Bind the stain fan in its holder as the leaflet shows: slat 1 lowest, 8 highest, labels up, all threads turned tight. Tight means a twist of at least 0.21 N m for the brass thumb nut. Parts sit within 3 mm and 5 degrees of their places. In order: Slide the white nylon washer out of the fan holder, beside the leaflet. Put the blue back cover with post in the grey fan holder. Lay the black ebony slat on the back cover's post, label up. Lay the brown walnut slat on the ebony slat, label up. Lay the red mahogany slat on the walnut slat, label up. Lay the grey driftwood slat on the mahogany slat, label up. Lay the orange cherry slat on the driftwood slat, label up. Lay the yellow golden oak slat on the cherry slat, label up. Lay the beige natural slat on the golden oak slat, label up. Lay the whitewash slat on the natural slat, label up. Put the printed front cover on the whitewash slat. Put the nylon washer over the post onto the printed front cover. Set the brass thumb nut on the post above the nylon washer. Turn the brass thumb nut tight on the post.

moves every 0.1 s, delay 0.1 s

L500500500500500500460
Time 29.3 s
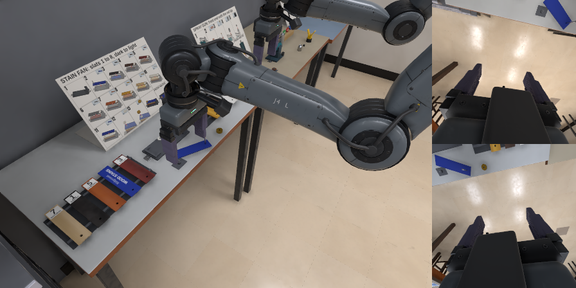C544 R541613461500600500557500582094e628575445 L484618363500600500556500583094e563578332

R501500503500501500500 L500501500500500500460
R501501508500502500500 L500502500500500500460
R504503520500504500500 L500506500
R508506536500508500500 L500510500500500500460
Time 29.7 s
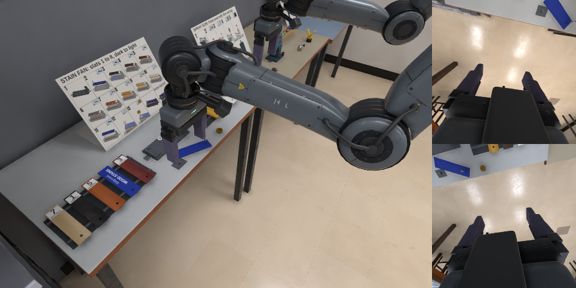C544 R541613463500600500558500582094e628575446 L484619363500600500556500583088e564578333

R512507547500511500500 L501513501500500500460
R514507548500511500500 L501514501
R512506537500509500500 L500511500
R508504522500505500500 L499507499
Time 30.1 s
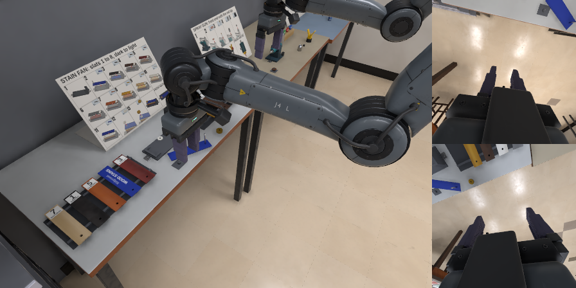C544 R546616481500600500569500573094e630575451 L484624363500600500556500583034e565579335

R503502509501502500500
R501501503501501500500 L500500500
hold
L500500500
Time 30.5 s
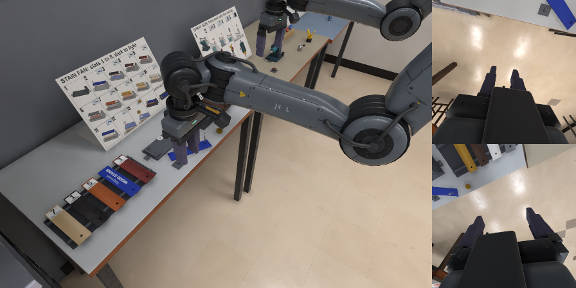C544 R549617487500600500572500569094e631576453 L484626363500600500556500583034e566579336

hold
B500500497
B501502489
B503504477
B505505466
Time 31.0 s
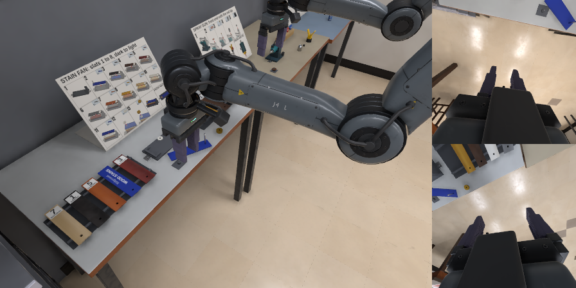C544 R550617488500600500573500568094e632576453 L484626365500600500557500582034e565579337

B506506456
B507508447
B509509439
B510510432
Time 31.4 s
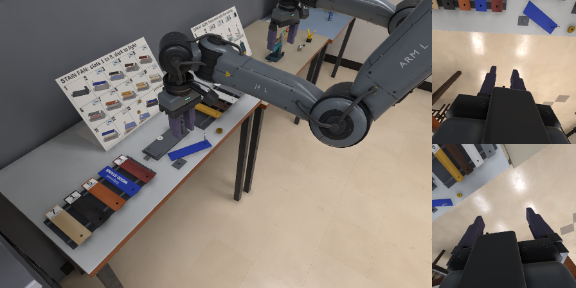C544 R561617498500600500582500558094e638576452 L479626384500600500567500574034e556579346

B510510427
B510510425
B511511423
B511511423
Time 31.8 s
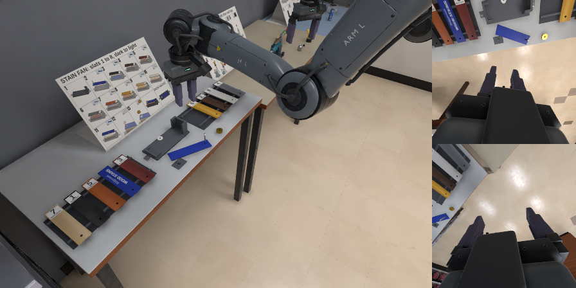C544 R586617513500600500593500536094e648576450 L479626423500600500584500555034e545579364

B511511425
R501500500 B510510429
B509509434
B508508441
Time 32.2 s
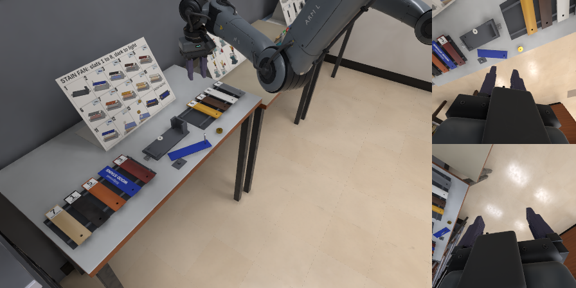C544 R611617521500600500599500514094e657576445 L486625457500600500594500535034e537579386

B507507449
B506506458
B504505468
B502503479
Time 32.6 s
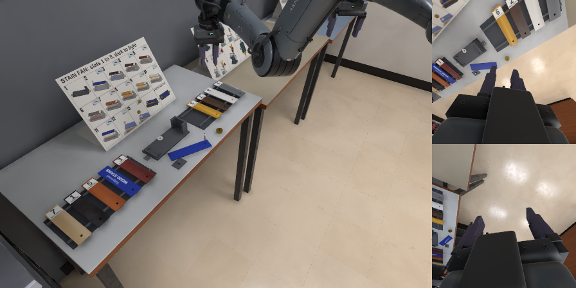C544 R628617523500600500600500499094e663576441 L495626478500600500598500521034e535579401

B501501491
hold
hold
hold
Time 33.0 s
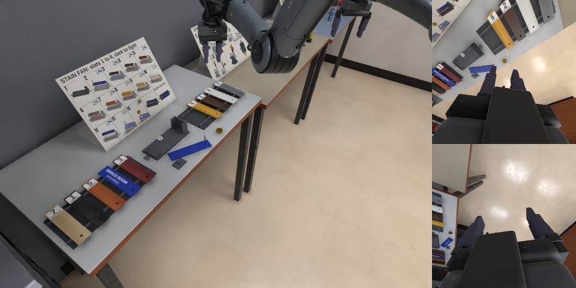C544 R631617523500600500600500497094e664576440 L497625482500600500598500518034e535579405

hold
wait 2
L498498502500501502500
L495495506501502505500
L491490512502503508500
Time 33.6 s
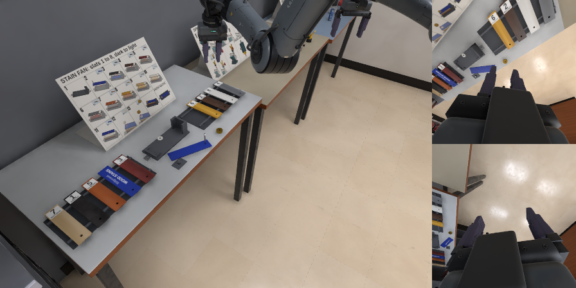C544 R631617523500600500600500497094e664576440 L497625482499600500598501517034e535579405

L488486517502504511500
L485481523503505514500e487496500
L485477528505507517500
L488474532507510519500
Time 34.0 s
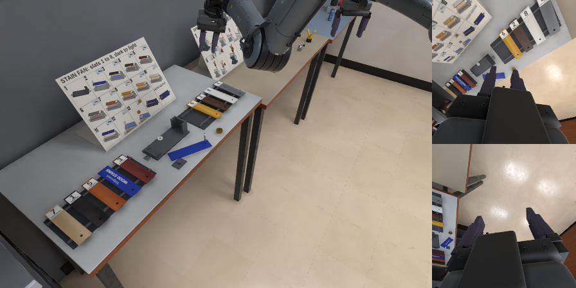C544 R631617523500600500600500497094e664576440 L491618491480598506597520511034e530577405

L493470538509512521500
L500469541511514521500e476490497
L510472542513516520500e474488494
L521476541513519518500e472486495
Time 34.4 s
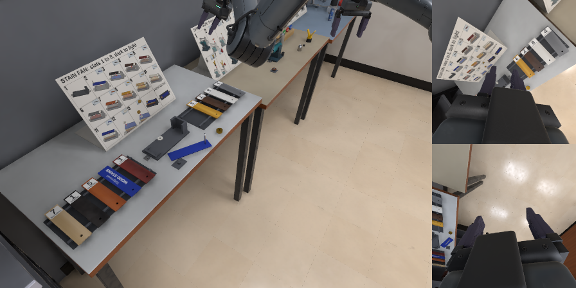C544 R631617523500600500600500497094e664576440 L490605508454585526588548498034e520573406

L529480541512523515500e470482497
L531485539511527514500e467477500
L531492533508530512500e465471502
L529503522503531508500e464467502
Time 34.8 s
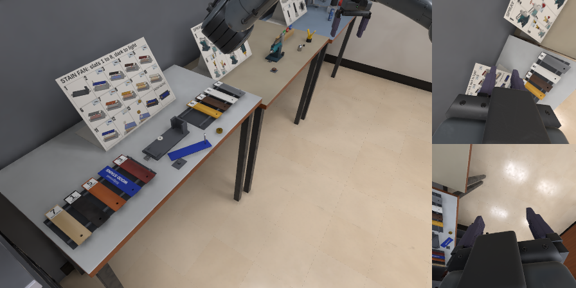C544 R631617523500600500600500497094e664576440 L503597525451566557570569480034e506564406

L515511510498530506500e463461502
L492511502493526505500e465456503
L471507494489521504500e468453502
L457505483486515502500e472453500
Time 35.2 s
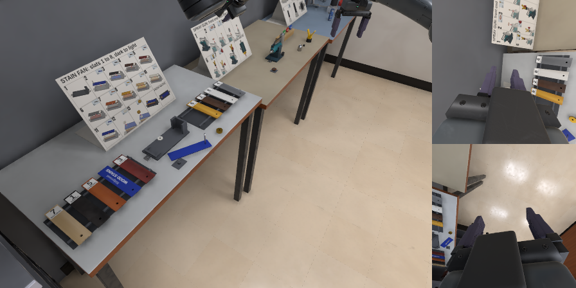C544 R631617523500600500600500497094e664576440 L505601529471565570548573452034e491548408

L447506469483509500500e475454494
L441505456481504497500e478456490
L438503445480499495500e481459486
L439500436480494493500e485464484
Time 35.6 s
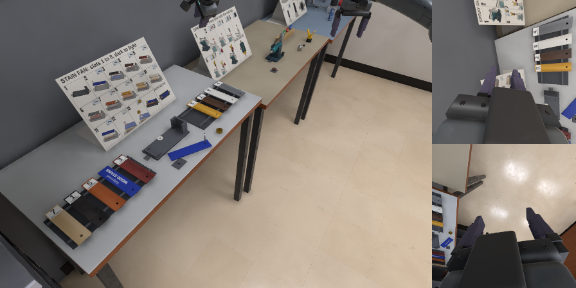C544 R631617523500600500600500497094e664576440 L481603514479581554542558430034e480528406

L445496431480491492500e488467481
L452493428482488491500e491473481
L460491429484486490500e493478478
L469490432485485489500e495480480
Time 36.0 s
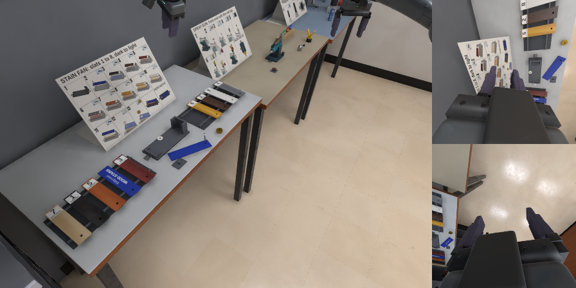C544 R631617523500600500600500497094e664575440 L457601484484595527558531425034e474513397

L477489439487485490500e497484482
L484490447489486491500e498489485
L490492454491488492500e498491487
L495493465494490493500
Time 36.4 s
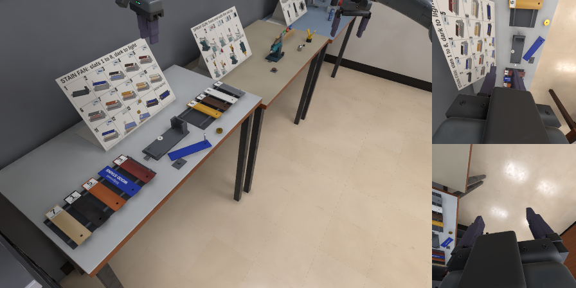C544 R631617523500600500600500497094e664575440 L447597459494600506576509436034e472506389

L497494475496493495500
L499497485497496497500
L499499494498498499500
hold
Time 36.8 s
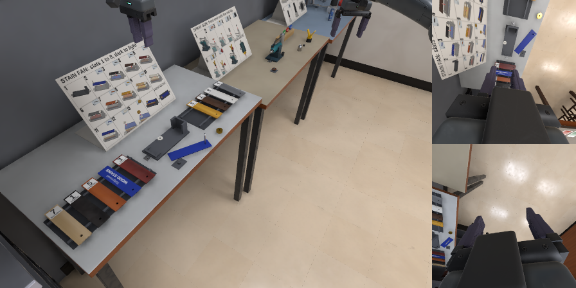C544 R631617523500600500600500497094e664576440 L446595449500600501582500443034e471504384

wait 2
L500500500
R500502500 L500502500
R500506500e500506500 L500506500e500505500
R500510500e500511500 L500510500e500510500
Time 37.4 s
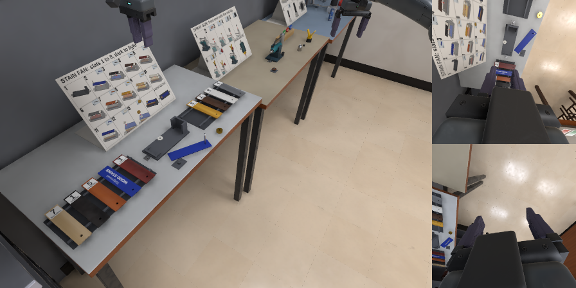C544 R631618523500600500600500497094e664576440 L446595449500600500582500443034e471505385

R500513500e500514500 L500513500e500514500
R500515500e500516500 L500515500e500516500
R500520500e500519500 L500519500e500519500
R500523500e500521499 L500523500e500520500
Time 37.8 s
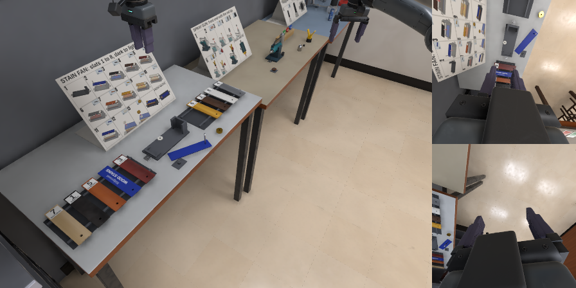C544 R631623523500600500600500497094e664581440 L446601449500600500582500443034e471510385

R500525500e500521499 L500525500e500521501
R500524500e500521499 L500523500e500521500
R500522500e500521500 L500522500e500521500
R500520500e500521500 L500521500e500521500
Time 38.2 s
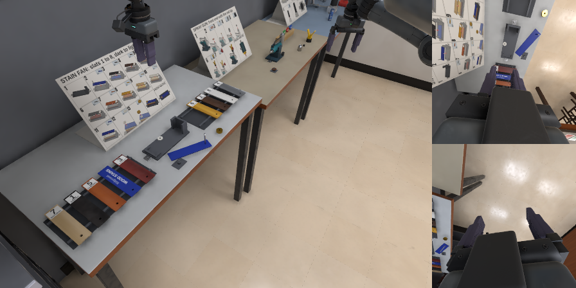C544 R631633523500600500600500497094e664591440 L446610449500600500582500443034e471519385

R500520500e500521500 L500520500e500521500
R500522500e500521500 L500522500e500521500
R500521500e500521500 L500521500e500521500
R500520500e500521500 L500520500e500521500
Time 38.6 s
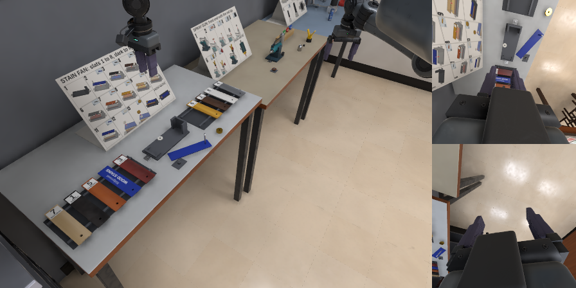C544 R631643523500600500600500497094e664600440 L446621449500600500582500443034e471529385

R500521500e500521500 L500521500e500521500
R500521500e500521500 L500521500e500521500
R500521500e500521500 L500521500e500521500
R500520500e500521500 L500520500e500521500
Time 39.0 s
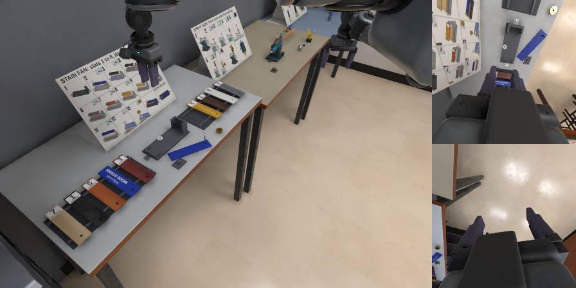C544 R631653523500600500600500497094e664609440 L446630449500600500582500443034e471538385

R500521500e500521500 L500521500e500521500
R500520500e500521500 L500520500e500521500
R500521500e500521500 L500521500e500521500
R500521500e500521500 L500521500e500521500
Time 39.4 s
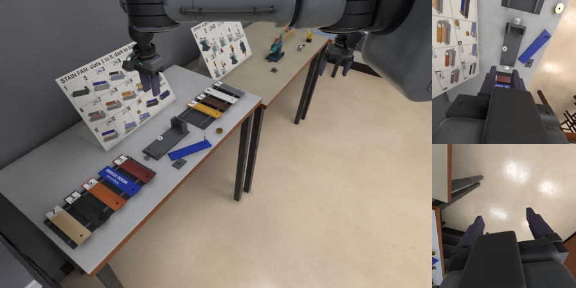C544 R631662523500600500600500497094e664619440 L446639449500600500582500443034e471547385

R500522499e500521500 L500522500e500521500
R500520500e500521500 L500520500e500521500
R500521500e500521500 L500521500e500521500
R500520500e500520500 L500520500e500520500
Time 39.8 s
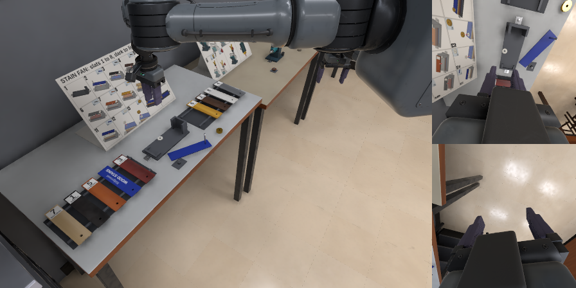C544 R631671523500600500600500497094e664628440 L446649449500600500582500443034e471557385

R500520500e500520500 L500520500e500520500
R500520500e500520500 L500520500e500520500
R500519500e500520500 L500519500e500520500
R500519500e500520500 L500519500e500520500
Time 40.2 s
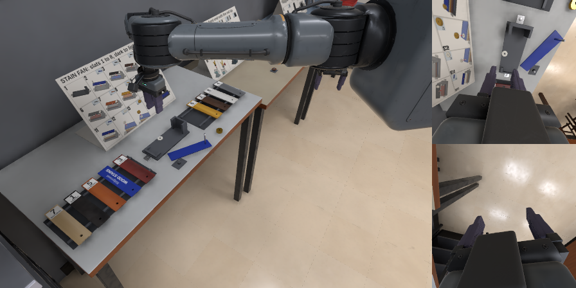C544 R631679523500600500600500497094e664637440 L446657449500600500582500443034e471566385

R500521500e500520500 L500521500e500520500
R500520500e500520500 L500520500e500520500
R500519500e500520500 L500519500e500520500
R500519500e500520500 L500519500e500520500
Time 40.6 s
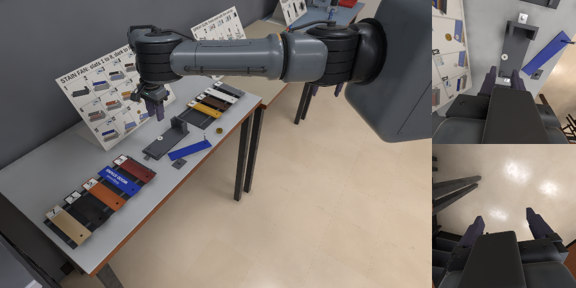C544 R631689523500600500600500497094e664646440 L446667449500600500582500443034e471575385

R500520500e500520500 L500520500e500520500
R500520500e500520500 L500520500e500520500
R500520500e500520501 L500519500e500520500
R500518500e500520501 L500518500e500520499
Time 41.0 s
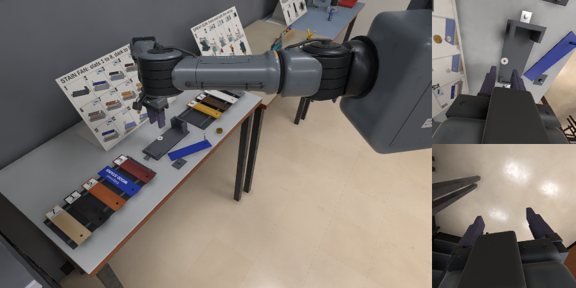C544 R631698523500600500600500497094e664655440 L446675449500600500582500443034e471583385

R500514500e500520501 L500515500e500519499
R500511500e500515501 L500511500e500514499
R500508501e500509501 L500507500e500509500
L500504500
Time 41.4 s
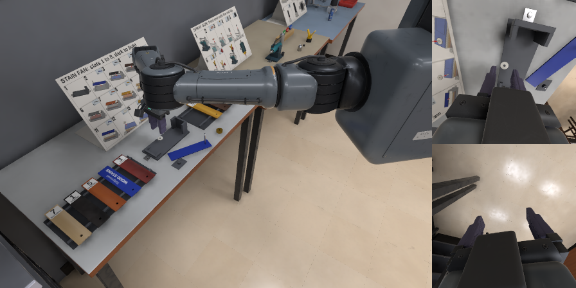C544 R631704523500600500600500497094e664663440 L446682449500600500582500443034e471591385

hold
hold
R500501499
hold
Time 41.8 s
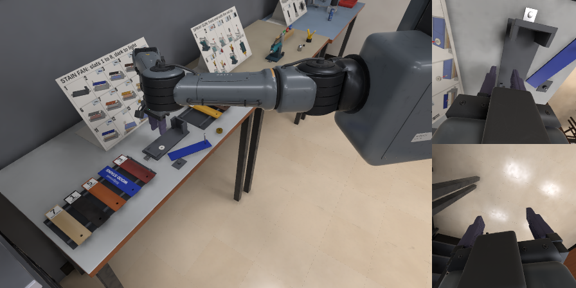C544 R631705523500600500600500497094e664663440 L446683449500600500582500443034e471592385

hold
L501499497
L502498492
L505498481
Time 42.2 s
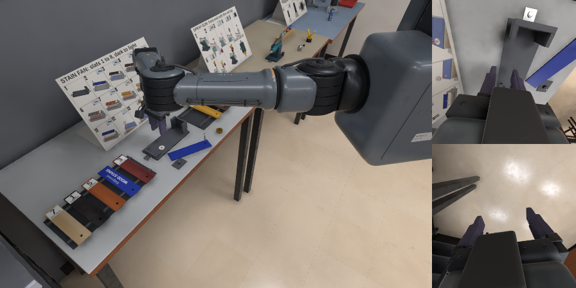C544 R631705523500600500600500497094e664664440 L446683449500600500582500443034e471592384

L509499470
L509500469
L506500479
L503500490
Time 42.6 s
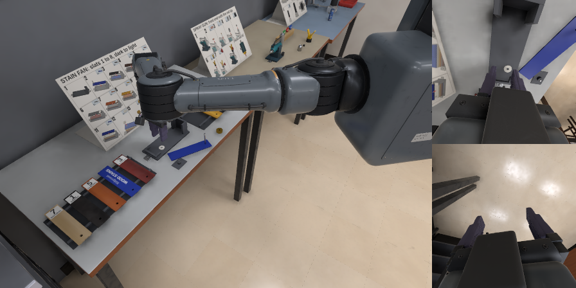C544 R631705523500600500600500497094e664664440 L449682438499600500582500443034e471590373

hold
L501501500500500499500
L500501500
hold
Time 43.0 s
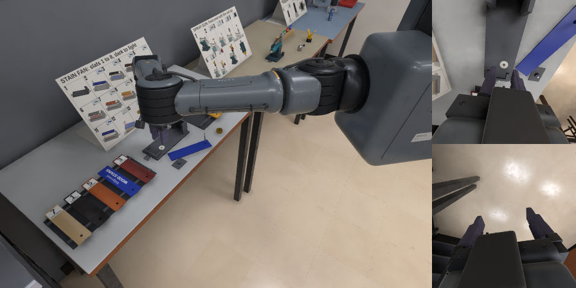C544 R631705523500600500600500497094e664664440 L449682435500600500582500443034e472589370

L500501500
L500503500
L500508500
L500515500
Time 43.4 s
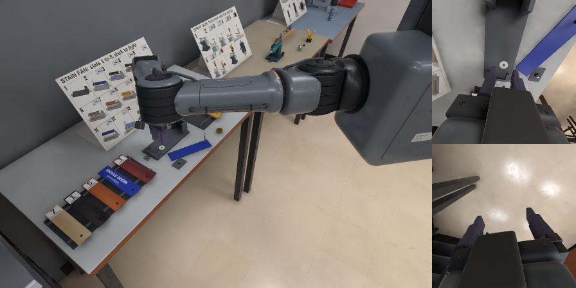C544 R631705523500600500600500497094e664664440 L449683435500600500582500443034e472589370

L500519500
L500520499
L500515499
L500509500500499500466
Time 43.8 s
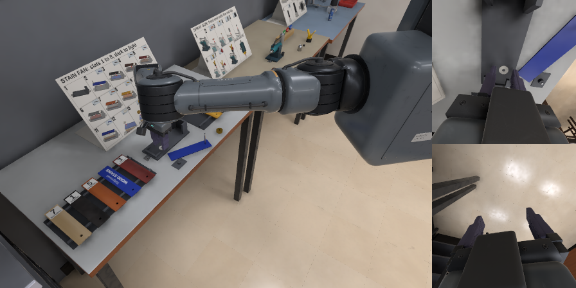C544 R631705523500600500600500497094e664664440 L449690435500600500582500443034e471590372

L500504501
hold
L500501500
L500501499
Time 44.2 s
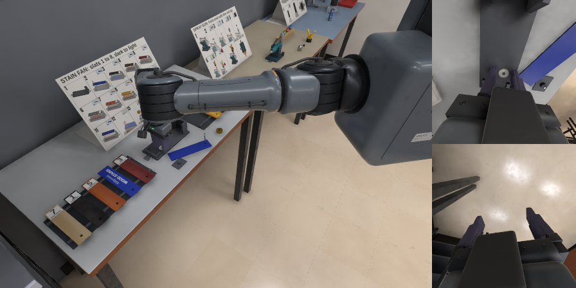C544 R631705523500600500600500497094e664664440 L449692435500600500583500444027e471591373

hold
hold
hold
L500496500
L498493503
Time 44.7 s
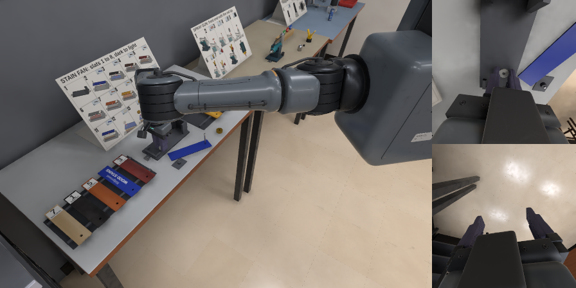C544 R631705523500600500600500497094e664664440 L449692435500600500583500444021e471591373

L491494515
L482497528
L474499540
L471500546500501501500
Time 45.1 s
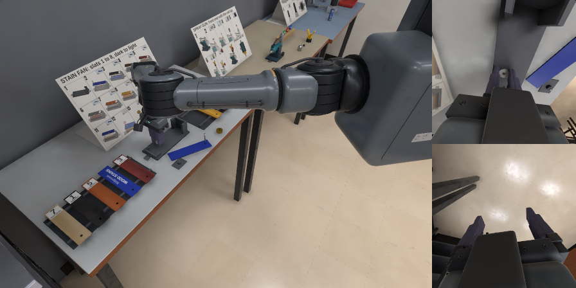C544 R631705523500600500600500497094e664664440 L444690444501600500583499444021e471593379

L476500538
L484500525500500501500e505503537
L491503511
L497505504
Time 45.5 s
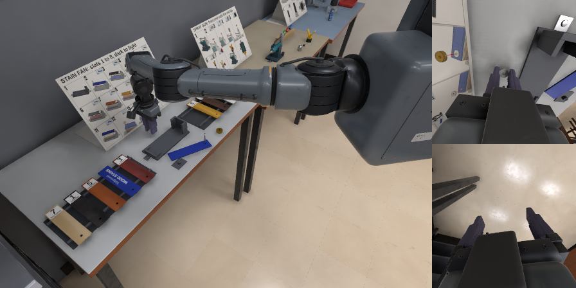C544 R631705523500600500600500497094e664664440 L435690458500600500582500443021e474597400

L500505500
hold
hold
hold
hold
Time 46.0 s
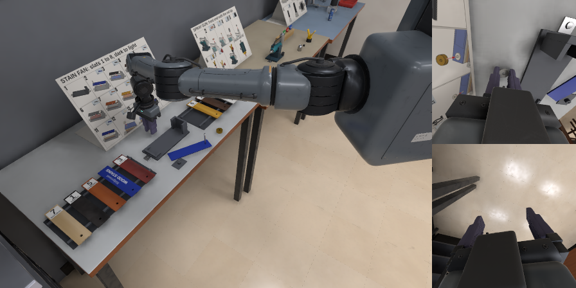C544 R631705523500600500600500497094e664664440 L435692459500600500583500443021e474597402

L500502499
L500505500
L500506500
L500506500
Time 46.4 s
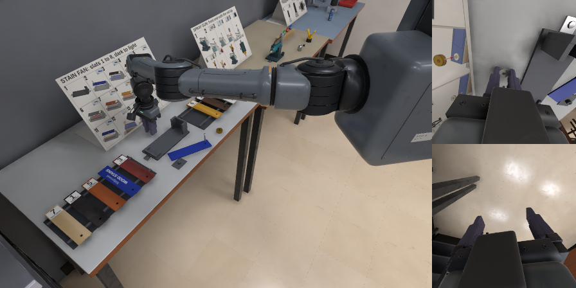C544 R631705523500600500600500497094e664664440 L435693459500600500583500443021e474598402

L500505500
L500505500
hold
L500500500
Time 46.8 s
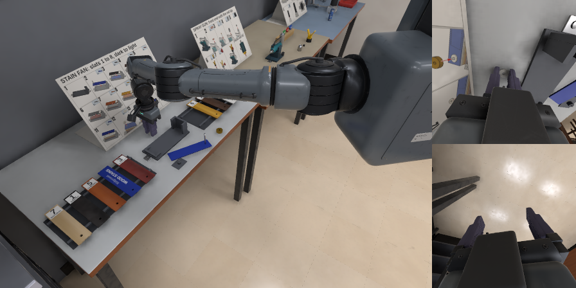C544 R631705523500600500600500497094e664664440 L435694458500600500583500444021e474598403

hold
hold
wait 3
L501500500500500500513
hold
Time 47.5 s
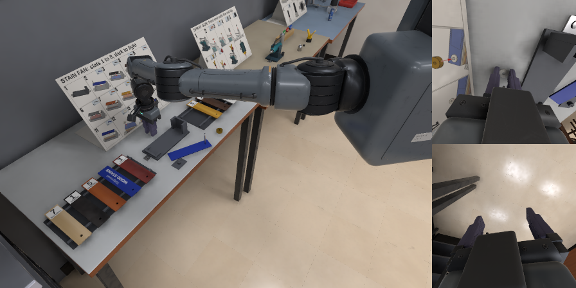C544 R631705523500600500600500497094e664664440 L435694458500600500583500443021e474598403

L500500499
hold
hold
hold
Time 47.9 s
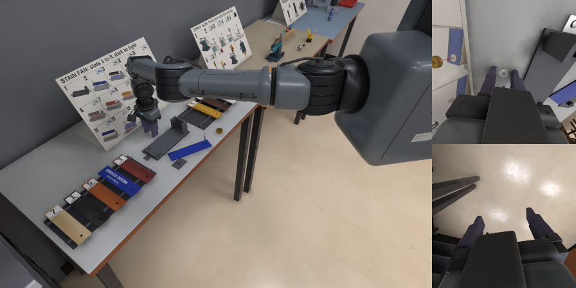C544 R631705523500600500600500497094e664664440 L435694458500600500583500444034e474598403

L500499500
L500495500
L503488498500501500523
L511479493500504499500
L522474486499508499500
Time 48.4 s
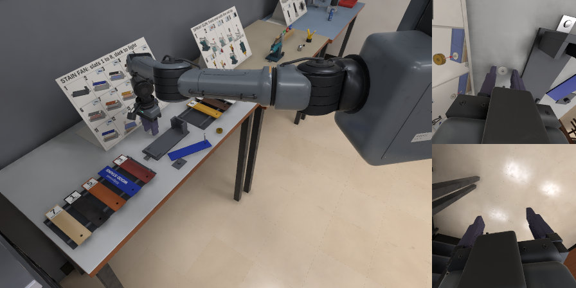C544 R631705523500600500600500497094e664664440 L436691458500600500582500442034e474597401

L535480477498512498500
L546490470498516498500
L552496466498518497500
L552499466497518497500
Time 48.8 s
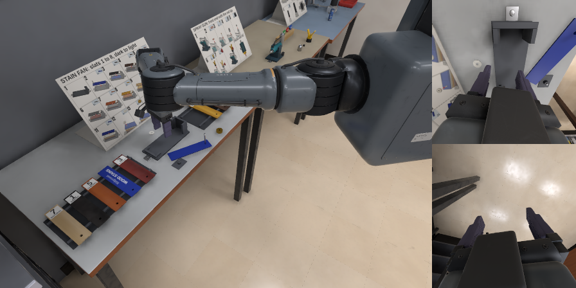C544 R631705523500600500600500497094e664664440 L452683446502600498568497427057e471592384

L547501469497517497500
L539501475498514498500
L525500483499509498500
L513500491499504499500
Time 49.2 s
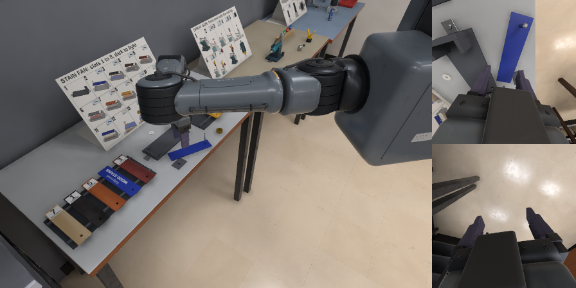C544 R631705523500600500600500497094e664664440 L471683433503600494550493414057e472589371

L505500497
hold
L500501500500500499500
hold
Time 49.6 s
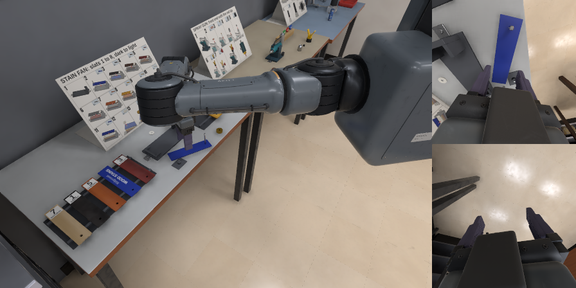C544 R631705523500600500600500497094e664664440 L473683432503600493548492413057e472589369

hold
L499502500
L498505499501501501500
L498511499
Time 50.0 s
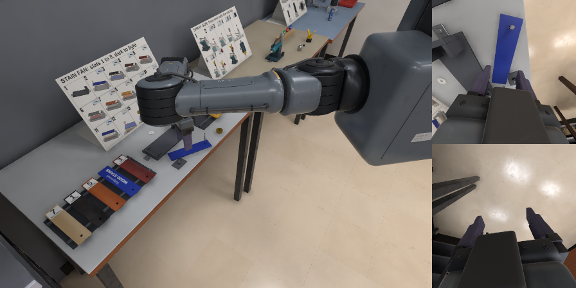C544 R631705523500600500600500497094e664664440 L472684432504600493548492413057e472589369

L500516500
L500519501
L500518500
L500513499
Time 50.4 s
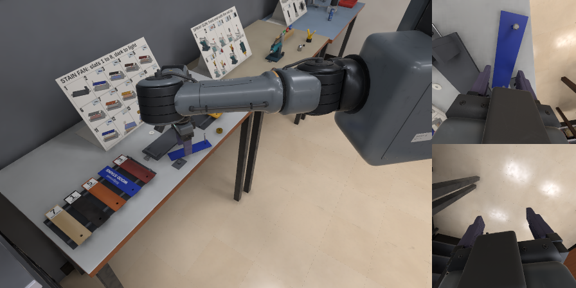C544 R631705523500600500600500497094e664664440 L472691432503600494547493412057e472590370

L500507500500500500460
L500503500500499500460
L500500500500499500460
L500500500500500500500
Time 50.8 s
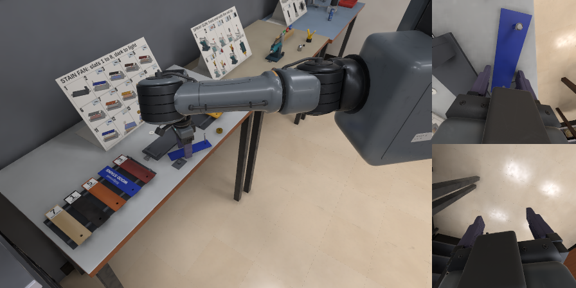C544 R631705523500600500600500497094e664664440 L472694432503600494548493413057e472591371

hold
L500500500500500500460
L500500500500500500490
L500500500500500500490
L500500500500500500490
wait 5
L500495500
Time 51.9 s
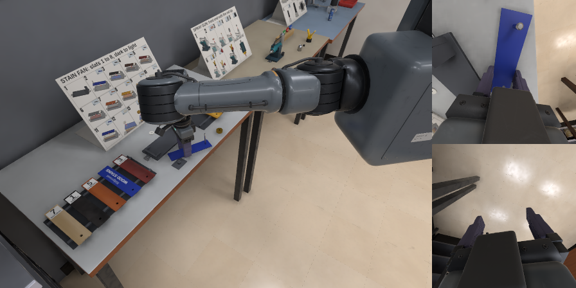C544 R631705523500600500600500497094e664664440 L472694432503600494548493412044e471591372

L499489501500502500500
L497477502501510500500
L495467504501519500500
L492467507500530500500
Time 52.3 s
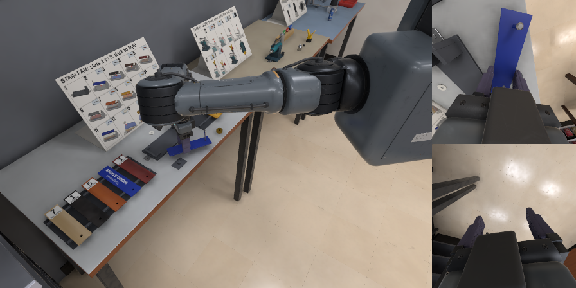C544 R631705523500600500600500497094e664664440 L471686432502600495538494408044e472590370

L490473509500539500500
L490484511501544500500
L489494510501546500500
L489499510501546500500
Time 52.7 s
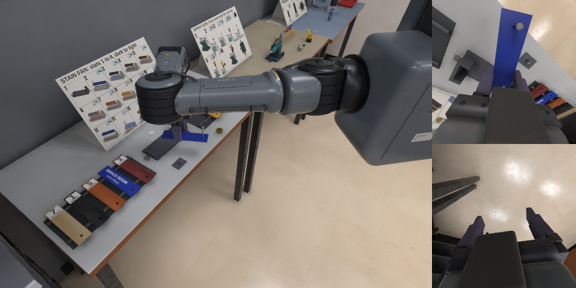C544 R631705523500600500600500497094e664664440 L467677436499600495480495402044e472589370

L489500511501546500500
L489500511501547499500
L490500511501547499500
L490500510501546499500
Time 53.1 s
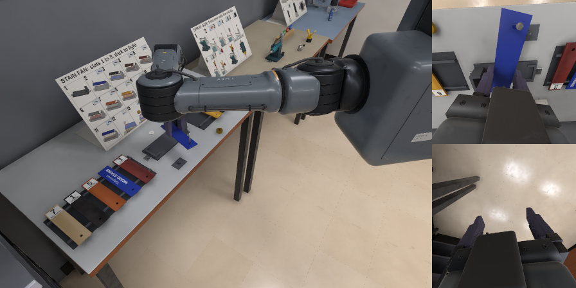C544 R631705523500600500600500497094e664664440 L462677441498600497421497439044e471589373

L490500510501546499500
L490500510501546499500
L490500511501546499500
L490500510500544499500
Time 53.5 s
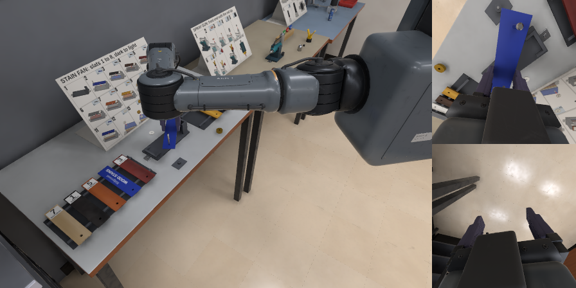C544 R631705523500600500600500497094e664664440 L458677446498600500400498505044e471590376

Re499500500 L491500508500539499500e499499511
L494500506500528499500
L496499504500517500500
L499502500
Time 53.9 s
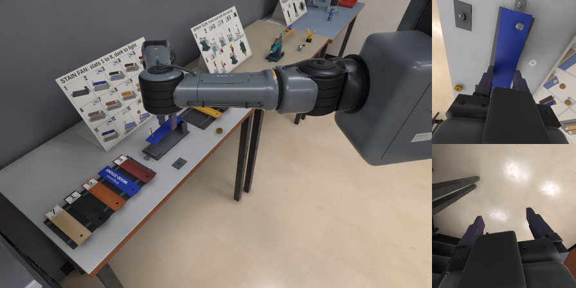C544 R631705523500600500600500497094e664664440 L455677449500600501415500553044e471590380

L500503500500502500500
hold
L500501500
hold
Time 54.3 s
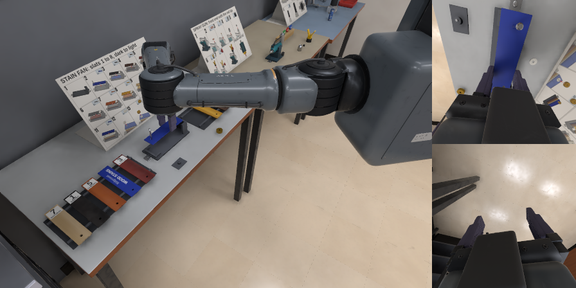C544 R631705523500600500600500497094e664664440 L455678449500600500417500556044e471590381

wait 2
L500501501
L501502501
L501503501
L500504500
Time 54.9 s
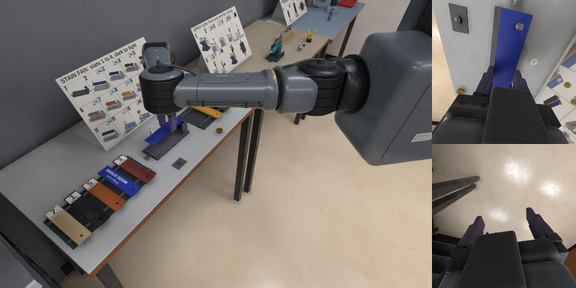C544 R631705523500600500600500497094e664664440 L455678450500600500417500556044e471591381

L500504500
L500505500
L500505500
L500505499
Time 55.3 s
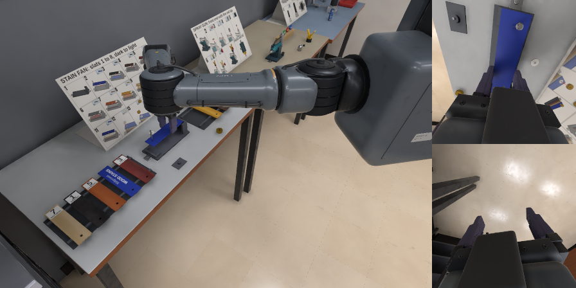C544 R631705523500600500600500497094e664664440 L455681450500600500417500556044e471591382

L500504500
L500504500
L500505500
L500505500
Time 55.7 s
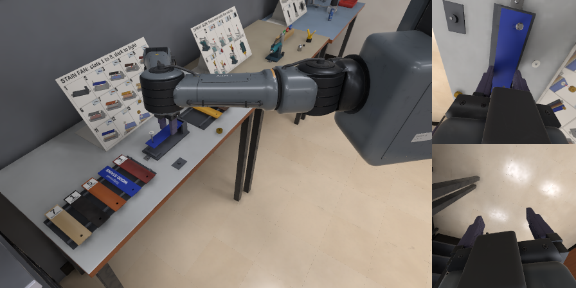C544 R631705523500600500600500497094e664664440 L455683450500600500417500556044e471591382

L500504500
L500504500
L500505501
L500505501
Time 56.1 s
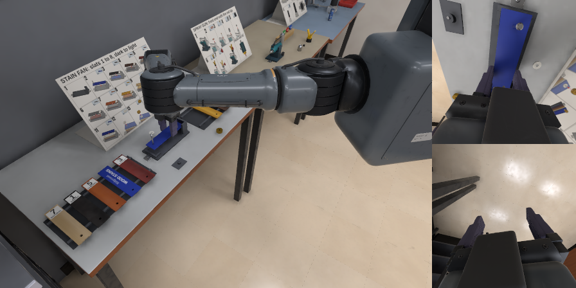C544 R631705523500600500600500497094e664664440 L455685450500600500417500556044e471592382

L501505500
L500504500
L500504501
L500505501
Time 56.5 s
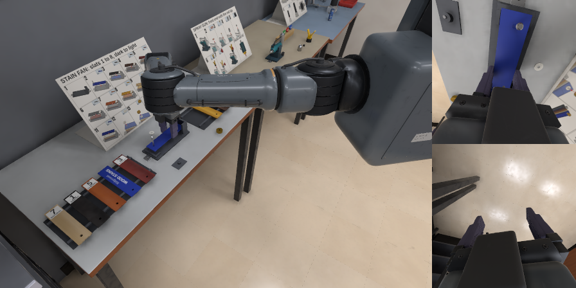C544 R631705523500600500600500497094e664664440 L455687450500600500417500556044e471592383

L500505501
L500505500
L500505500
L500505500
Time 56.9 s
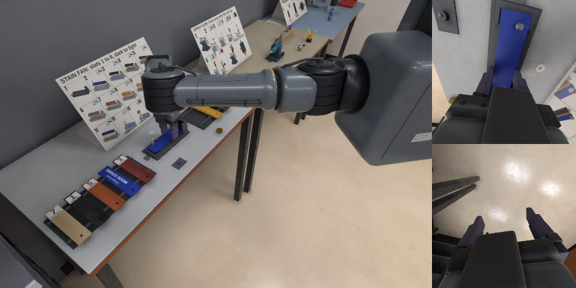C544 R631705523500600500600500497094e664664440 L455689450500600500417500556044e471593384

L500505500
L500505500
L500505500
L500505500
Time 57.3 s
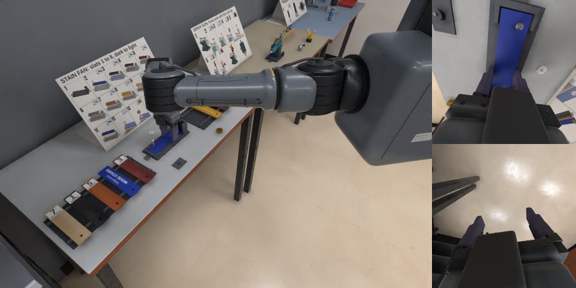C544 R631705523500600500600500497094e664664440 L455691450500600500417500556044e471594384

hold
hold
hold
L500501500500500500513
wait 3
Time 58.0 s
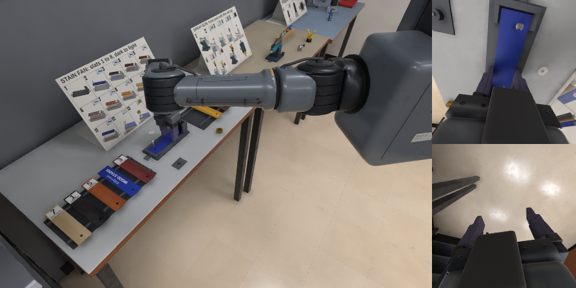C544 R631705523500600500600500497094e664664440 L455692450500600500417500556044e471594385

hold
hold
L500497499
L500492499500499500500
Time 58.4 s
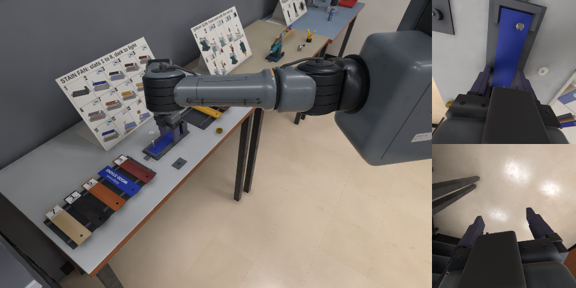C544 R631705523500600500600500497094e664664440 L455692450500600500417500556057e471594385

L497482495500492500500
L493469488500481500500
L488465480500470500500
L485472473500460500500
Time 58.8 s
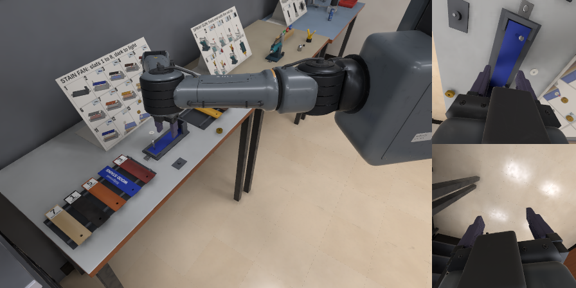C544 R631705523500600500600500497094e664664440 L453682447500600500408500538057e471592381

L484483470500453500500
L484493469500451500500
L483499469500451500500
L482500469499451500500
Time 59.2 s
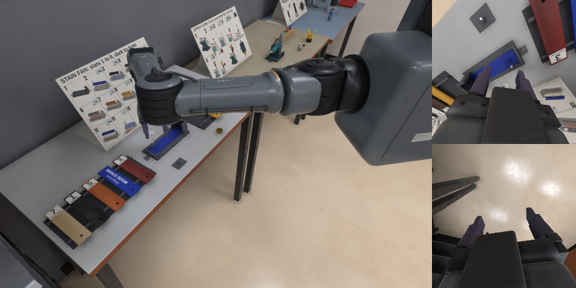C544 R631705523500600500600500497094e664664440 L446676434500600501405500469057e472588369

L482500468499451500500
L482500468500451500500e504499482
L483500468500451500500e504500482
L483500469500451500500e505495485
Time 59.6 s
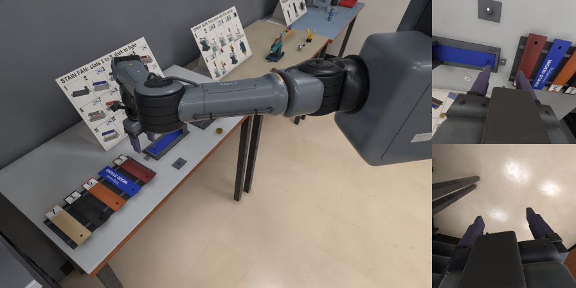C544 R631705523500600500600500497094e664664440 L437676420500600500451500413057e473587361

L483500469500451500500e505489487
L482500469500451500500e504490490
L482500468500452500500
L482500469500451500500
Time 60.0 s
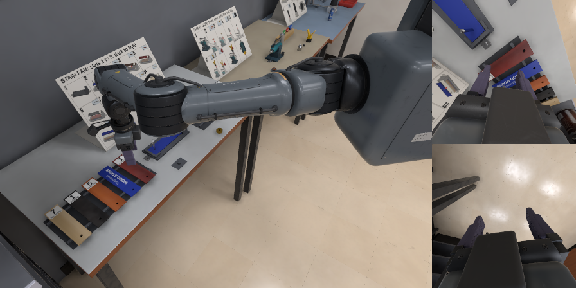C544 R631705523500600500600500497094e664664440 L429676406500600500524500403057e475584355

L483500469500451500500
L483500469500451500500e503495494
L483500469500452500500
L483500468499452500500
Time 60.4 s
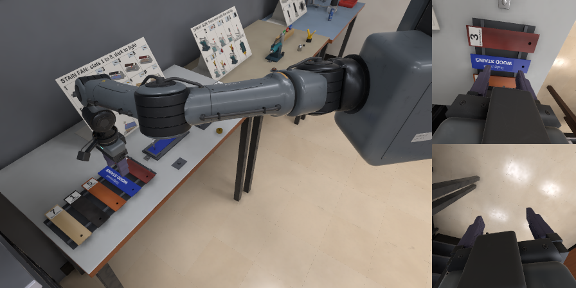C544 R631705523500600500600500497094e664664440 L421676393500600500584500445057e476582352

L482500469500451500500
L482500469500451500500
L483501469500451500500
L483505469499451500500
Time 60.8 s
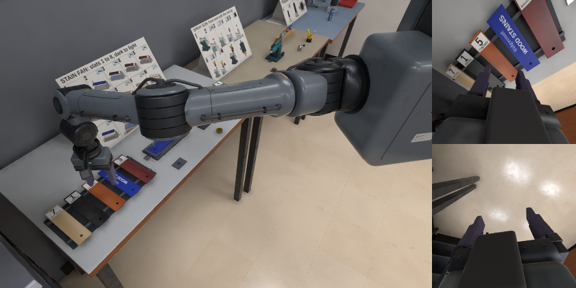C544 R631705523500600500600500497094e664664440 L414676381501600500600499508057e476583351

L483509470499454500500
L485513473500458501500
L489511479500467501500
L493505487500481500500
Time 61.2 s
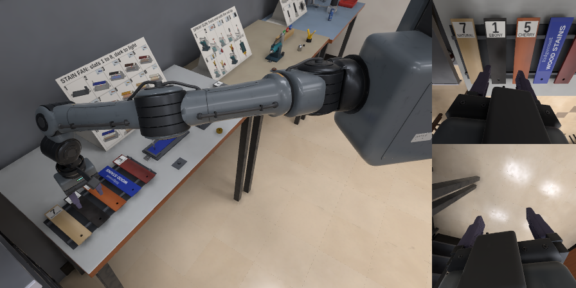C544 R631705523500600500600500497094e664664440 L405680367500600500567500575057e475586355

L496501495500491500500
hold
L500500500
hold
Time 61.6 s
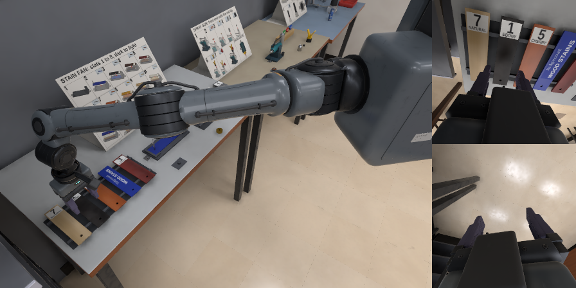C544 R631705523500600500600500497094e664664440 L404681365500600500556500583057e474588357

hold
L501502499
L502505498
L502511498
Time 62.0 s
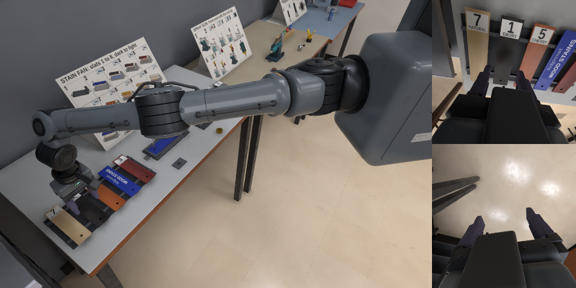C544 R631705523500600500600500497094e664664440 L404681364500600500557500582057e474588357

L501517499
L500519500
L500518500
L500513499
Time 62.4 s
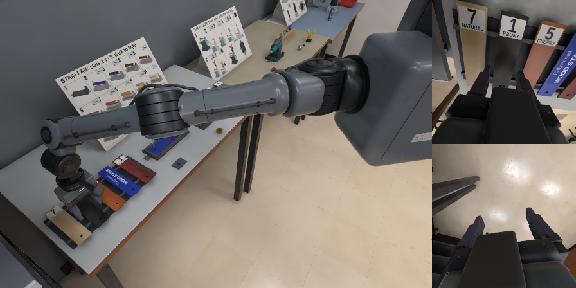C544 R631705523500600500600500497094e664664440 L405689364500600500557500582057e474589358

L500507500500500500460
L500502501500500500460
L500500500500499500460
hold
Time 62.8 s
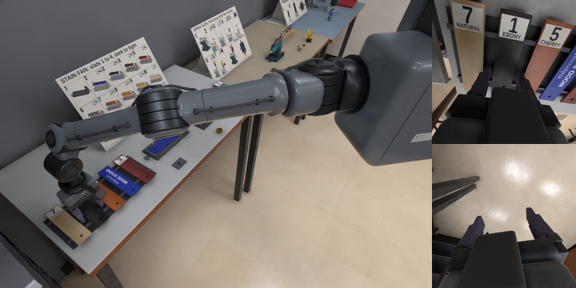C544 R631705523500600500600500497094e664664440 L405692364500600500557500582057e474590359

hold
L500500500500501500460
L500500500500501500490
L500500500500500500490
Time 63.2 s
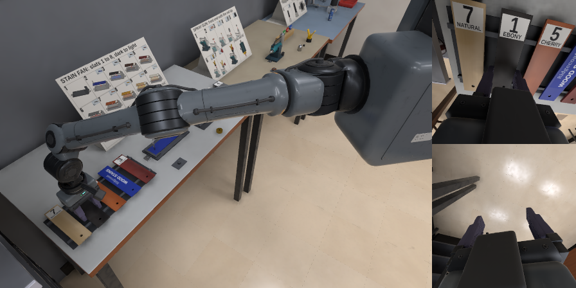C544 R631705523500600500600500497094e664664440 L405692364500600500557500582044e474590359

L500500500499500500490
hold
L500500500500500500500
hold
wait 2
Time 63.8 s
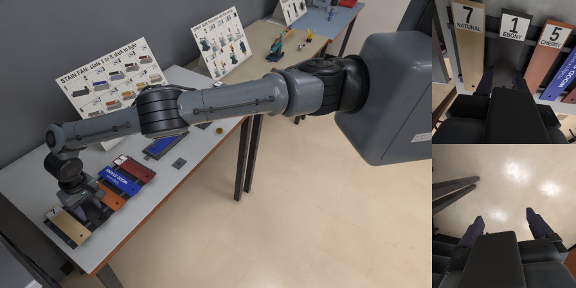C544 R631705523500600500600500497094e664664440 L405692364500600500557500582044e474590359

L500495501
L502489503500501500500
L506478512500506500500e504495486
Re500499500 L512469523500513500500e507492480
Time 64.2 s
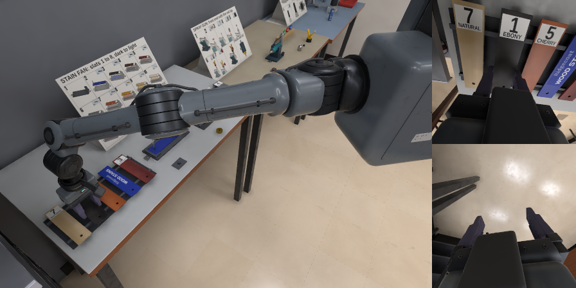C544 R631705523500600500600500497094e664664440 L405688365500600500558500581044e474589358

L520468537500521500500e509488480
L526475548500527499500e505481489
L529487554500531499500e501485500
L530496556500532499500
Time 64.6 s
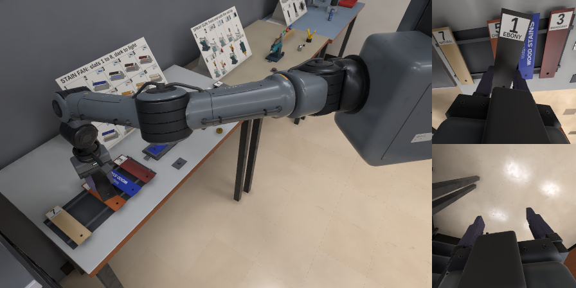C544 R631705523500600500600500497094e664664440 L415676382500600499582501557044e477584350

L531500557500532500500
L530500556500531500500
L529500555500531499500
L529500555501531499500
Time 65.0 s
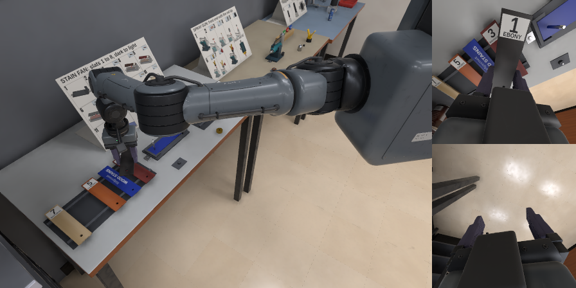C544 R631705523500600500600500497094e664663440 L429676406499600499599501512044e476582354

L529500555501531500500
L529500554500530500500
L528500551500529500500
L525500546500526500500
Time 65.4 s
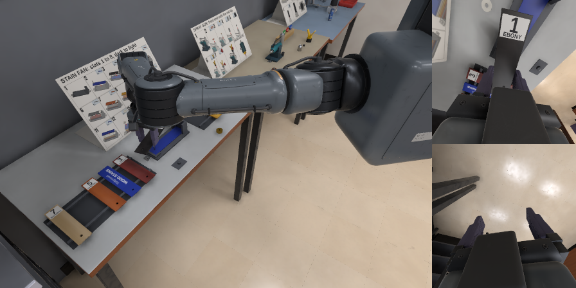C544 R631705523500600500600500497094e664663440 L443676429500600500594500466044e473586365

L517500532500518500500
L509500518500510500500
L504502507500504499500
L501503502
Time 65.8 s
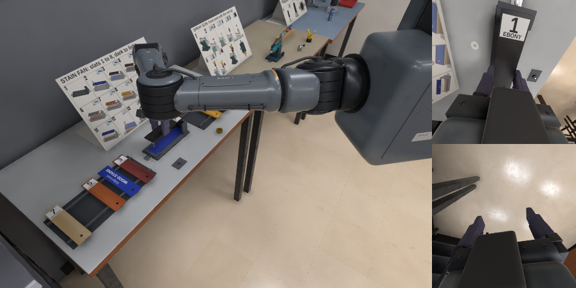C544 R631705523500600500600500497094e664663440 L450676441500600500583500444044e471589374

L500503500500500500500
L500501500
hold
hold
L500501500
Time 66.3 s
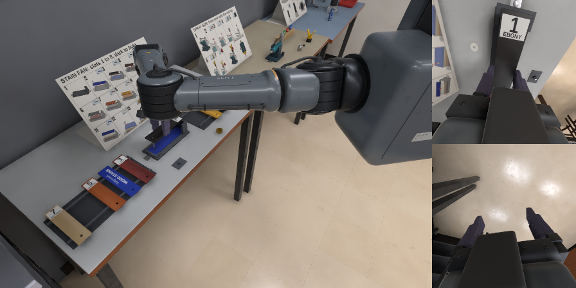C544 R631705523500600500600500497094e664663440 L450677442500600500583500444044e471590375

L499502499501501500500
L499503499
L499504499
L500505500
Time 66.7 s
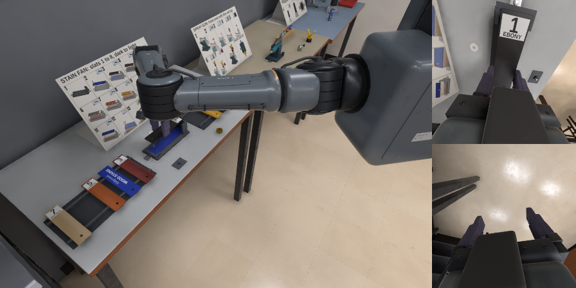C544 R631705523500600500600500497094e664663440 L450678441500600500582500443044e471590375

L500505500
L500505500
L500505500
L500505500
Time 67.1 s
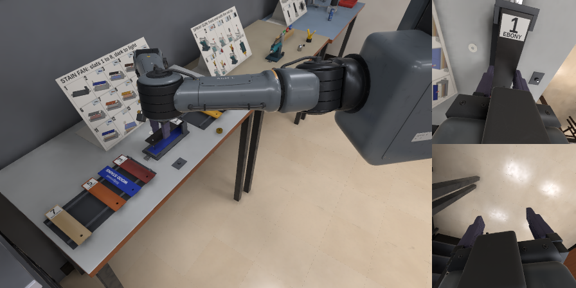C544 R631705523500600500600500497094e664663440 L450680441500600500582500443044e471590375

L500505500
L500505500
L500500500500500500500
hold
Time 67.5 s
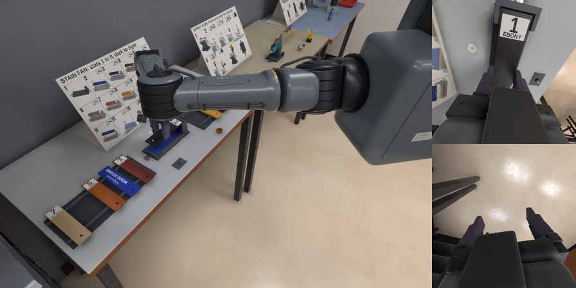C544 R631705523500600500600500497094e664663440 L449681441499600499583500444044e471590376

hold
hold
hold
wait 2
L500499500501500499500
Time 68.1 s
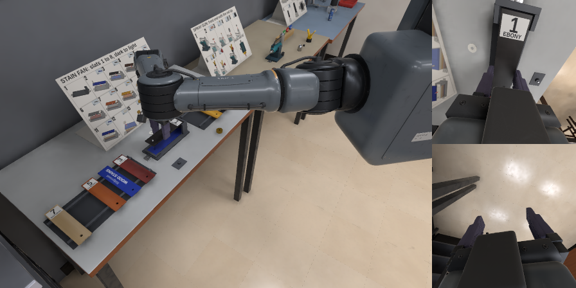C544 R631705523500600500600500497094e664663440 L449681441500600500583500444044e471590375

L501499501502501498500
L501501500
L500503500501500500500
L500504500
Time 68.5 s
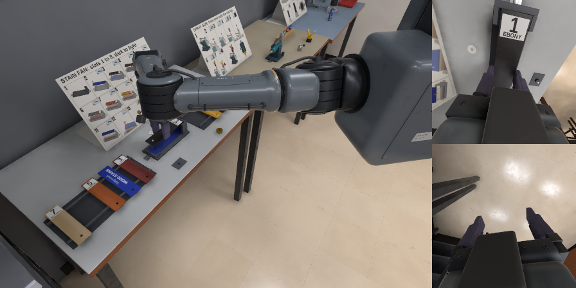C544 R631705523500600500600500497094e664663440 L450681442501600502582500443044e471590375

L500505499
L500505500
L500505500
L500505500
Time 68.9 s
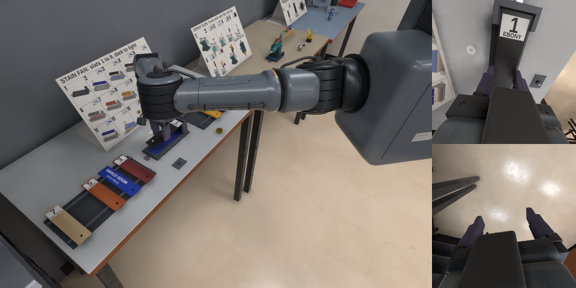C544 R631705523500600500600500497094e664663440 L450683442501600502582500443044e471590375

L500505500
L500505500
L501505500
L501504500
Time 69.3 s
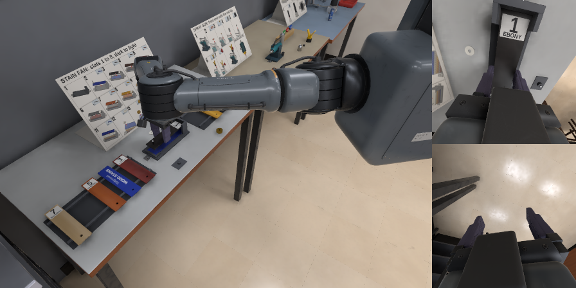C544 R631705523500600500600500497094e664663440 L450685441501600502582500443044e471591375

L500504500
L500505500
L500505500
L500505500
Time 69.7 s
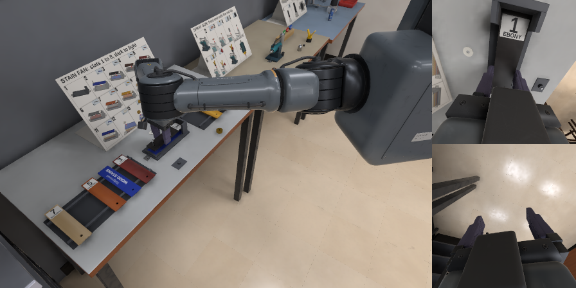C544 R631705523500600500600500497094e664663440 L450687442501600502582500443044e471591376

L500505500
L500505500
L500505500
L500505500
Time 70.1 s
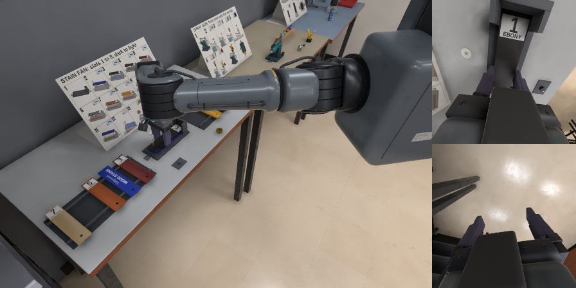C544 R631705523500600500600500497094e664663440 L450689442501600502582500443044e471592376

L501505500
L501505500
L500505500
L500504500
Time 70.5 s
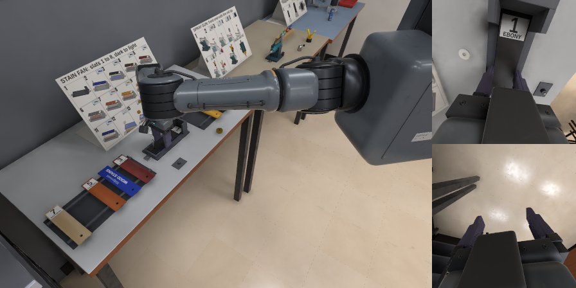C544 R631705523500600500600500497094e664663440 L450691442501600502582500443044e471592377

L500500500
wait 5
L501500500500500500513
hold
hold
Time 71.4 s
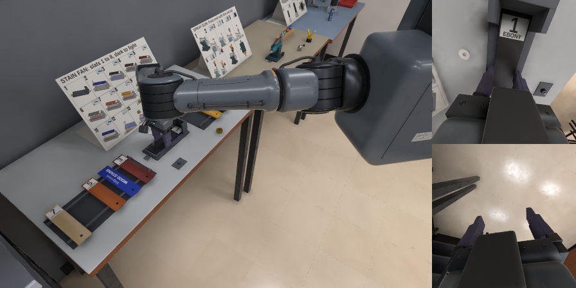C544 R631705523500600500600500497094e664663440 L450691442501600502582500443044e471592377

hold
hold
hold
L499498500
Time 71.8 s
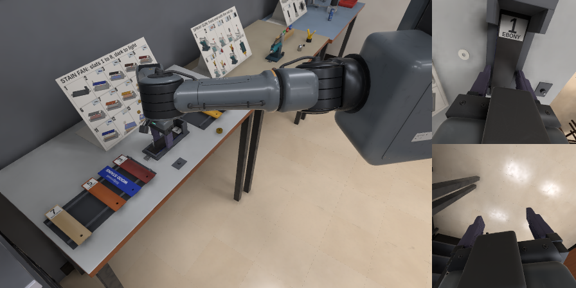C544 R631705523500600500600500497094e664663440 L450691442501600502582500443057e471592377

L500493500
L503484504500498500500
L507472510500493500500
L515470521500486500500
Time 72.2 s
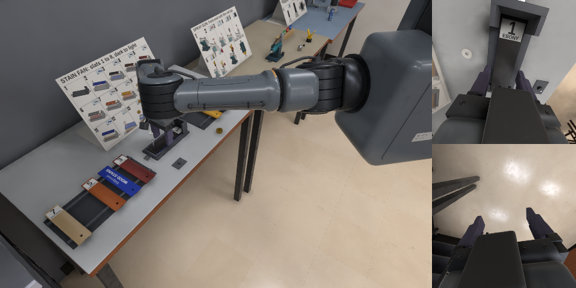C544 R631705523500600500600500497094e664663440 L451686443501600502584500445057e471592376

L525477535499478500500
L533487545499471499500
L536495549499468500500
L537499550499467500500e504508547
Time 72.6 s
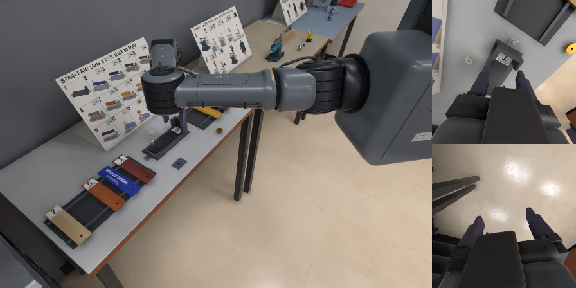C544 R631705523500600500600500497094e664663440 L463677458500600502598500479057e471593385

L537501550500466500500e507503549
L536500551500466500500e510498552
L537501550499466499500e514496553
L538500550499466500500e519495553
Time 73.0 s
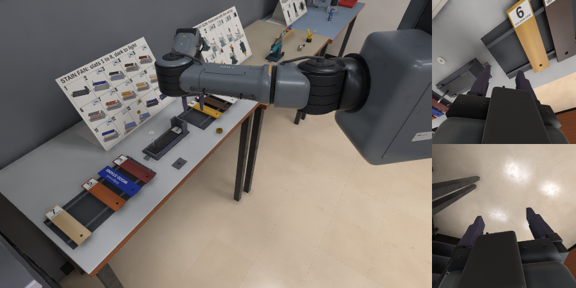C544 R631705523500600500600500497094e664663440 L480678480500600501596500529057e475595406

L538502549500466500500e522490554
L536506547500468500500e526488551
L531509542500472499500e528489545
L523508532500479500500e525493534
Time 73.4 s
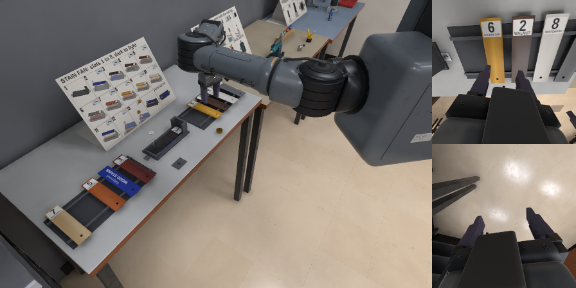C544 R631705523500600500600500497094e664664440 L497679500500600500570501571057e486592429

L513505518500487500500e515498519
L505502507501494500500
L501500502
hold
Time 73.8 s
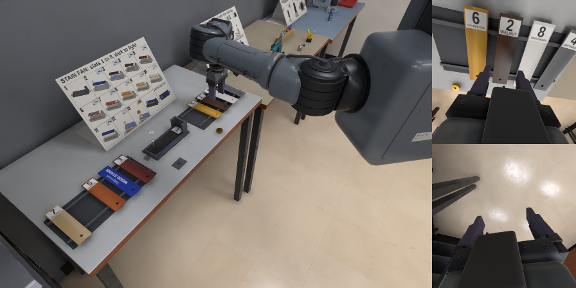C544 R631705523500600500600500497094e664663440 L502681507500600500557500582057e493590439

hold
hold
L499502498500500500495
L498503497500499500500
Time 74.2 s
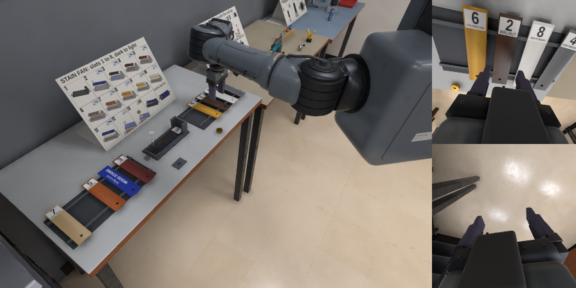C544 R631705523500600500600500497094e664663440 L502681508500600500557500582057e493590439

L499503497
L500502499
L500508500
L500516500
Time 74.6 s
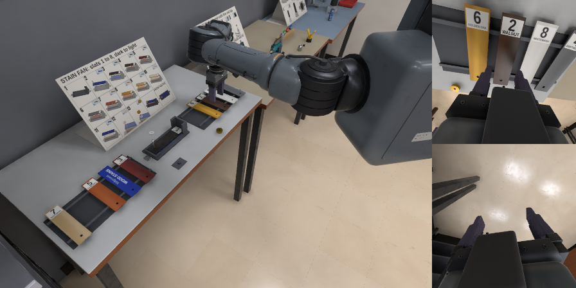C544 R631705523500600500600500497094e664663440 L502683507500600500556500583052e493591438

L500520499
L500519500
L500513500
L500506500500500500460
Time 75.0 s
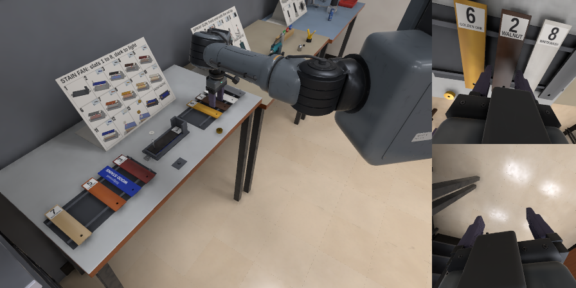C544 R631705523500600500600500497094e664663440 L502691506500600500556500583052e494595439

L500502501500500500460
L500501500500500500460
hold
L500500500500500500460
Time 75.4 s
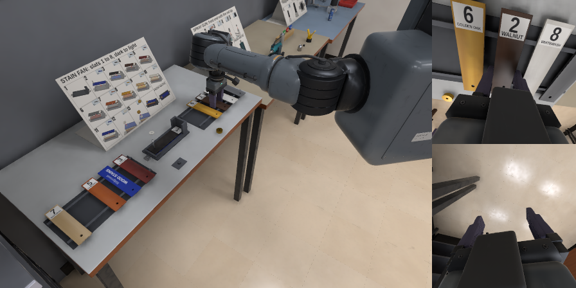C544 R631705523500600500600500497094e664663440 L502692507500600500556500583044e494596439

L500500500500500500490
L500500500500500500490
L500500500500500500490
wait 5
L500495499
L498487497500502500500
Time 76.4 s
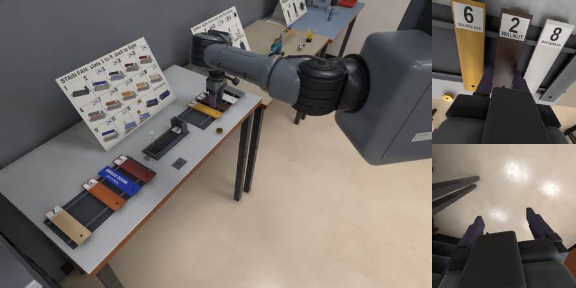C544 R631705523500600500600500497094e664663440 L502692506500600500556500583044e494596439

L490474488500509500500
L481465476500516500500
L471469462499525500500e474472463
L464479452499532500500e473474454
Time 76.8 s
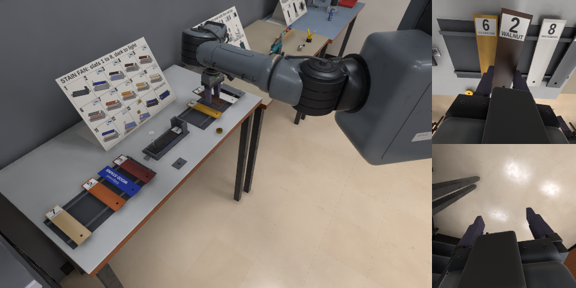C544 R631705523500600500600500497094e664663440 L496680499499600501570500571044e488590432

L462489448500535499500e475486448
L461497446499535499500
L461500446499535500500
L460500447500536501500
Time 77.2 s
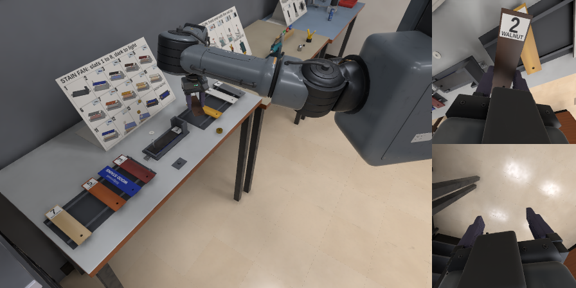C544 R631705523500600500600500497094e664664440 L478676477500600500597500526044e476583411

L460500447500536501500
L461500447500536500500
L463500450500535500500
L465500454500532501500
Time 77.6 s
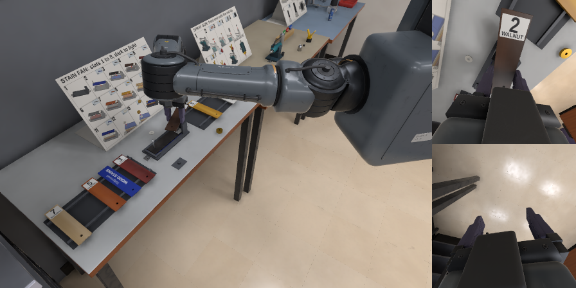C544 R631705523500600500600500497094e664664440 L460676454501600501596500472044e471586388

L475500466500523501500
L485501479499514500500
L493502492499507500500
L497503498
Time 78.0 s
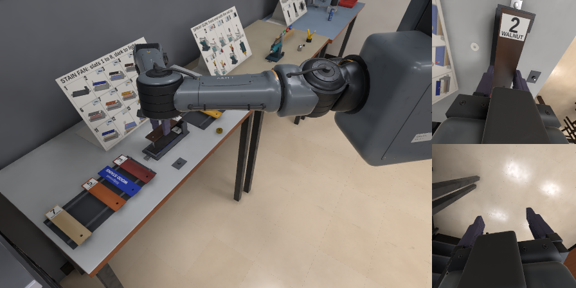C544 R631705523500600500600500497094e664664440 L450676441500600500583500444044e471589375

hold
L500501500
hold
hold
hold
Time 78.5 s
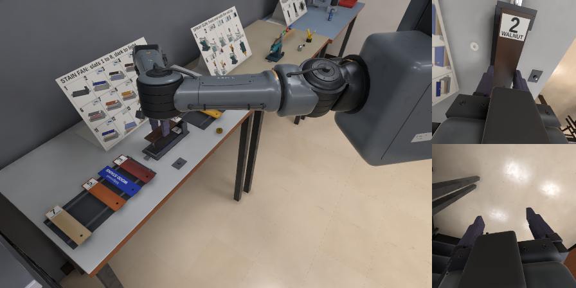C544 R631705523500600500600500497094e664664440 L449677441500600500583500444044e471589375

L500501500
L501502500501501500500
L501504500
L500505500
L500505500
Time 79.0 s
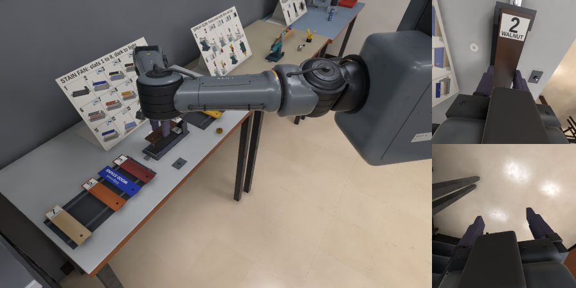C544 R631705523500600500600500497094e664664440 L450678441500600501582500443044e471589374

L500505500
L500506500
L500506500
L500505500
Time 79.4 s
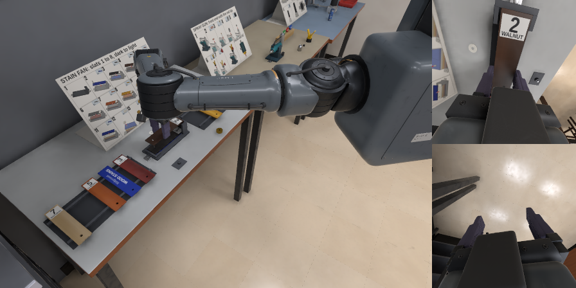C544 R631705523500600500600500497094e664664440 L450680441500600501582500443044e471589375

L500505501
L500507500
L500507500
L500505500
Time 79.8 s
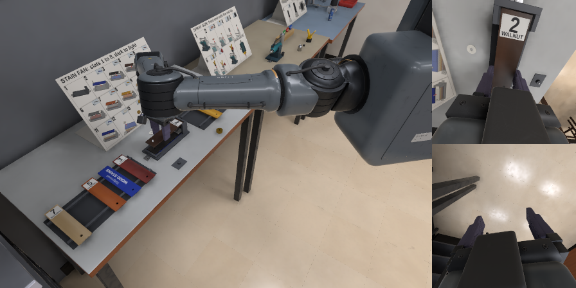C544 R631705523500600500600500497094e664664440 L450683441500600501582500443044e471590376

L500505501
L500505500
L500505500
L500505500
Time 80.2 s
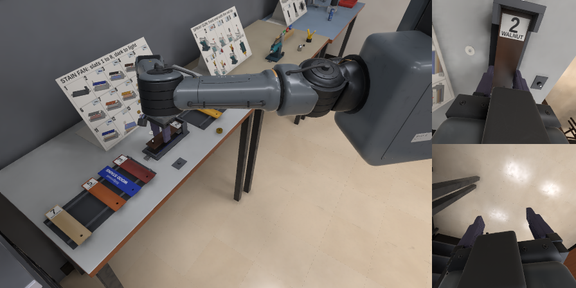C544 R631705523500600500600500497094e664664440 L450685442500600501582500443044e471590376

L500506500
L500506500
L500505500
L500505500
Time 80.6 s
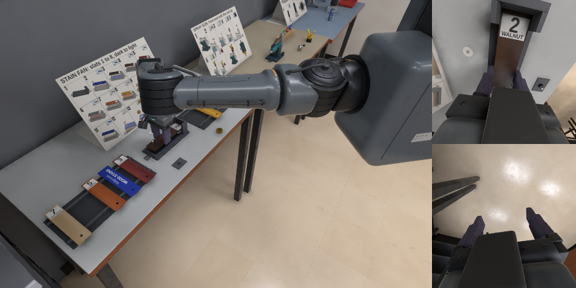C544 R631705523500600500600500497094e664664440 L450688441500600501582500443044e471590377

L500505500
L500505500
L500505500
hold
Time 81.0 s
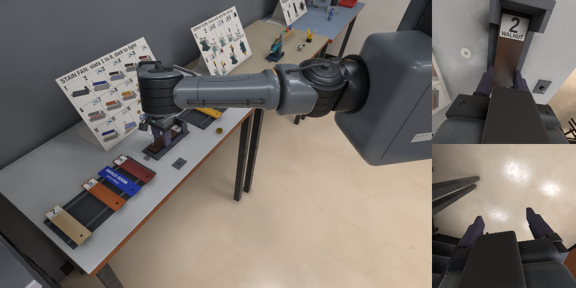C544 R631705523500600500600500497094e664664440 L450690441500600501582500443044e471590378

L500500500
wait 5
L500500500500500500513
hold
hold
hold
hold
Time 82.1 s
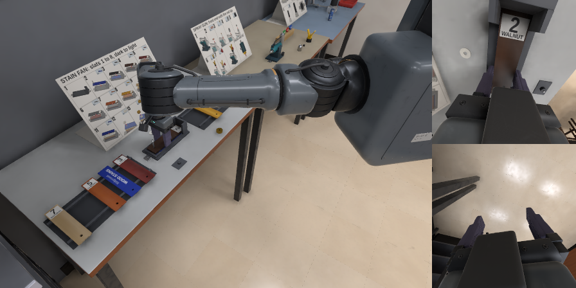C544 R631705523500600500600500497094e664664440 L450690441500600501582500443044e471590378

hold
hold
L500496500500499500500
L499491498500498500500
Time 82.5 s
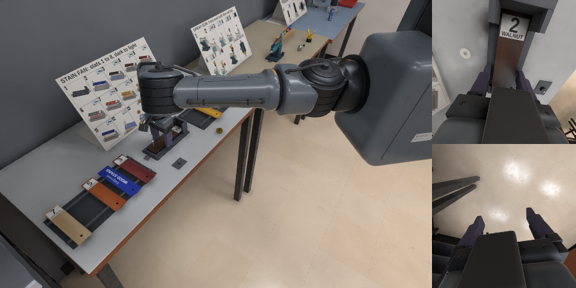C544 R631705523500600500600500497094e664664440 L450690441500600501582500443057e471590378

L496484492500490500500
L493478484500480500500
L489482475500470500500
L486491468499461500500
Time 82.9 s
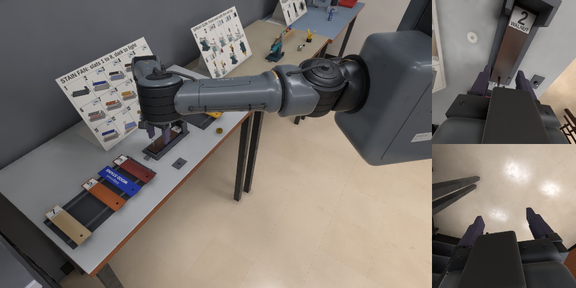C544 R631705523500600500600500497094e664664440 L447682437500600501593501462057e471590373

L485497464499456499500
L484500464500455499500
L484501463500455500500
L484500463499455500500e506496479
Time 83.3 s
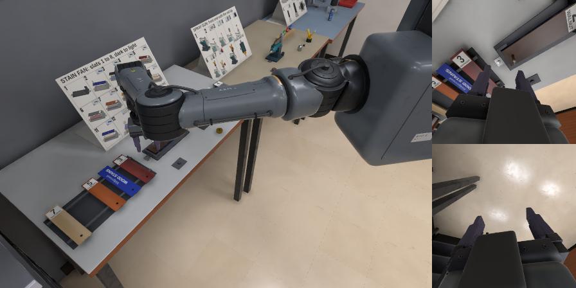C544 R631705523500600500600500497094e664664440 L440681421500600501596500528057e473592361

L485500466499458500500e505490484
L486500471500463500500e504488487
L490500480500473500500e503490492
L495500488500485500500e502493495
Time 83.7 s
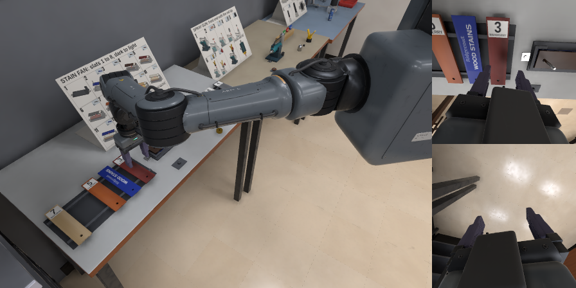C544 R631705523500600500600500497094e664663440 L433681408500600500563500577057e475589354

L498500495500494500500
hold
hold
hold
L501502499
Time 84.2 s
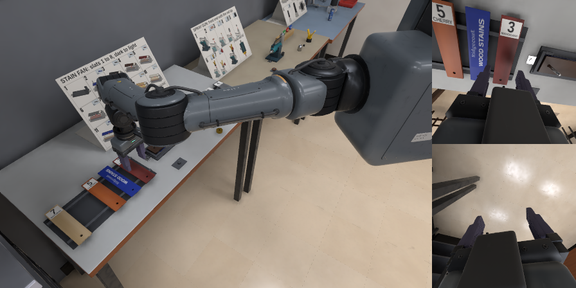C544 R631705523500600500600500497094e664664440 L432681406500600500556500583057e476587353

L502505498
L501511498
L500517499
L500519501
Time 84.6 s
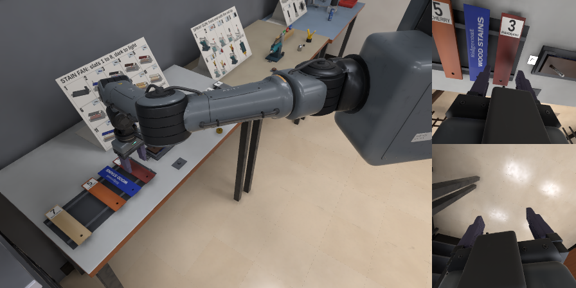C544 R631705523500600500600500497094e664664440 L433684405500600500556500583057e476587353

L500518500
L500513500
L500507500500500500460
L500502500500500500460
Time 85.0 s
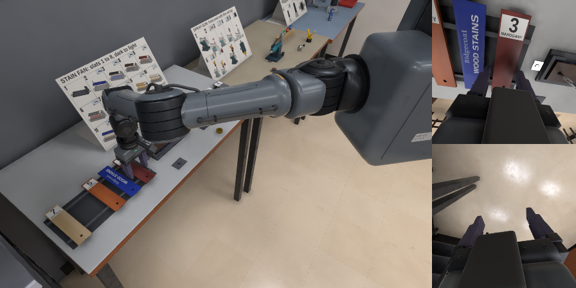C544 R631705523500600500600500497094e664664440 L433691405500600500556500583057e475588355

L500500500500500500460
hold
L500500500500500500460
L500500500500500500490
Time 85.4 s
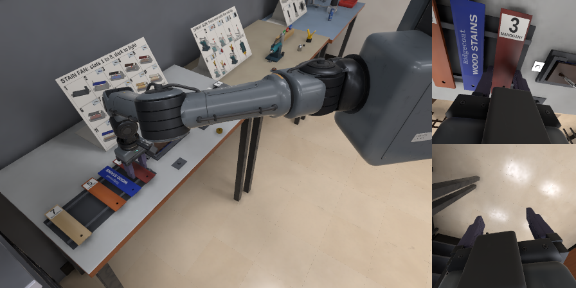C544 R631705523500600500600500497094e664664440 L433692405500600500556500583044e475588356

L500500500500500500490
L500500500500500500490
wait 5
L500496500500501500500
L501489502500503500500
L504478509500511500500
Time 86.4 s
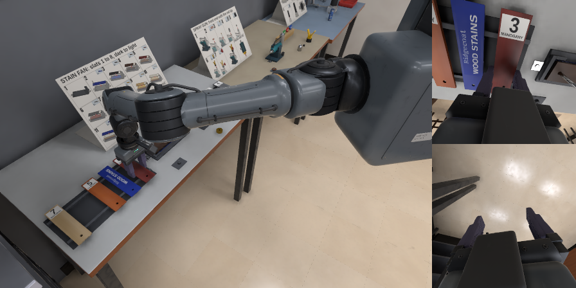C544 R631705523500600500600500497094e664664440 L433690405500600500557500582044e475588355

L507469518500520500500
L511469527500531500500
L514475533500540500500
L516486536499544500500
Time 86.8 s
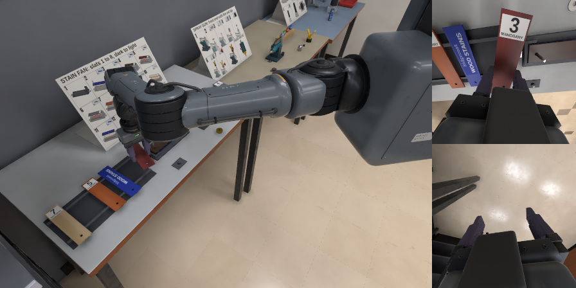C544 R631705523500600500600500497094e664664440 L437678414500600500583500555044e475587355

L516495536499544500500
L516499537500545500500
L516501536500544500500
L514500534500541500500
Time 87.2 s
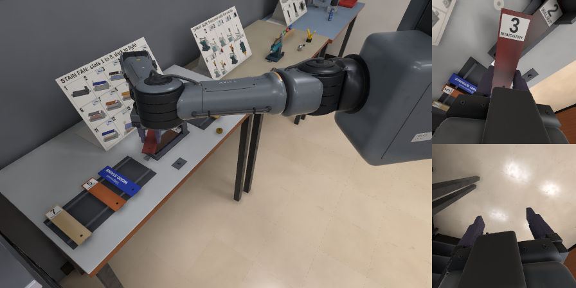C544 R631705523500600500600500497094e664664440 L444676430500600500600500490044e473587364

L512500530500536500500
L509500521500525500500
L505500512500514500500
L502502505500506500500
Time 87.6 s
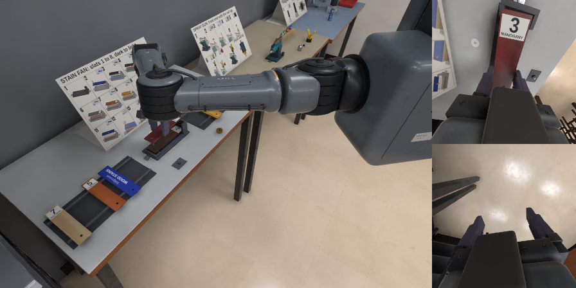C544 R631705523500600500600500497094e664664440 L449676441500600500585500447044e471589374

L500504501500502500500
hold
hold
hold
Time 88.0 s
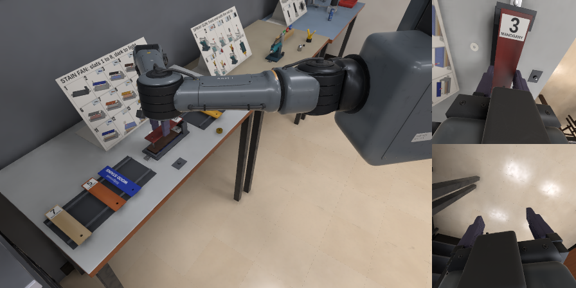C544 R631705523500600500600500497094e664664440 L450677442500600499583500444044e471590375

L500500500
L500502500
L500503500501501500500
L500504500
L500505500
L500506500
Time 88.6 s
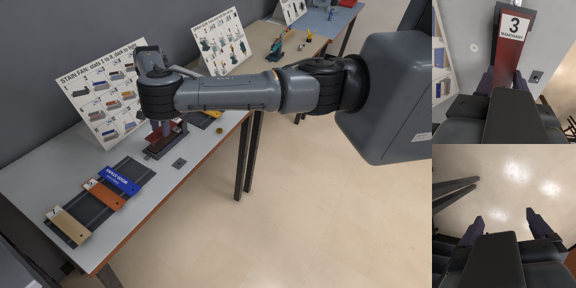C544 R631705523500600500600500497094e664664440 L450678442500600500582501443044e471590375

L500506500
L500505500
L500505500
L500505500
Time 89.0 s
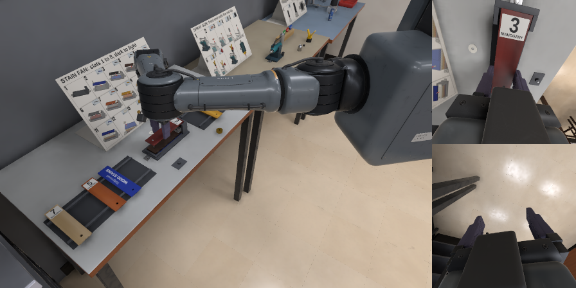C544 R631705523500600500600500497094e664664440 L450680442500600500582500443044e471590375

L500505500
L500505500
L500506500
L500506500
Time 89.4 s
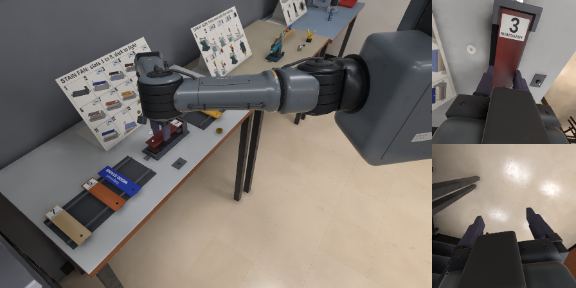C544 R631705523500600500600500497094e664664440 L450683442500600500582500443044e471591376

L501505500
L500505500
L500505500
L500505500
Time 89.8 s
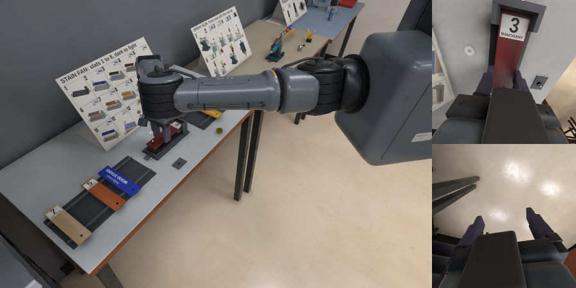C544 R631705523500600500600500497094e664664440 L450685441500600500582501443044e471591376

L500505500
L500505500
L500506500
L500506500
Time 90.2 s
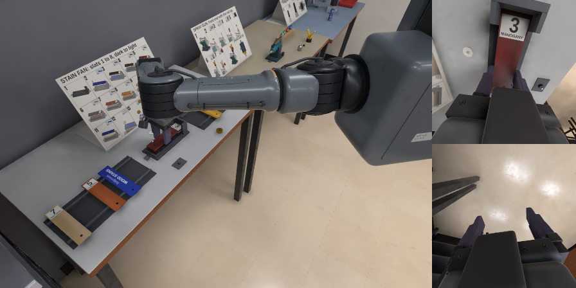C544 R631705523500600500600500497094e664664440 L450687442500600500582501443044e471591377

L500504500
hold
hold
L500500500
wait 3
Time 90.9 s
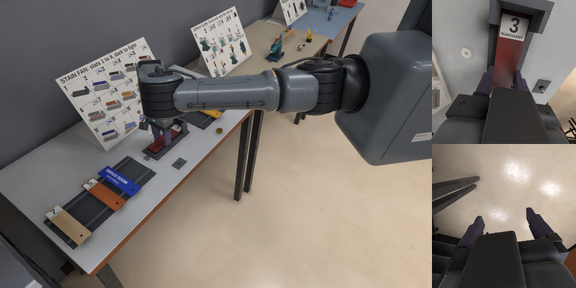C544 R631705523500600500600500497094e664664440 L450689442500600500582500443044e471592377

L500500500500500500513
hold
hold
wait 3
L500498500
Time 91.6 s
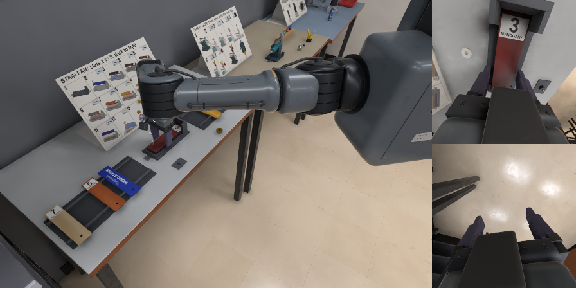C544 R631705523500600500600500497094e664664440 L450689442500600500582500443057e471592377

L500494500
L503487504500498500500
L509476512500494500500
L518472523500489499500
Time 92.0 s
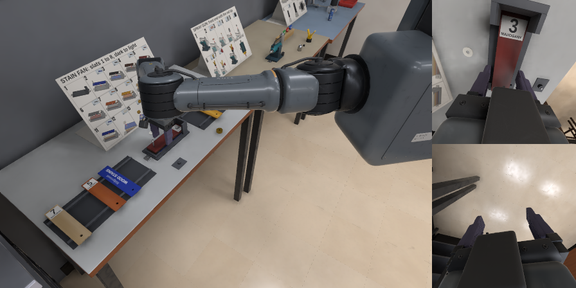C544 R631705523500600500600500497094e664664440 L450686442500600500583501444057e471591377

L528481537500484499500
L535492547499480500500
L539497551499477500500
L540499552500476500500e505504547
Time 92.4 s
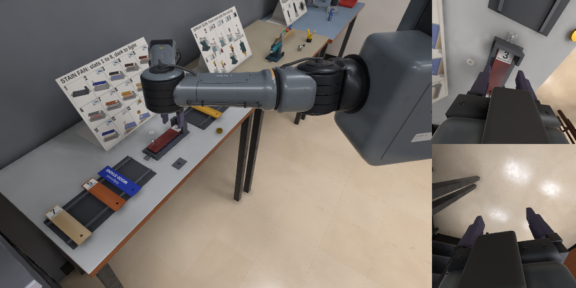C544 R631705523500600500600500497094e664664440 L462678456500600500593500464057e471593387

L539500551500477500500e508495550
L539500552500477500500e512489553
L539500552500476500500e516486555
L540500551500476500500e521483554
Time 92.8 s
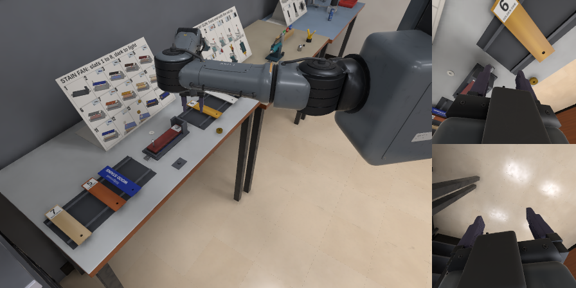C544 R631705523500600500600500497094e664663440 L480678479500600500600500499057e476592409

L539500551500476500500e526481554
L538499551500477500500e532485553
L539499552501477500500e538495551
L539501552501476500500e542504548
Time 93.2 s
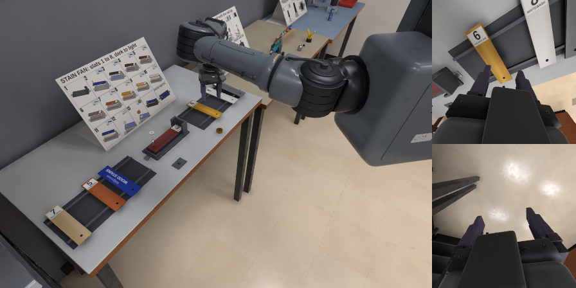C544 R631705523500600500600500497094e664664440 L498677501500600500594500535057e488585433

L540502551500476500500
L539504549500478500500
L535509545500480500500
L528511536500483500500
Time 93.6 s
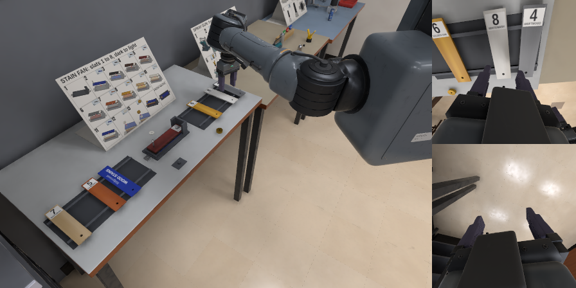C544 R631705523500600500600500497094e664664440 L516678523500600499576500565057e511588453

L517507522501489500500e542510519
L507502511501495501500e520500507
Le506498502
hold
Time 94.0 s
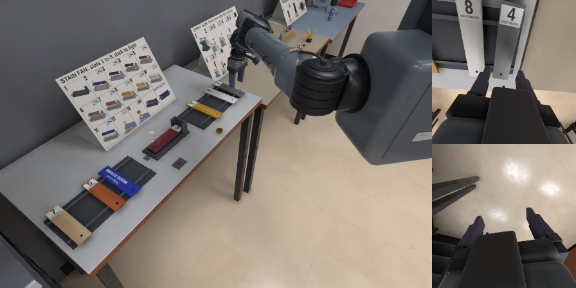C544 R631705523500600500600500497094e664663440 L525681533500600500563500578057e531593462

L500499501
hold
hold
L494502501
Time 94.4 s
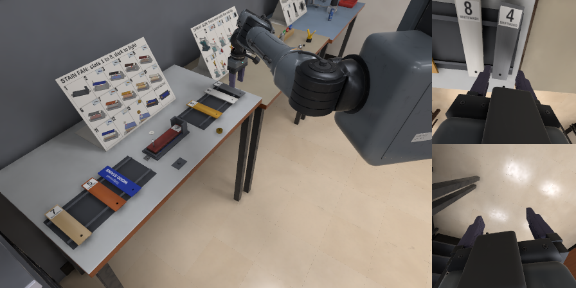C544 R631705523500600500600500497094e664664440 L525681534500600500563500578057e531593462

L490505503
L491512503500499500500
L495517502
L497519501
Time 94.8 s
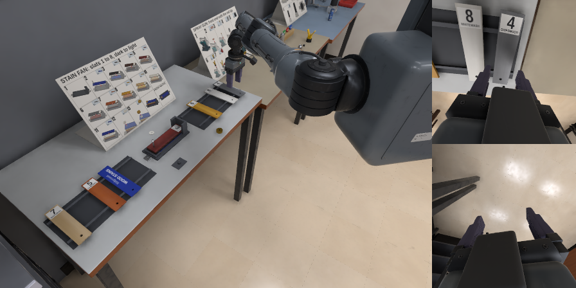C544 R631705523500600500600500497094e664664440 L522683535500600500562500578057e536596463

L499518500
L500513500
L499508501500500500460
L499503501501500500460
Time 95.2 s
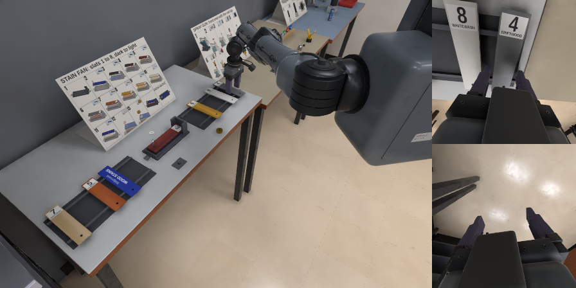C544 R631705523500600500600500497094e664664440 L522691535500600500562500578057e540602463

L500501500500500500460
hold
L501500500500500500500
L500500500501500500460
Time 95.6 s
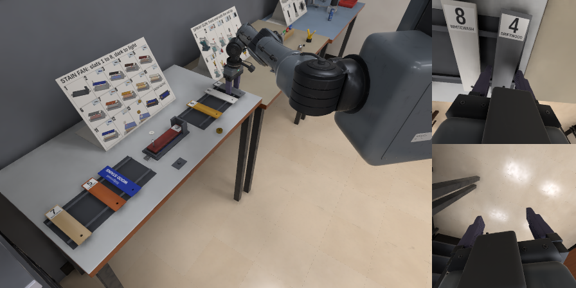C544 R631705523500600500600500497094e664664440 L521692535500600500562500578046e540603463

L499500499500500500490
L499500500500500500490
L501500500500500500490
L501500500
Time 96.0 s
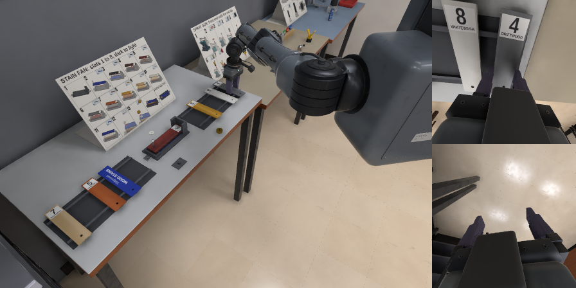C544 R631705523500600500600500497094e664664440 L521692535500600500562500578044e540603463

hold
hold
hold
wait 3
L499494500
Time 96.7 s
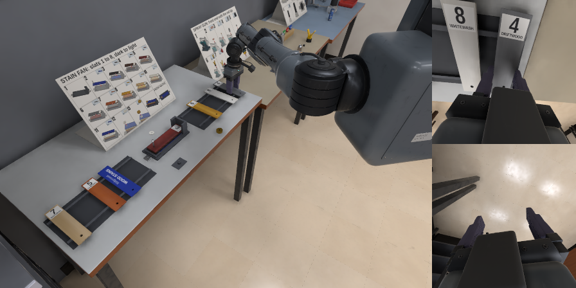C544 R631705523500600500600500497094e664664440 L522692535500600500562500578044e540603463

L498488497500501500500
L493482491500503500500e467479494
L489477486499506500500e451470487
L487471485500508500500e450470483
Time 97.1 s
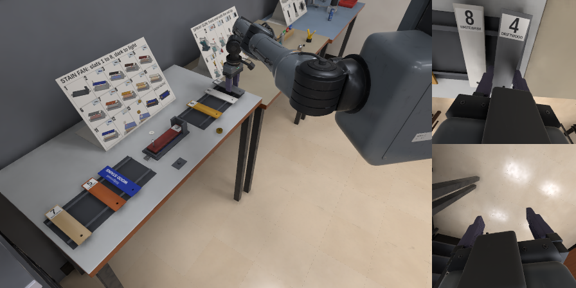C544 R631705523500600500600500497094e664663440 L520686532500600500564500577044e534598462

L483477475500511500500e447475474
L475483464500516499500e441477466
L468488454500520499500
L463494448499523500500
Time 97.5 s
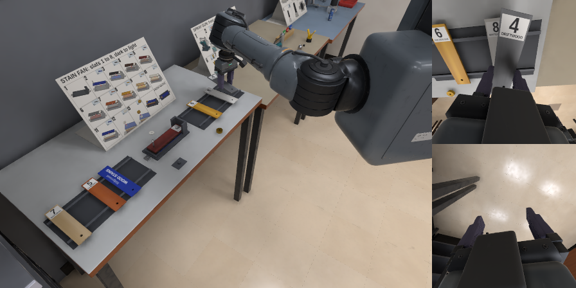C544 R631705523500600500600500497094e664663440 L510677520500600501579500562044e509586452

L461499445499525500500
L461501444499525499500
L461500443500525499500
L460500443500525500500e471493445
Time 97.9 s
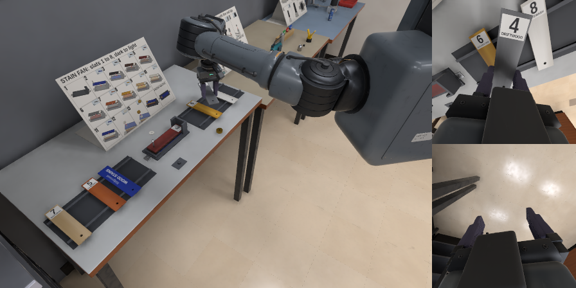C544 R631705523500600500600500497094e664664440 L492676497500600500596500528044e487582431

L460501444499525500500
L461501445499525500500
L460501444500525500500
L460500444500525500500
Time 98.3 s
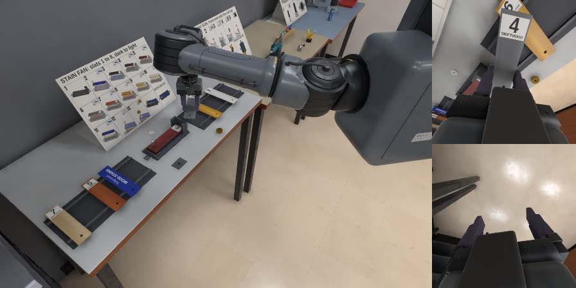C544 R631705523500600500600500497094e664663440 L476676476500600500600500495044e475581407

L460500444500525501500
L462500446500525501500
L466500452499522500500
L475500465499516500500
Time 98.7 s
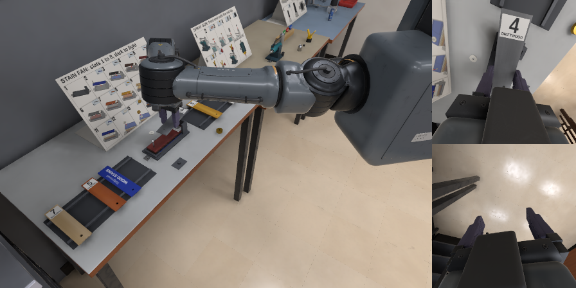C544 R631705523500600500600500497094e664663440 L456676449500600500589500454044e471586383

L485501480500510500500
L493502492
L498503498500501501500
hold
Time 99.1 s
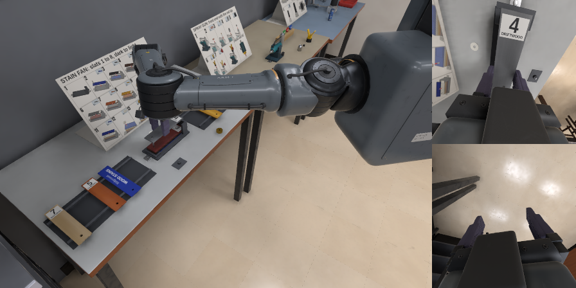C544 R631705523500600500600500497094e664663440 L449676441501600500583500444044e471589375

hold
hold
hold
L500502501
L500503501
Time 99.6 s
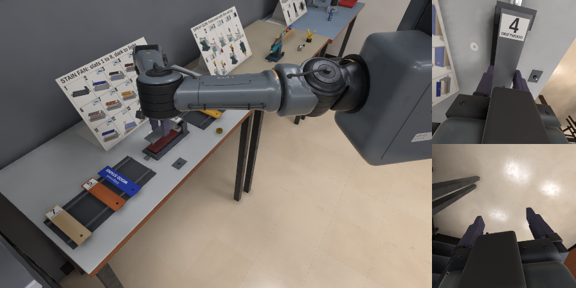C544 R631705523500600500600500497094e664663440 L450677441500600500583500444044e471589375

L500504500
L500505500
L500505500
L500505500
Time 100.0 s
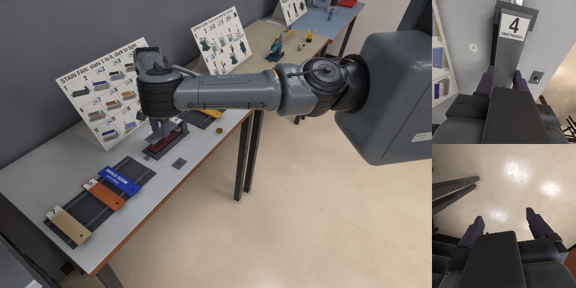C544 R631705523500600500600500497094e664663440 L450679441500600500583500444044e471589375

L500505500
L500505500
L500505500
L500506500
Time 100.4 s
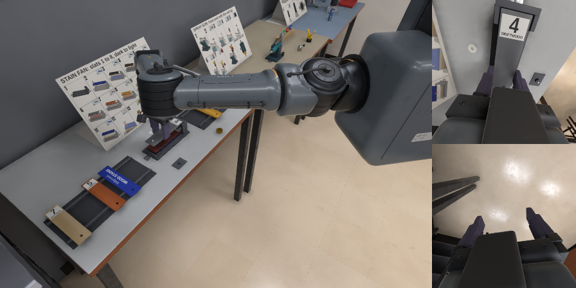C544 R631705523500600500600500497094e664663440 L450681441500600500583500444044e471589376

L500506500
L501505500
L500504500
L500505500
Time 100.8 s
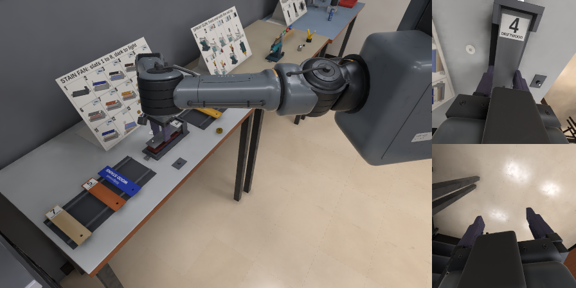C544 R631705523500600500600500497094e664663440 L450684441500600500583500444044e471589376

L500505500
L500505500
L500505500
L500505500
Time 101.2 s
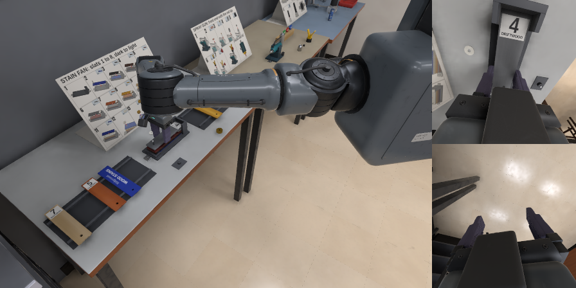C544 R631705523500600500600500497094e664663440 L450686441500600500583500444044e471589377

L500505500
L500505500
hold
hold
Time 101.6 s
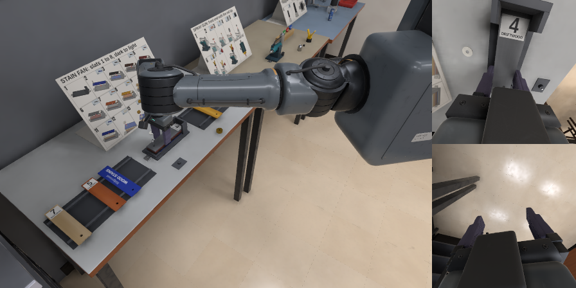C544 R631705523500600500600500497094e664663440 L450688441500600500583500444044e471589378

L500501500500501500513
hold
hold
hold
hold
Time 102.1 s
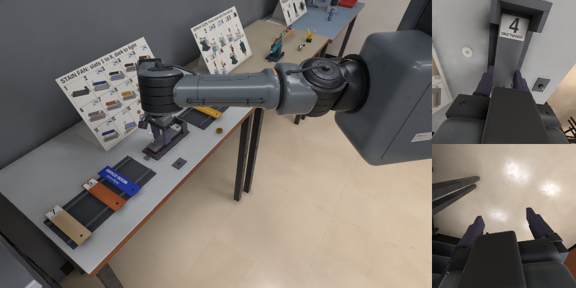C544 R631705523500600500600500497094e664663440 L450688442500600500582500443051e471589378

hold
L500499500
L500496500
L500491500
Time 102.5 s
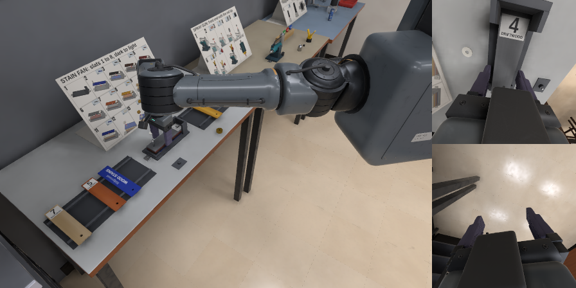C544 R631705523500600500600500497094e664663440 L450688441500600500582500443057e471589378

L500483500
L500477500
L500476500
L500481500
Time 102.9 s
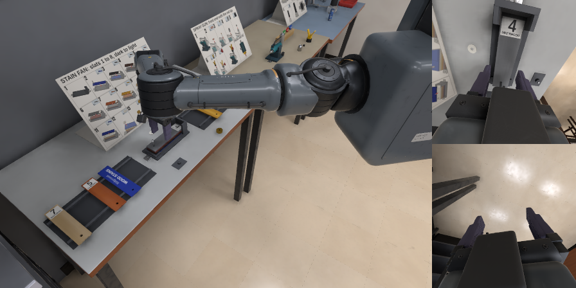C544 R631705523500600500600500497094e664663440 L450680441500600500582500443057e471589376

L500490500
hold
hold
hold
B500500507
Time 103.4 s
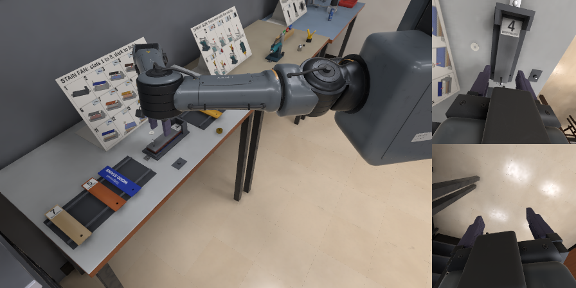C544 R631705523500600500600500497094e664663440 L450676441500600500582500443057e471589375

B500500521
B500499534
B499499535
B499500523
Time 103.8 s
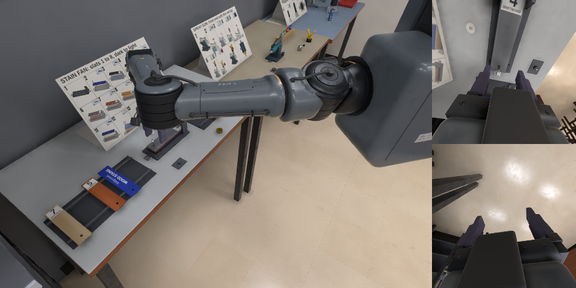C544 R621705523500600500600500504094e661663442 L446676429500600500586500449057e472589366

hold
hold
hold
hold
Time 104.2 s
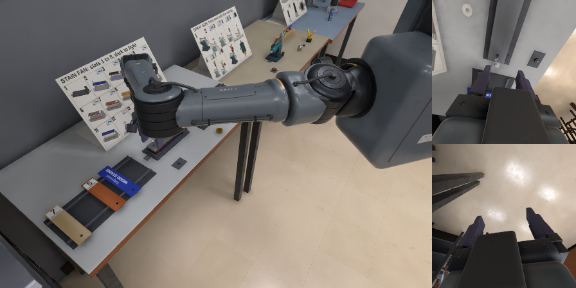C544 R618705523500600500600500506094e659663444 L445676425500600500587500451057e473589360

hold
hold
hold
L498500496500496500500
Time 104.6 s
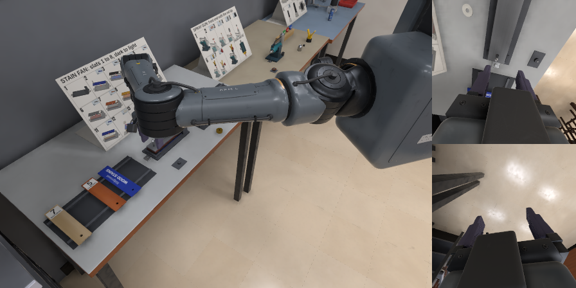C544 R617705523500600500600500506094e659663444 L445676425500600500587500451057e473589360

L493500489500491500500
L484500475500479500500
L476500462500466500500
L470500452500457500500
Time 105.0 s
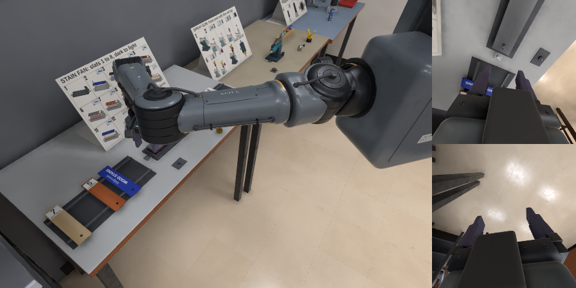C544 R618705523500600500600500506094e659663444 L440676417500600500596500473057e473590357

L467501448500453500500
L466503446500451500500e505498483
L466506446500452500500e503493489
L468511450500456500500
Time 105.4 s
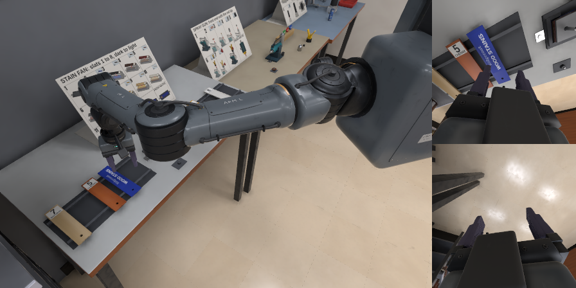C544 R618705523500600500600500506094e659663444 L425677395500600500590499544057e476591348

L473513457499461501500
L482508472499474501500
L491503486500487500500
L496501495500495500500
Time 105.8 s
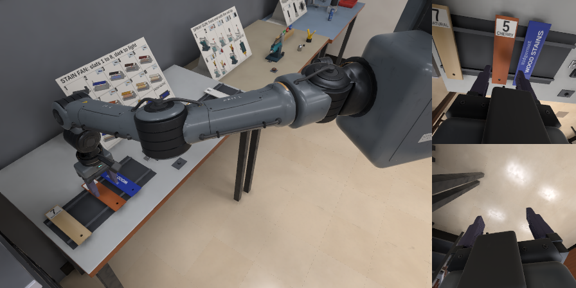C544 R617705523500600500600500506094e659663444 L414681379500600500559500581057e476590347

hold
hold
hold
L501501499
L502504498
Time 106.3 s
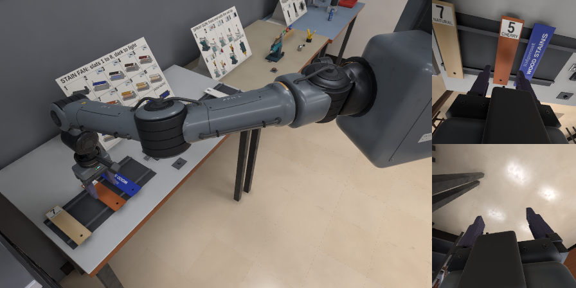C544 R617705523500600500600500506094e659663444 L413681378500600500556500583057e476590348

L502511498
L501517500
L500519501
L500518500
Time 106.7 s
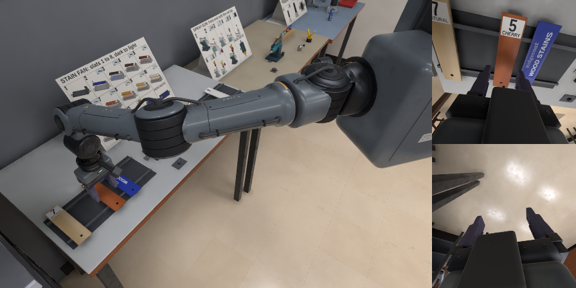C544 R617705523500600500600500506094e659663444 L414686378500600500557500582057e476590348

L500513500
L500507500500500500460
L499502500500500501460
L500500500500500500460
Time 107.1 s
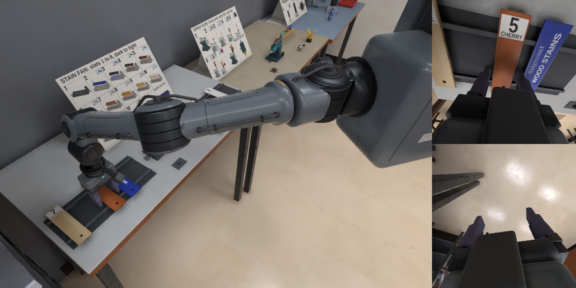C544 R618705523500600500600500506094e659663444 L414691378500600500557500582057e475591351

hold
L500500500500500500460
L500500500500500500460
L500500500500500500490
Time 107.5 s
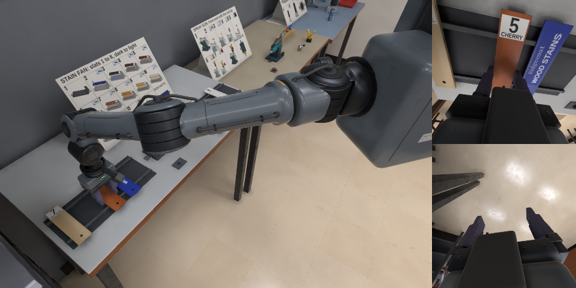C544 R617705523500600500600500506094e659663444 L414691378500600500557500582044e475591350

L500500500500500500490
L500500500500500500490
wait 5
L500494501
L502487504500503500500
L508474516500511500500
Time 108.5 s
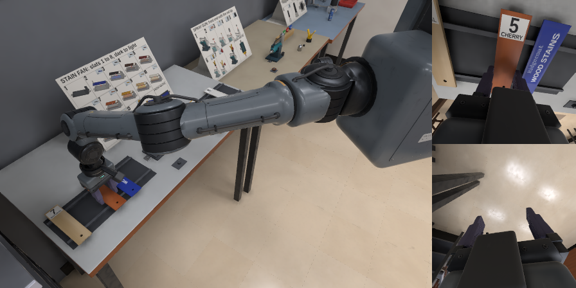C544 R618705523500600500600500506094e659663444 L414690378500600500557500582044e475591350

L516465529500520500500
L523469544500531500500
L529479556500539500500
L532490562500542500500
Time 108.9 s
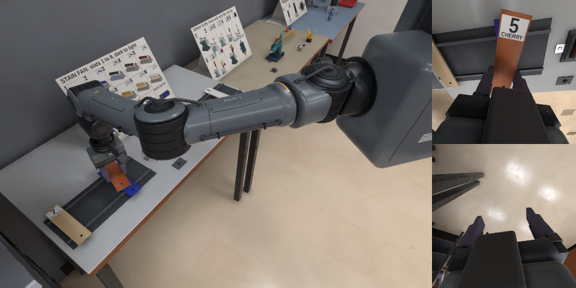C544 R617705523500600500600500506094e659663444 L422677393499600500583501556044e476589347

L532497562500542499500
L532500561500542499500
L531500561500542500500
L531500559500541500500
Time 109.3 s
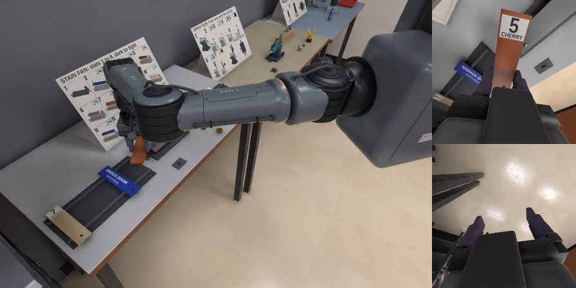C544 R617705523500600500600500506094e659663444 L437675419500600500600500495044e473588357

L529500555500538500500
L521500541500528500500
L513500526500518500500
L506502511500509500500
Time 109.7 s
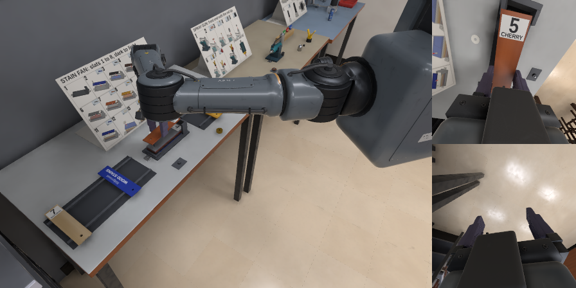C544 R618705523500600500600500506094e659663444 L448676439499600500587500450044e472589373

L501503503
L500502500
hold
hold
hold
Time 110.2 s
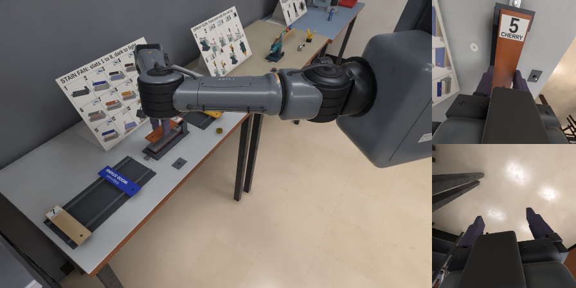C544 R617705523500600500600500506094e659663444 L450676442499600500582500443044e472589375

L499501500
L499502500501500499500
L500504500
L500505500
L500505500
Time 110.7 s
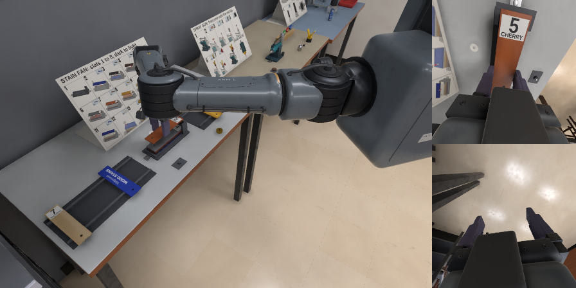C544 R617705523500600500600500506094e659663444 L450678442500600500582500443044e472589375

L500505500
L500505500
L500505500
L500505500
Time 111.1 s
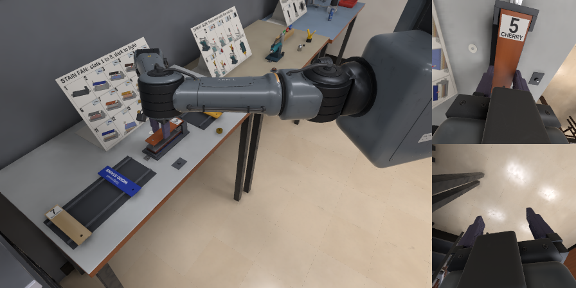C544 R617705523500600500600500506094e659663444 L450680442500600500582500443044e472590375

L500506500
L500506500
L500505500
L500505500
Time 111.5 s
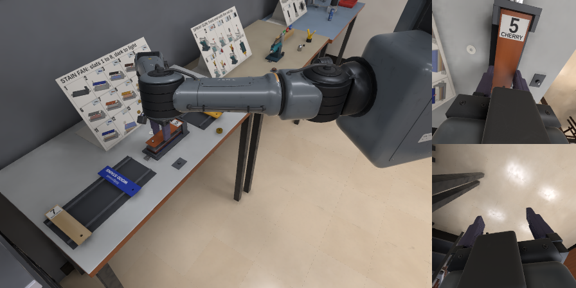C544 R617705523500600500600500506094e659663444 L450682442500600500582500443044e472590376

L500505500
L500505500
L500506500
L500506500
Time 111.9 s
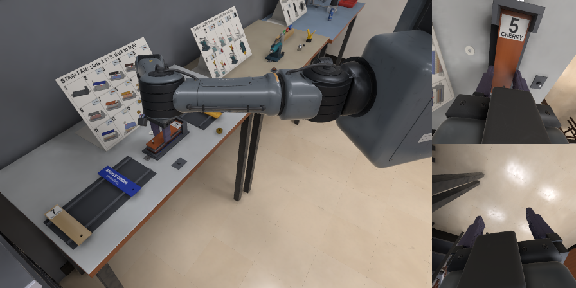C544 R617705523500600500600500506094e659663444 L450685442500600500582500443044e472591376

L500505500
hold
hold
hold
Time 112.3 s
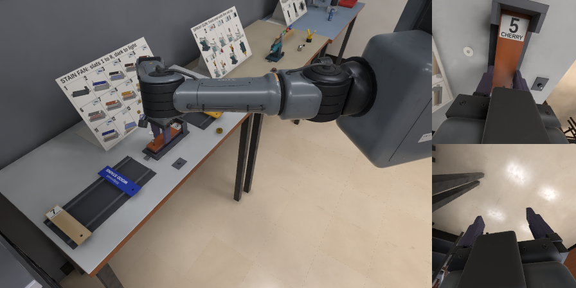C544 R617705523500600500600500506094e659663444 L450686442500600500582500443044e472591377

L500500500500500500513
hold
hold
hold
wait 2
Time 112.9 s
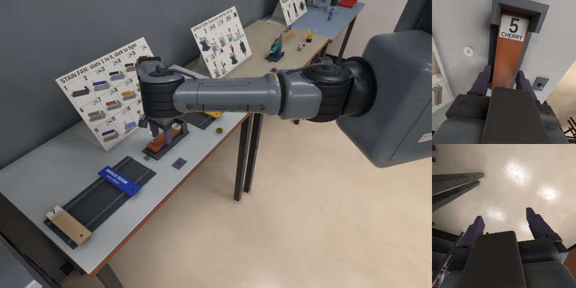C544 R617705523500600500600500506094e659663444 L450686442500600500582500443057e472591377

L500499500
L501494500500499500500
L503487504500496500500
L510480515500488500500
L520478527500478500500
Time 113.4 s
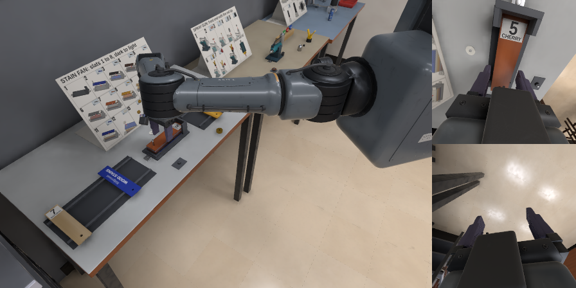C544 R617705523500600500600500506094e659663444 L451682443500600500585500448057e472591377

L531485540500467500500e500495529
Re500503500 L538495549500459500500e503491543
Re501502500 L541499554500456500500e507487551
L541499554500455499500e512487553
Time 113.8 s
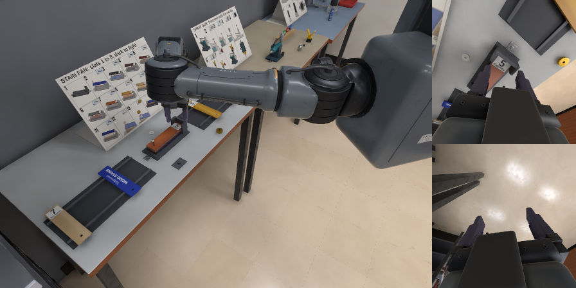C544 R617705523500600500600500506094e659663444 L466677461499600500600501497057e473588389

L541500553500454499500e515491553
L540503552500455500500e520498553
L538509549500458500500e523507550
L533512542500464500500e521511543
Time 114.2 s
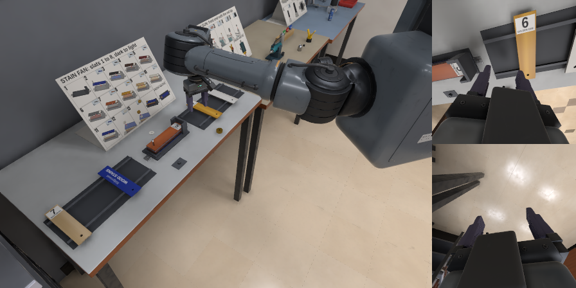C544 R617705523500600500600500506094e659663444 L484678484499600500580500560057e480584412

L522507528500476499500
L510502514501488500500
L502500504501495500500
L501500500
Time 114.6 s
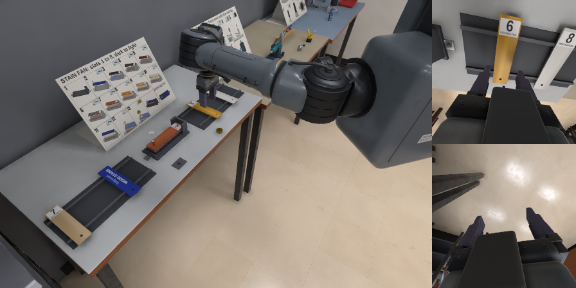C544 R617705523500600500600500506094e659663444 L493681494500600500557500582057e488588425

hold
hold
L499502499
L499505497
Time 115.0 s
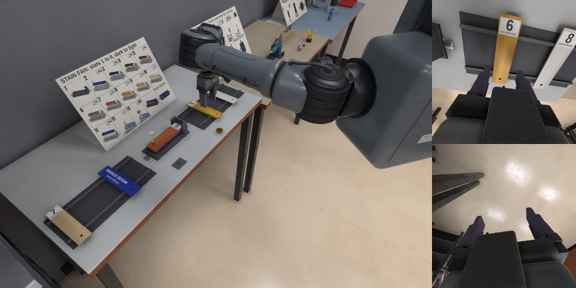C544 R618705523500600500600500506094e659663444 L493681494500600500557500582057e488588425

L500511497
L500517499
L500520500
L500519500
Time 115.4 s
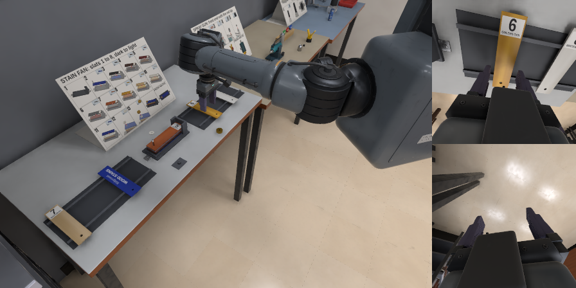C544 R617705523500600500600500506094e659663444 L492687493500600500557500582057e488590425

L500513500
L500507500500500500460
L500502501500500500460
L500500500500500500460
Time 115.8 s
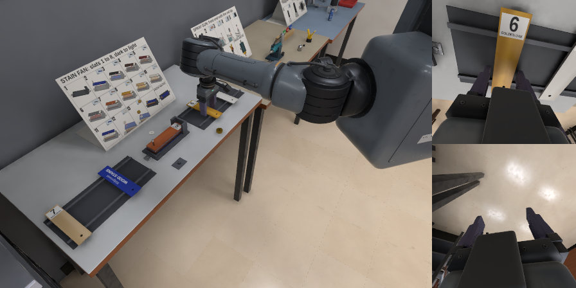C544 R617705523500600500600500506094e659663444 L493692493500600500557500582057e488593426

hold
L499500500500500500460
L499500501500500500490
L500500500500500500490
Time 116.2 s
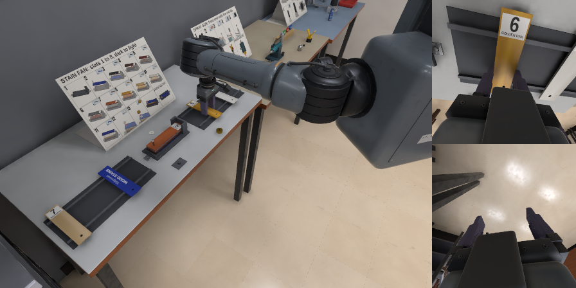C544 R617705523500600500600500506094e659663444 L492692493500600500557500582044e489593426

L501500500500500500490
L500500500
hold
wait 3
L499495499
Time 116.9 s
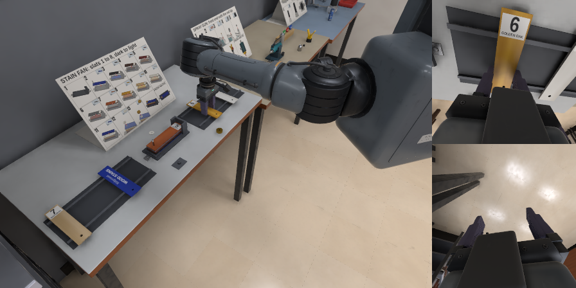C544 R617705523500600500600500506094e659663444 L492692493500600500557500582044e489594426

L497488496500503500500
L489476486500512500500
L480467474500522500500e482476471
L470468462500532500500
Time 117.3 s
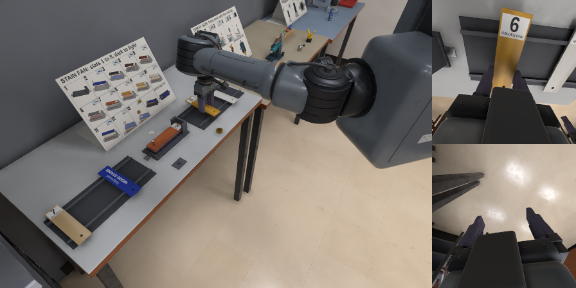C544 R618705523500600500600500506094e659663444 L489684489500600500567500574044e486590422

L464476453499539500500
L462488449499542500500
L462496450500543500500
L460500449500543500500
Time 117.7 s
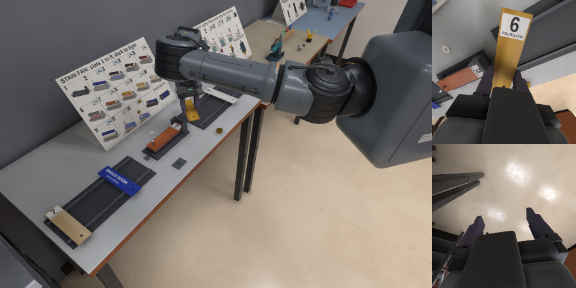C544 R617705523500600500600500506094e659663444 L473675469500600500597500524044e476583403

L461500450500543500500
L463500452499541501500
L467500457499537501500
L476501470500527500500
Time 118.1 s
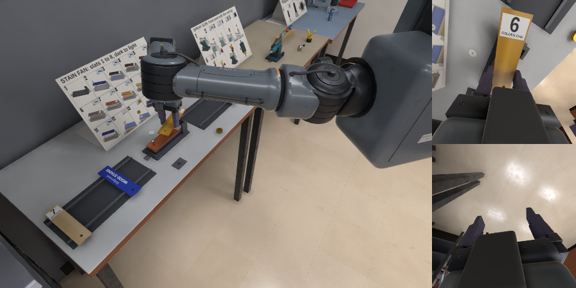C544 R617705523500600500600500506094e659663444 L455675448500600500593500463044e472584383

L486501482500516500500
L494502492500508500500
L498503498
hold
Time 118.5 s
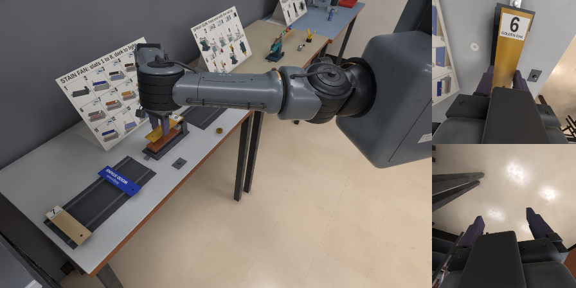C544 R617705523500600500600500506094e659663444 L450676441501600500582500443044e472585376

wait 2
L500501500
hold
L500503500
L499504500
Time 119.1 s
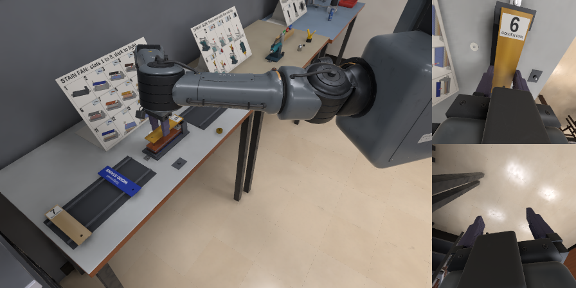C544 R617705523500600500600500506094e659663444 L450677441501600500582500443044e472585376

L500505500
L500505500e501497501
L500506500
L500505501
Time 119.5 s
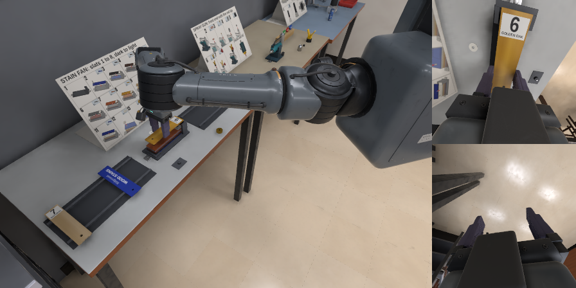C544 R617705523500600500600500506094e659664444 L450679441500600500583500444044e472585376

L500505500
L500505500
L500505500
L500506500
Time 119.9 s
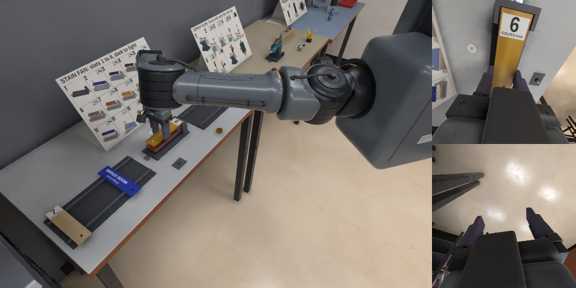C544 R617705523500600500600500506094e659664444 L450681441501600500582500443044e472585377

L500506500
L500505500
L500505500
L500506500
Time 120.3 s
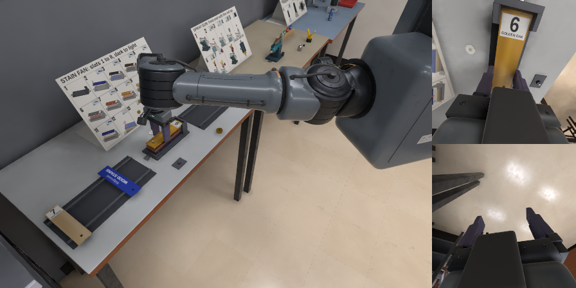C544 R617705523500600500600500506094e659664444 L450684441501600500583500444044e472586378

hold
L500502499
hold
hold
L500501500500500500513
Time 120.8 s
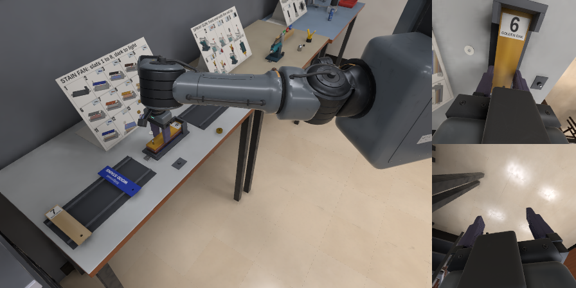C544 R617705523500600500600500506094e659664444 L449685441500600500583500444044e472586378

hold
hold
hold
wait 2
L500496500
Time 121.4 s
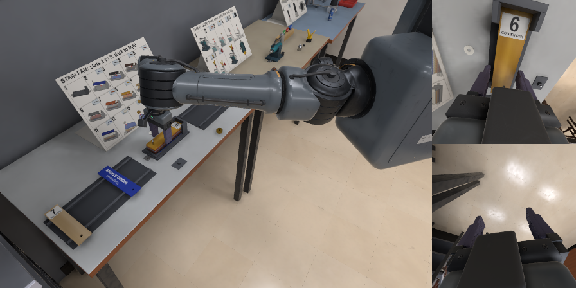C544 R617705523500600500600500506094e659664444 L450686441500600500583500444057e472586378

L500491499500499500500
L496489492500496500500
L490490481500491500500
L483494467500485500500
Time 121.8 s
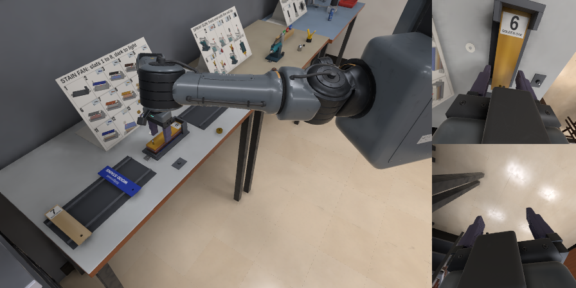C544 R618705523500600500600500506094e659664444 L449683440500600500584500446057e472586376

L476498454500478500500
L472500446500474500500
L471500444500473500500
L471500443500473500500
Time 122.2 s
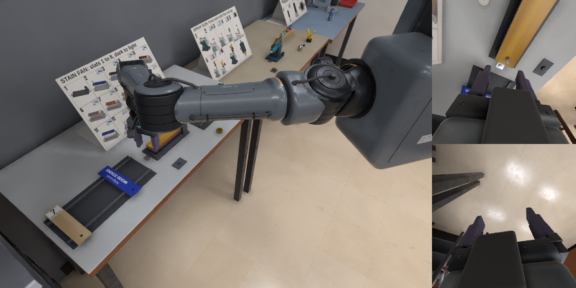C544 R617705523500600500600500506094e659664444 L439681422500600500597500474057e473589361

L471500443500473500500
L470501442499472500500e508502479
L471500443499472500500e507498484
L470500443500473501500e503497488
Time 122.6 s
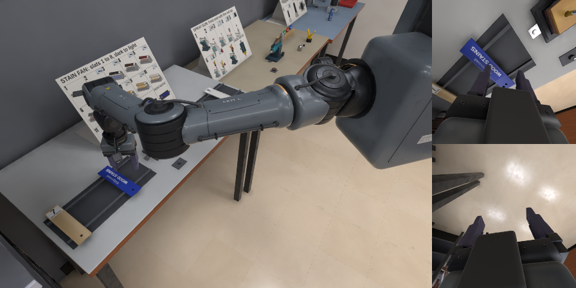C544 R618705523500600500600500506094e659664444 L425681397501600500599499516057e476592349

L470500442500473501500
L470500443499473500500
L471501444499473500500
L473501448500475500500
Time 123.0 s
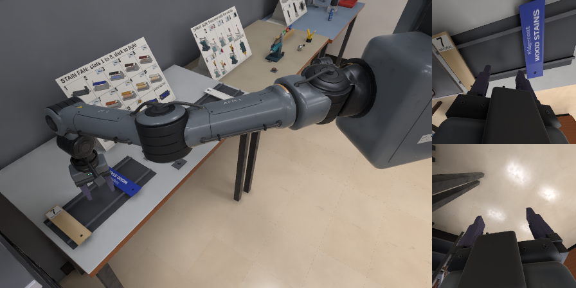C544 R618705523500600500600500506094e659663444 L411681372500600500584499555057e476591347

L477501454500478500500
L480499464499482501500
L486499477499489501500
L493500488499495501500
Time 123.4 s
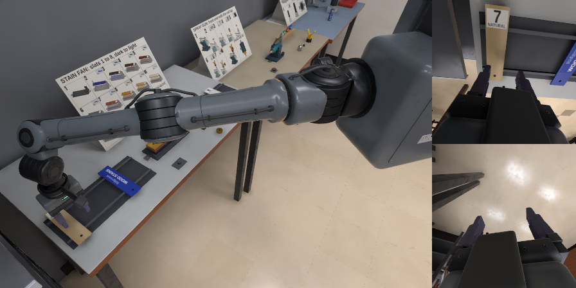C544 R617705523500600500600500506094e659663444 L400681352500600501560499580057e473593361

L497500495
L499500498500499500500
hold
hold
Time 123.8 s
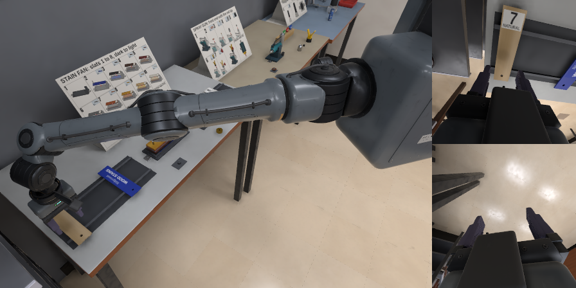C544 R617705523500600500600500506094e659663444 L398681349500600500556500583057e473595363

L501502500
L502505499
L502511498
L501517499
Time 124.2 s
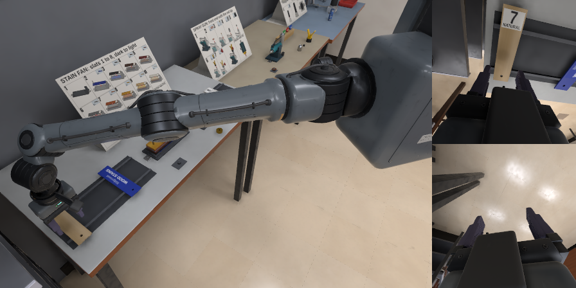C544 R617705523500600500600500506094e659663444 L398682349500600500556500583057e473595362

L501519500
L500518500
L500513500
L500507500500500500460
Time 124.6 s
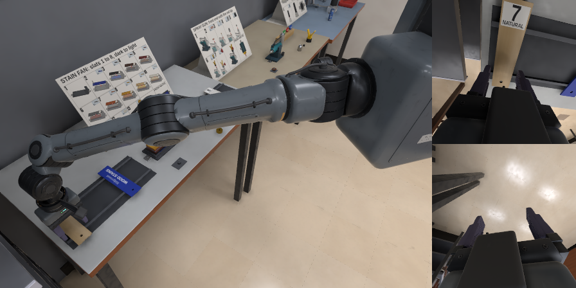C544 R617705523500600500600500506094e659663444 L399689348500600500556500583057e473596360

L499502500500500500460
L500501500500500500460
L500500501500500501460
L500500500500500500490
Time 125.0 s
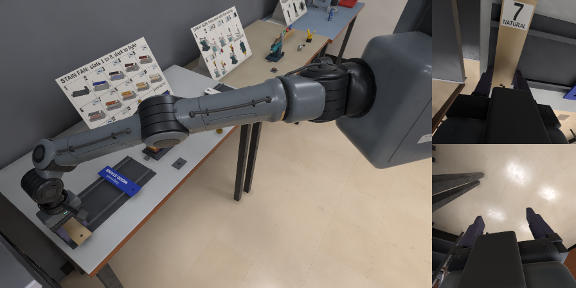C544 R617705523500600500600500506094e659663444 L399691348500600500556500583045e473596360

L500500500500500500490
L500500500500500500490
hold
hold
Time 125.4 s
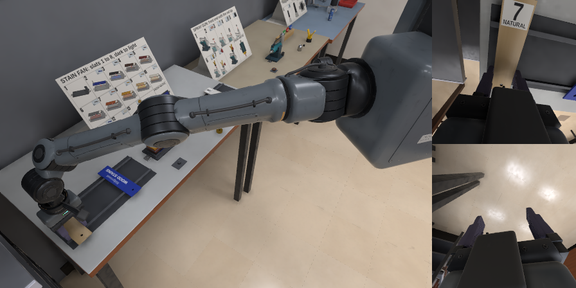C544 R617705523500600500600500506094e659663444 L399691348500600500556500583044e473596359

hold
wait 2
L500495501500501500500
L501487504500502501500
L506476516500507501500
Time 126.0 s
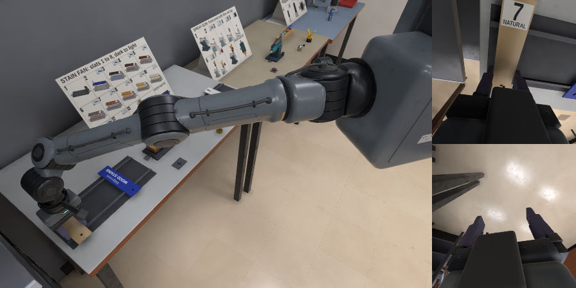C544 R618705523500600500600500506094e659663444 L399690349500600500557500582044e473596360

L514468528500513499500
L523470541500520498500
L528477551500526499500e511491466
Re500498499 L530486557500529500500e508488479
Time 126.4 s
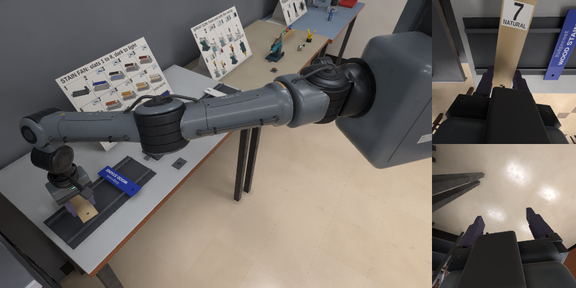C544 R617705523500600500600500506094e659663444 L406678363499600500574500567044e475591350

L530495560500530499500e502488494
L531500562500530499500e499493504
L531500562500530500500e497499510
L531500561500530500500
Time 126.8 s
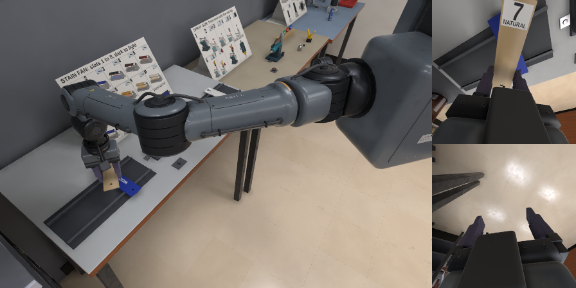C544 R617705523500600500600500506094e659664444 L420675388499600500596501527044e477587346

L531501562500530499500
L530501561500529499500
L530500561501529500500
L530500559501529500500
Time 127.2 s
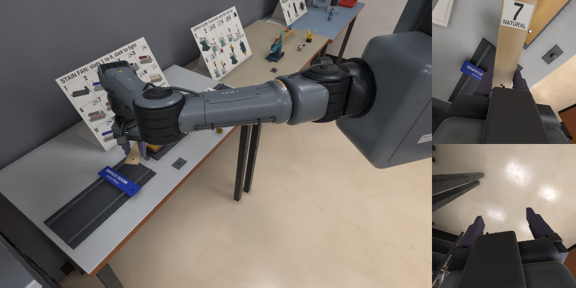C544 R617705523500600500600500506094e659663444 L435675415499600500598500482044e474588355

L529500556500528499500
L522500545500522500500
L514500530500514500500
L507501514500507500500
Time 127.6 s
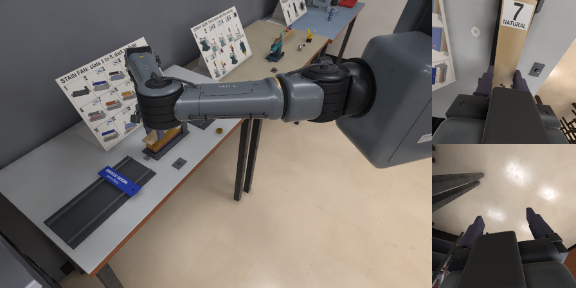C544 R618705523500600500600500506094e659663444 L446675436500600500585500447044e472591369

L502503505
L500503501
hold
hold
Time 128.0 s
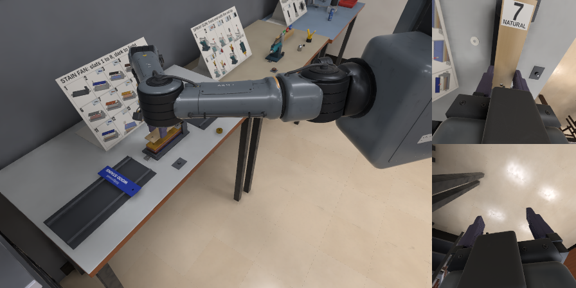C544 R617705523500600500600500506094e659663444 L448676439500600500583500444044e472592372

hold
L500501499
L500502499500501500500
L500503499
L500505500
L500505500
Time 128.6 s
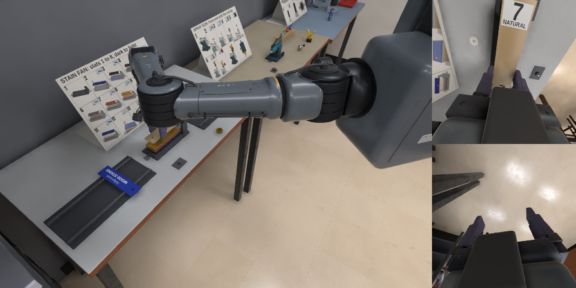C544 R617705523500600500600500506094e659663444 L448677438500600500582500443044e472592372

L500505500
L500505500
L500505500
L500505500
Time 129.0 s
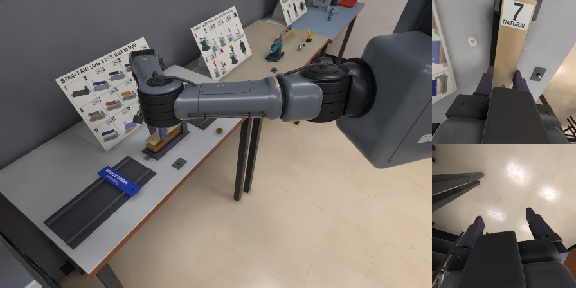C544 R617705523500600500600500506094e659663444 L448680438500600500582500443044e472593372

L499505500
L500506500e499499502
L500507500e499497502
L500505501e500498501
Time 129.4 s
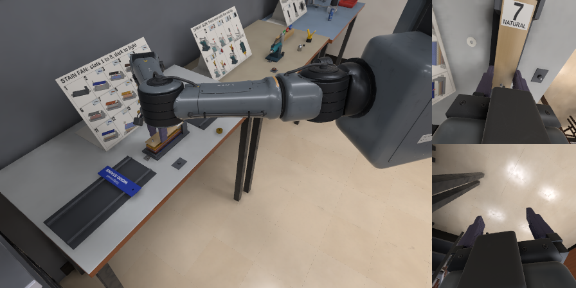C544 R617705523500600500600500506094e659663444 L447682438500600500582500443044e472593373

L500505500e499501502
hold
L500501500
hold
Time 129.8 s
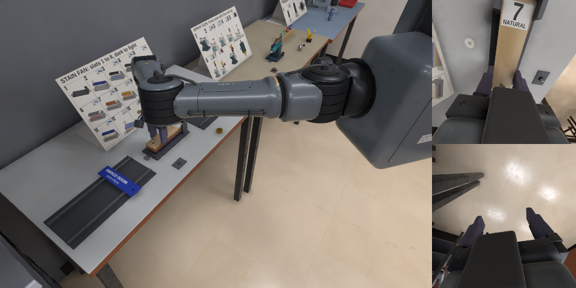C544 R617705523500600500600500506094e659664444 L447684438500600500582500443044e472592373

hold
L500500500500500499513
hold
hold
hold
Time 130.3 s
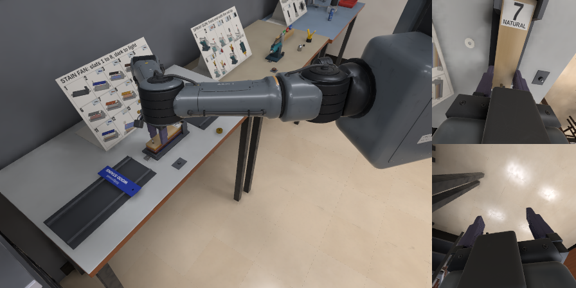C544 R617705523500600500600500506094e659664444 L447684438500600500583500443049e472593374

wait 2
L500499500
L501494501500499500500
L504488505500497501500
L511485516500492501500
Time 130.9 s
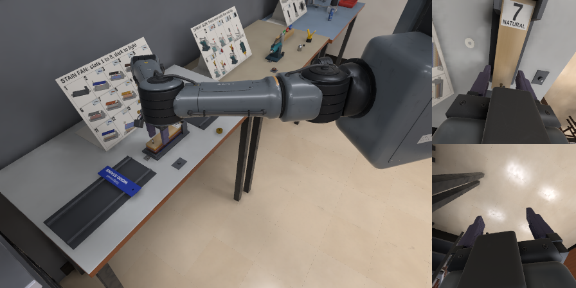C544 R618705523500600500600500506094e659664444 L448683438500600500583499444057e472592374

L520486528500486500500
L529492541500479500500
L534498548500475500500e502501539
L537501551500473499500e504495546
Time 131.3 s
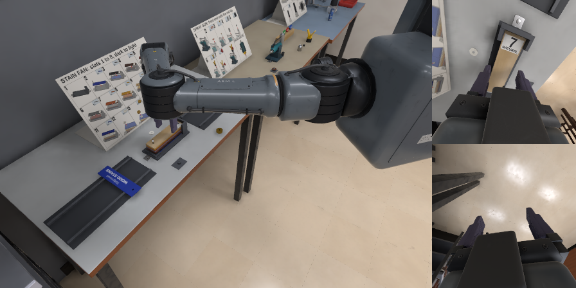C544 R617705523500600500600500506094e659664444 L456677450499600500593501462057e472592381

L537500551500472499500e507488549
L537499552500472500500e512485550
L537499552500473500500e516483552
L537500551500473500500e520483552
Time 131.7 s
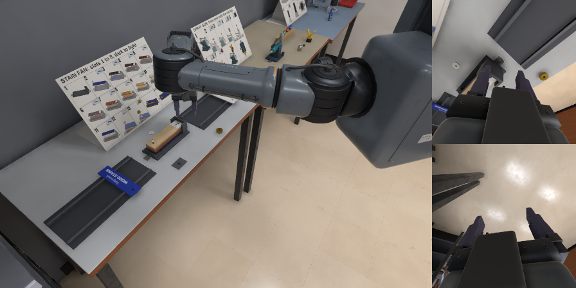C544 R617705523500600500600500506094e659663444 L473677472500600500600500503057e476588402

L536499551500473500500e524490551
L537500551500472500500e530495551
L537502551500472500500e534500550
L537502551500473500500
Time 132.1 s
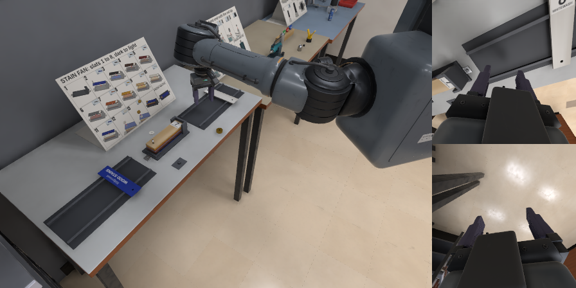C544 R617705523500600500600500506094e659663444 L490677494500600500590500543057e488583425

L536504550501474500500
L533509545500476500500
L527510536500480500500
L517506523501488501500
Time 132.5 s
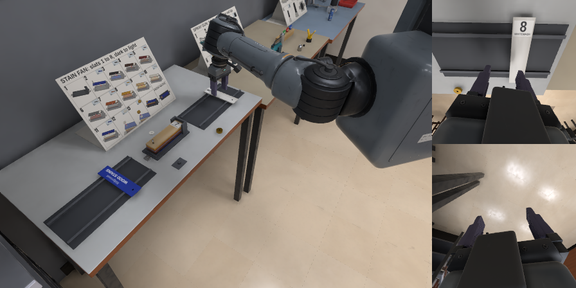C544 R617705523500600500600500506094e659663444 L506679515500600499566500575057e508589445

L507502511501494501500
L501500504
hold
hold
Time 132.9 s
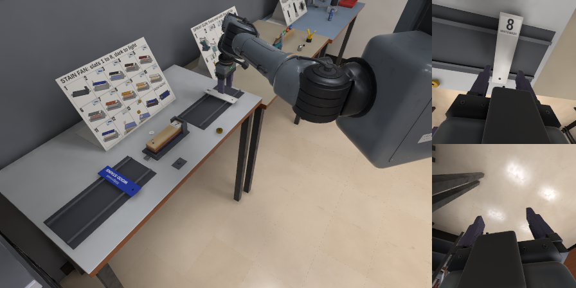C544 R617705523500600500600500506094e659663444 L512681521500600500556500583057e518592451

hold
L498502498
L497505497
L498511497
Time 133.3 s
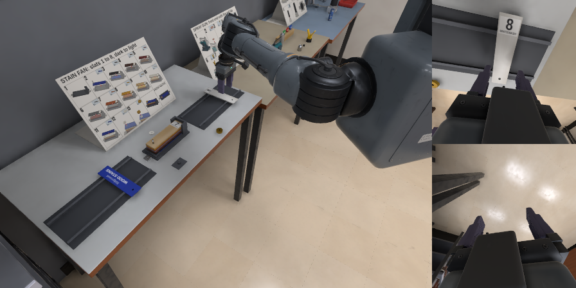C544 R618705523500600500600500506094e659663444 L512681521500600500557500582057e518592450

L500516499
L500519500
L500518501
L500513500
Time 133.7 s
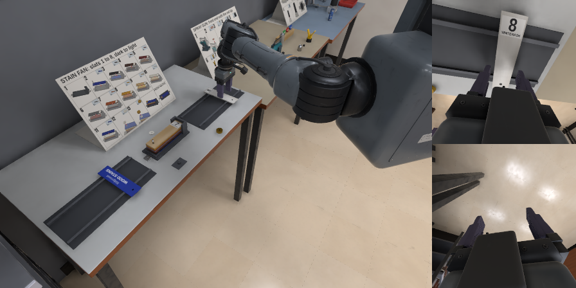C544 R617705523500600500600500506094e659663444 L511688520500600500557500582057e519596451

L500507500500500500460
L500503500500500500460
L500501500500500500460
hold
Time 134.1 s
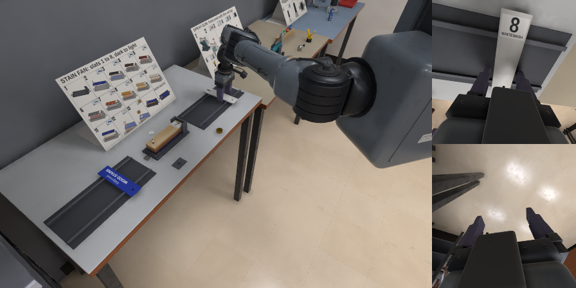C544 R617705523500600500600500506094e659663444 L511692520500600500557500582057e520598451

L500500500500500500460
L500500500500500500490
L500500500500500500490
L500500500500500500490
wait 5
L499495498500501500500
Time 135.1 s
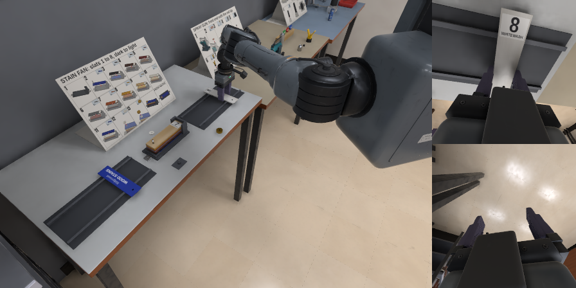C544 R617705523500600500600500506094e659663444 L511692520500600500557500582044e520598451

L496487494500503500500
L486476483500509500500
L478467471500516500500e452469469
L469468459500522499500e448468459
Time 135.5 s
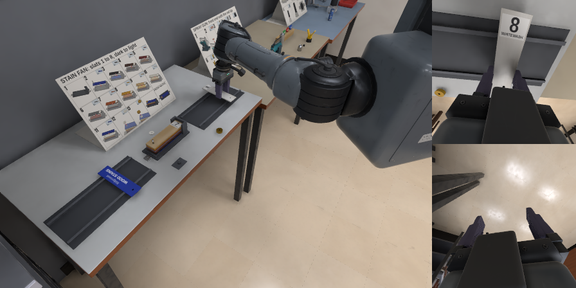C544 R618705523500600500600500506094e659663444 L507684515499600501565500576044e512594447

Re500501501 L464477450499527499500e452475453
L462489446499529500500
L462497445499530500500
L462499447499530500500
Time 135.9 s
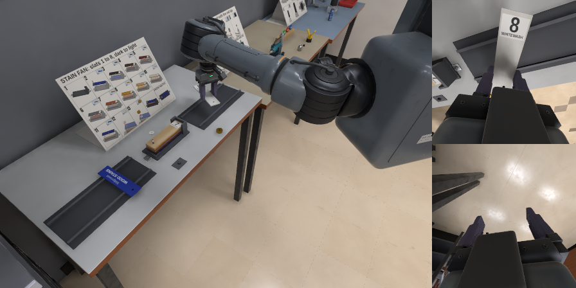C544 R617705523500600500600500507094e659664444 L491676494500600500590500544044e490583428

L461500447499529500500
L461500447500529500500e479493449
L462500447500530500500
L462500447500530500500
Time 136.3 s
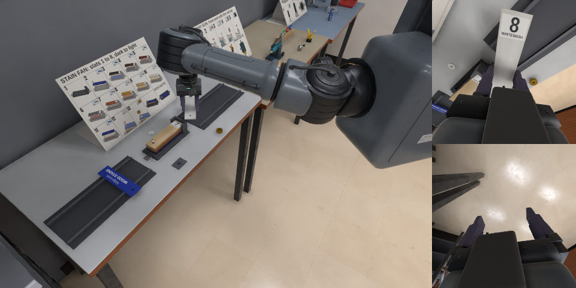C544 R617705523500600500600500506094e659663444 L473676471500600500600500500044e478580406

L462500447500529500500
L463500449499528500500
L466500453499526500500
L475500466500520500500
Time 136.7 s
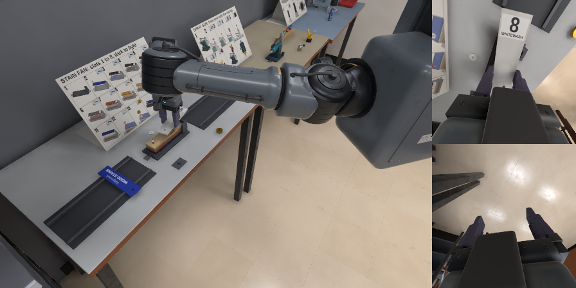C544 R617705523500600500600500506094e659663444 L456676449500600500591500458044e472581385

L485501479500512500500
L493502491500506501500
L498503498
L500502500
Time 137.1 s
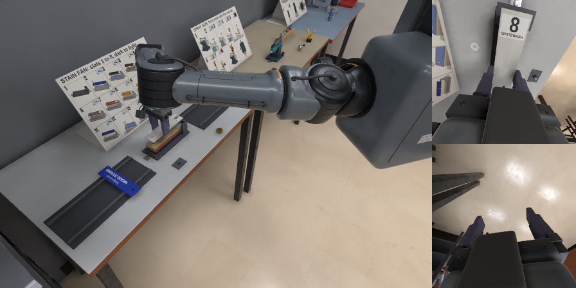C544 R617705523500600500600500506094e659663444 L450676441500600500583500444044e472583376

hold
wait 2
L500501500
L499503500
L499504500
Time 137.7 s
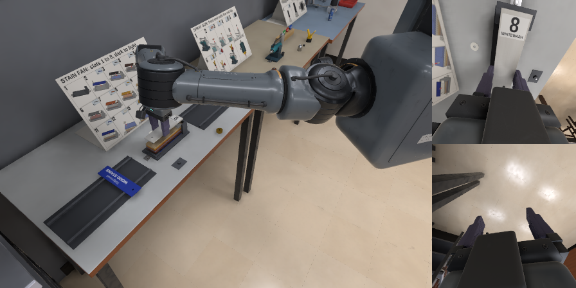C544 R617705523500600500600500506094e659663444 L450677441500600500583500444044e472584376

L500505500
L500506500
L500506500
L500505500
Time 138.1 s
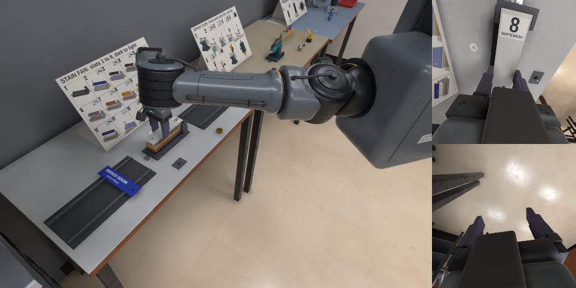C544 R617705523500600500600500506094e659663444 L449679441500600500583500444044e472584376

L500505500
L500505500
L500505500
L500505500
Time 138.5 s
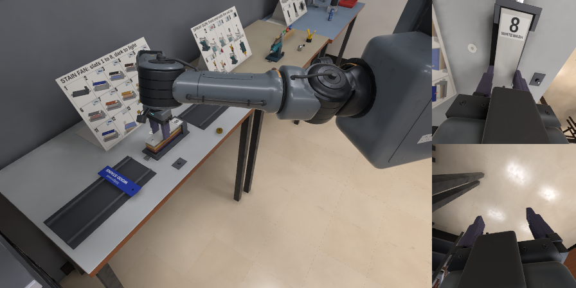C544 R617705523500600500600500506094e659663444 L449681441500600500583500444044e472584377

L500504500
L500502500
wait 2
L500501500500500500513
hold
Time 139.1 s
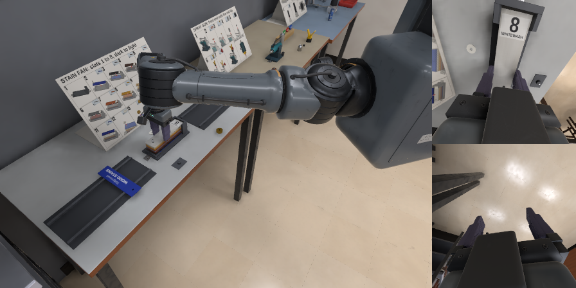C544 R617705523500600500600500506094e659663444 L449683441500600500583500444044e472585378

hold
hold
hold
hold
L500497500
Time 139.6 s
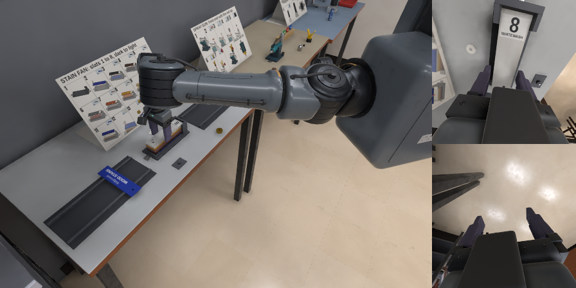C544 R617705523500600500600500506094e659663444 L449683441500600500583500444057e472585378

L500491500
L498489498500498500500
L496492493500494500500
L491496482500484500500
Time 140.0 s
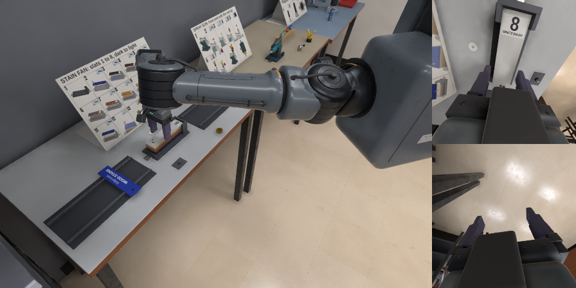C544 R617705523500600500600500506094e659663444 L449680441500600500584500446057e472584376

L484499466500470500500
L477500453500459500500
L474500447500453500500
L473501445500450500500
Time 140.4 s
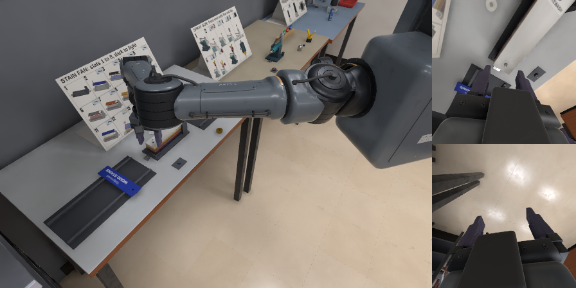C544 R617705523500600500600500506094e659663444 L440679425500600500600500492057e472588365

L473501444500450500500
L473502445500452500500
L475505450499456500500
L480506460499464500500e504498488
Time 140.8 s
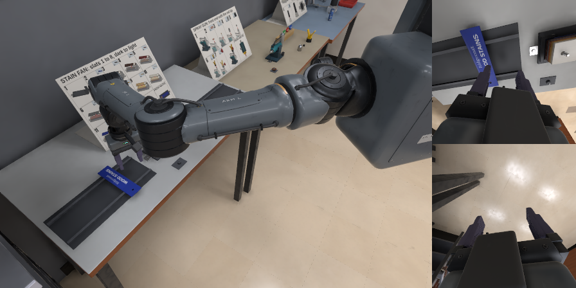C544 R618705523500600500600500506094e659663444 L429679404500600501583500555057e475592350

L488503476500478500500
L495501489500490500500
L498500497500496500500
hold
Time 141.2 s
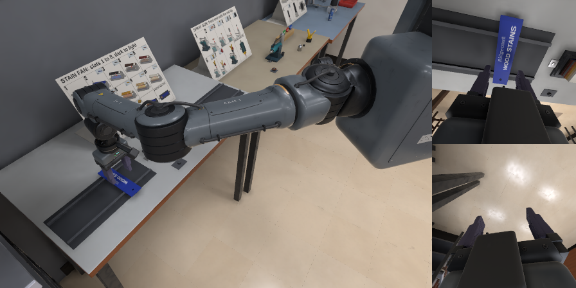C544 R617705523500600500600500506094e659664444 L423681392500600500556500583057e476592347

hold
L501501500
L502504499
L501511498
L500517499
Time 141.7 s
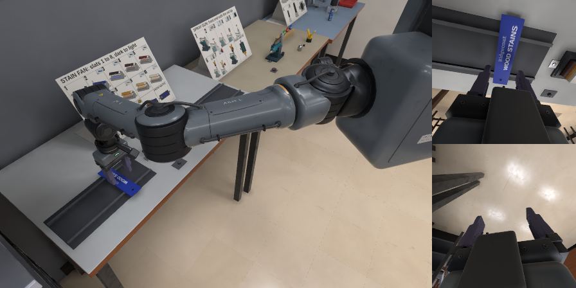C544 R617705523500600500600500506094e659664444 L423682391500600500556500583057e476592347

L501519500
L500518500
L500513500
L500507500500500500460
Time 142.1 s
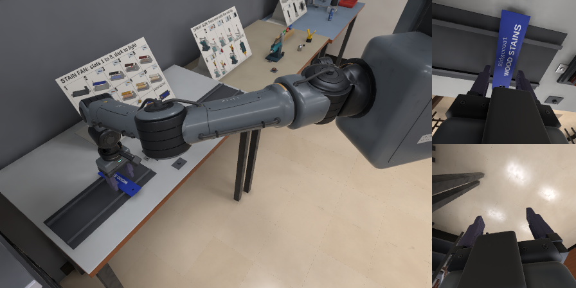C544 R617705523500600500600500506094e659664444 L423689391500600500556500583057e476592349

L500502500500500500460
L500500500500500500460
hold
L500500500500500500460
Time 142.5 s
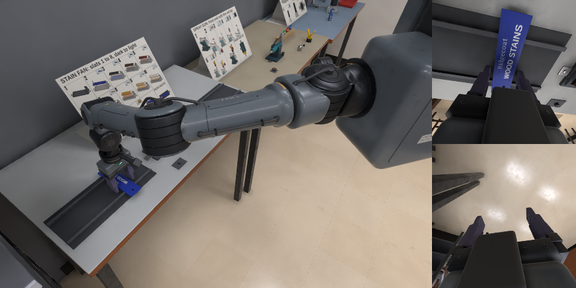C544 R617705523500600500600500506094e659664444 L423691391500600500556500583054e475592350

L500500500500500500490
L500500500500500500490
L500500500500500500490
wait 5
L501496501500501500500
L502490503500503500500
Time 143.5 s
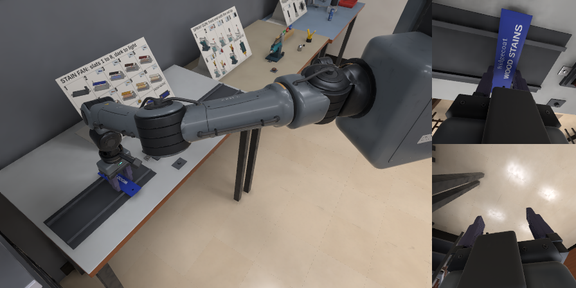C544 R617705523500600500600500506094e659664444 L423691391500600500556500583044e475592350

L506478512500511500500
L510469523500520500500
L516469536500531500500
L522474546500539500500
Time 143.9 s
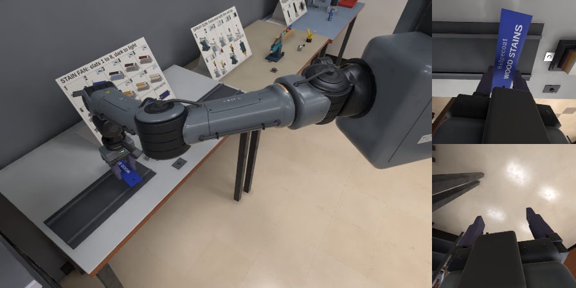C544 R617705523500600500600500506094e659664444 L427681398500600500574500568044e476591348

L525485550500543500500
L525495550499545500500
L524499551499545500500
L524500551500544499500
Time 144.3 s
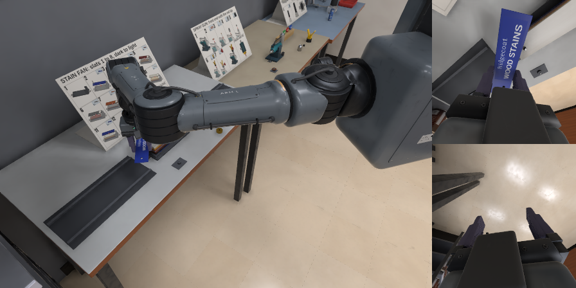C544 R617705523500600500600500506094e659664444 L437675417500600499599501516044e473589357

L523500547501541499500
Re500500499 L520500541501536500500e497494531
L514500529500526500500
L507499517500515500500
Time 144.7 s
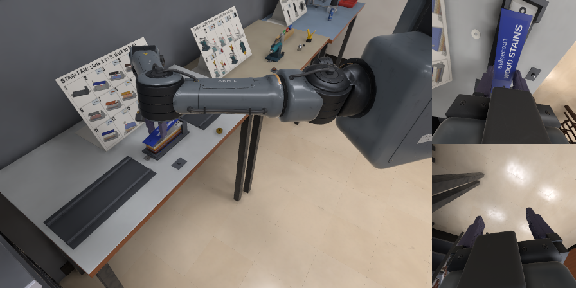C544 R618705523500600500600500506094e659664444 L448676437500600499590500456044e472588372

L503502506500506500500
L501503501
L500503500
hold
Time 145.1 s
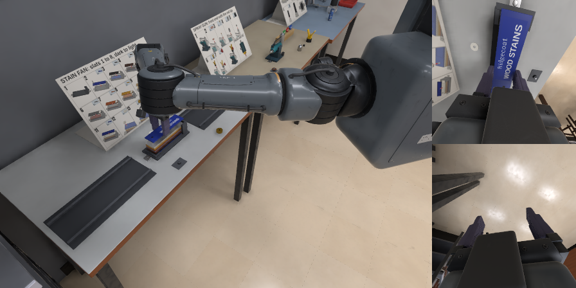C544 R617705523500600500600500506094e659664444 L450676441500600499582500443044e472587376

hold
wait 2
L499501499
L499503499
L500505500
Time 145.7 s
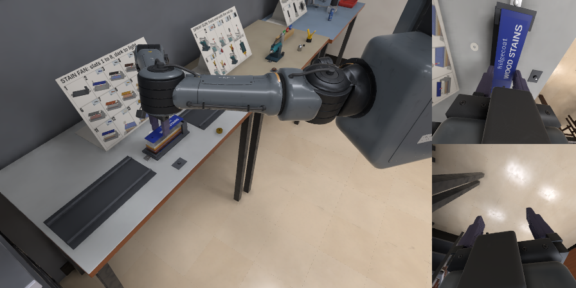C544 R617705523500600500600500506094e659664444 L450677441500600500583500444044e472587376

L500505500
L500505500
L500505500
L500505500
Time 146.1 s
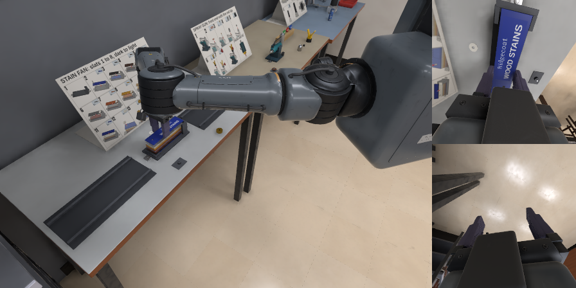C544 R617705523500600500600500506094e659664444 L450679441500600499583500444044e472588376

L500505500
L500505500
L500504500
hold
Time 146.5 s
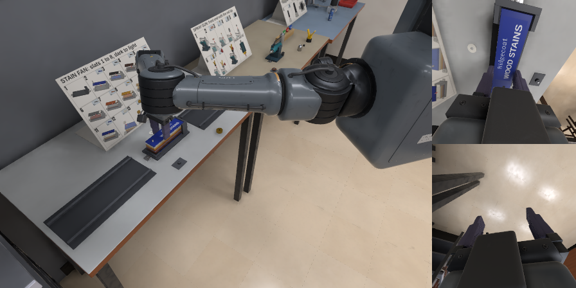C544 R617705523500600500600500506094e659664444 L450681441500600500583500444044e472588376

hold
L500500500500500500513
hold
hold
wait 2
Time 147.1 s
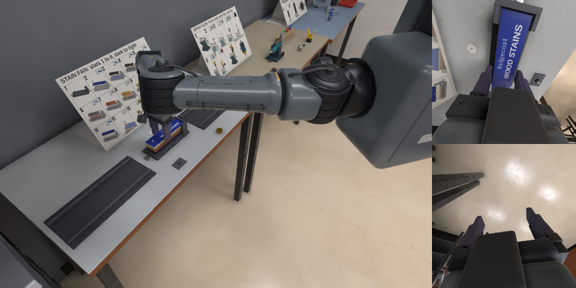C544 R617705523500600500600500506094e659664444 L450682441500600499583500444057e472588377

hold
L500499500
L500494500
L499490501500500500477
L493492508
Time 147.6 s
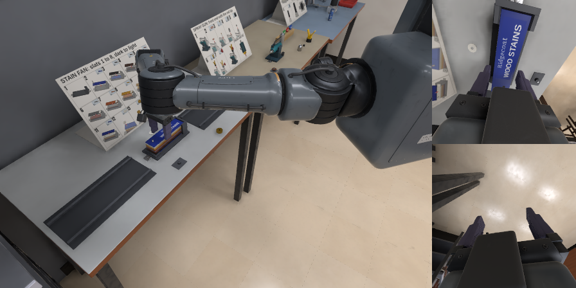C544 R618705523500600500600500506094e659664444 L450680441500600499583500444057e472588376

L485496516
L475498528
L468500535
L472506531
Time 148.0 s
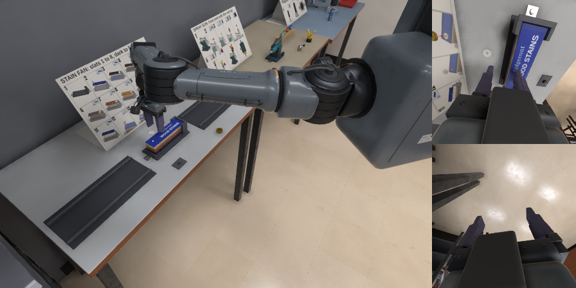C544 R617705523500600500600500506094e659664444 L442678451500600499583499444038e472587386

L481511521
L491513509
L497512502
L498507499
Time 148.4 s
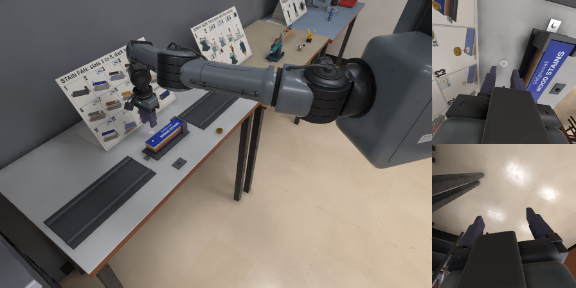C544 R618705523500600500600500506094e659664444 L435682459500600499583499444034e476590403

L499503500501500500500
hold
hold
L501501500
L502504500
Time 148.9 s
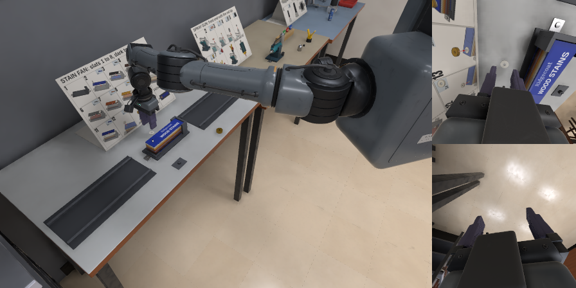C544 R617705523500600500600500506094e659664444 L435684458500600500583500444034e476591403

L501511500
L500517500e502504505
L501520500
L501519501
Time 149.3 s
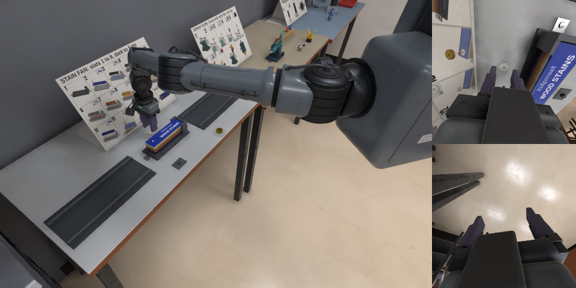C544 R617705523500600500600500506094e659663444 L435688458500600500583500444034e477592404

L500514500
L499507500500500500466
hold
L500500500
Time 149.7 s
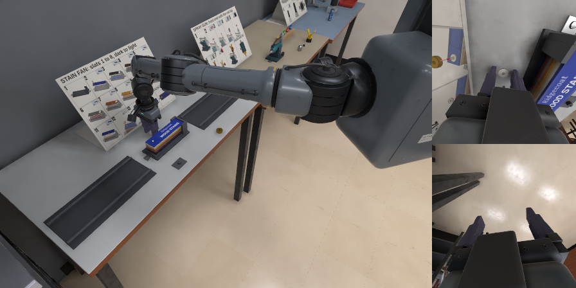C544 R618705523500600500600500506094e659663444 L435694458500600500583500444034e478595405

hold
hold
hold
hold
hold
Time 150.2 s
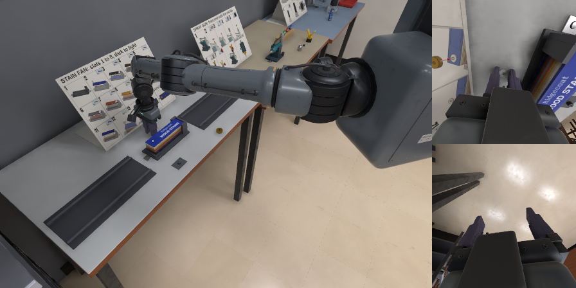C544 R617705523500600500600500506094e659663444 L435694458500600500583500444021e478595405

L500496500
L500490499
L502478495
L504468487
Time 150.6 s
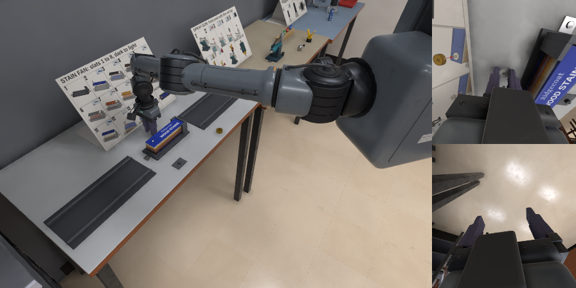C544 R618705523500600500600500506094e659663444 L435691458500600500583500444021e477594404

L508465472
L513468459
L516478452
L516489454
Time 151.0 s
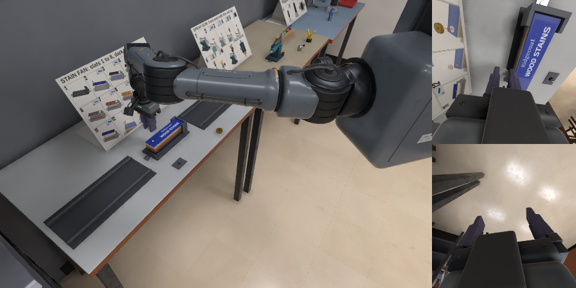C544 R617705523500600500600500506094e659663444 L439677444500600500583501444021e472587386

L512497467
L507500482
L502502493
L500504498
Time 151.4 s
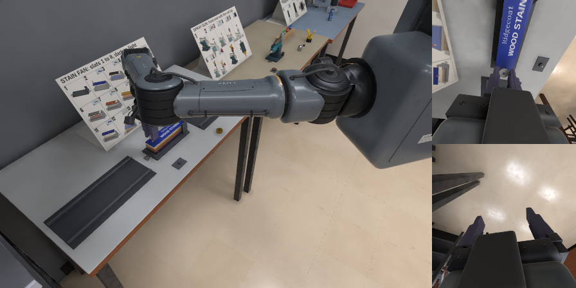C544 R618705523500600500600500506094e659663444 L443675432500600500583500444021e472588368

hold
hold
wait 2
L500501500
L500503500
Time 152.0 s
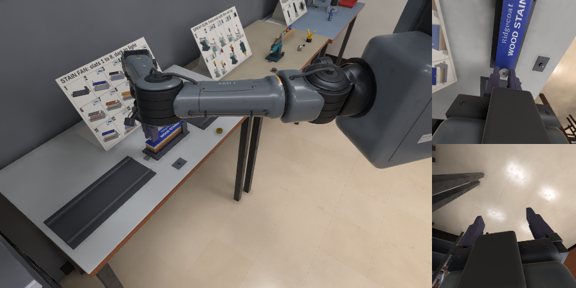C544 R617705523500600500600500506094e659663444 L443676432500600500583500444021e472588368

L501504500
L501504500
L500504500
L500504500
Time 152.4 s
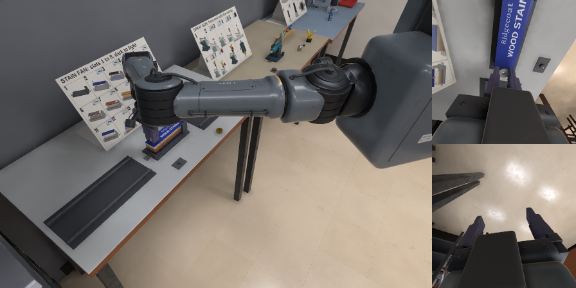C544 R617705523500600500600500506094e659663444 L443678432500600500583500444021e472588368

L500504500
L500505500
L500505500
L500503500
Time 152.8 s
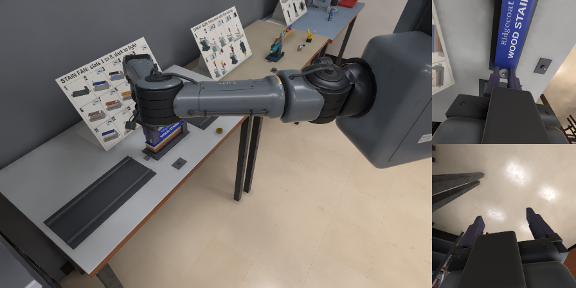C544 R617705523500600500600500506094e659663444 L443680432500600500583500444021e472589369

hold
hold
L500500500500500500513
hold
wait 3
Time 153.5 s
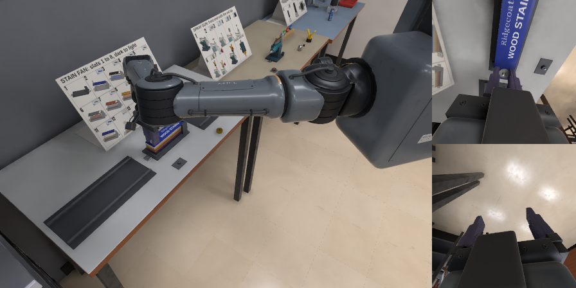C544 R617705523500600500600500506094e659663444 L443680432500600500583500444028e472589369

hold
L500497500
L501491501
L508488504500500500505
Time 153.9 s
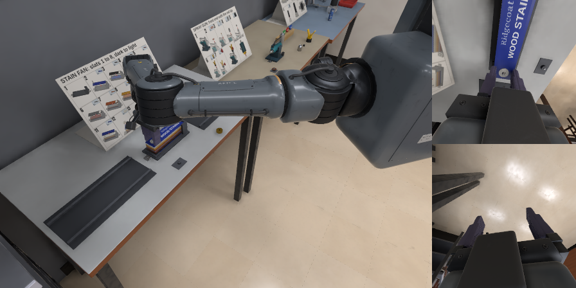C544 R617705523500600500600500506094e659663444 L443680432500600500583500444034e472589369

L520490510
L536494518
L550498527
Re500501500 L558500531e498495520
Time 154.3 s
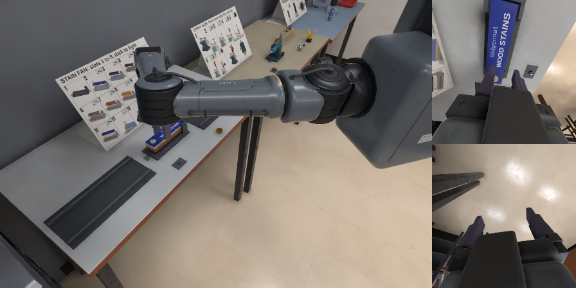C544 R617705523500600500600500506094e659663444 L452676436500600500583500444039e472588369

L561500533
L561502533500500500500
L562508532
L560513531
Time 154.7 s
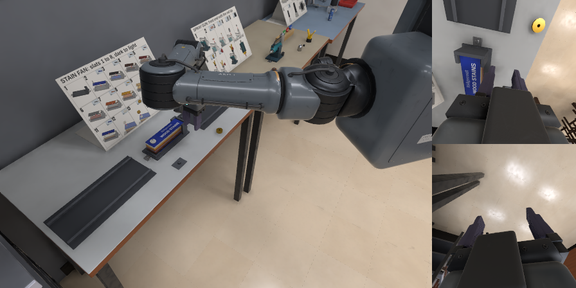C544 R617705523500600500600500506094e659664444 L482677451499600500583501444039e472587380

L556516529e506502545
L543514522e506501537
L525507513
L511502505
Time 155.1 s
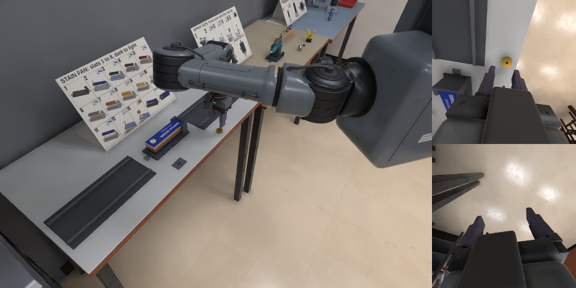C544 R618705523500600500600500506094e659663444 L504683461499600500583500444039e475587399

hold
L501499501
L500499501
hold
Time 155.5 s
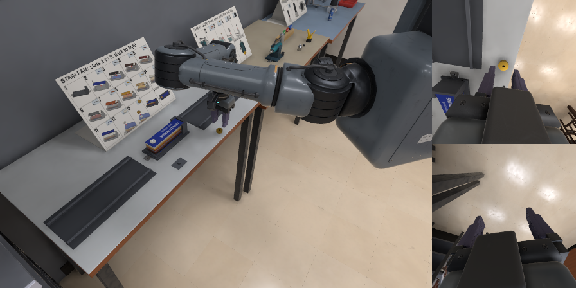C544 R617705523500600500600500506094e659663444 L506682462500600500583500444039e476588401

hold
L499502498
L498505498
L499512498
L500518499
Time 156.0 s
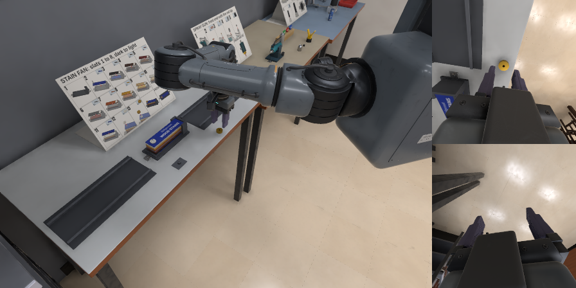C544 R617705523500600500600500506094e659663444 L505683461500600500583500444039e475588400

L500521499
L500519500
L500513500
L499507501500500500461
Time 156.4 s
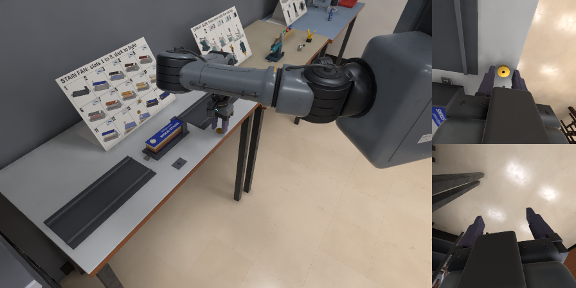C544 R617705523500600500600500506094e659663444 L505692461500600500583500444039e476591402

hold
L500500500
hold
hold
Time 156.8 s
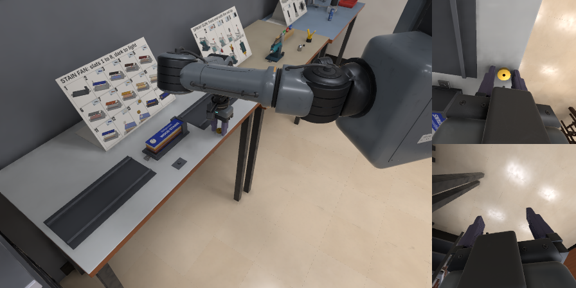C544 R617705523500600500600500506094e659663444 L505694461500600500583500444032e476592402

L500500500
hold
hold
L497495499
L492489496
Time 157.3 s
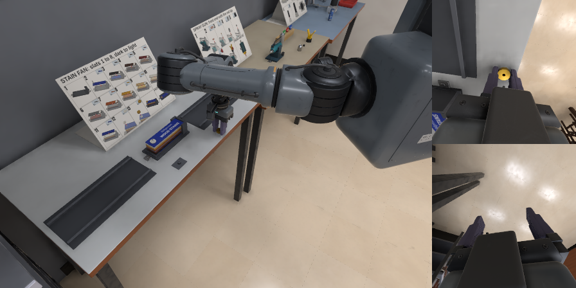C544 R618705523500600500600500506094e659663444 L505693461500600500583500444026e476592402

L479477489
L465466482
L453464475
L447469472
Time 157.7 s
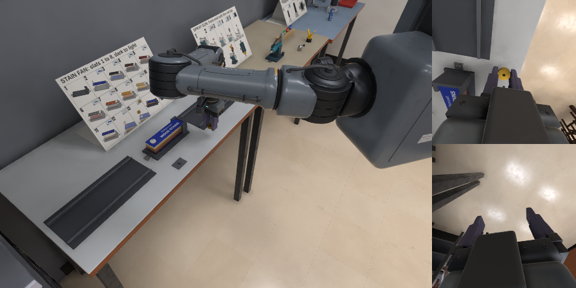C544 R617705523500600500600500506094e659663444 L493682456500600500583500444026e473589393

L445481471
L444492471
L444498471
L444500471
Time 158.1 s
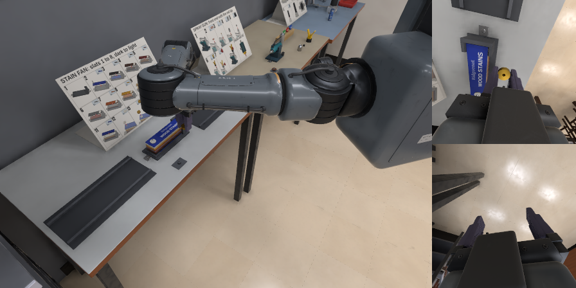C544 R618705523500600500600500506094e659663444 L469675444500600500583499444026e472587376

L447500473
L453500476
L467500483
L481500490
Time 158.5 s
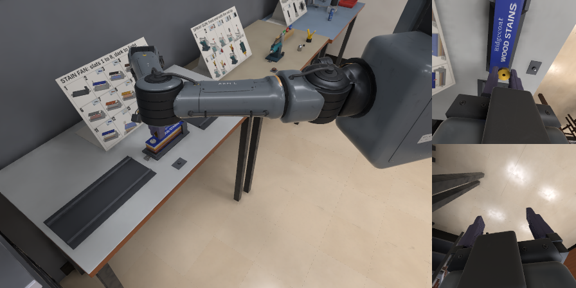C544 R617705523500600500600500506094e659663444 L446675433501600500583499444026e472588368

L492502496
L497504499
hold
hold
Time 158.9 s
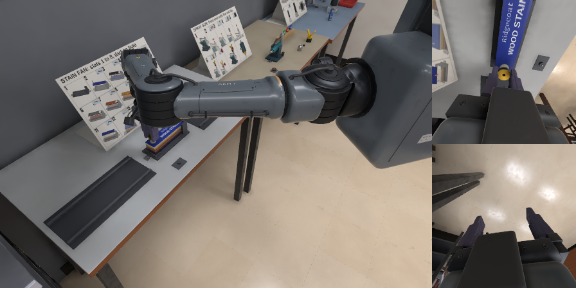C544 R618705523500600500600500506094e659663444 L443676431500600500583500444026e472588368

hold
L501500501
L501501501
L500503501
L500504500
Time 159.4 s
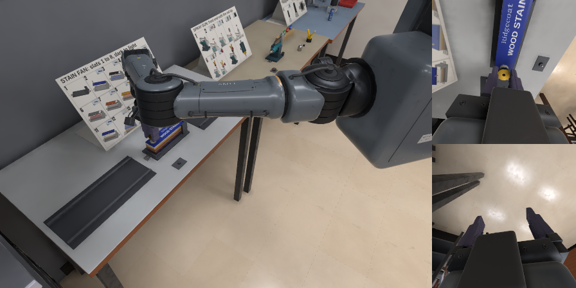C544 R617705523500600500600500506094e659663444 L443676432500600500583500444026e472589368

L500504500501500500500
L500504500
L500504500
L500504500
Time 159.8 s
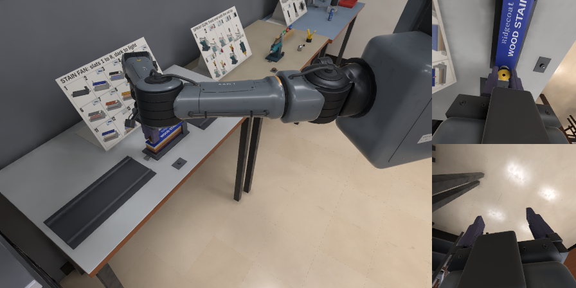C544 R617705523500600500600500506094e659663444 L443678432500600500583500444026e472589368

L500504500
hold
L500500500
hold
hold
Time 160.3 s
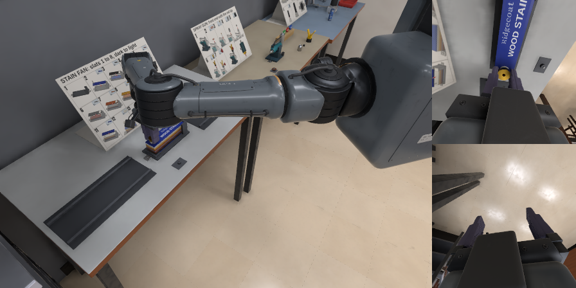C544 R617705523500600500600500506094e659663444 L443678432500600500583500444026e472589368

hold
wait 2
L500500501500523500500
L500500501500545500500
L500500500500552500500
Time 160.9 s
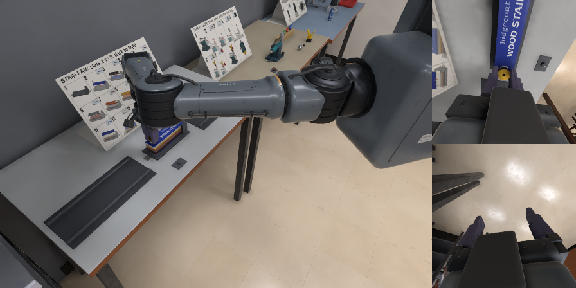C544 R617705523500600500600500506094e659663444 L443678432500600500574500433026e472589368

L501500500500553500500
L501500500500554500500
L500500500500554500500
L500500500500553500500
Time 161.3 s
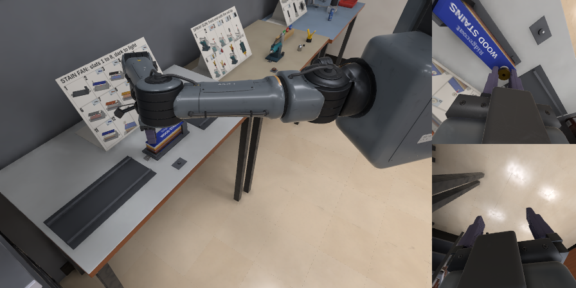C544 R617705523500600500600500506094e659663444 L443678432500600500503500400026e472589368

L500500500500553500500
L500500499500553500500
L500500499500554500500
L500501499500554500500
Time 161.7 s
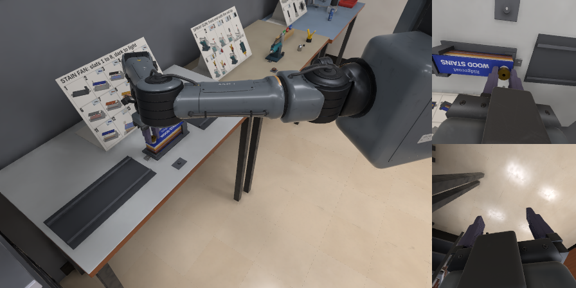C544 R617705523500600500600500506094e659663444 L443678432500600500430500429026e472589369

L500501500500553500500e500497499
L500500500500553500500
L500501500500554500500
L500501499501554500500
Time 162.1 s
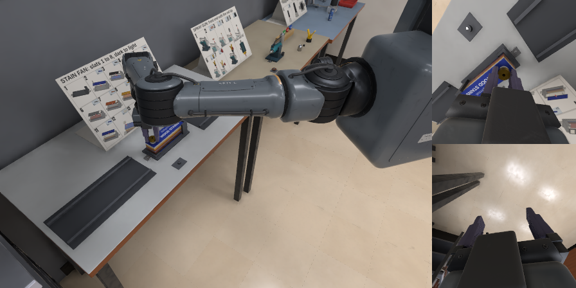C544 R618705523500600500600500506094e659663444 L443678432500600500400500502026e472589369

L500501499501553500500
L499501499500553500500
L499501500500550501510
L499501500500531501500
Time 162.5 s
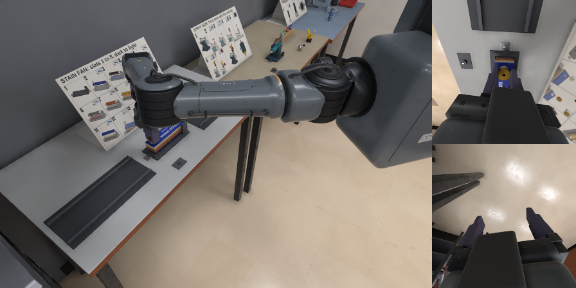C544 R618705523500600500600500506094e659663444 L443678432501600500433500574026e472589368

L499501500500511500500
hold
L500499500500496500500
L500499500500476500500
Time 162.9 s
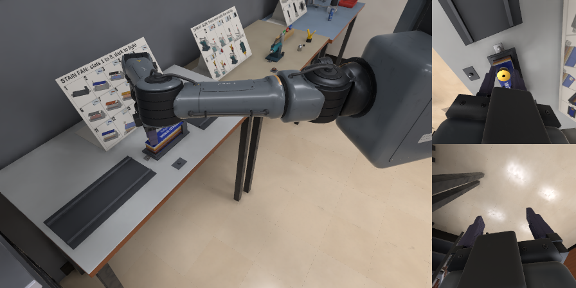C544 R617705523500600500600500506094e659663444 L443679432500600500456500590036e472589368

L500500500500455500500
L500501500500446500500e499498499
L500500500500444500500
L500499500500444500500
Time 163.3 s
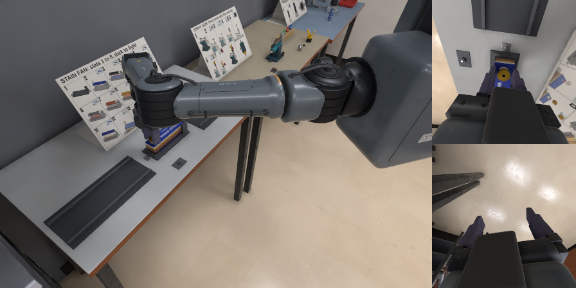C544 R617705523500600500600500506094e659663444 L443679432500600500415500553036e472589368

L500500500500444500500
L500500500500444500500
L500500500500444500500
L500500500500443500500
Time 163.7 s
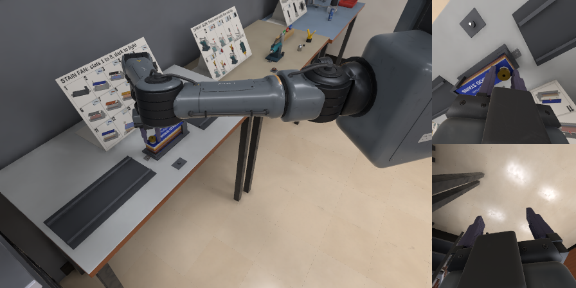C544 R618705523500600500600500506094e659663444 L443678432500600500404500471036e472589368

L500500500500443500500
L500500499500444500500
L500500500500444500500
Re500501500 L500500500500444500500e500497502
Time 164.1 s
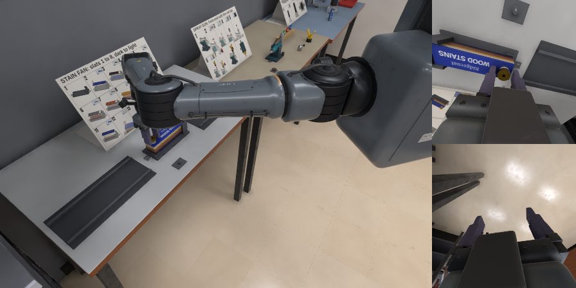C544 R617705523500600500600500506094e659663444 L443678432500600500460500408036e472589368

L500500500500444500500
L500499501500444500500
L501501499500445499500
L500500501500444500500
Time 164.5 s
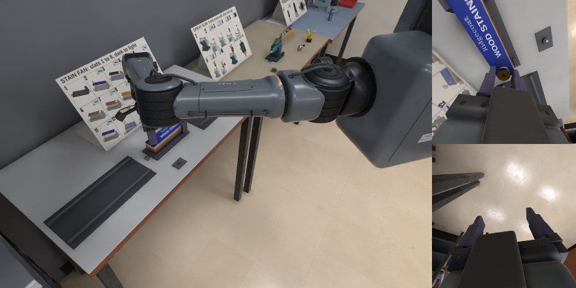C544 R617705523500600500600500506094e659663444 L443678432500600500542500409036e472589368

L500500500500444500500
L500500500500444500500
L500500499500444499500
L500500500500444499500
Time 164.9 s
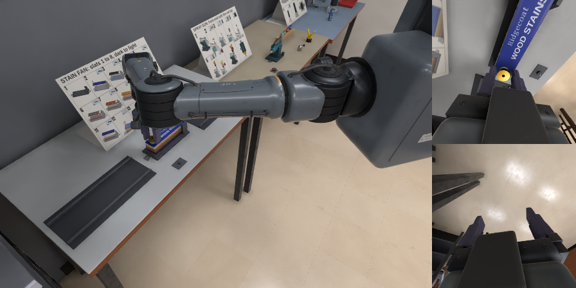C544 R617705523500600500600500506094e659663444 L443678432500600500596500472036e472589368

L500500500500444500500
L500500500500444500500
L500500500500444500500
L500500500500444500500
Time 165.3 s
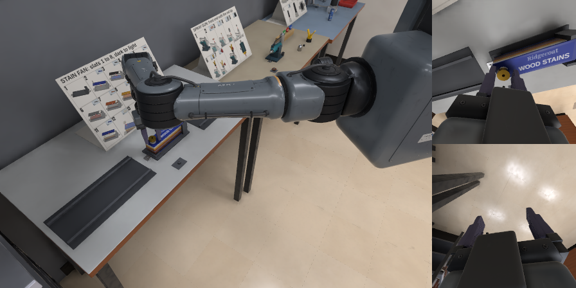C544 R617705523500600500600500506094e659663444 L443678432500600500584500554036e472590368

L500500500500444500500e499498500
L500500500500444500500
L500500501500448500464
L500501500500468500500
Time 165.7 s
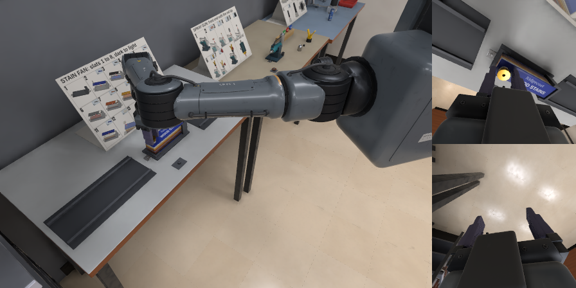C544 R617705523500600500600500506094e659663444 L443678432500600500515500599036e472590368

L500500500500489500500
hold
hold
hold
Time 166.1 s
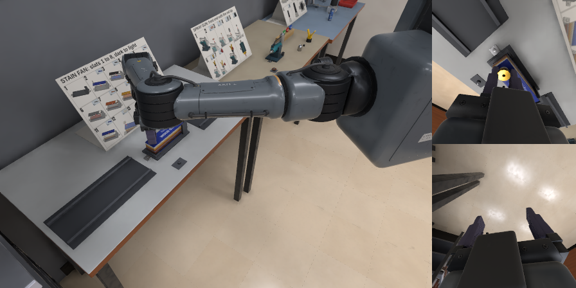C544 R617705523500600500600500506094e659663444 L443679432500600500486500599027e472590368

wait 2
L500500500500523500500
L500500500500547500500
L500500500500556500500
L500500500500556500500
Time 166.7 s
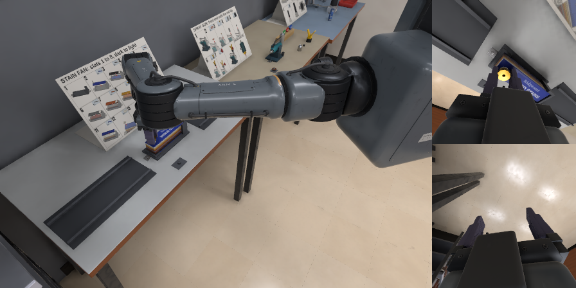C544 R617705523500600500600500506094e659663444 L443679432500600500521500598027e472590368

L500500500500556500500
L500500500500556500500
L500500500500556500500
L500500500500556500500
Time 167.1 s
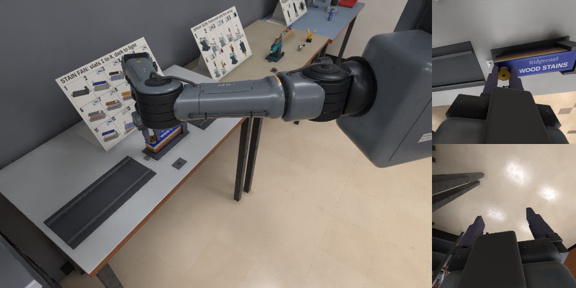C544 R617705523500600500600500506094e659663444 L443679432500600500587500549027e472590368

L500500500500556500500
L500500500500556500500
L500500500500556500500
L500500500500556500500
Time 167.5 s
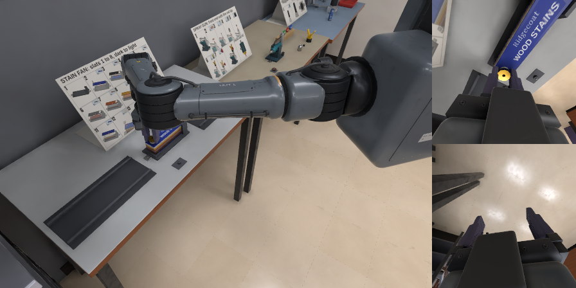C544 R617705523500600500600500506094e659663444 L443679432500600500594500466027e472590368

L501500500500556500500e499497500
L501500500500556500500
L500500500500556500500
L500500500500556500500
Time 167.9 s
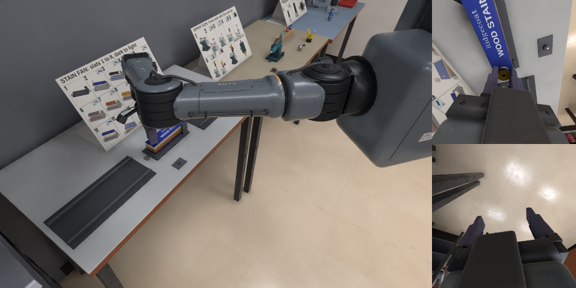C544 R617705523500600500600500506094e659662444 L443679432500600500537500407027e472589368

L500500500500556500500
L500500500500556500500
L500500500500556500500
L500500500500556500500
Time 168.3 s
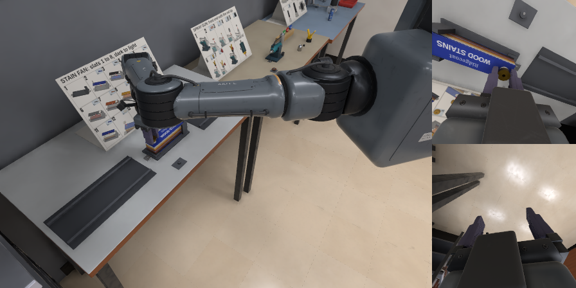C544 R617705523500600500600500506094e659662443 L443679432500600500454500411027e472590369

L500500500500556500500
L500500500501556500500
L500500499501556500500
L500500499500556500500e499497499
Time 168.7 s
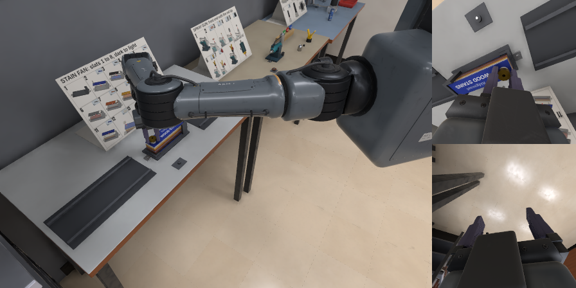C544 R617705523500600500600500506094e659662443 L443679432500600500403500476027e472590368

L499500500500556500500
L499500500500556500500
L500500500500556500500
L500500500500552500510
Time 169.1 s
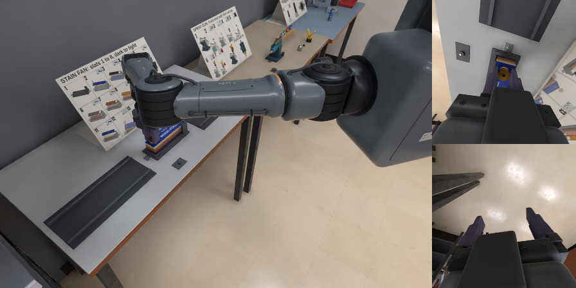C544 R618705523500600500600500506094e659662443 L443679432500600500418500557027e472589368

L500500500500532500500
L500500500500511500500
hold
hold
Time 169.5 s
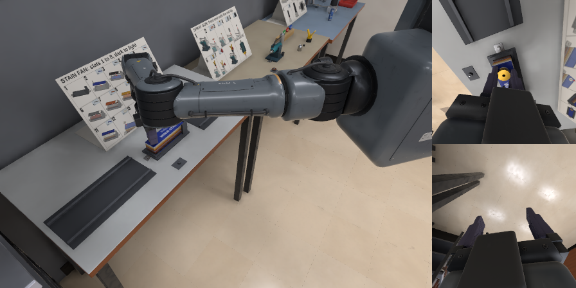C544 R617705523500600500600500506094e659662443 L443679432500600500455500590034e472589368

hold
L500500500500496500500
L500500500500476500500
L500500500500455500500
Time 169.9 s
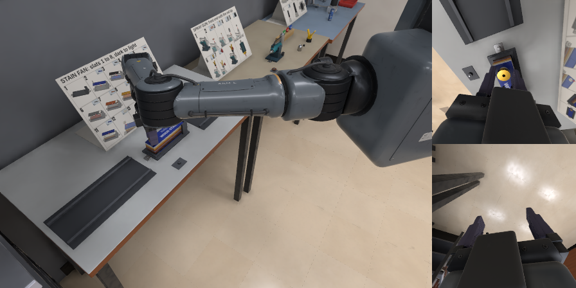C544 R617705523500600500600500506094e659662443 L443679432500600500453500588037e472589368

L500500500500446500500
L500500499500444500500
L500500500500444500500
Re500501500 L500500500500444500500e500497501
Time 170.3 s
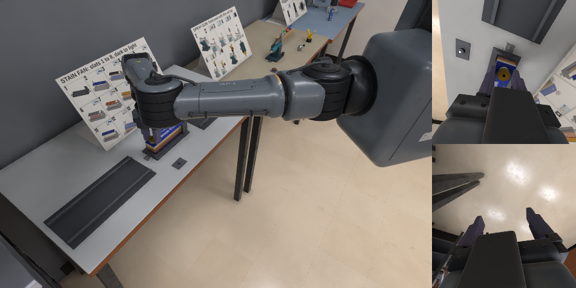C544 R617705523500600500600500506094e659662443 L443679432500600500405500532037e472590368

L500500500500444500500
L500499501500444500500
L500500499500444500500
L500500500500444500500
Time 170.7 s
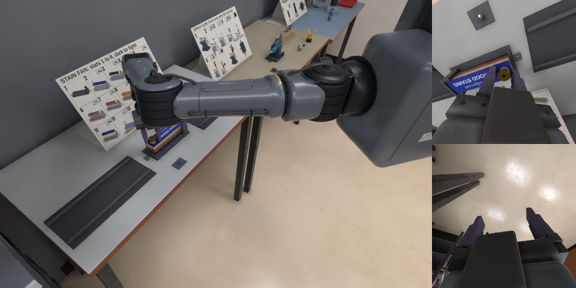C544 R617705523500600500600500506094e659662443 L443679432500600500413500450037e472589368

L500500500500444500500
L500500500500444500500
L500500500500444500500
L500500500500444500500
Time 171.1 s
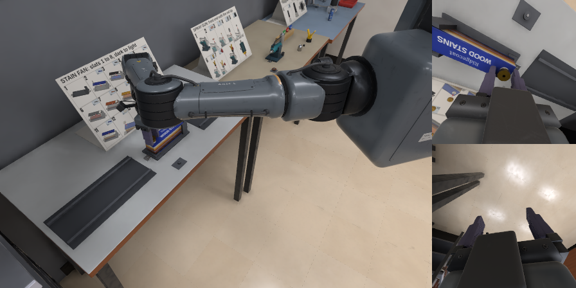C544 R617705523500600500600500506094e659662443 L443679432500600500481500402037e472590368

L500500500500444500500
L500500500500444499500
L500500500500444499500
L500500500500445500500
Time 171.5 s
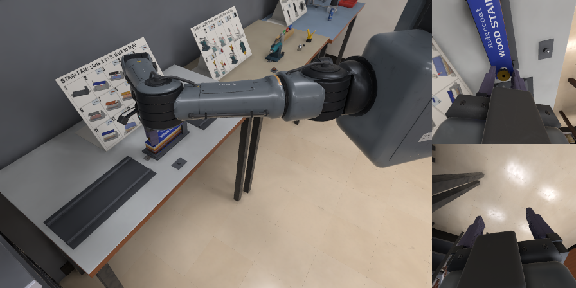C544 R617705523500600500600500506094e659662443 L443679432500600500561500421037e472590368

L500500500500445500500
Re500501500 L500500500500444500500e500497501
L500500500500444500500
L500499501500444500500
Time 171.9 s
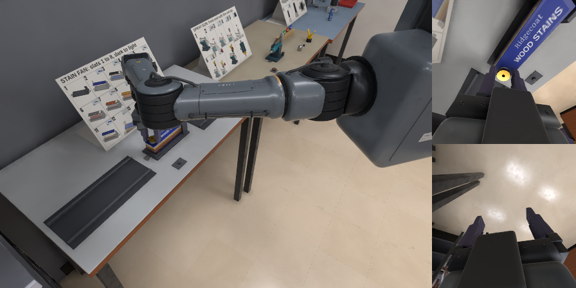C544 R618705523500600500600500506094e659663443 L443679432500600500600500494037e472590368

L500501499500444499500
L500500500500444500500
L500500499500444500500
L500500500500444500500
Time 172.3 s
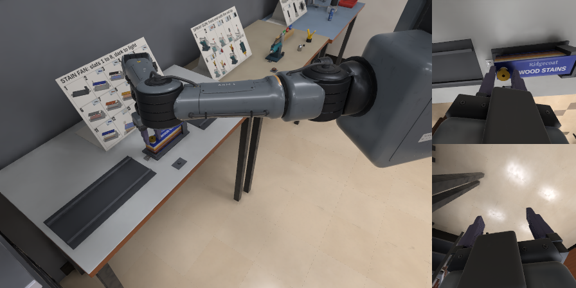C544 R617705523500600500600500506094e659663443 L443679432500600500571500571037e472590368

L500500500500444499500
L500500500500448500463
L500500500500467500500
hold
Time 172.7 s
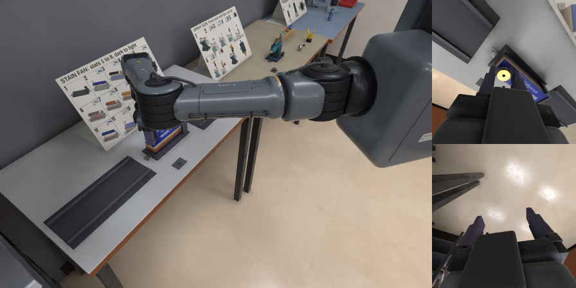C544 R617705523500600500600500506094e659663443 L443679432500600500495500600037e472590368

hold
hold
L500500500500500500500
hold
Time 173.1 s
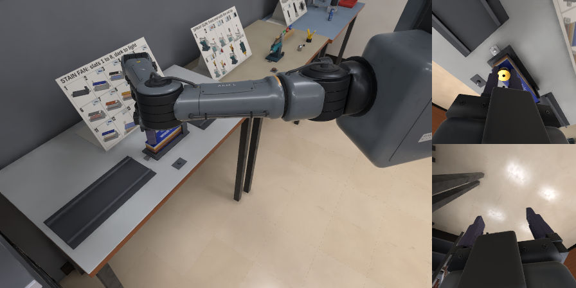C544 R617705523500600500600500506094e659663443 L443679432500600500485500599025e472591368

hold
L500500500500523500500
L500500500500547500500
L500500500500556500500
L500500500500556500500
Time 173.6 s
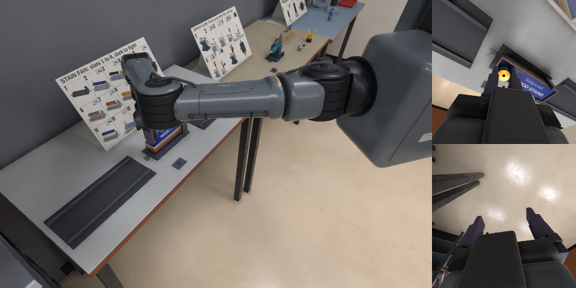C544 R617705523500600500600500506094e659663443 L443679432500600500530500595025e472591368

L500500500500556500500e499497500
L500500500500556500500
L500500501500556500500
L500500500500556500500
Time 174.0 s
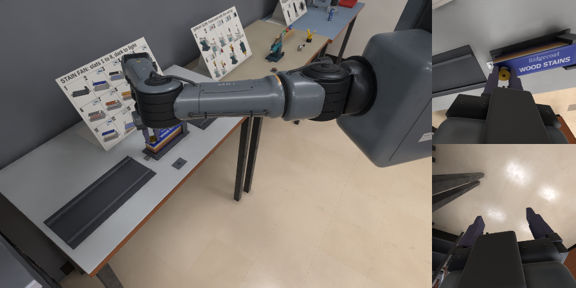C544 R617705523500600500600500506094e659662443 L443679432500600500592500540025e472590368

L500500500500556500500
L500500500500556500500
L500500500500556500500
L500500500500556500500
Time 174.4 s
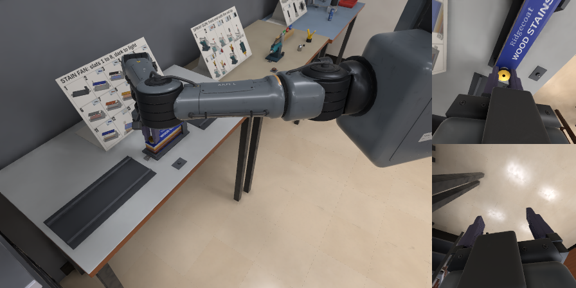C544 R617705523500600500600500506094e659662443 L443679432500600500590500457025e472590368

L501500500500556500500
L501500500500556500500
L500500500500556500500
L500500500500556500500e499497500
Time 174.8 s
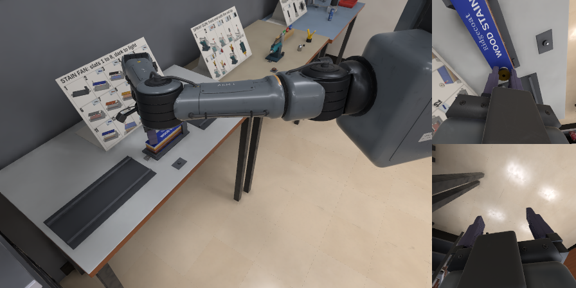C544 R617705523500600500600500506094e659662443 L443679432500600500527500404025e472590368

L500500500500556500500
L500500500500556500500
L500500500500556500500
L500500500500556500500
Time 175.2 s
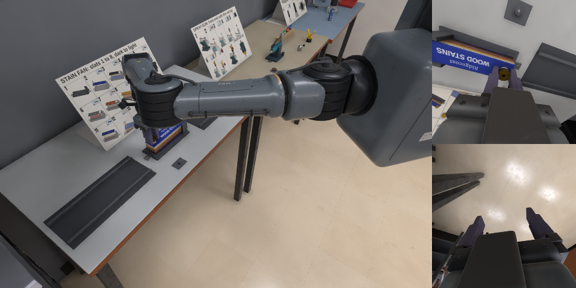C544 R617705523500600500600500506094e659662443 L443679432500600500455500411025e472589368

L500500500500556500500
L500500500500556500500
L500500500500556500500
L500500500500556500500
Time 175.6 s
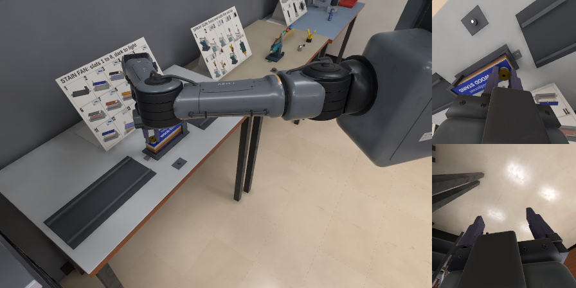C544 R617705523500600500600500506094e659662443 L443679432500600500401500486025e472590368

L500501500500556500500
L499501500500556500500
L499501500500556500500e499497500
L500501500500552500511
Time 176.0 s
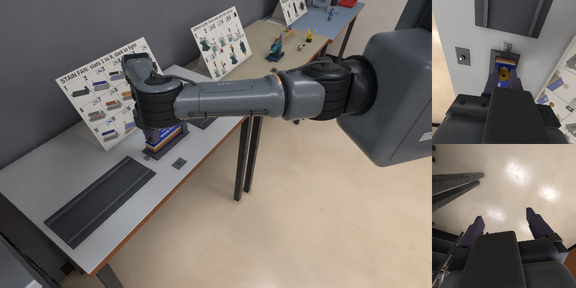C544 R617705523500600500600500506094e659662443 L443679432500600500417500556025e472590368

L500500500500532500500
L500500500500511500500
hold
hold
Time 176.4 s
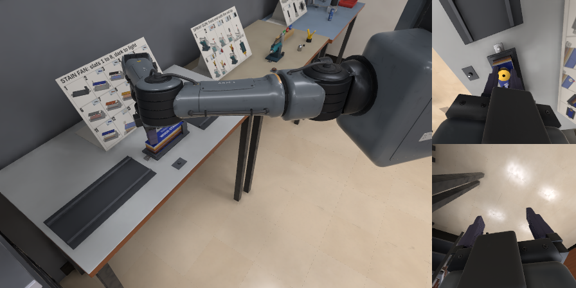C544 R617705523500600500600500506094e659662443 L443679432500600500455500589029e472589369

hold
L500500500500496500500
L500500500500477500500
L500500500500455500500
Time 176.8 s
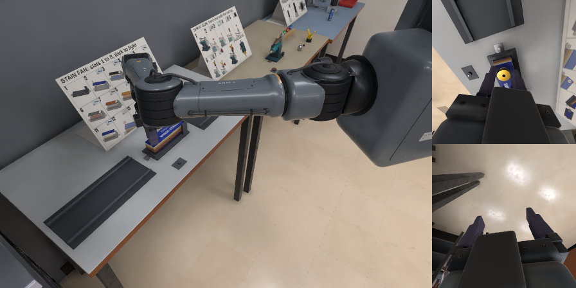C544 R617705523500600500600500506094e659662443 L443679432500600500448500586036e472589369

L500500500500446500500
L500500500500444500500
L500501499500444500500
L500500500500444500500
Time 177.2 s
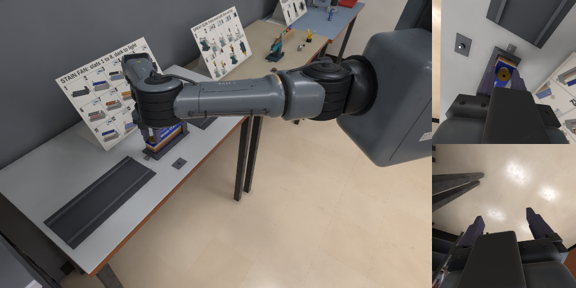C544 R617705523500600500600500506094e659662443 L443679432500600500402500522036e472589368

L500500500500444500500
L500500500500444500500
L500500500500444500500
Re500501500 L500500500500444500500e500497500
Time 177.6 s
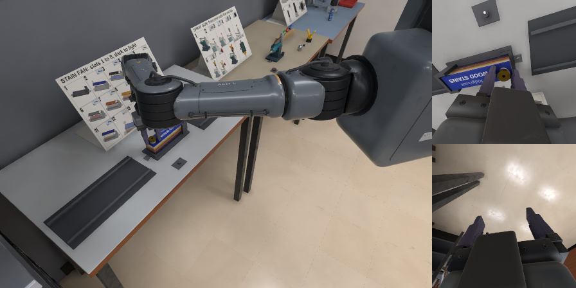C544 R617705523500600500600500506094e659662443 L443679432500600500419500441036e472590368

L500500500500444500500
L500499501500444500500
L500500499500444500500
L500500500500444500500
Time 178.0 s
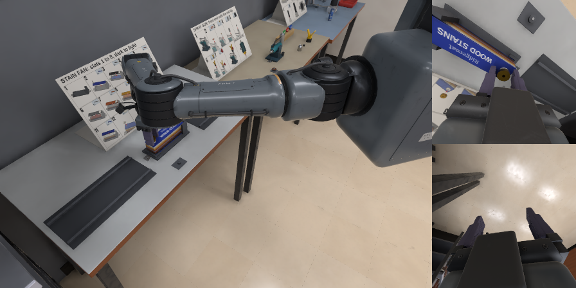C544 R617705523500600500600500506094e659662443 L443679432500600500492500400036e472589368

L500500500500444500500
L500500500500444500500
L500500500500444499500
L500500500500444499500
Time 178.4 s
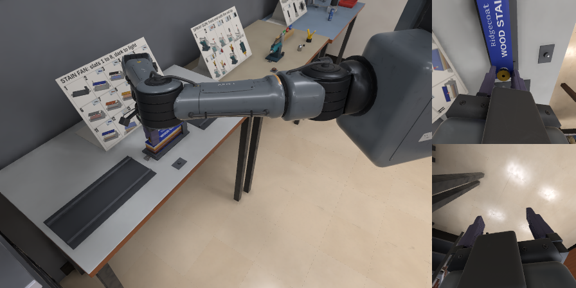C544 R617705523500600500600500506094e659662443 L443679432500600500569500428036e472590368

L500500500500444500500
L500500500500444500500
L501500500500444500500
L500500500500443500500
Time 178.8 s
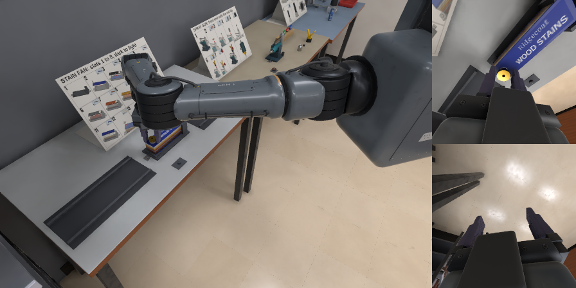C544 R617705523500600500600500506094e659662443 L443679432500600500600500505036e472590368

L500500500500444500500e499498500
L500500500500444499500
L500500500500444499500
L500501499500444500500
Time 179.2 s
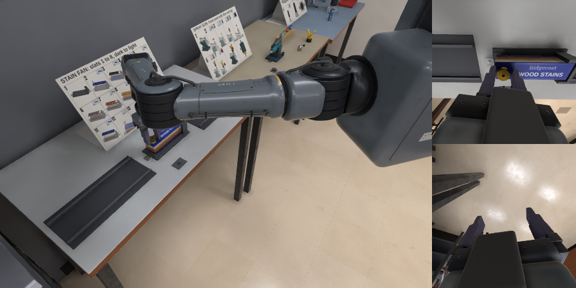C544 R617705523500600500600500506094e659662443 L443679432500600500562500579036e472590368

L500500500500444500500
L500500500500448500464
L500500500500468500500
L500500500500489500500
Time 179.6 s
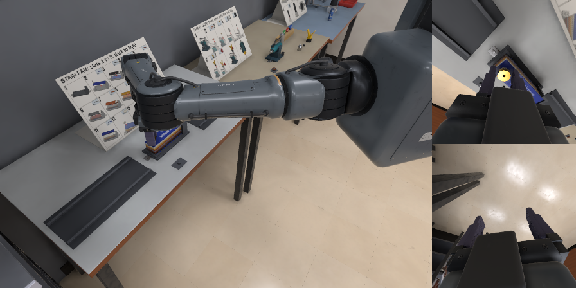C544 R617705523500600500600500506094e659662443 L443679432500600500489500599036e472591368

hold
L500500500500500500500
hold
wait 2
L500500500500524500500
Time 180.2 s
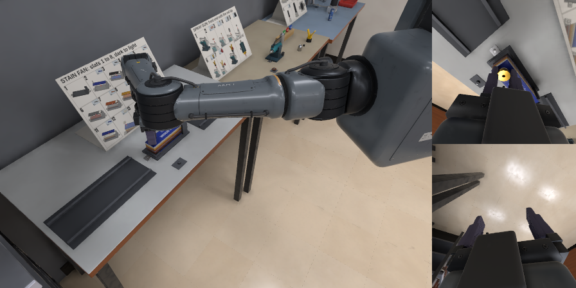C544 R617705523500600500600500506094e659662443 L443679432500600500484500599027e472591368

L500500500500547500500
L500500500500555500500
L500500500500556500500
L500500500500556500500
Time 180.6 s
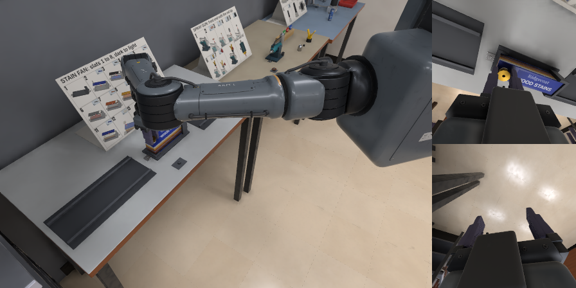C544 R617705523500600500600500506094e659662443 L443679432500600500549500587027e472591368

L500500500500556500500
L500500500500556500500
L500500500500556500500
L500500500500556500500
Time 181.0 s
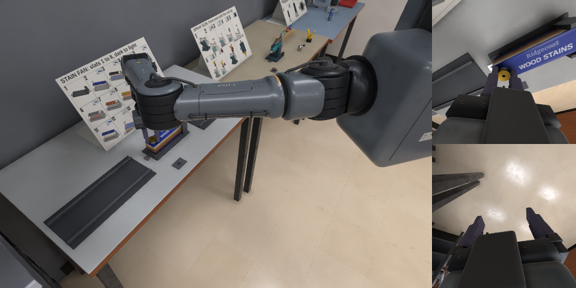C544 R617705523500600500600500506094e659662443 L443679432500600500598500520027e472591368

L500500500500556500500
L500500500500556500500
L500500500500556500500
L500500500500556500500
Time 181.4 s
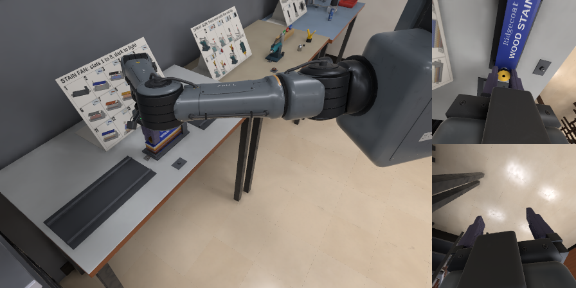C544 R617705523500600500600500506094e659662443 L443679432500600500580500440027e472591368

L500500500500556500500
L500500500500556500500e499496499
L500500500500556500500
L500500500500556500500
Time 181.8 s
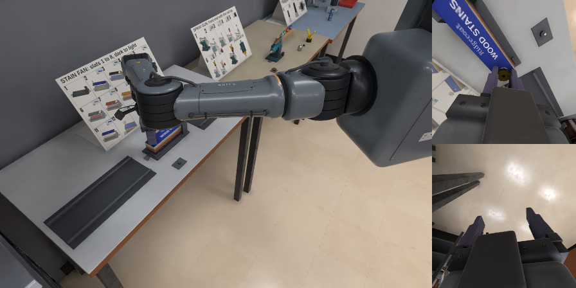C544 R617705523500600500600500506094e659662443 L443679432500600500507500400027e472590368

L501500500500556500500
L501500500500556500500
L500500500500556500500
L500500500500556500500
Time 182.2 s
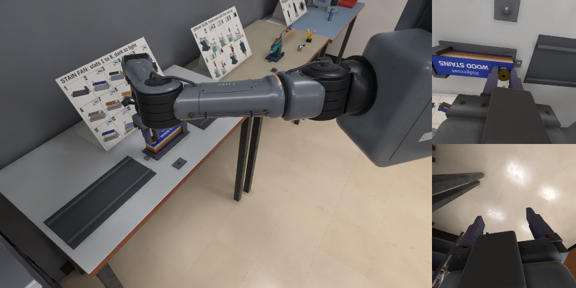C544 R617705523500600500600500506094e659662443 L443679432500600500430500429027e472590368

L500500500500556500500
L500500500500556500500
L500500500500556500500
L500500500500556500500
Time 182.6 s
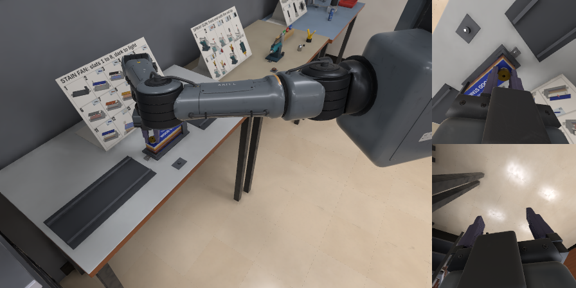C544 R617705523500600500600500506094e659662443 L443679432500600500400500506027e472590368

L500500500500556500500
L500500500500556500500
L500500500500552500510
L500500500500533500509
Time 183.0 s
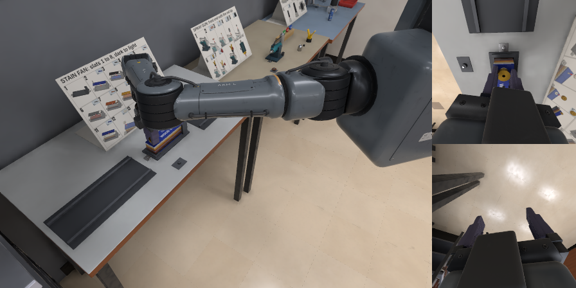C544 R617705523500600500600500506094e659662443 L443679432500600500438500579027e472590368

Le499496500
hold
hold
hold
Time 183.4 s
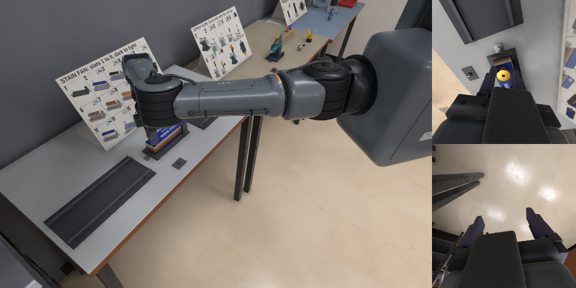C544 R617705523500600500600500506094e659662443 L443679432500600500454500589036e472589368

L500500500500496500500
L500500500500477500500
L500500500500455500500
L500500500500446500500
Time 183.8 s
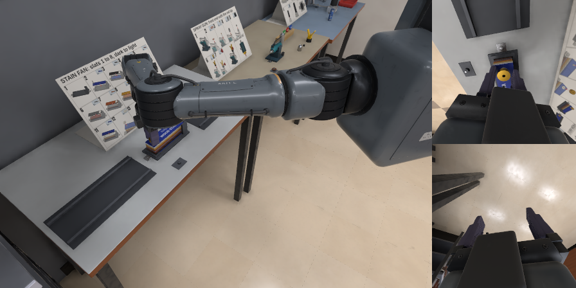C544 R617705523500600500600500506094e659662443 L443679432500600500434500575036e472589368

L500500500500444500500
L500500500500444500500
L500500501500444500500
L500500500500444500500
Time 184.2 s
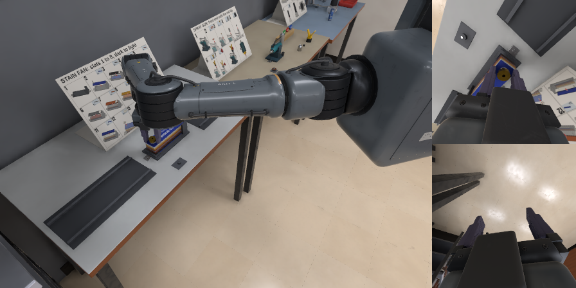C544 R617705523500600500600500506094e659662443 L443679432500600500400500500036e472590368

L500500500500444500500
L500500499500444500500
L500500500500444500500
L500500500500444500500
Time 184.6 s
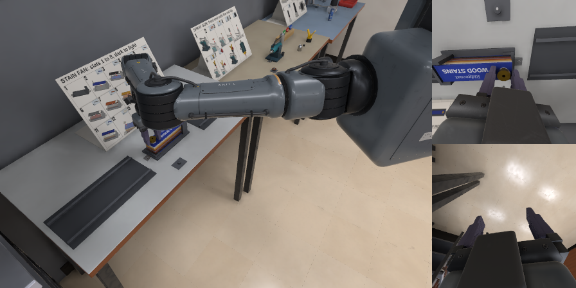C544 R617705523500600500600500506094e659662443 L443679432500600500434500425036e472590368

L500500500500444500500
L500500500500444500500
L500500500500444500500
L500500500500444500500e499497500
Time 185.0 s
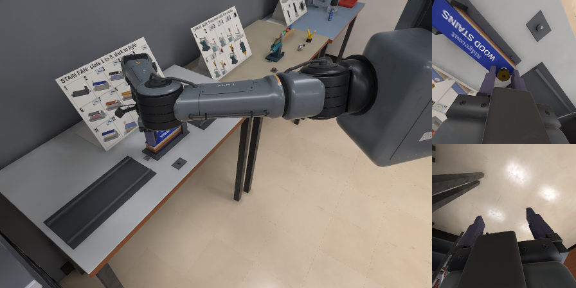C544 R617705523500600500600500506094e659662443 L443679432500600500513500401036e472591368

L500500500500444500500
L500500501500444500500
L500501499500444500500
L500500500500444500500
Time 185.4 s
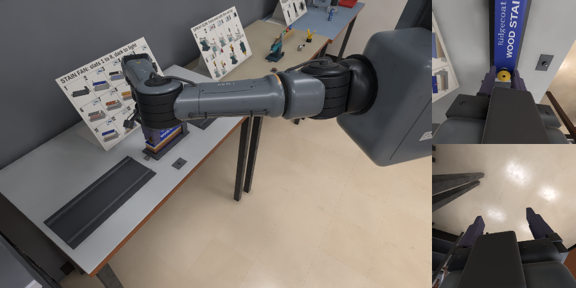C544 R617705523500600500600500506094e659662443 L443680432500600500583500445036e472590368

L500500500500444499500
L500500500500444500500
L500500500500444500500
L500500500500444500500
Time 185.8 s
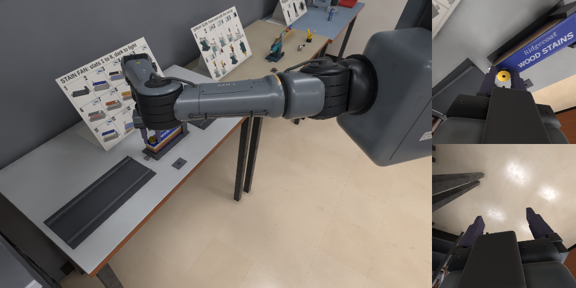C544 R617705523500600500600500506094e659662443 L443680432500600500596500526036e472591368

L500500500500444500500
L500500500500444500500
L500500500500444500500
L500500500500443500500
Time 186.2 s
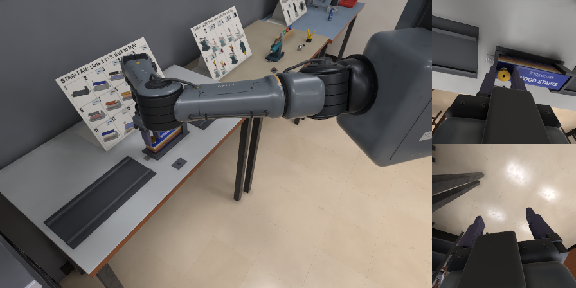C544 R617705523500600500600500506094e659662443 L443680432500600500544500590036e472591368

L500500500500448500464e499497499
L500499501501468500500
L500499501501489500500
hold
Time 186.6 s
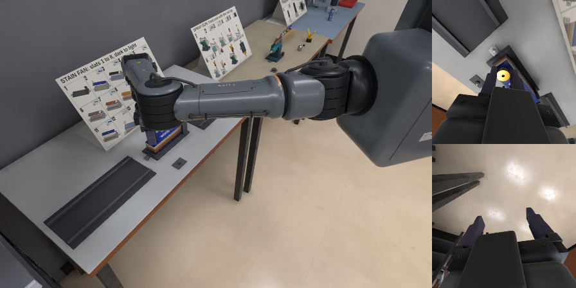C544 R617705523500600500600500506094e659662443 L443679432500600500484500599027e472591368

hold
hold
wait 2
L500501499500520500500
L500501499500540500500
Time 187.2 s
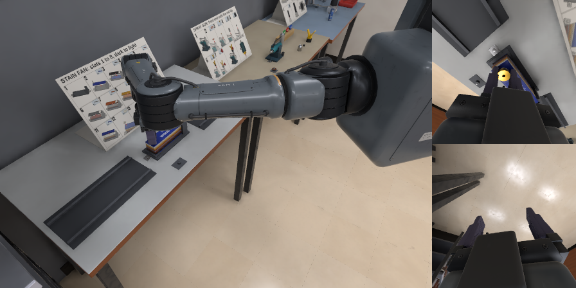C544 R617705523500600500600500506094e659662443 L443679432500600500488500599026e472591368

L500501499499547500500
L500501499499547500500
L500501499500547500500
L500501499500548500500
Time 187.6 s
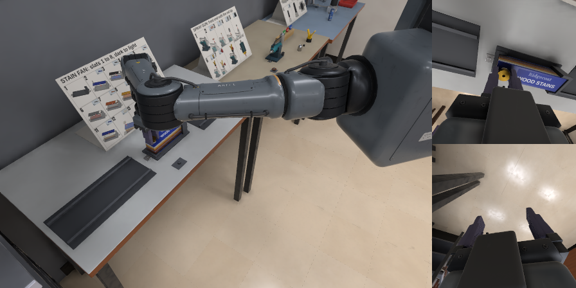C544 R617705523500600500600500506094e659662443 L443679432500600500555500583025e472591368

L500501500500548500500
L500501500500547500500
L500501500500547501500
L500501500500548501500
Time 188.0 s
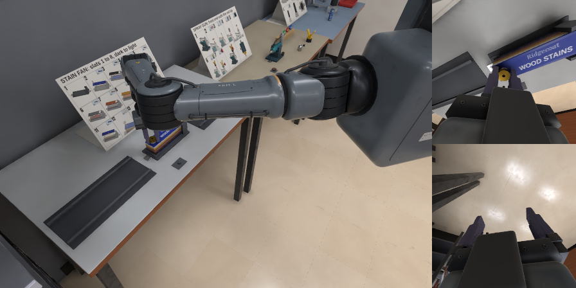C544 R617705523500600500600500506094e659662443 L443679432500600500597500526025e472591368

L500501500500548500500
L500501500500548500500
L500501500500548500500
L500501500500546500500
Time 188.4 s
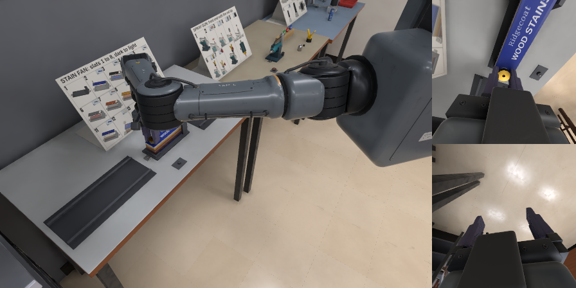C544 R617705523500600500600500506094e659662443 L443679432500600500589500455025e472591368

L500501500500540500500
L500501500501533500500
L500501500501530500500e499496499
L500501500500530501500
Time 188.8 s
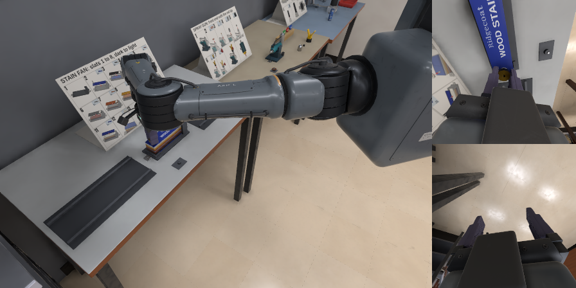C544 R617705523500600500600500506094e659662443 L443679432500600500550500413025e472591368

L500501500500530501500
L500501500500530500500
L500501500500529500500
L500501500500529500500
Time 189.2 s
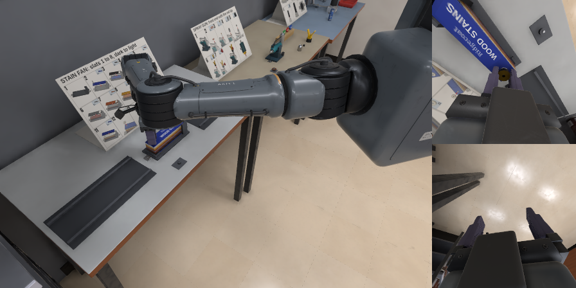C544 R617705523500600500600500506094e659662443 L443679432500600500506500400025e472590369

L500501500500530500500
L500501500500530500500
L500501500501530500500
L500501500500530500500
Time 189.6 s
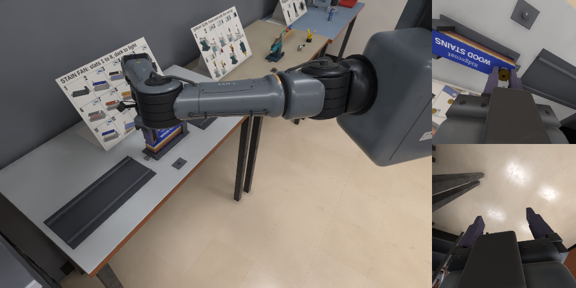C544 R617705523500600500600500506094e659662443 L443679432500600500463500407025e472590369

L500501500500530500500
L501501500500530500500
L501501500500530500500
L501501500500530500500
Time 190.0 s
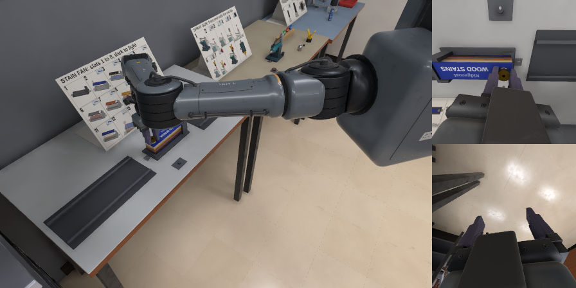C544 R617705523500600500600500506094e659662443 L443679432500600500426500433025e472590368

L501501500500531500500
L501501500500530500500
L501501500500523500500
L501501500500515500500
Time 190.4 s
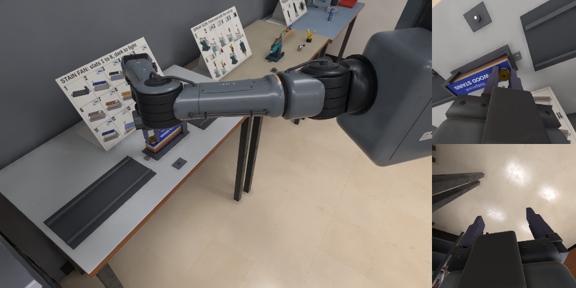C544 R617705523500600500600500506094e659662443 L443679432500600500405500469025e472590368

L501500500500495500500
hold
hold
hold
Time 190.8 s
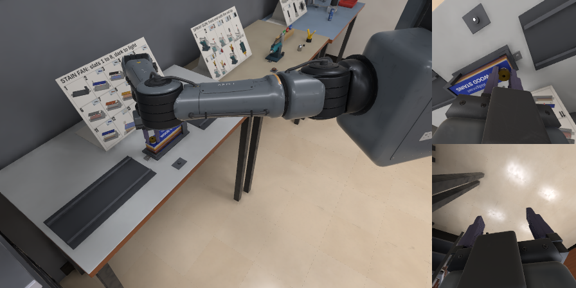C544 R617705523500600500600500506094e659662443 L443679432500600500405500469025e472590368

hold
L499500500500516500500
L499500500500533500500
L500500500500540500500
L500500500500539500500
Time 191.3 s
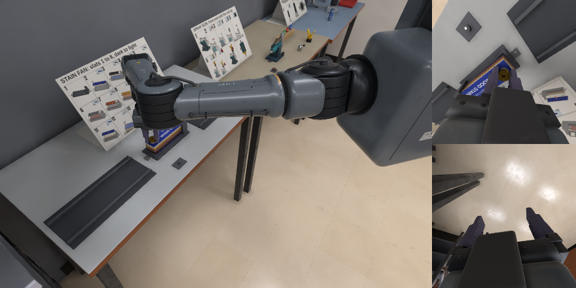C544 R617705523500600500600500506094e659662443 L443679432500600500400500498025e472590368

L500500500500525500500
L500500500500510500500
hold
hold
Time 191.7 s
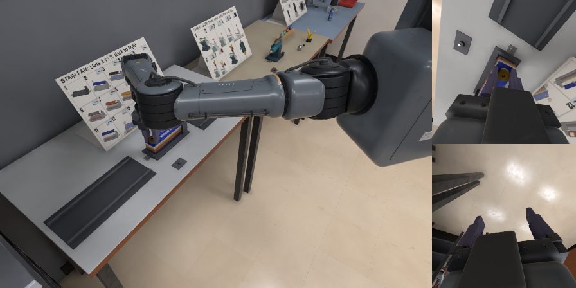C544 R617705523500600500600500506094e659662443 L443679432500600500404500527026e472590368

L500500500500502500510
hold
hold
hold
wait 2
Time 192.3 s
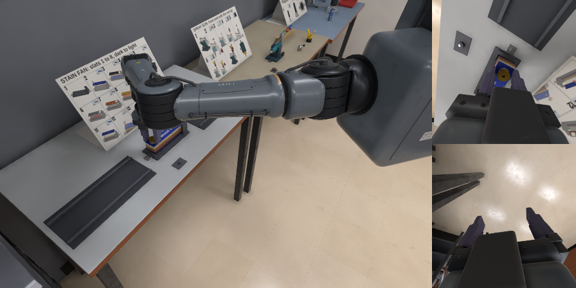C544 R617705523500600500600500506094e659662443 L443680432500600500404500528036e472590368

L500497500
L500491500
L500487500
L500488500
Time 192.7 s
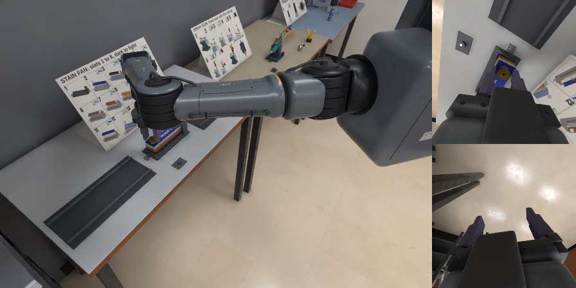C544 R618705523500600500600500506094e659662443 L443677432500600500404500528036e472590368

L500489499
L500489500
L500490500
L500490500e499495499
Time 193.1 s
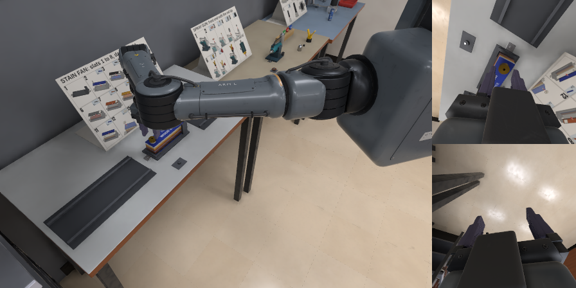C544 R617705523500600500600500506094e659662443 L443672432500600500404500528036e472589367

Re500499500 L500490500e500491499
L500489501e499491499
Re500501500 L500489501e500491500
Re500501501 L500489500e500489500
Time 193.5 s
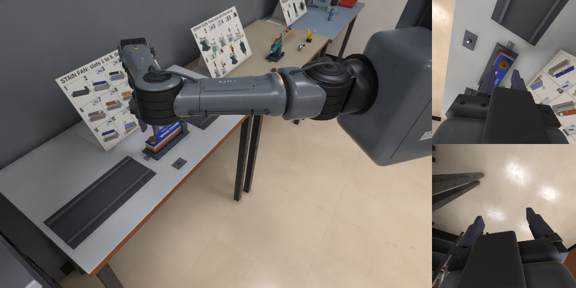C544 R617705523500600500600500506094e659661443 L443667432500600500404500528036e472586367

L500488500e501489499
Re500499500 L500488500e501488499
L500489499e501488500
L499488500e501490500
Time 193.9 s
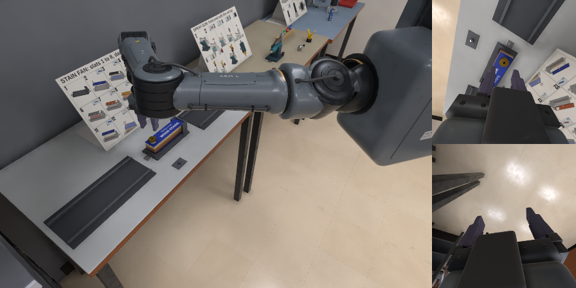C544 R617705523500600500600500506094e659661443 L443663432500600500404500528036e472581367

L499490500e501492501
L500493500e501494500
L500497500
L500500500
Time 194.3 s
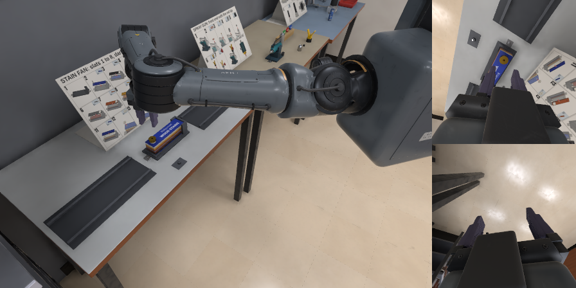C544 R617705523500600500600500506094e659662443 L443659432500600500404500528036e472578367

hold
hold
hold
hold
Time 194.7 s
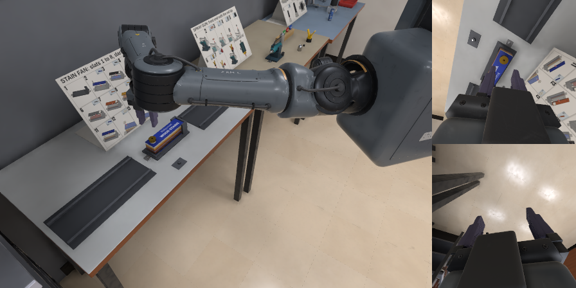C544 R617705523500600500600500506094e659662443 L443659432500600500404500528036e472578367

hold
hold
hold
hold
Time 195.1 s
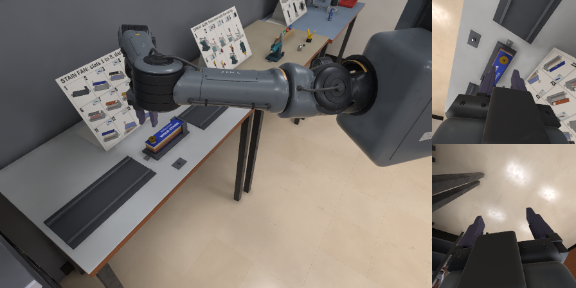C544 R617705523500600500600500506094e659662443 L443659432500600500404500528036e472578367

done
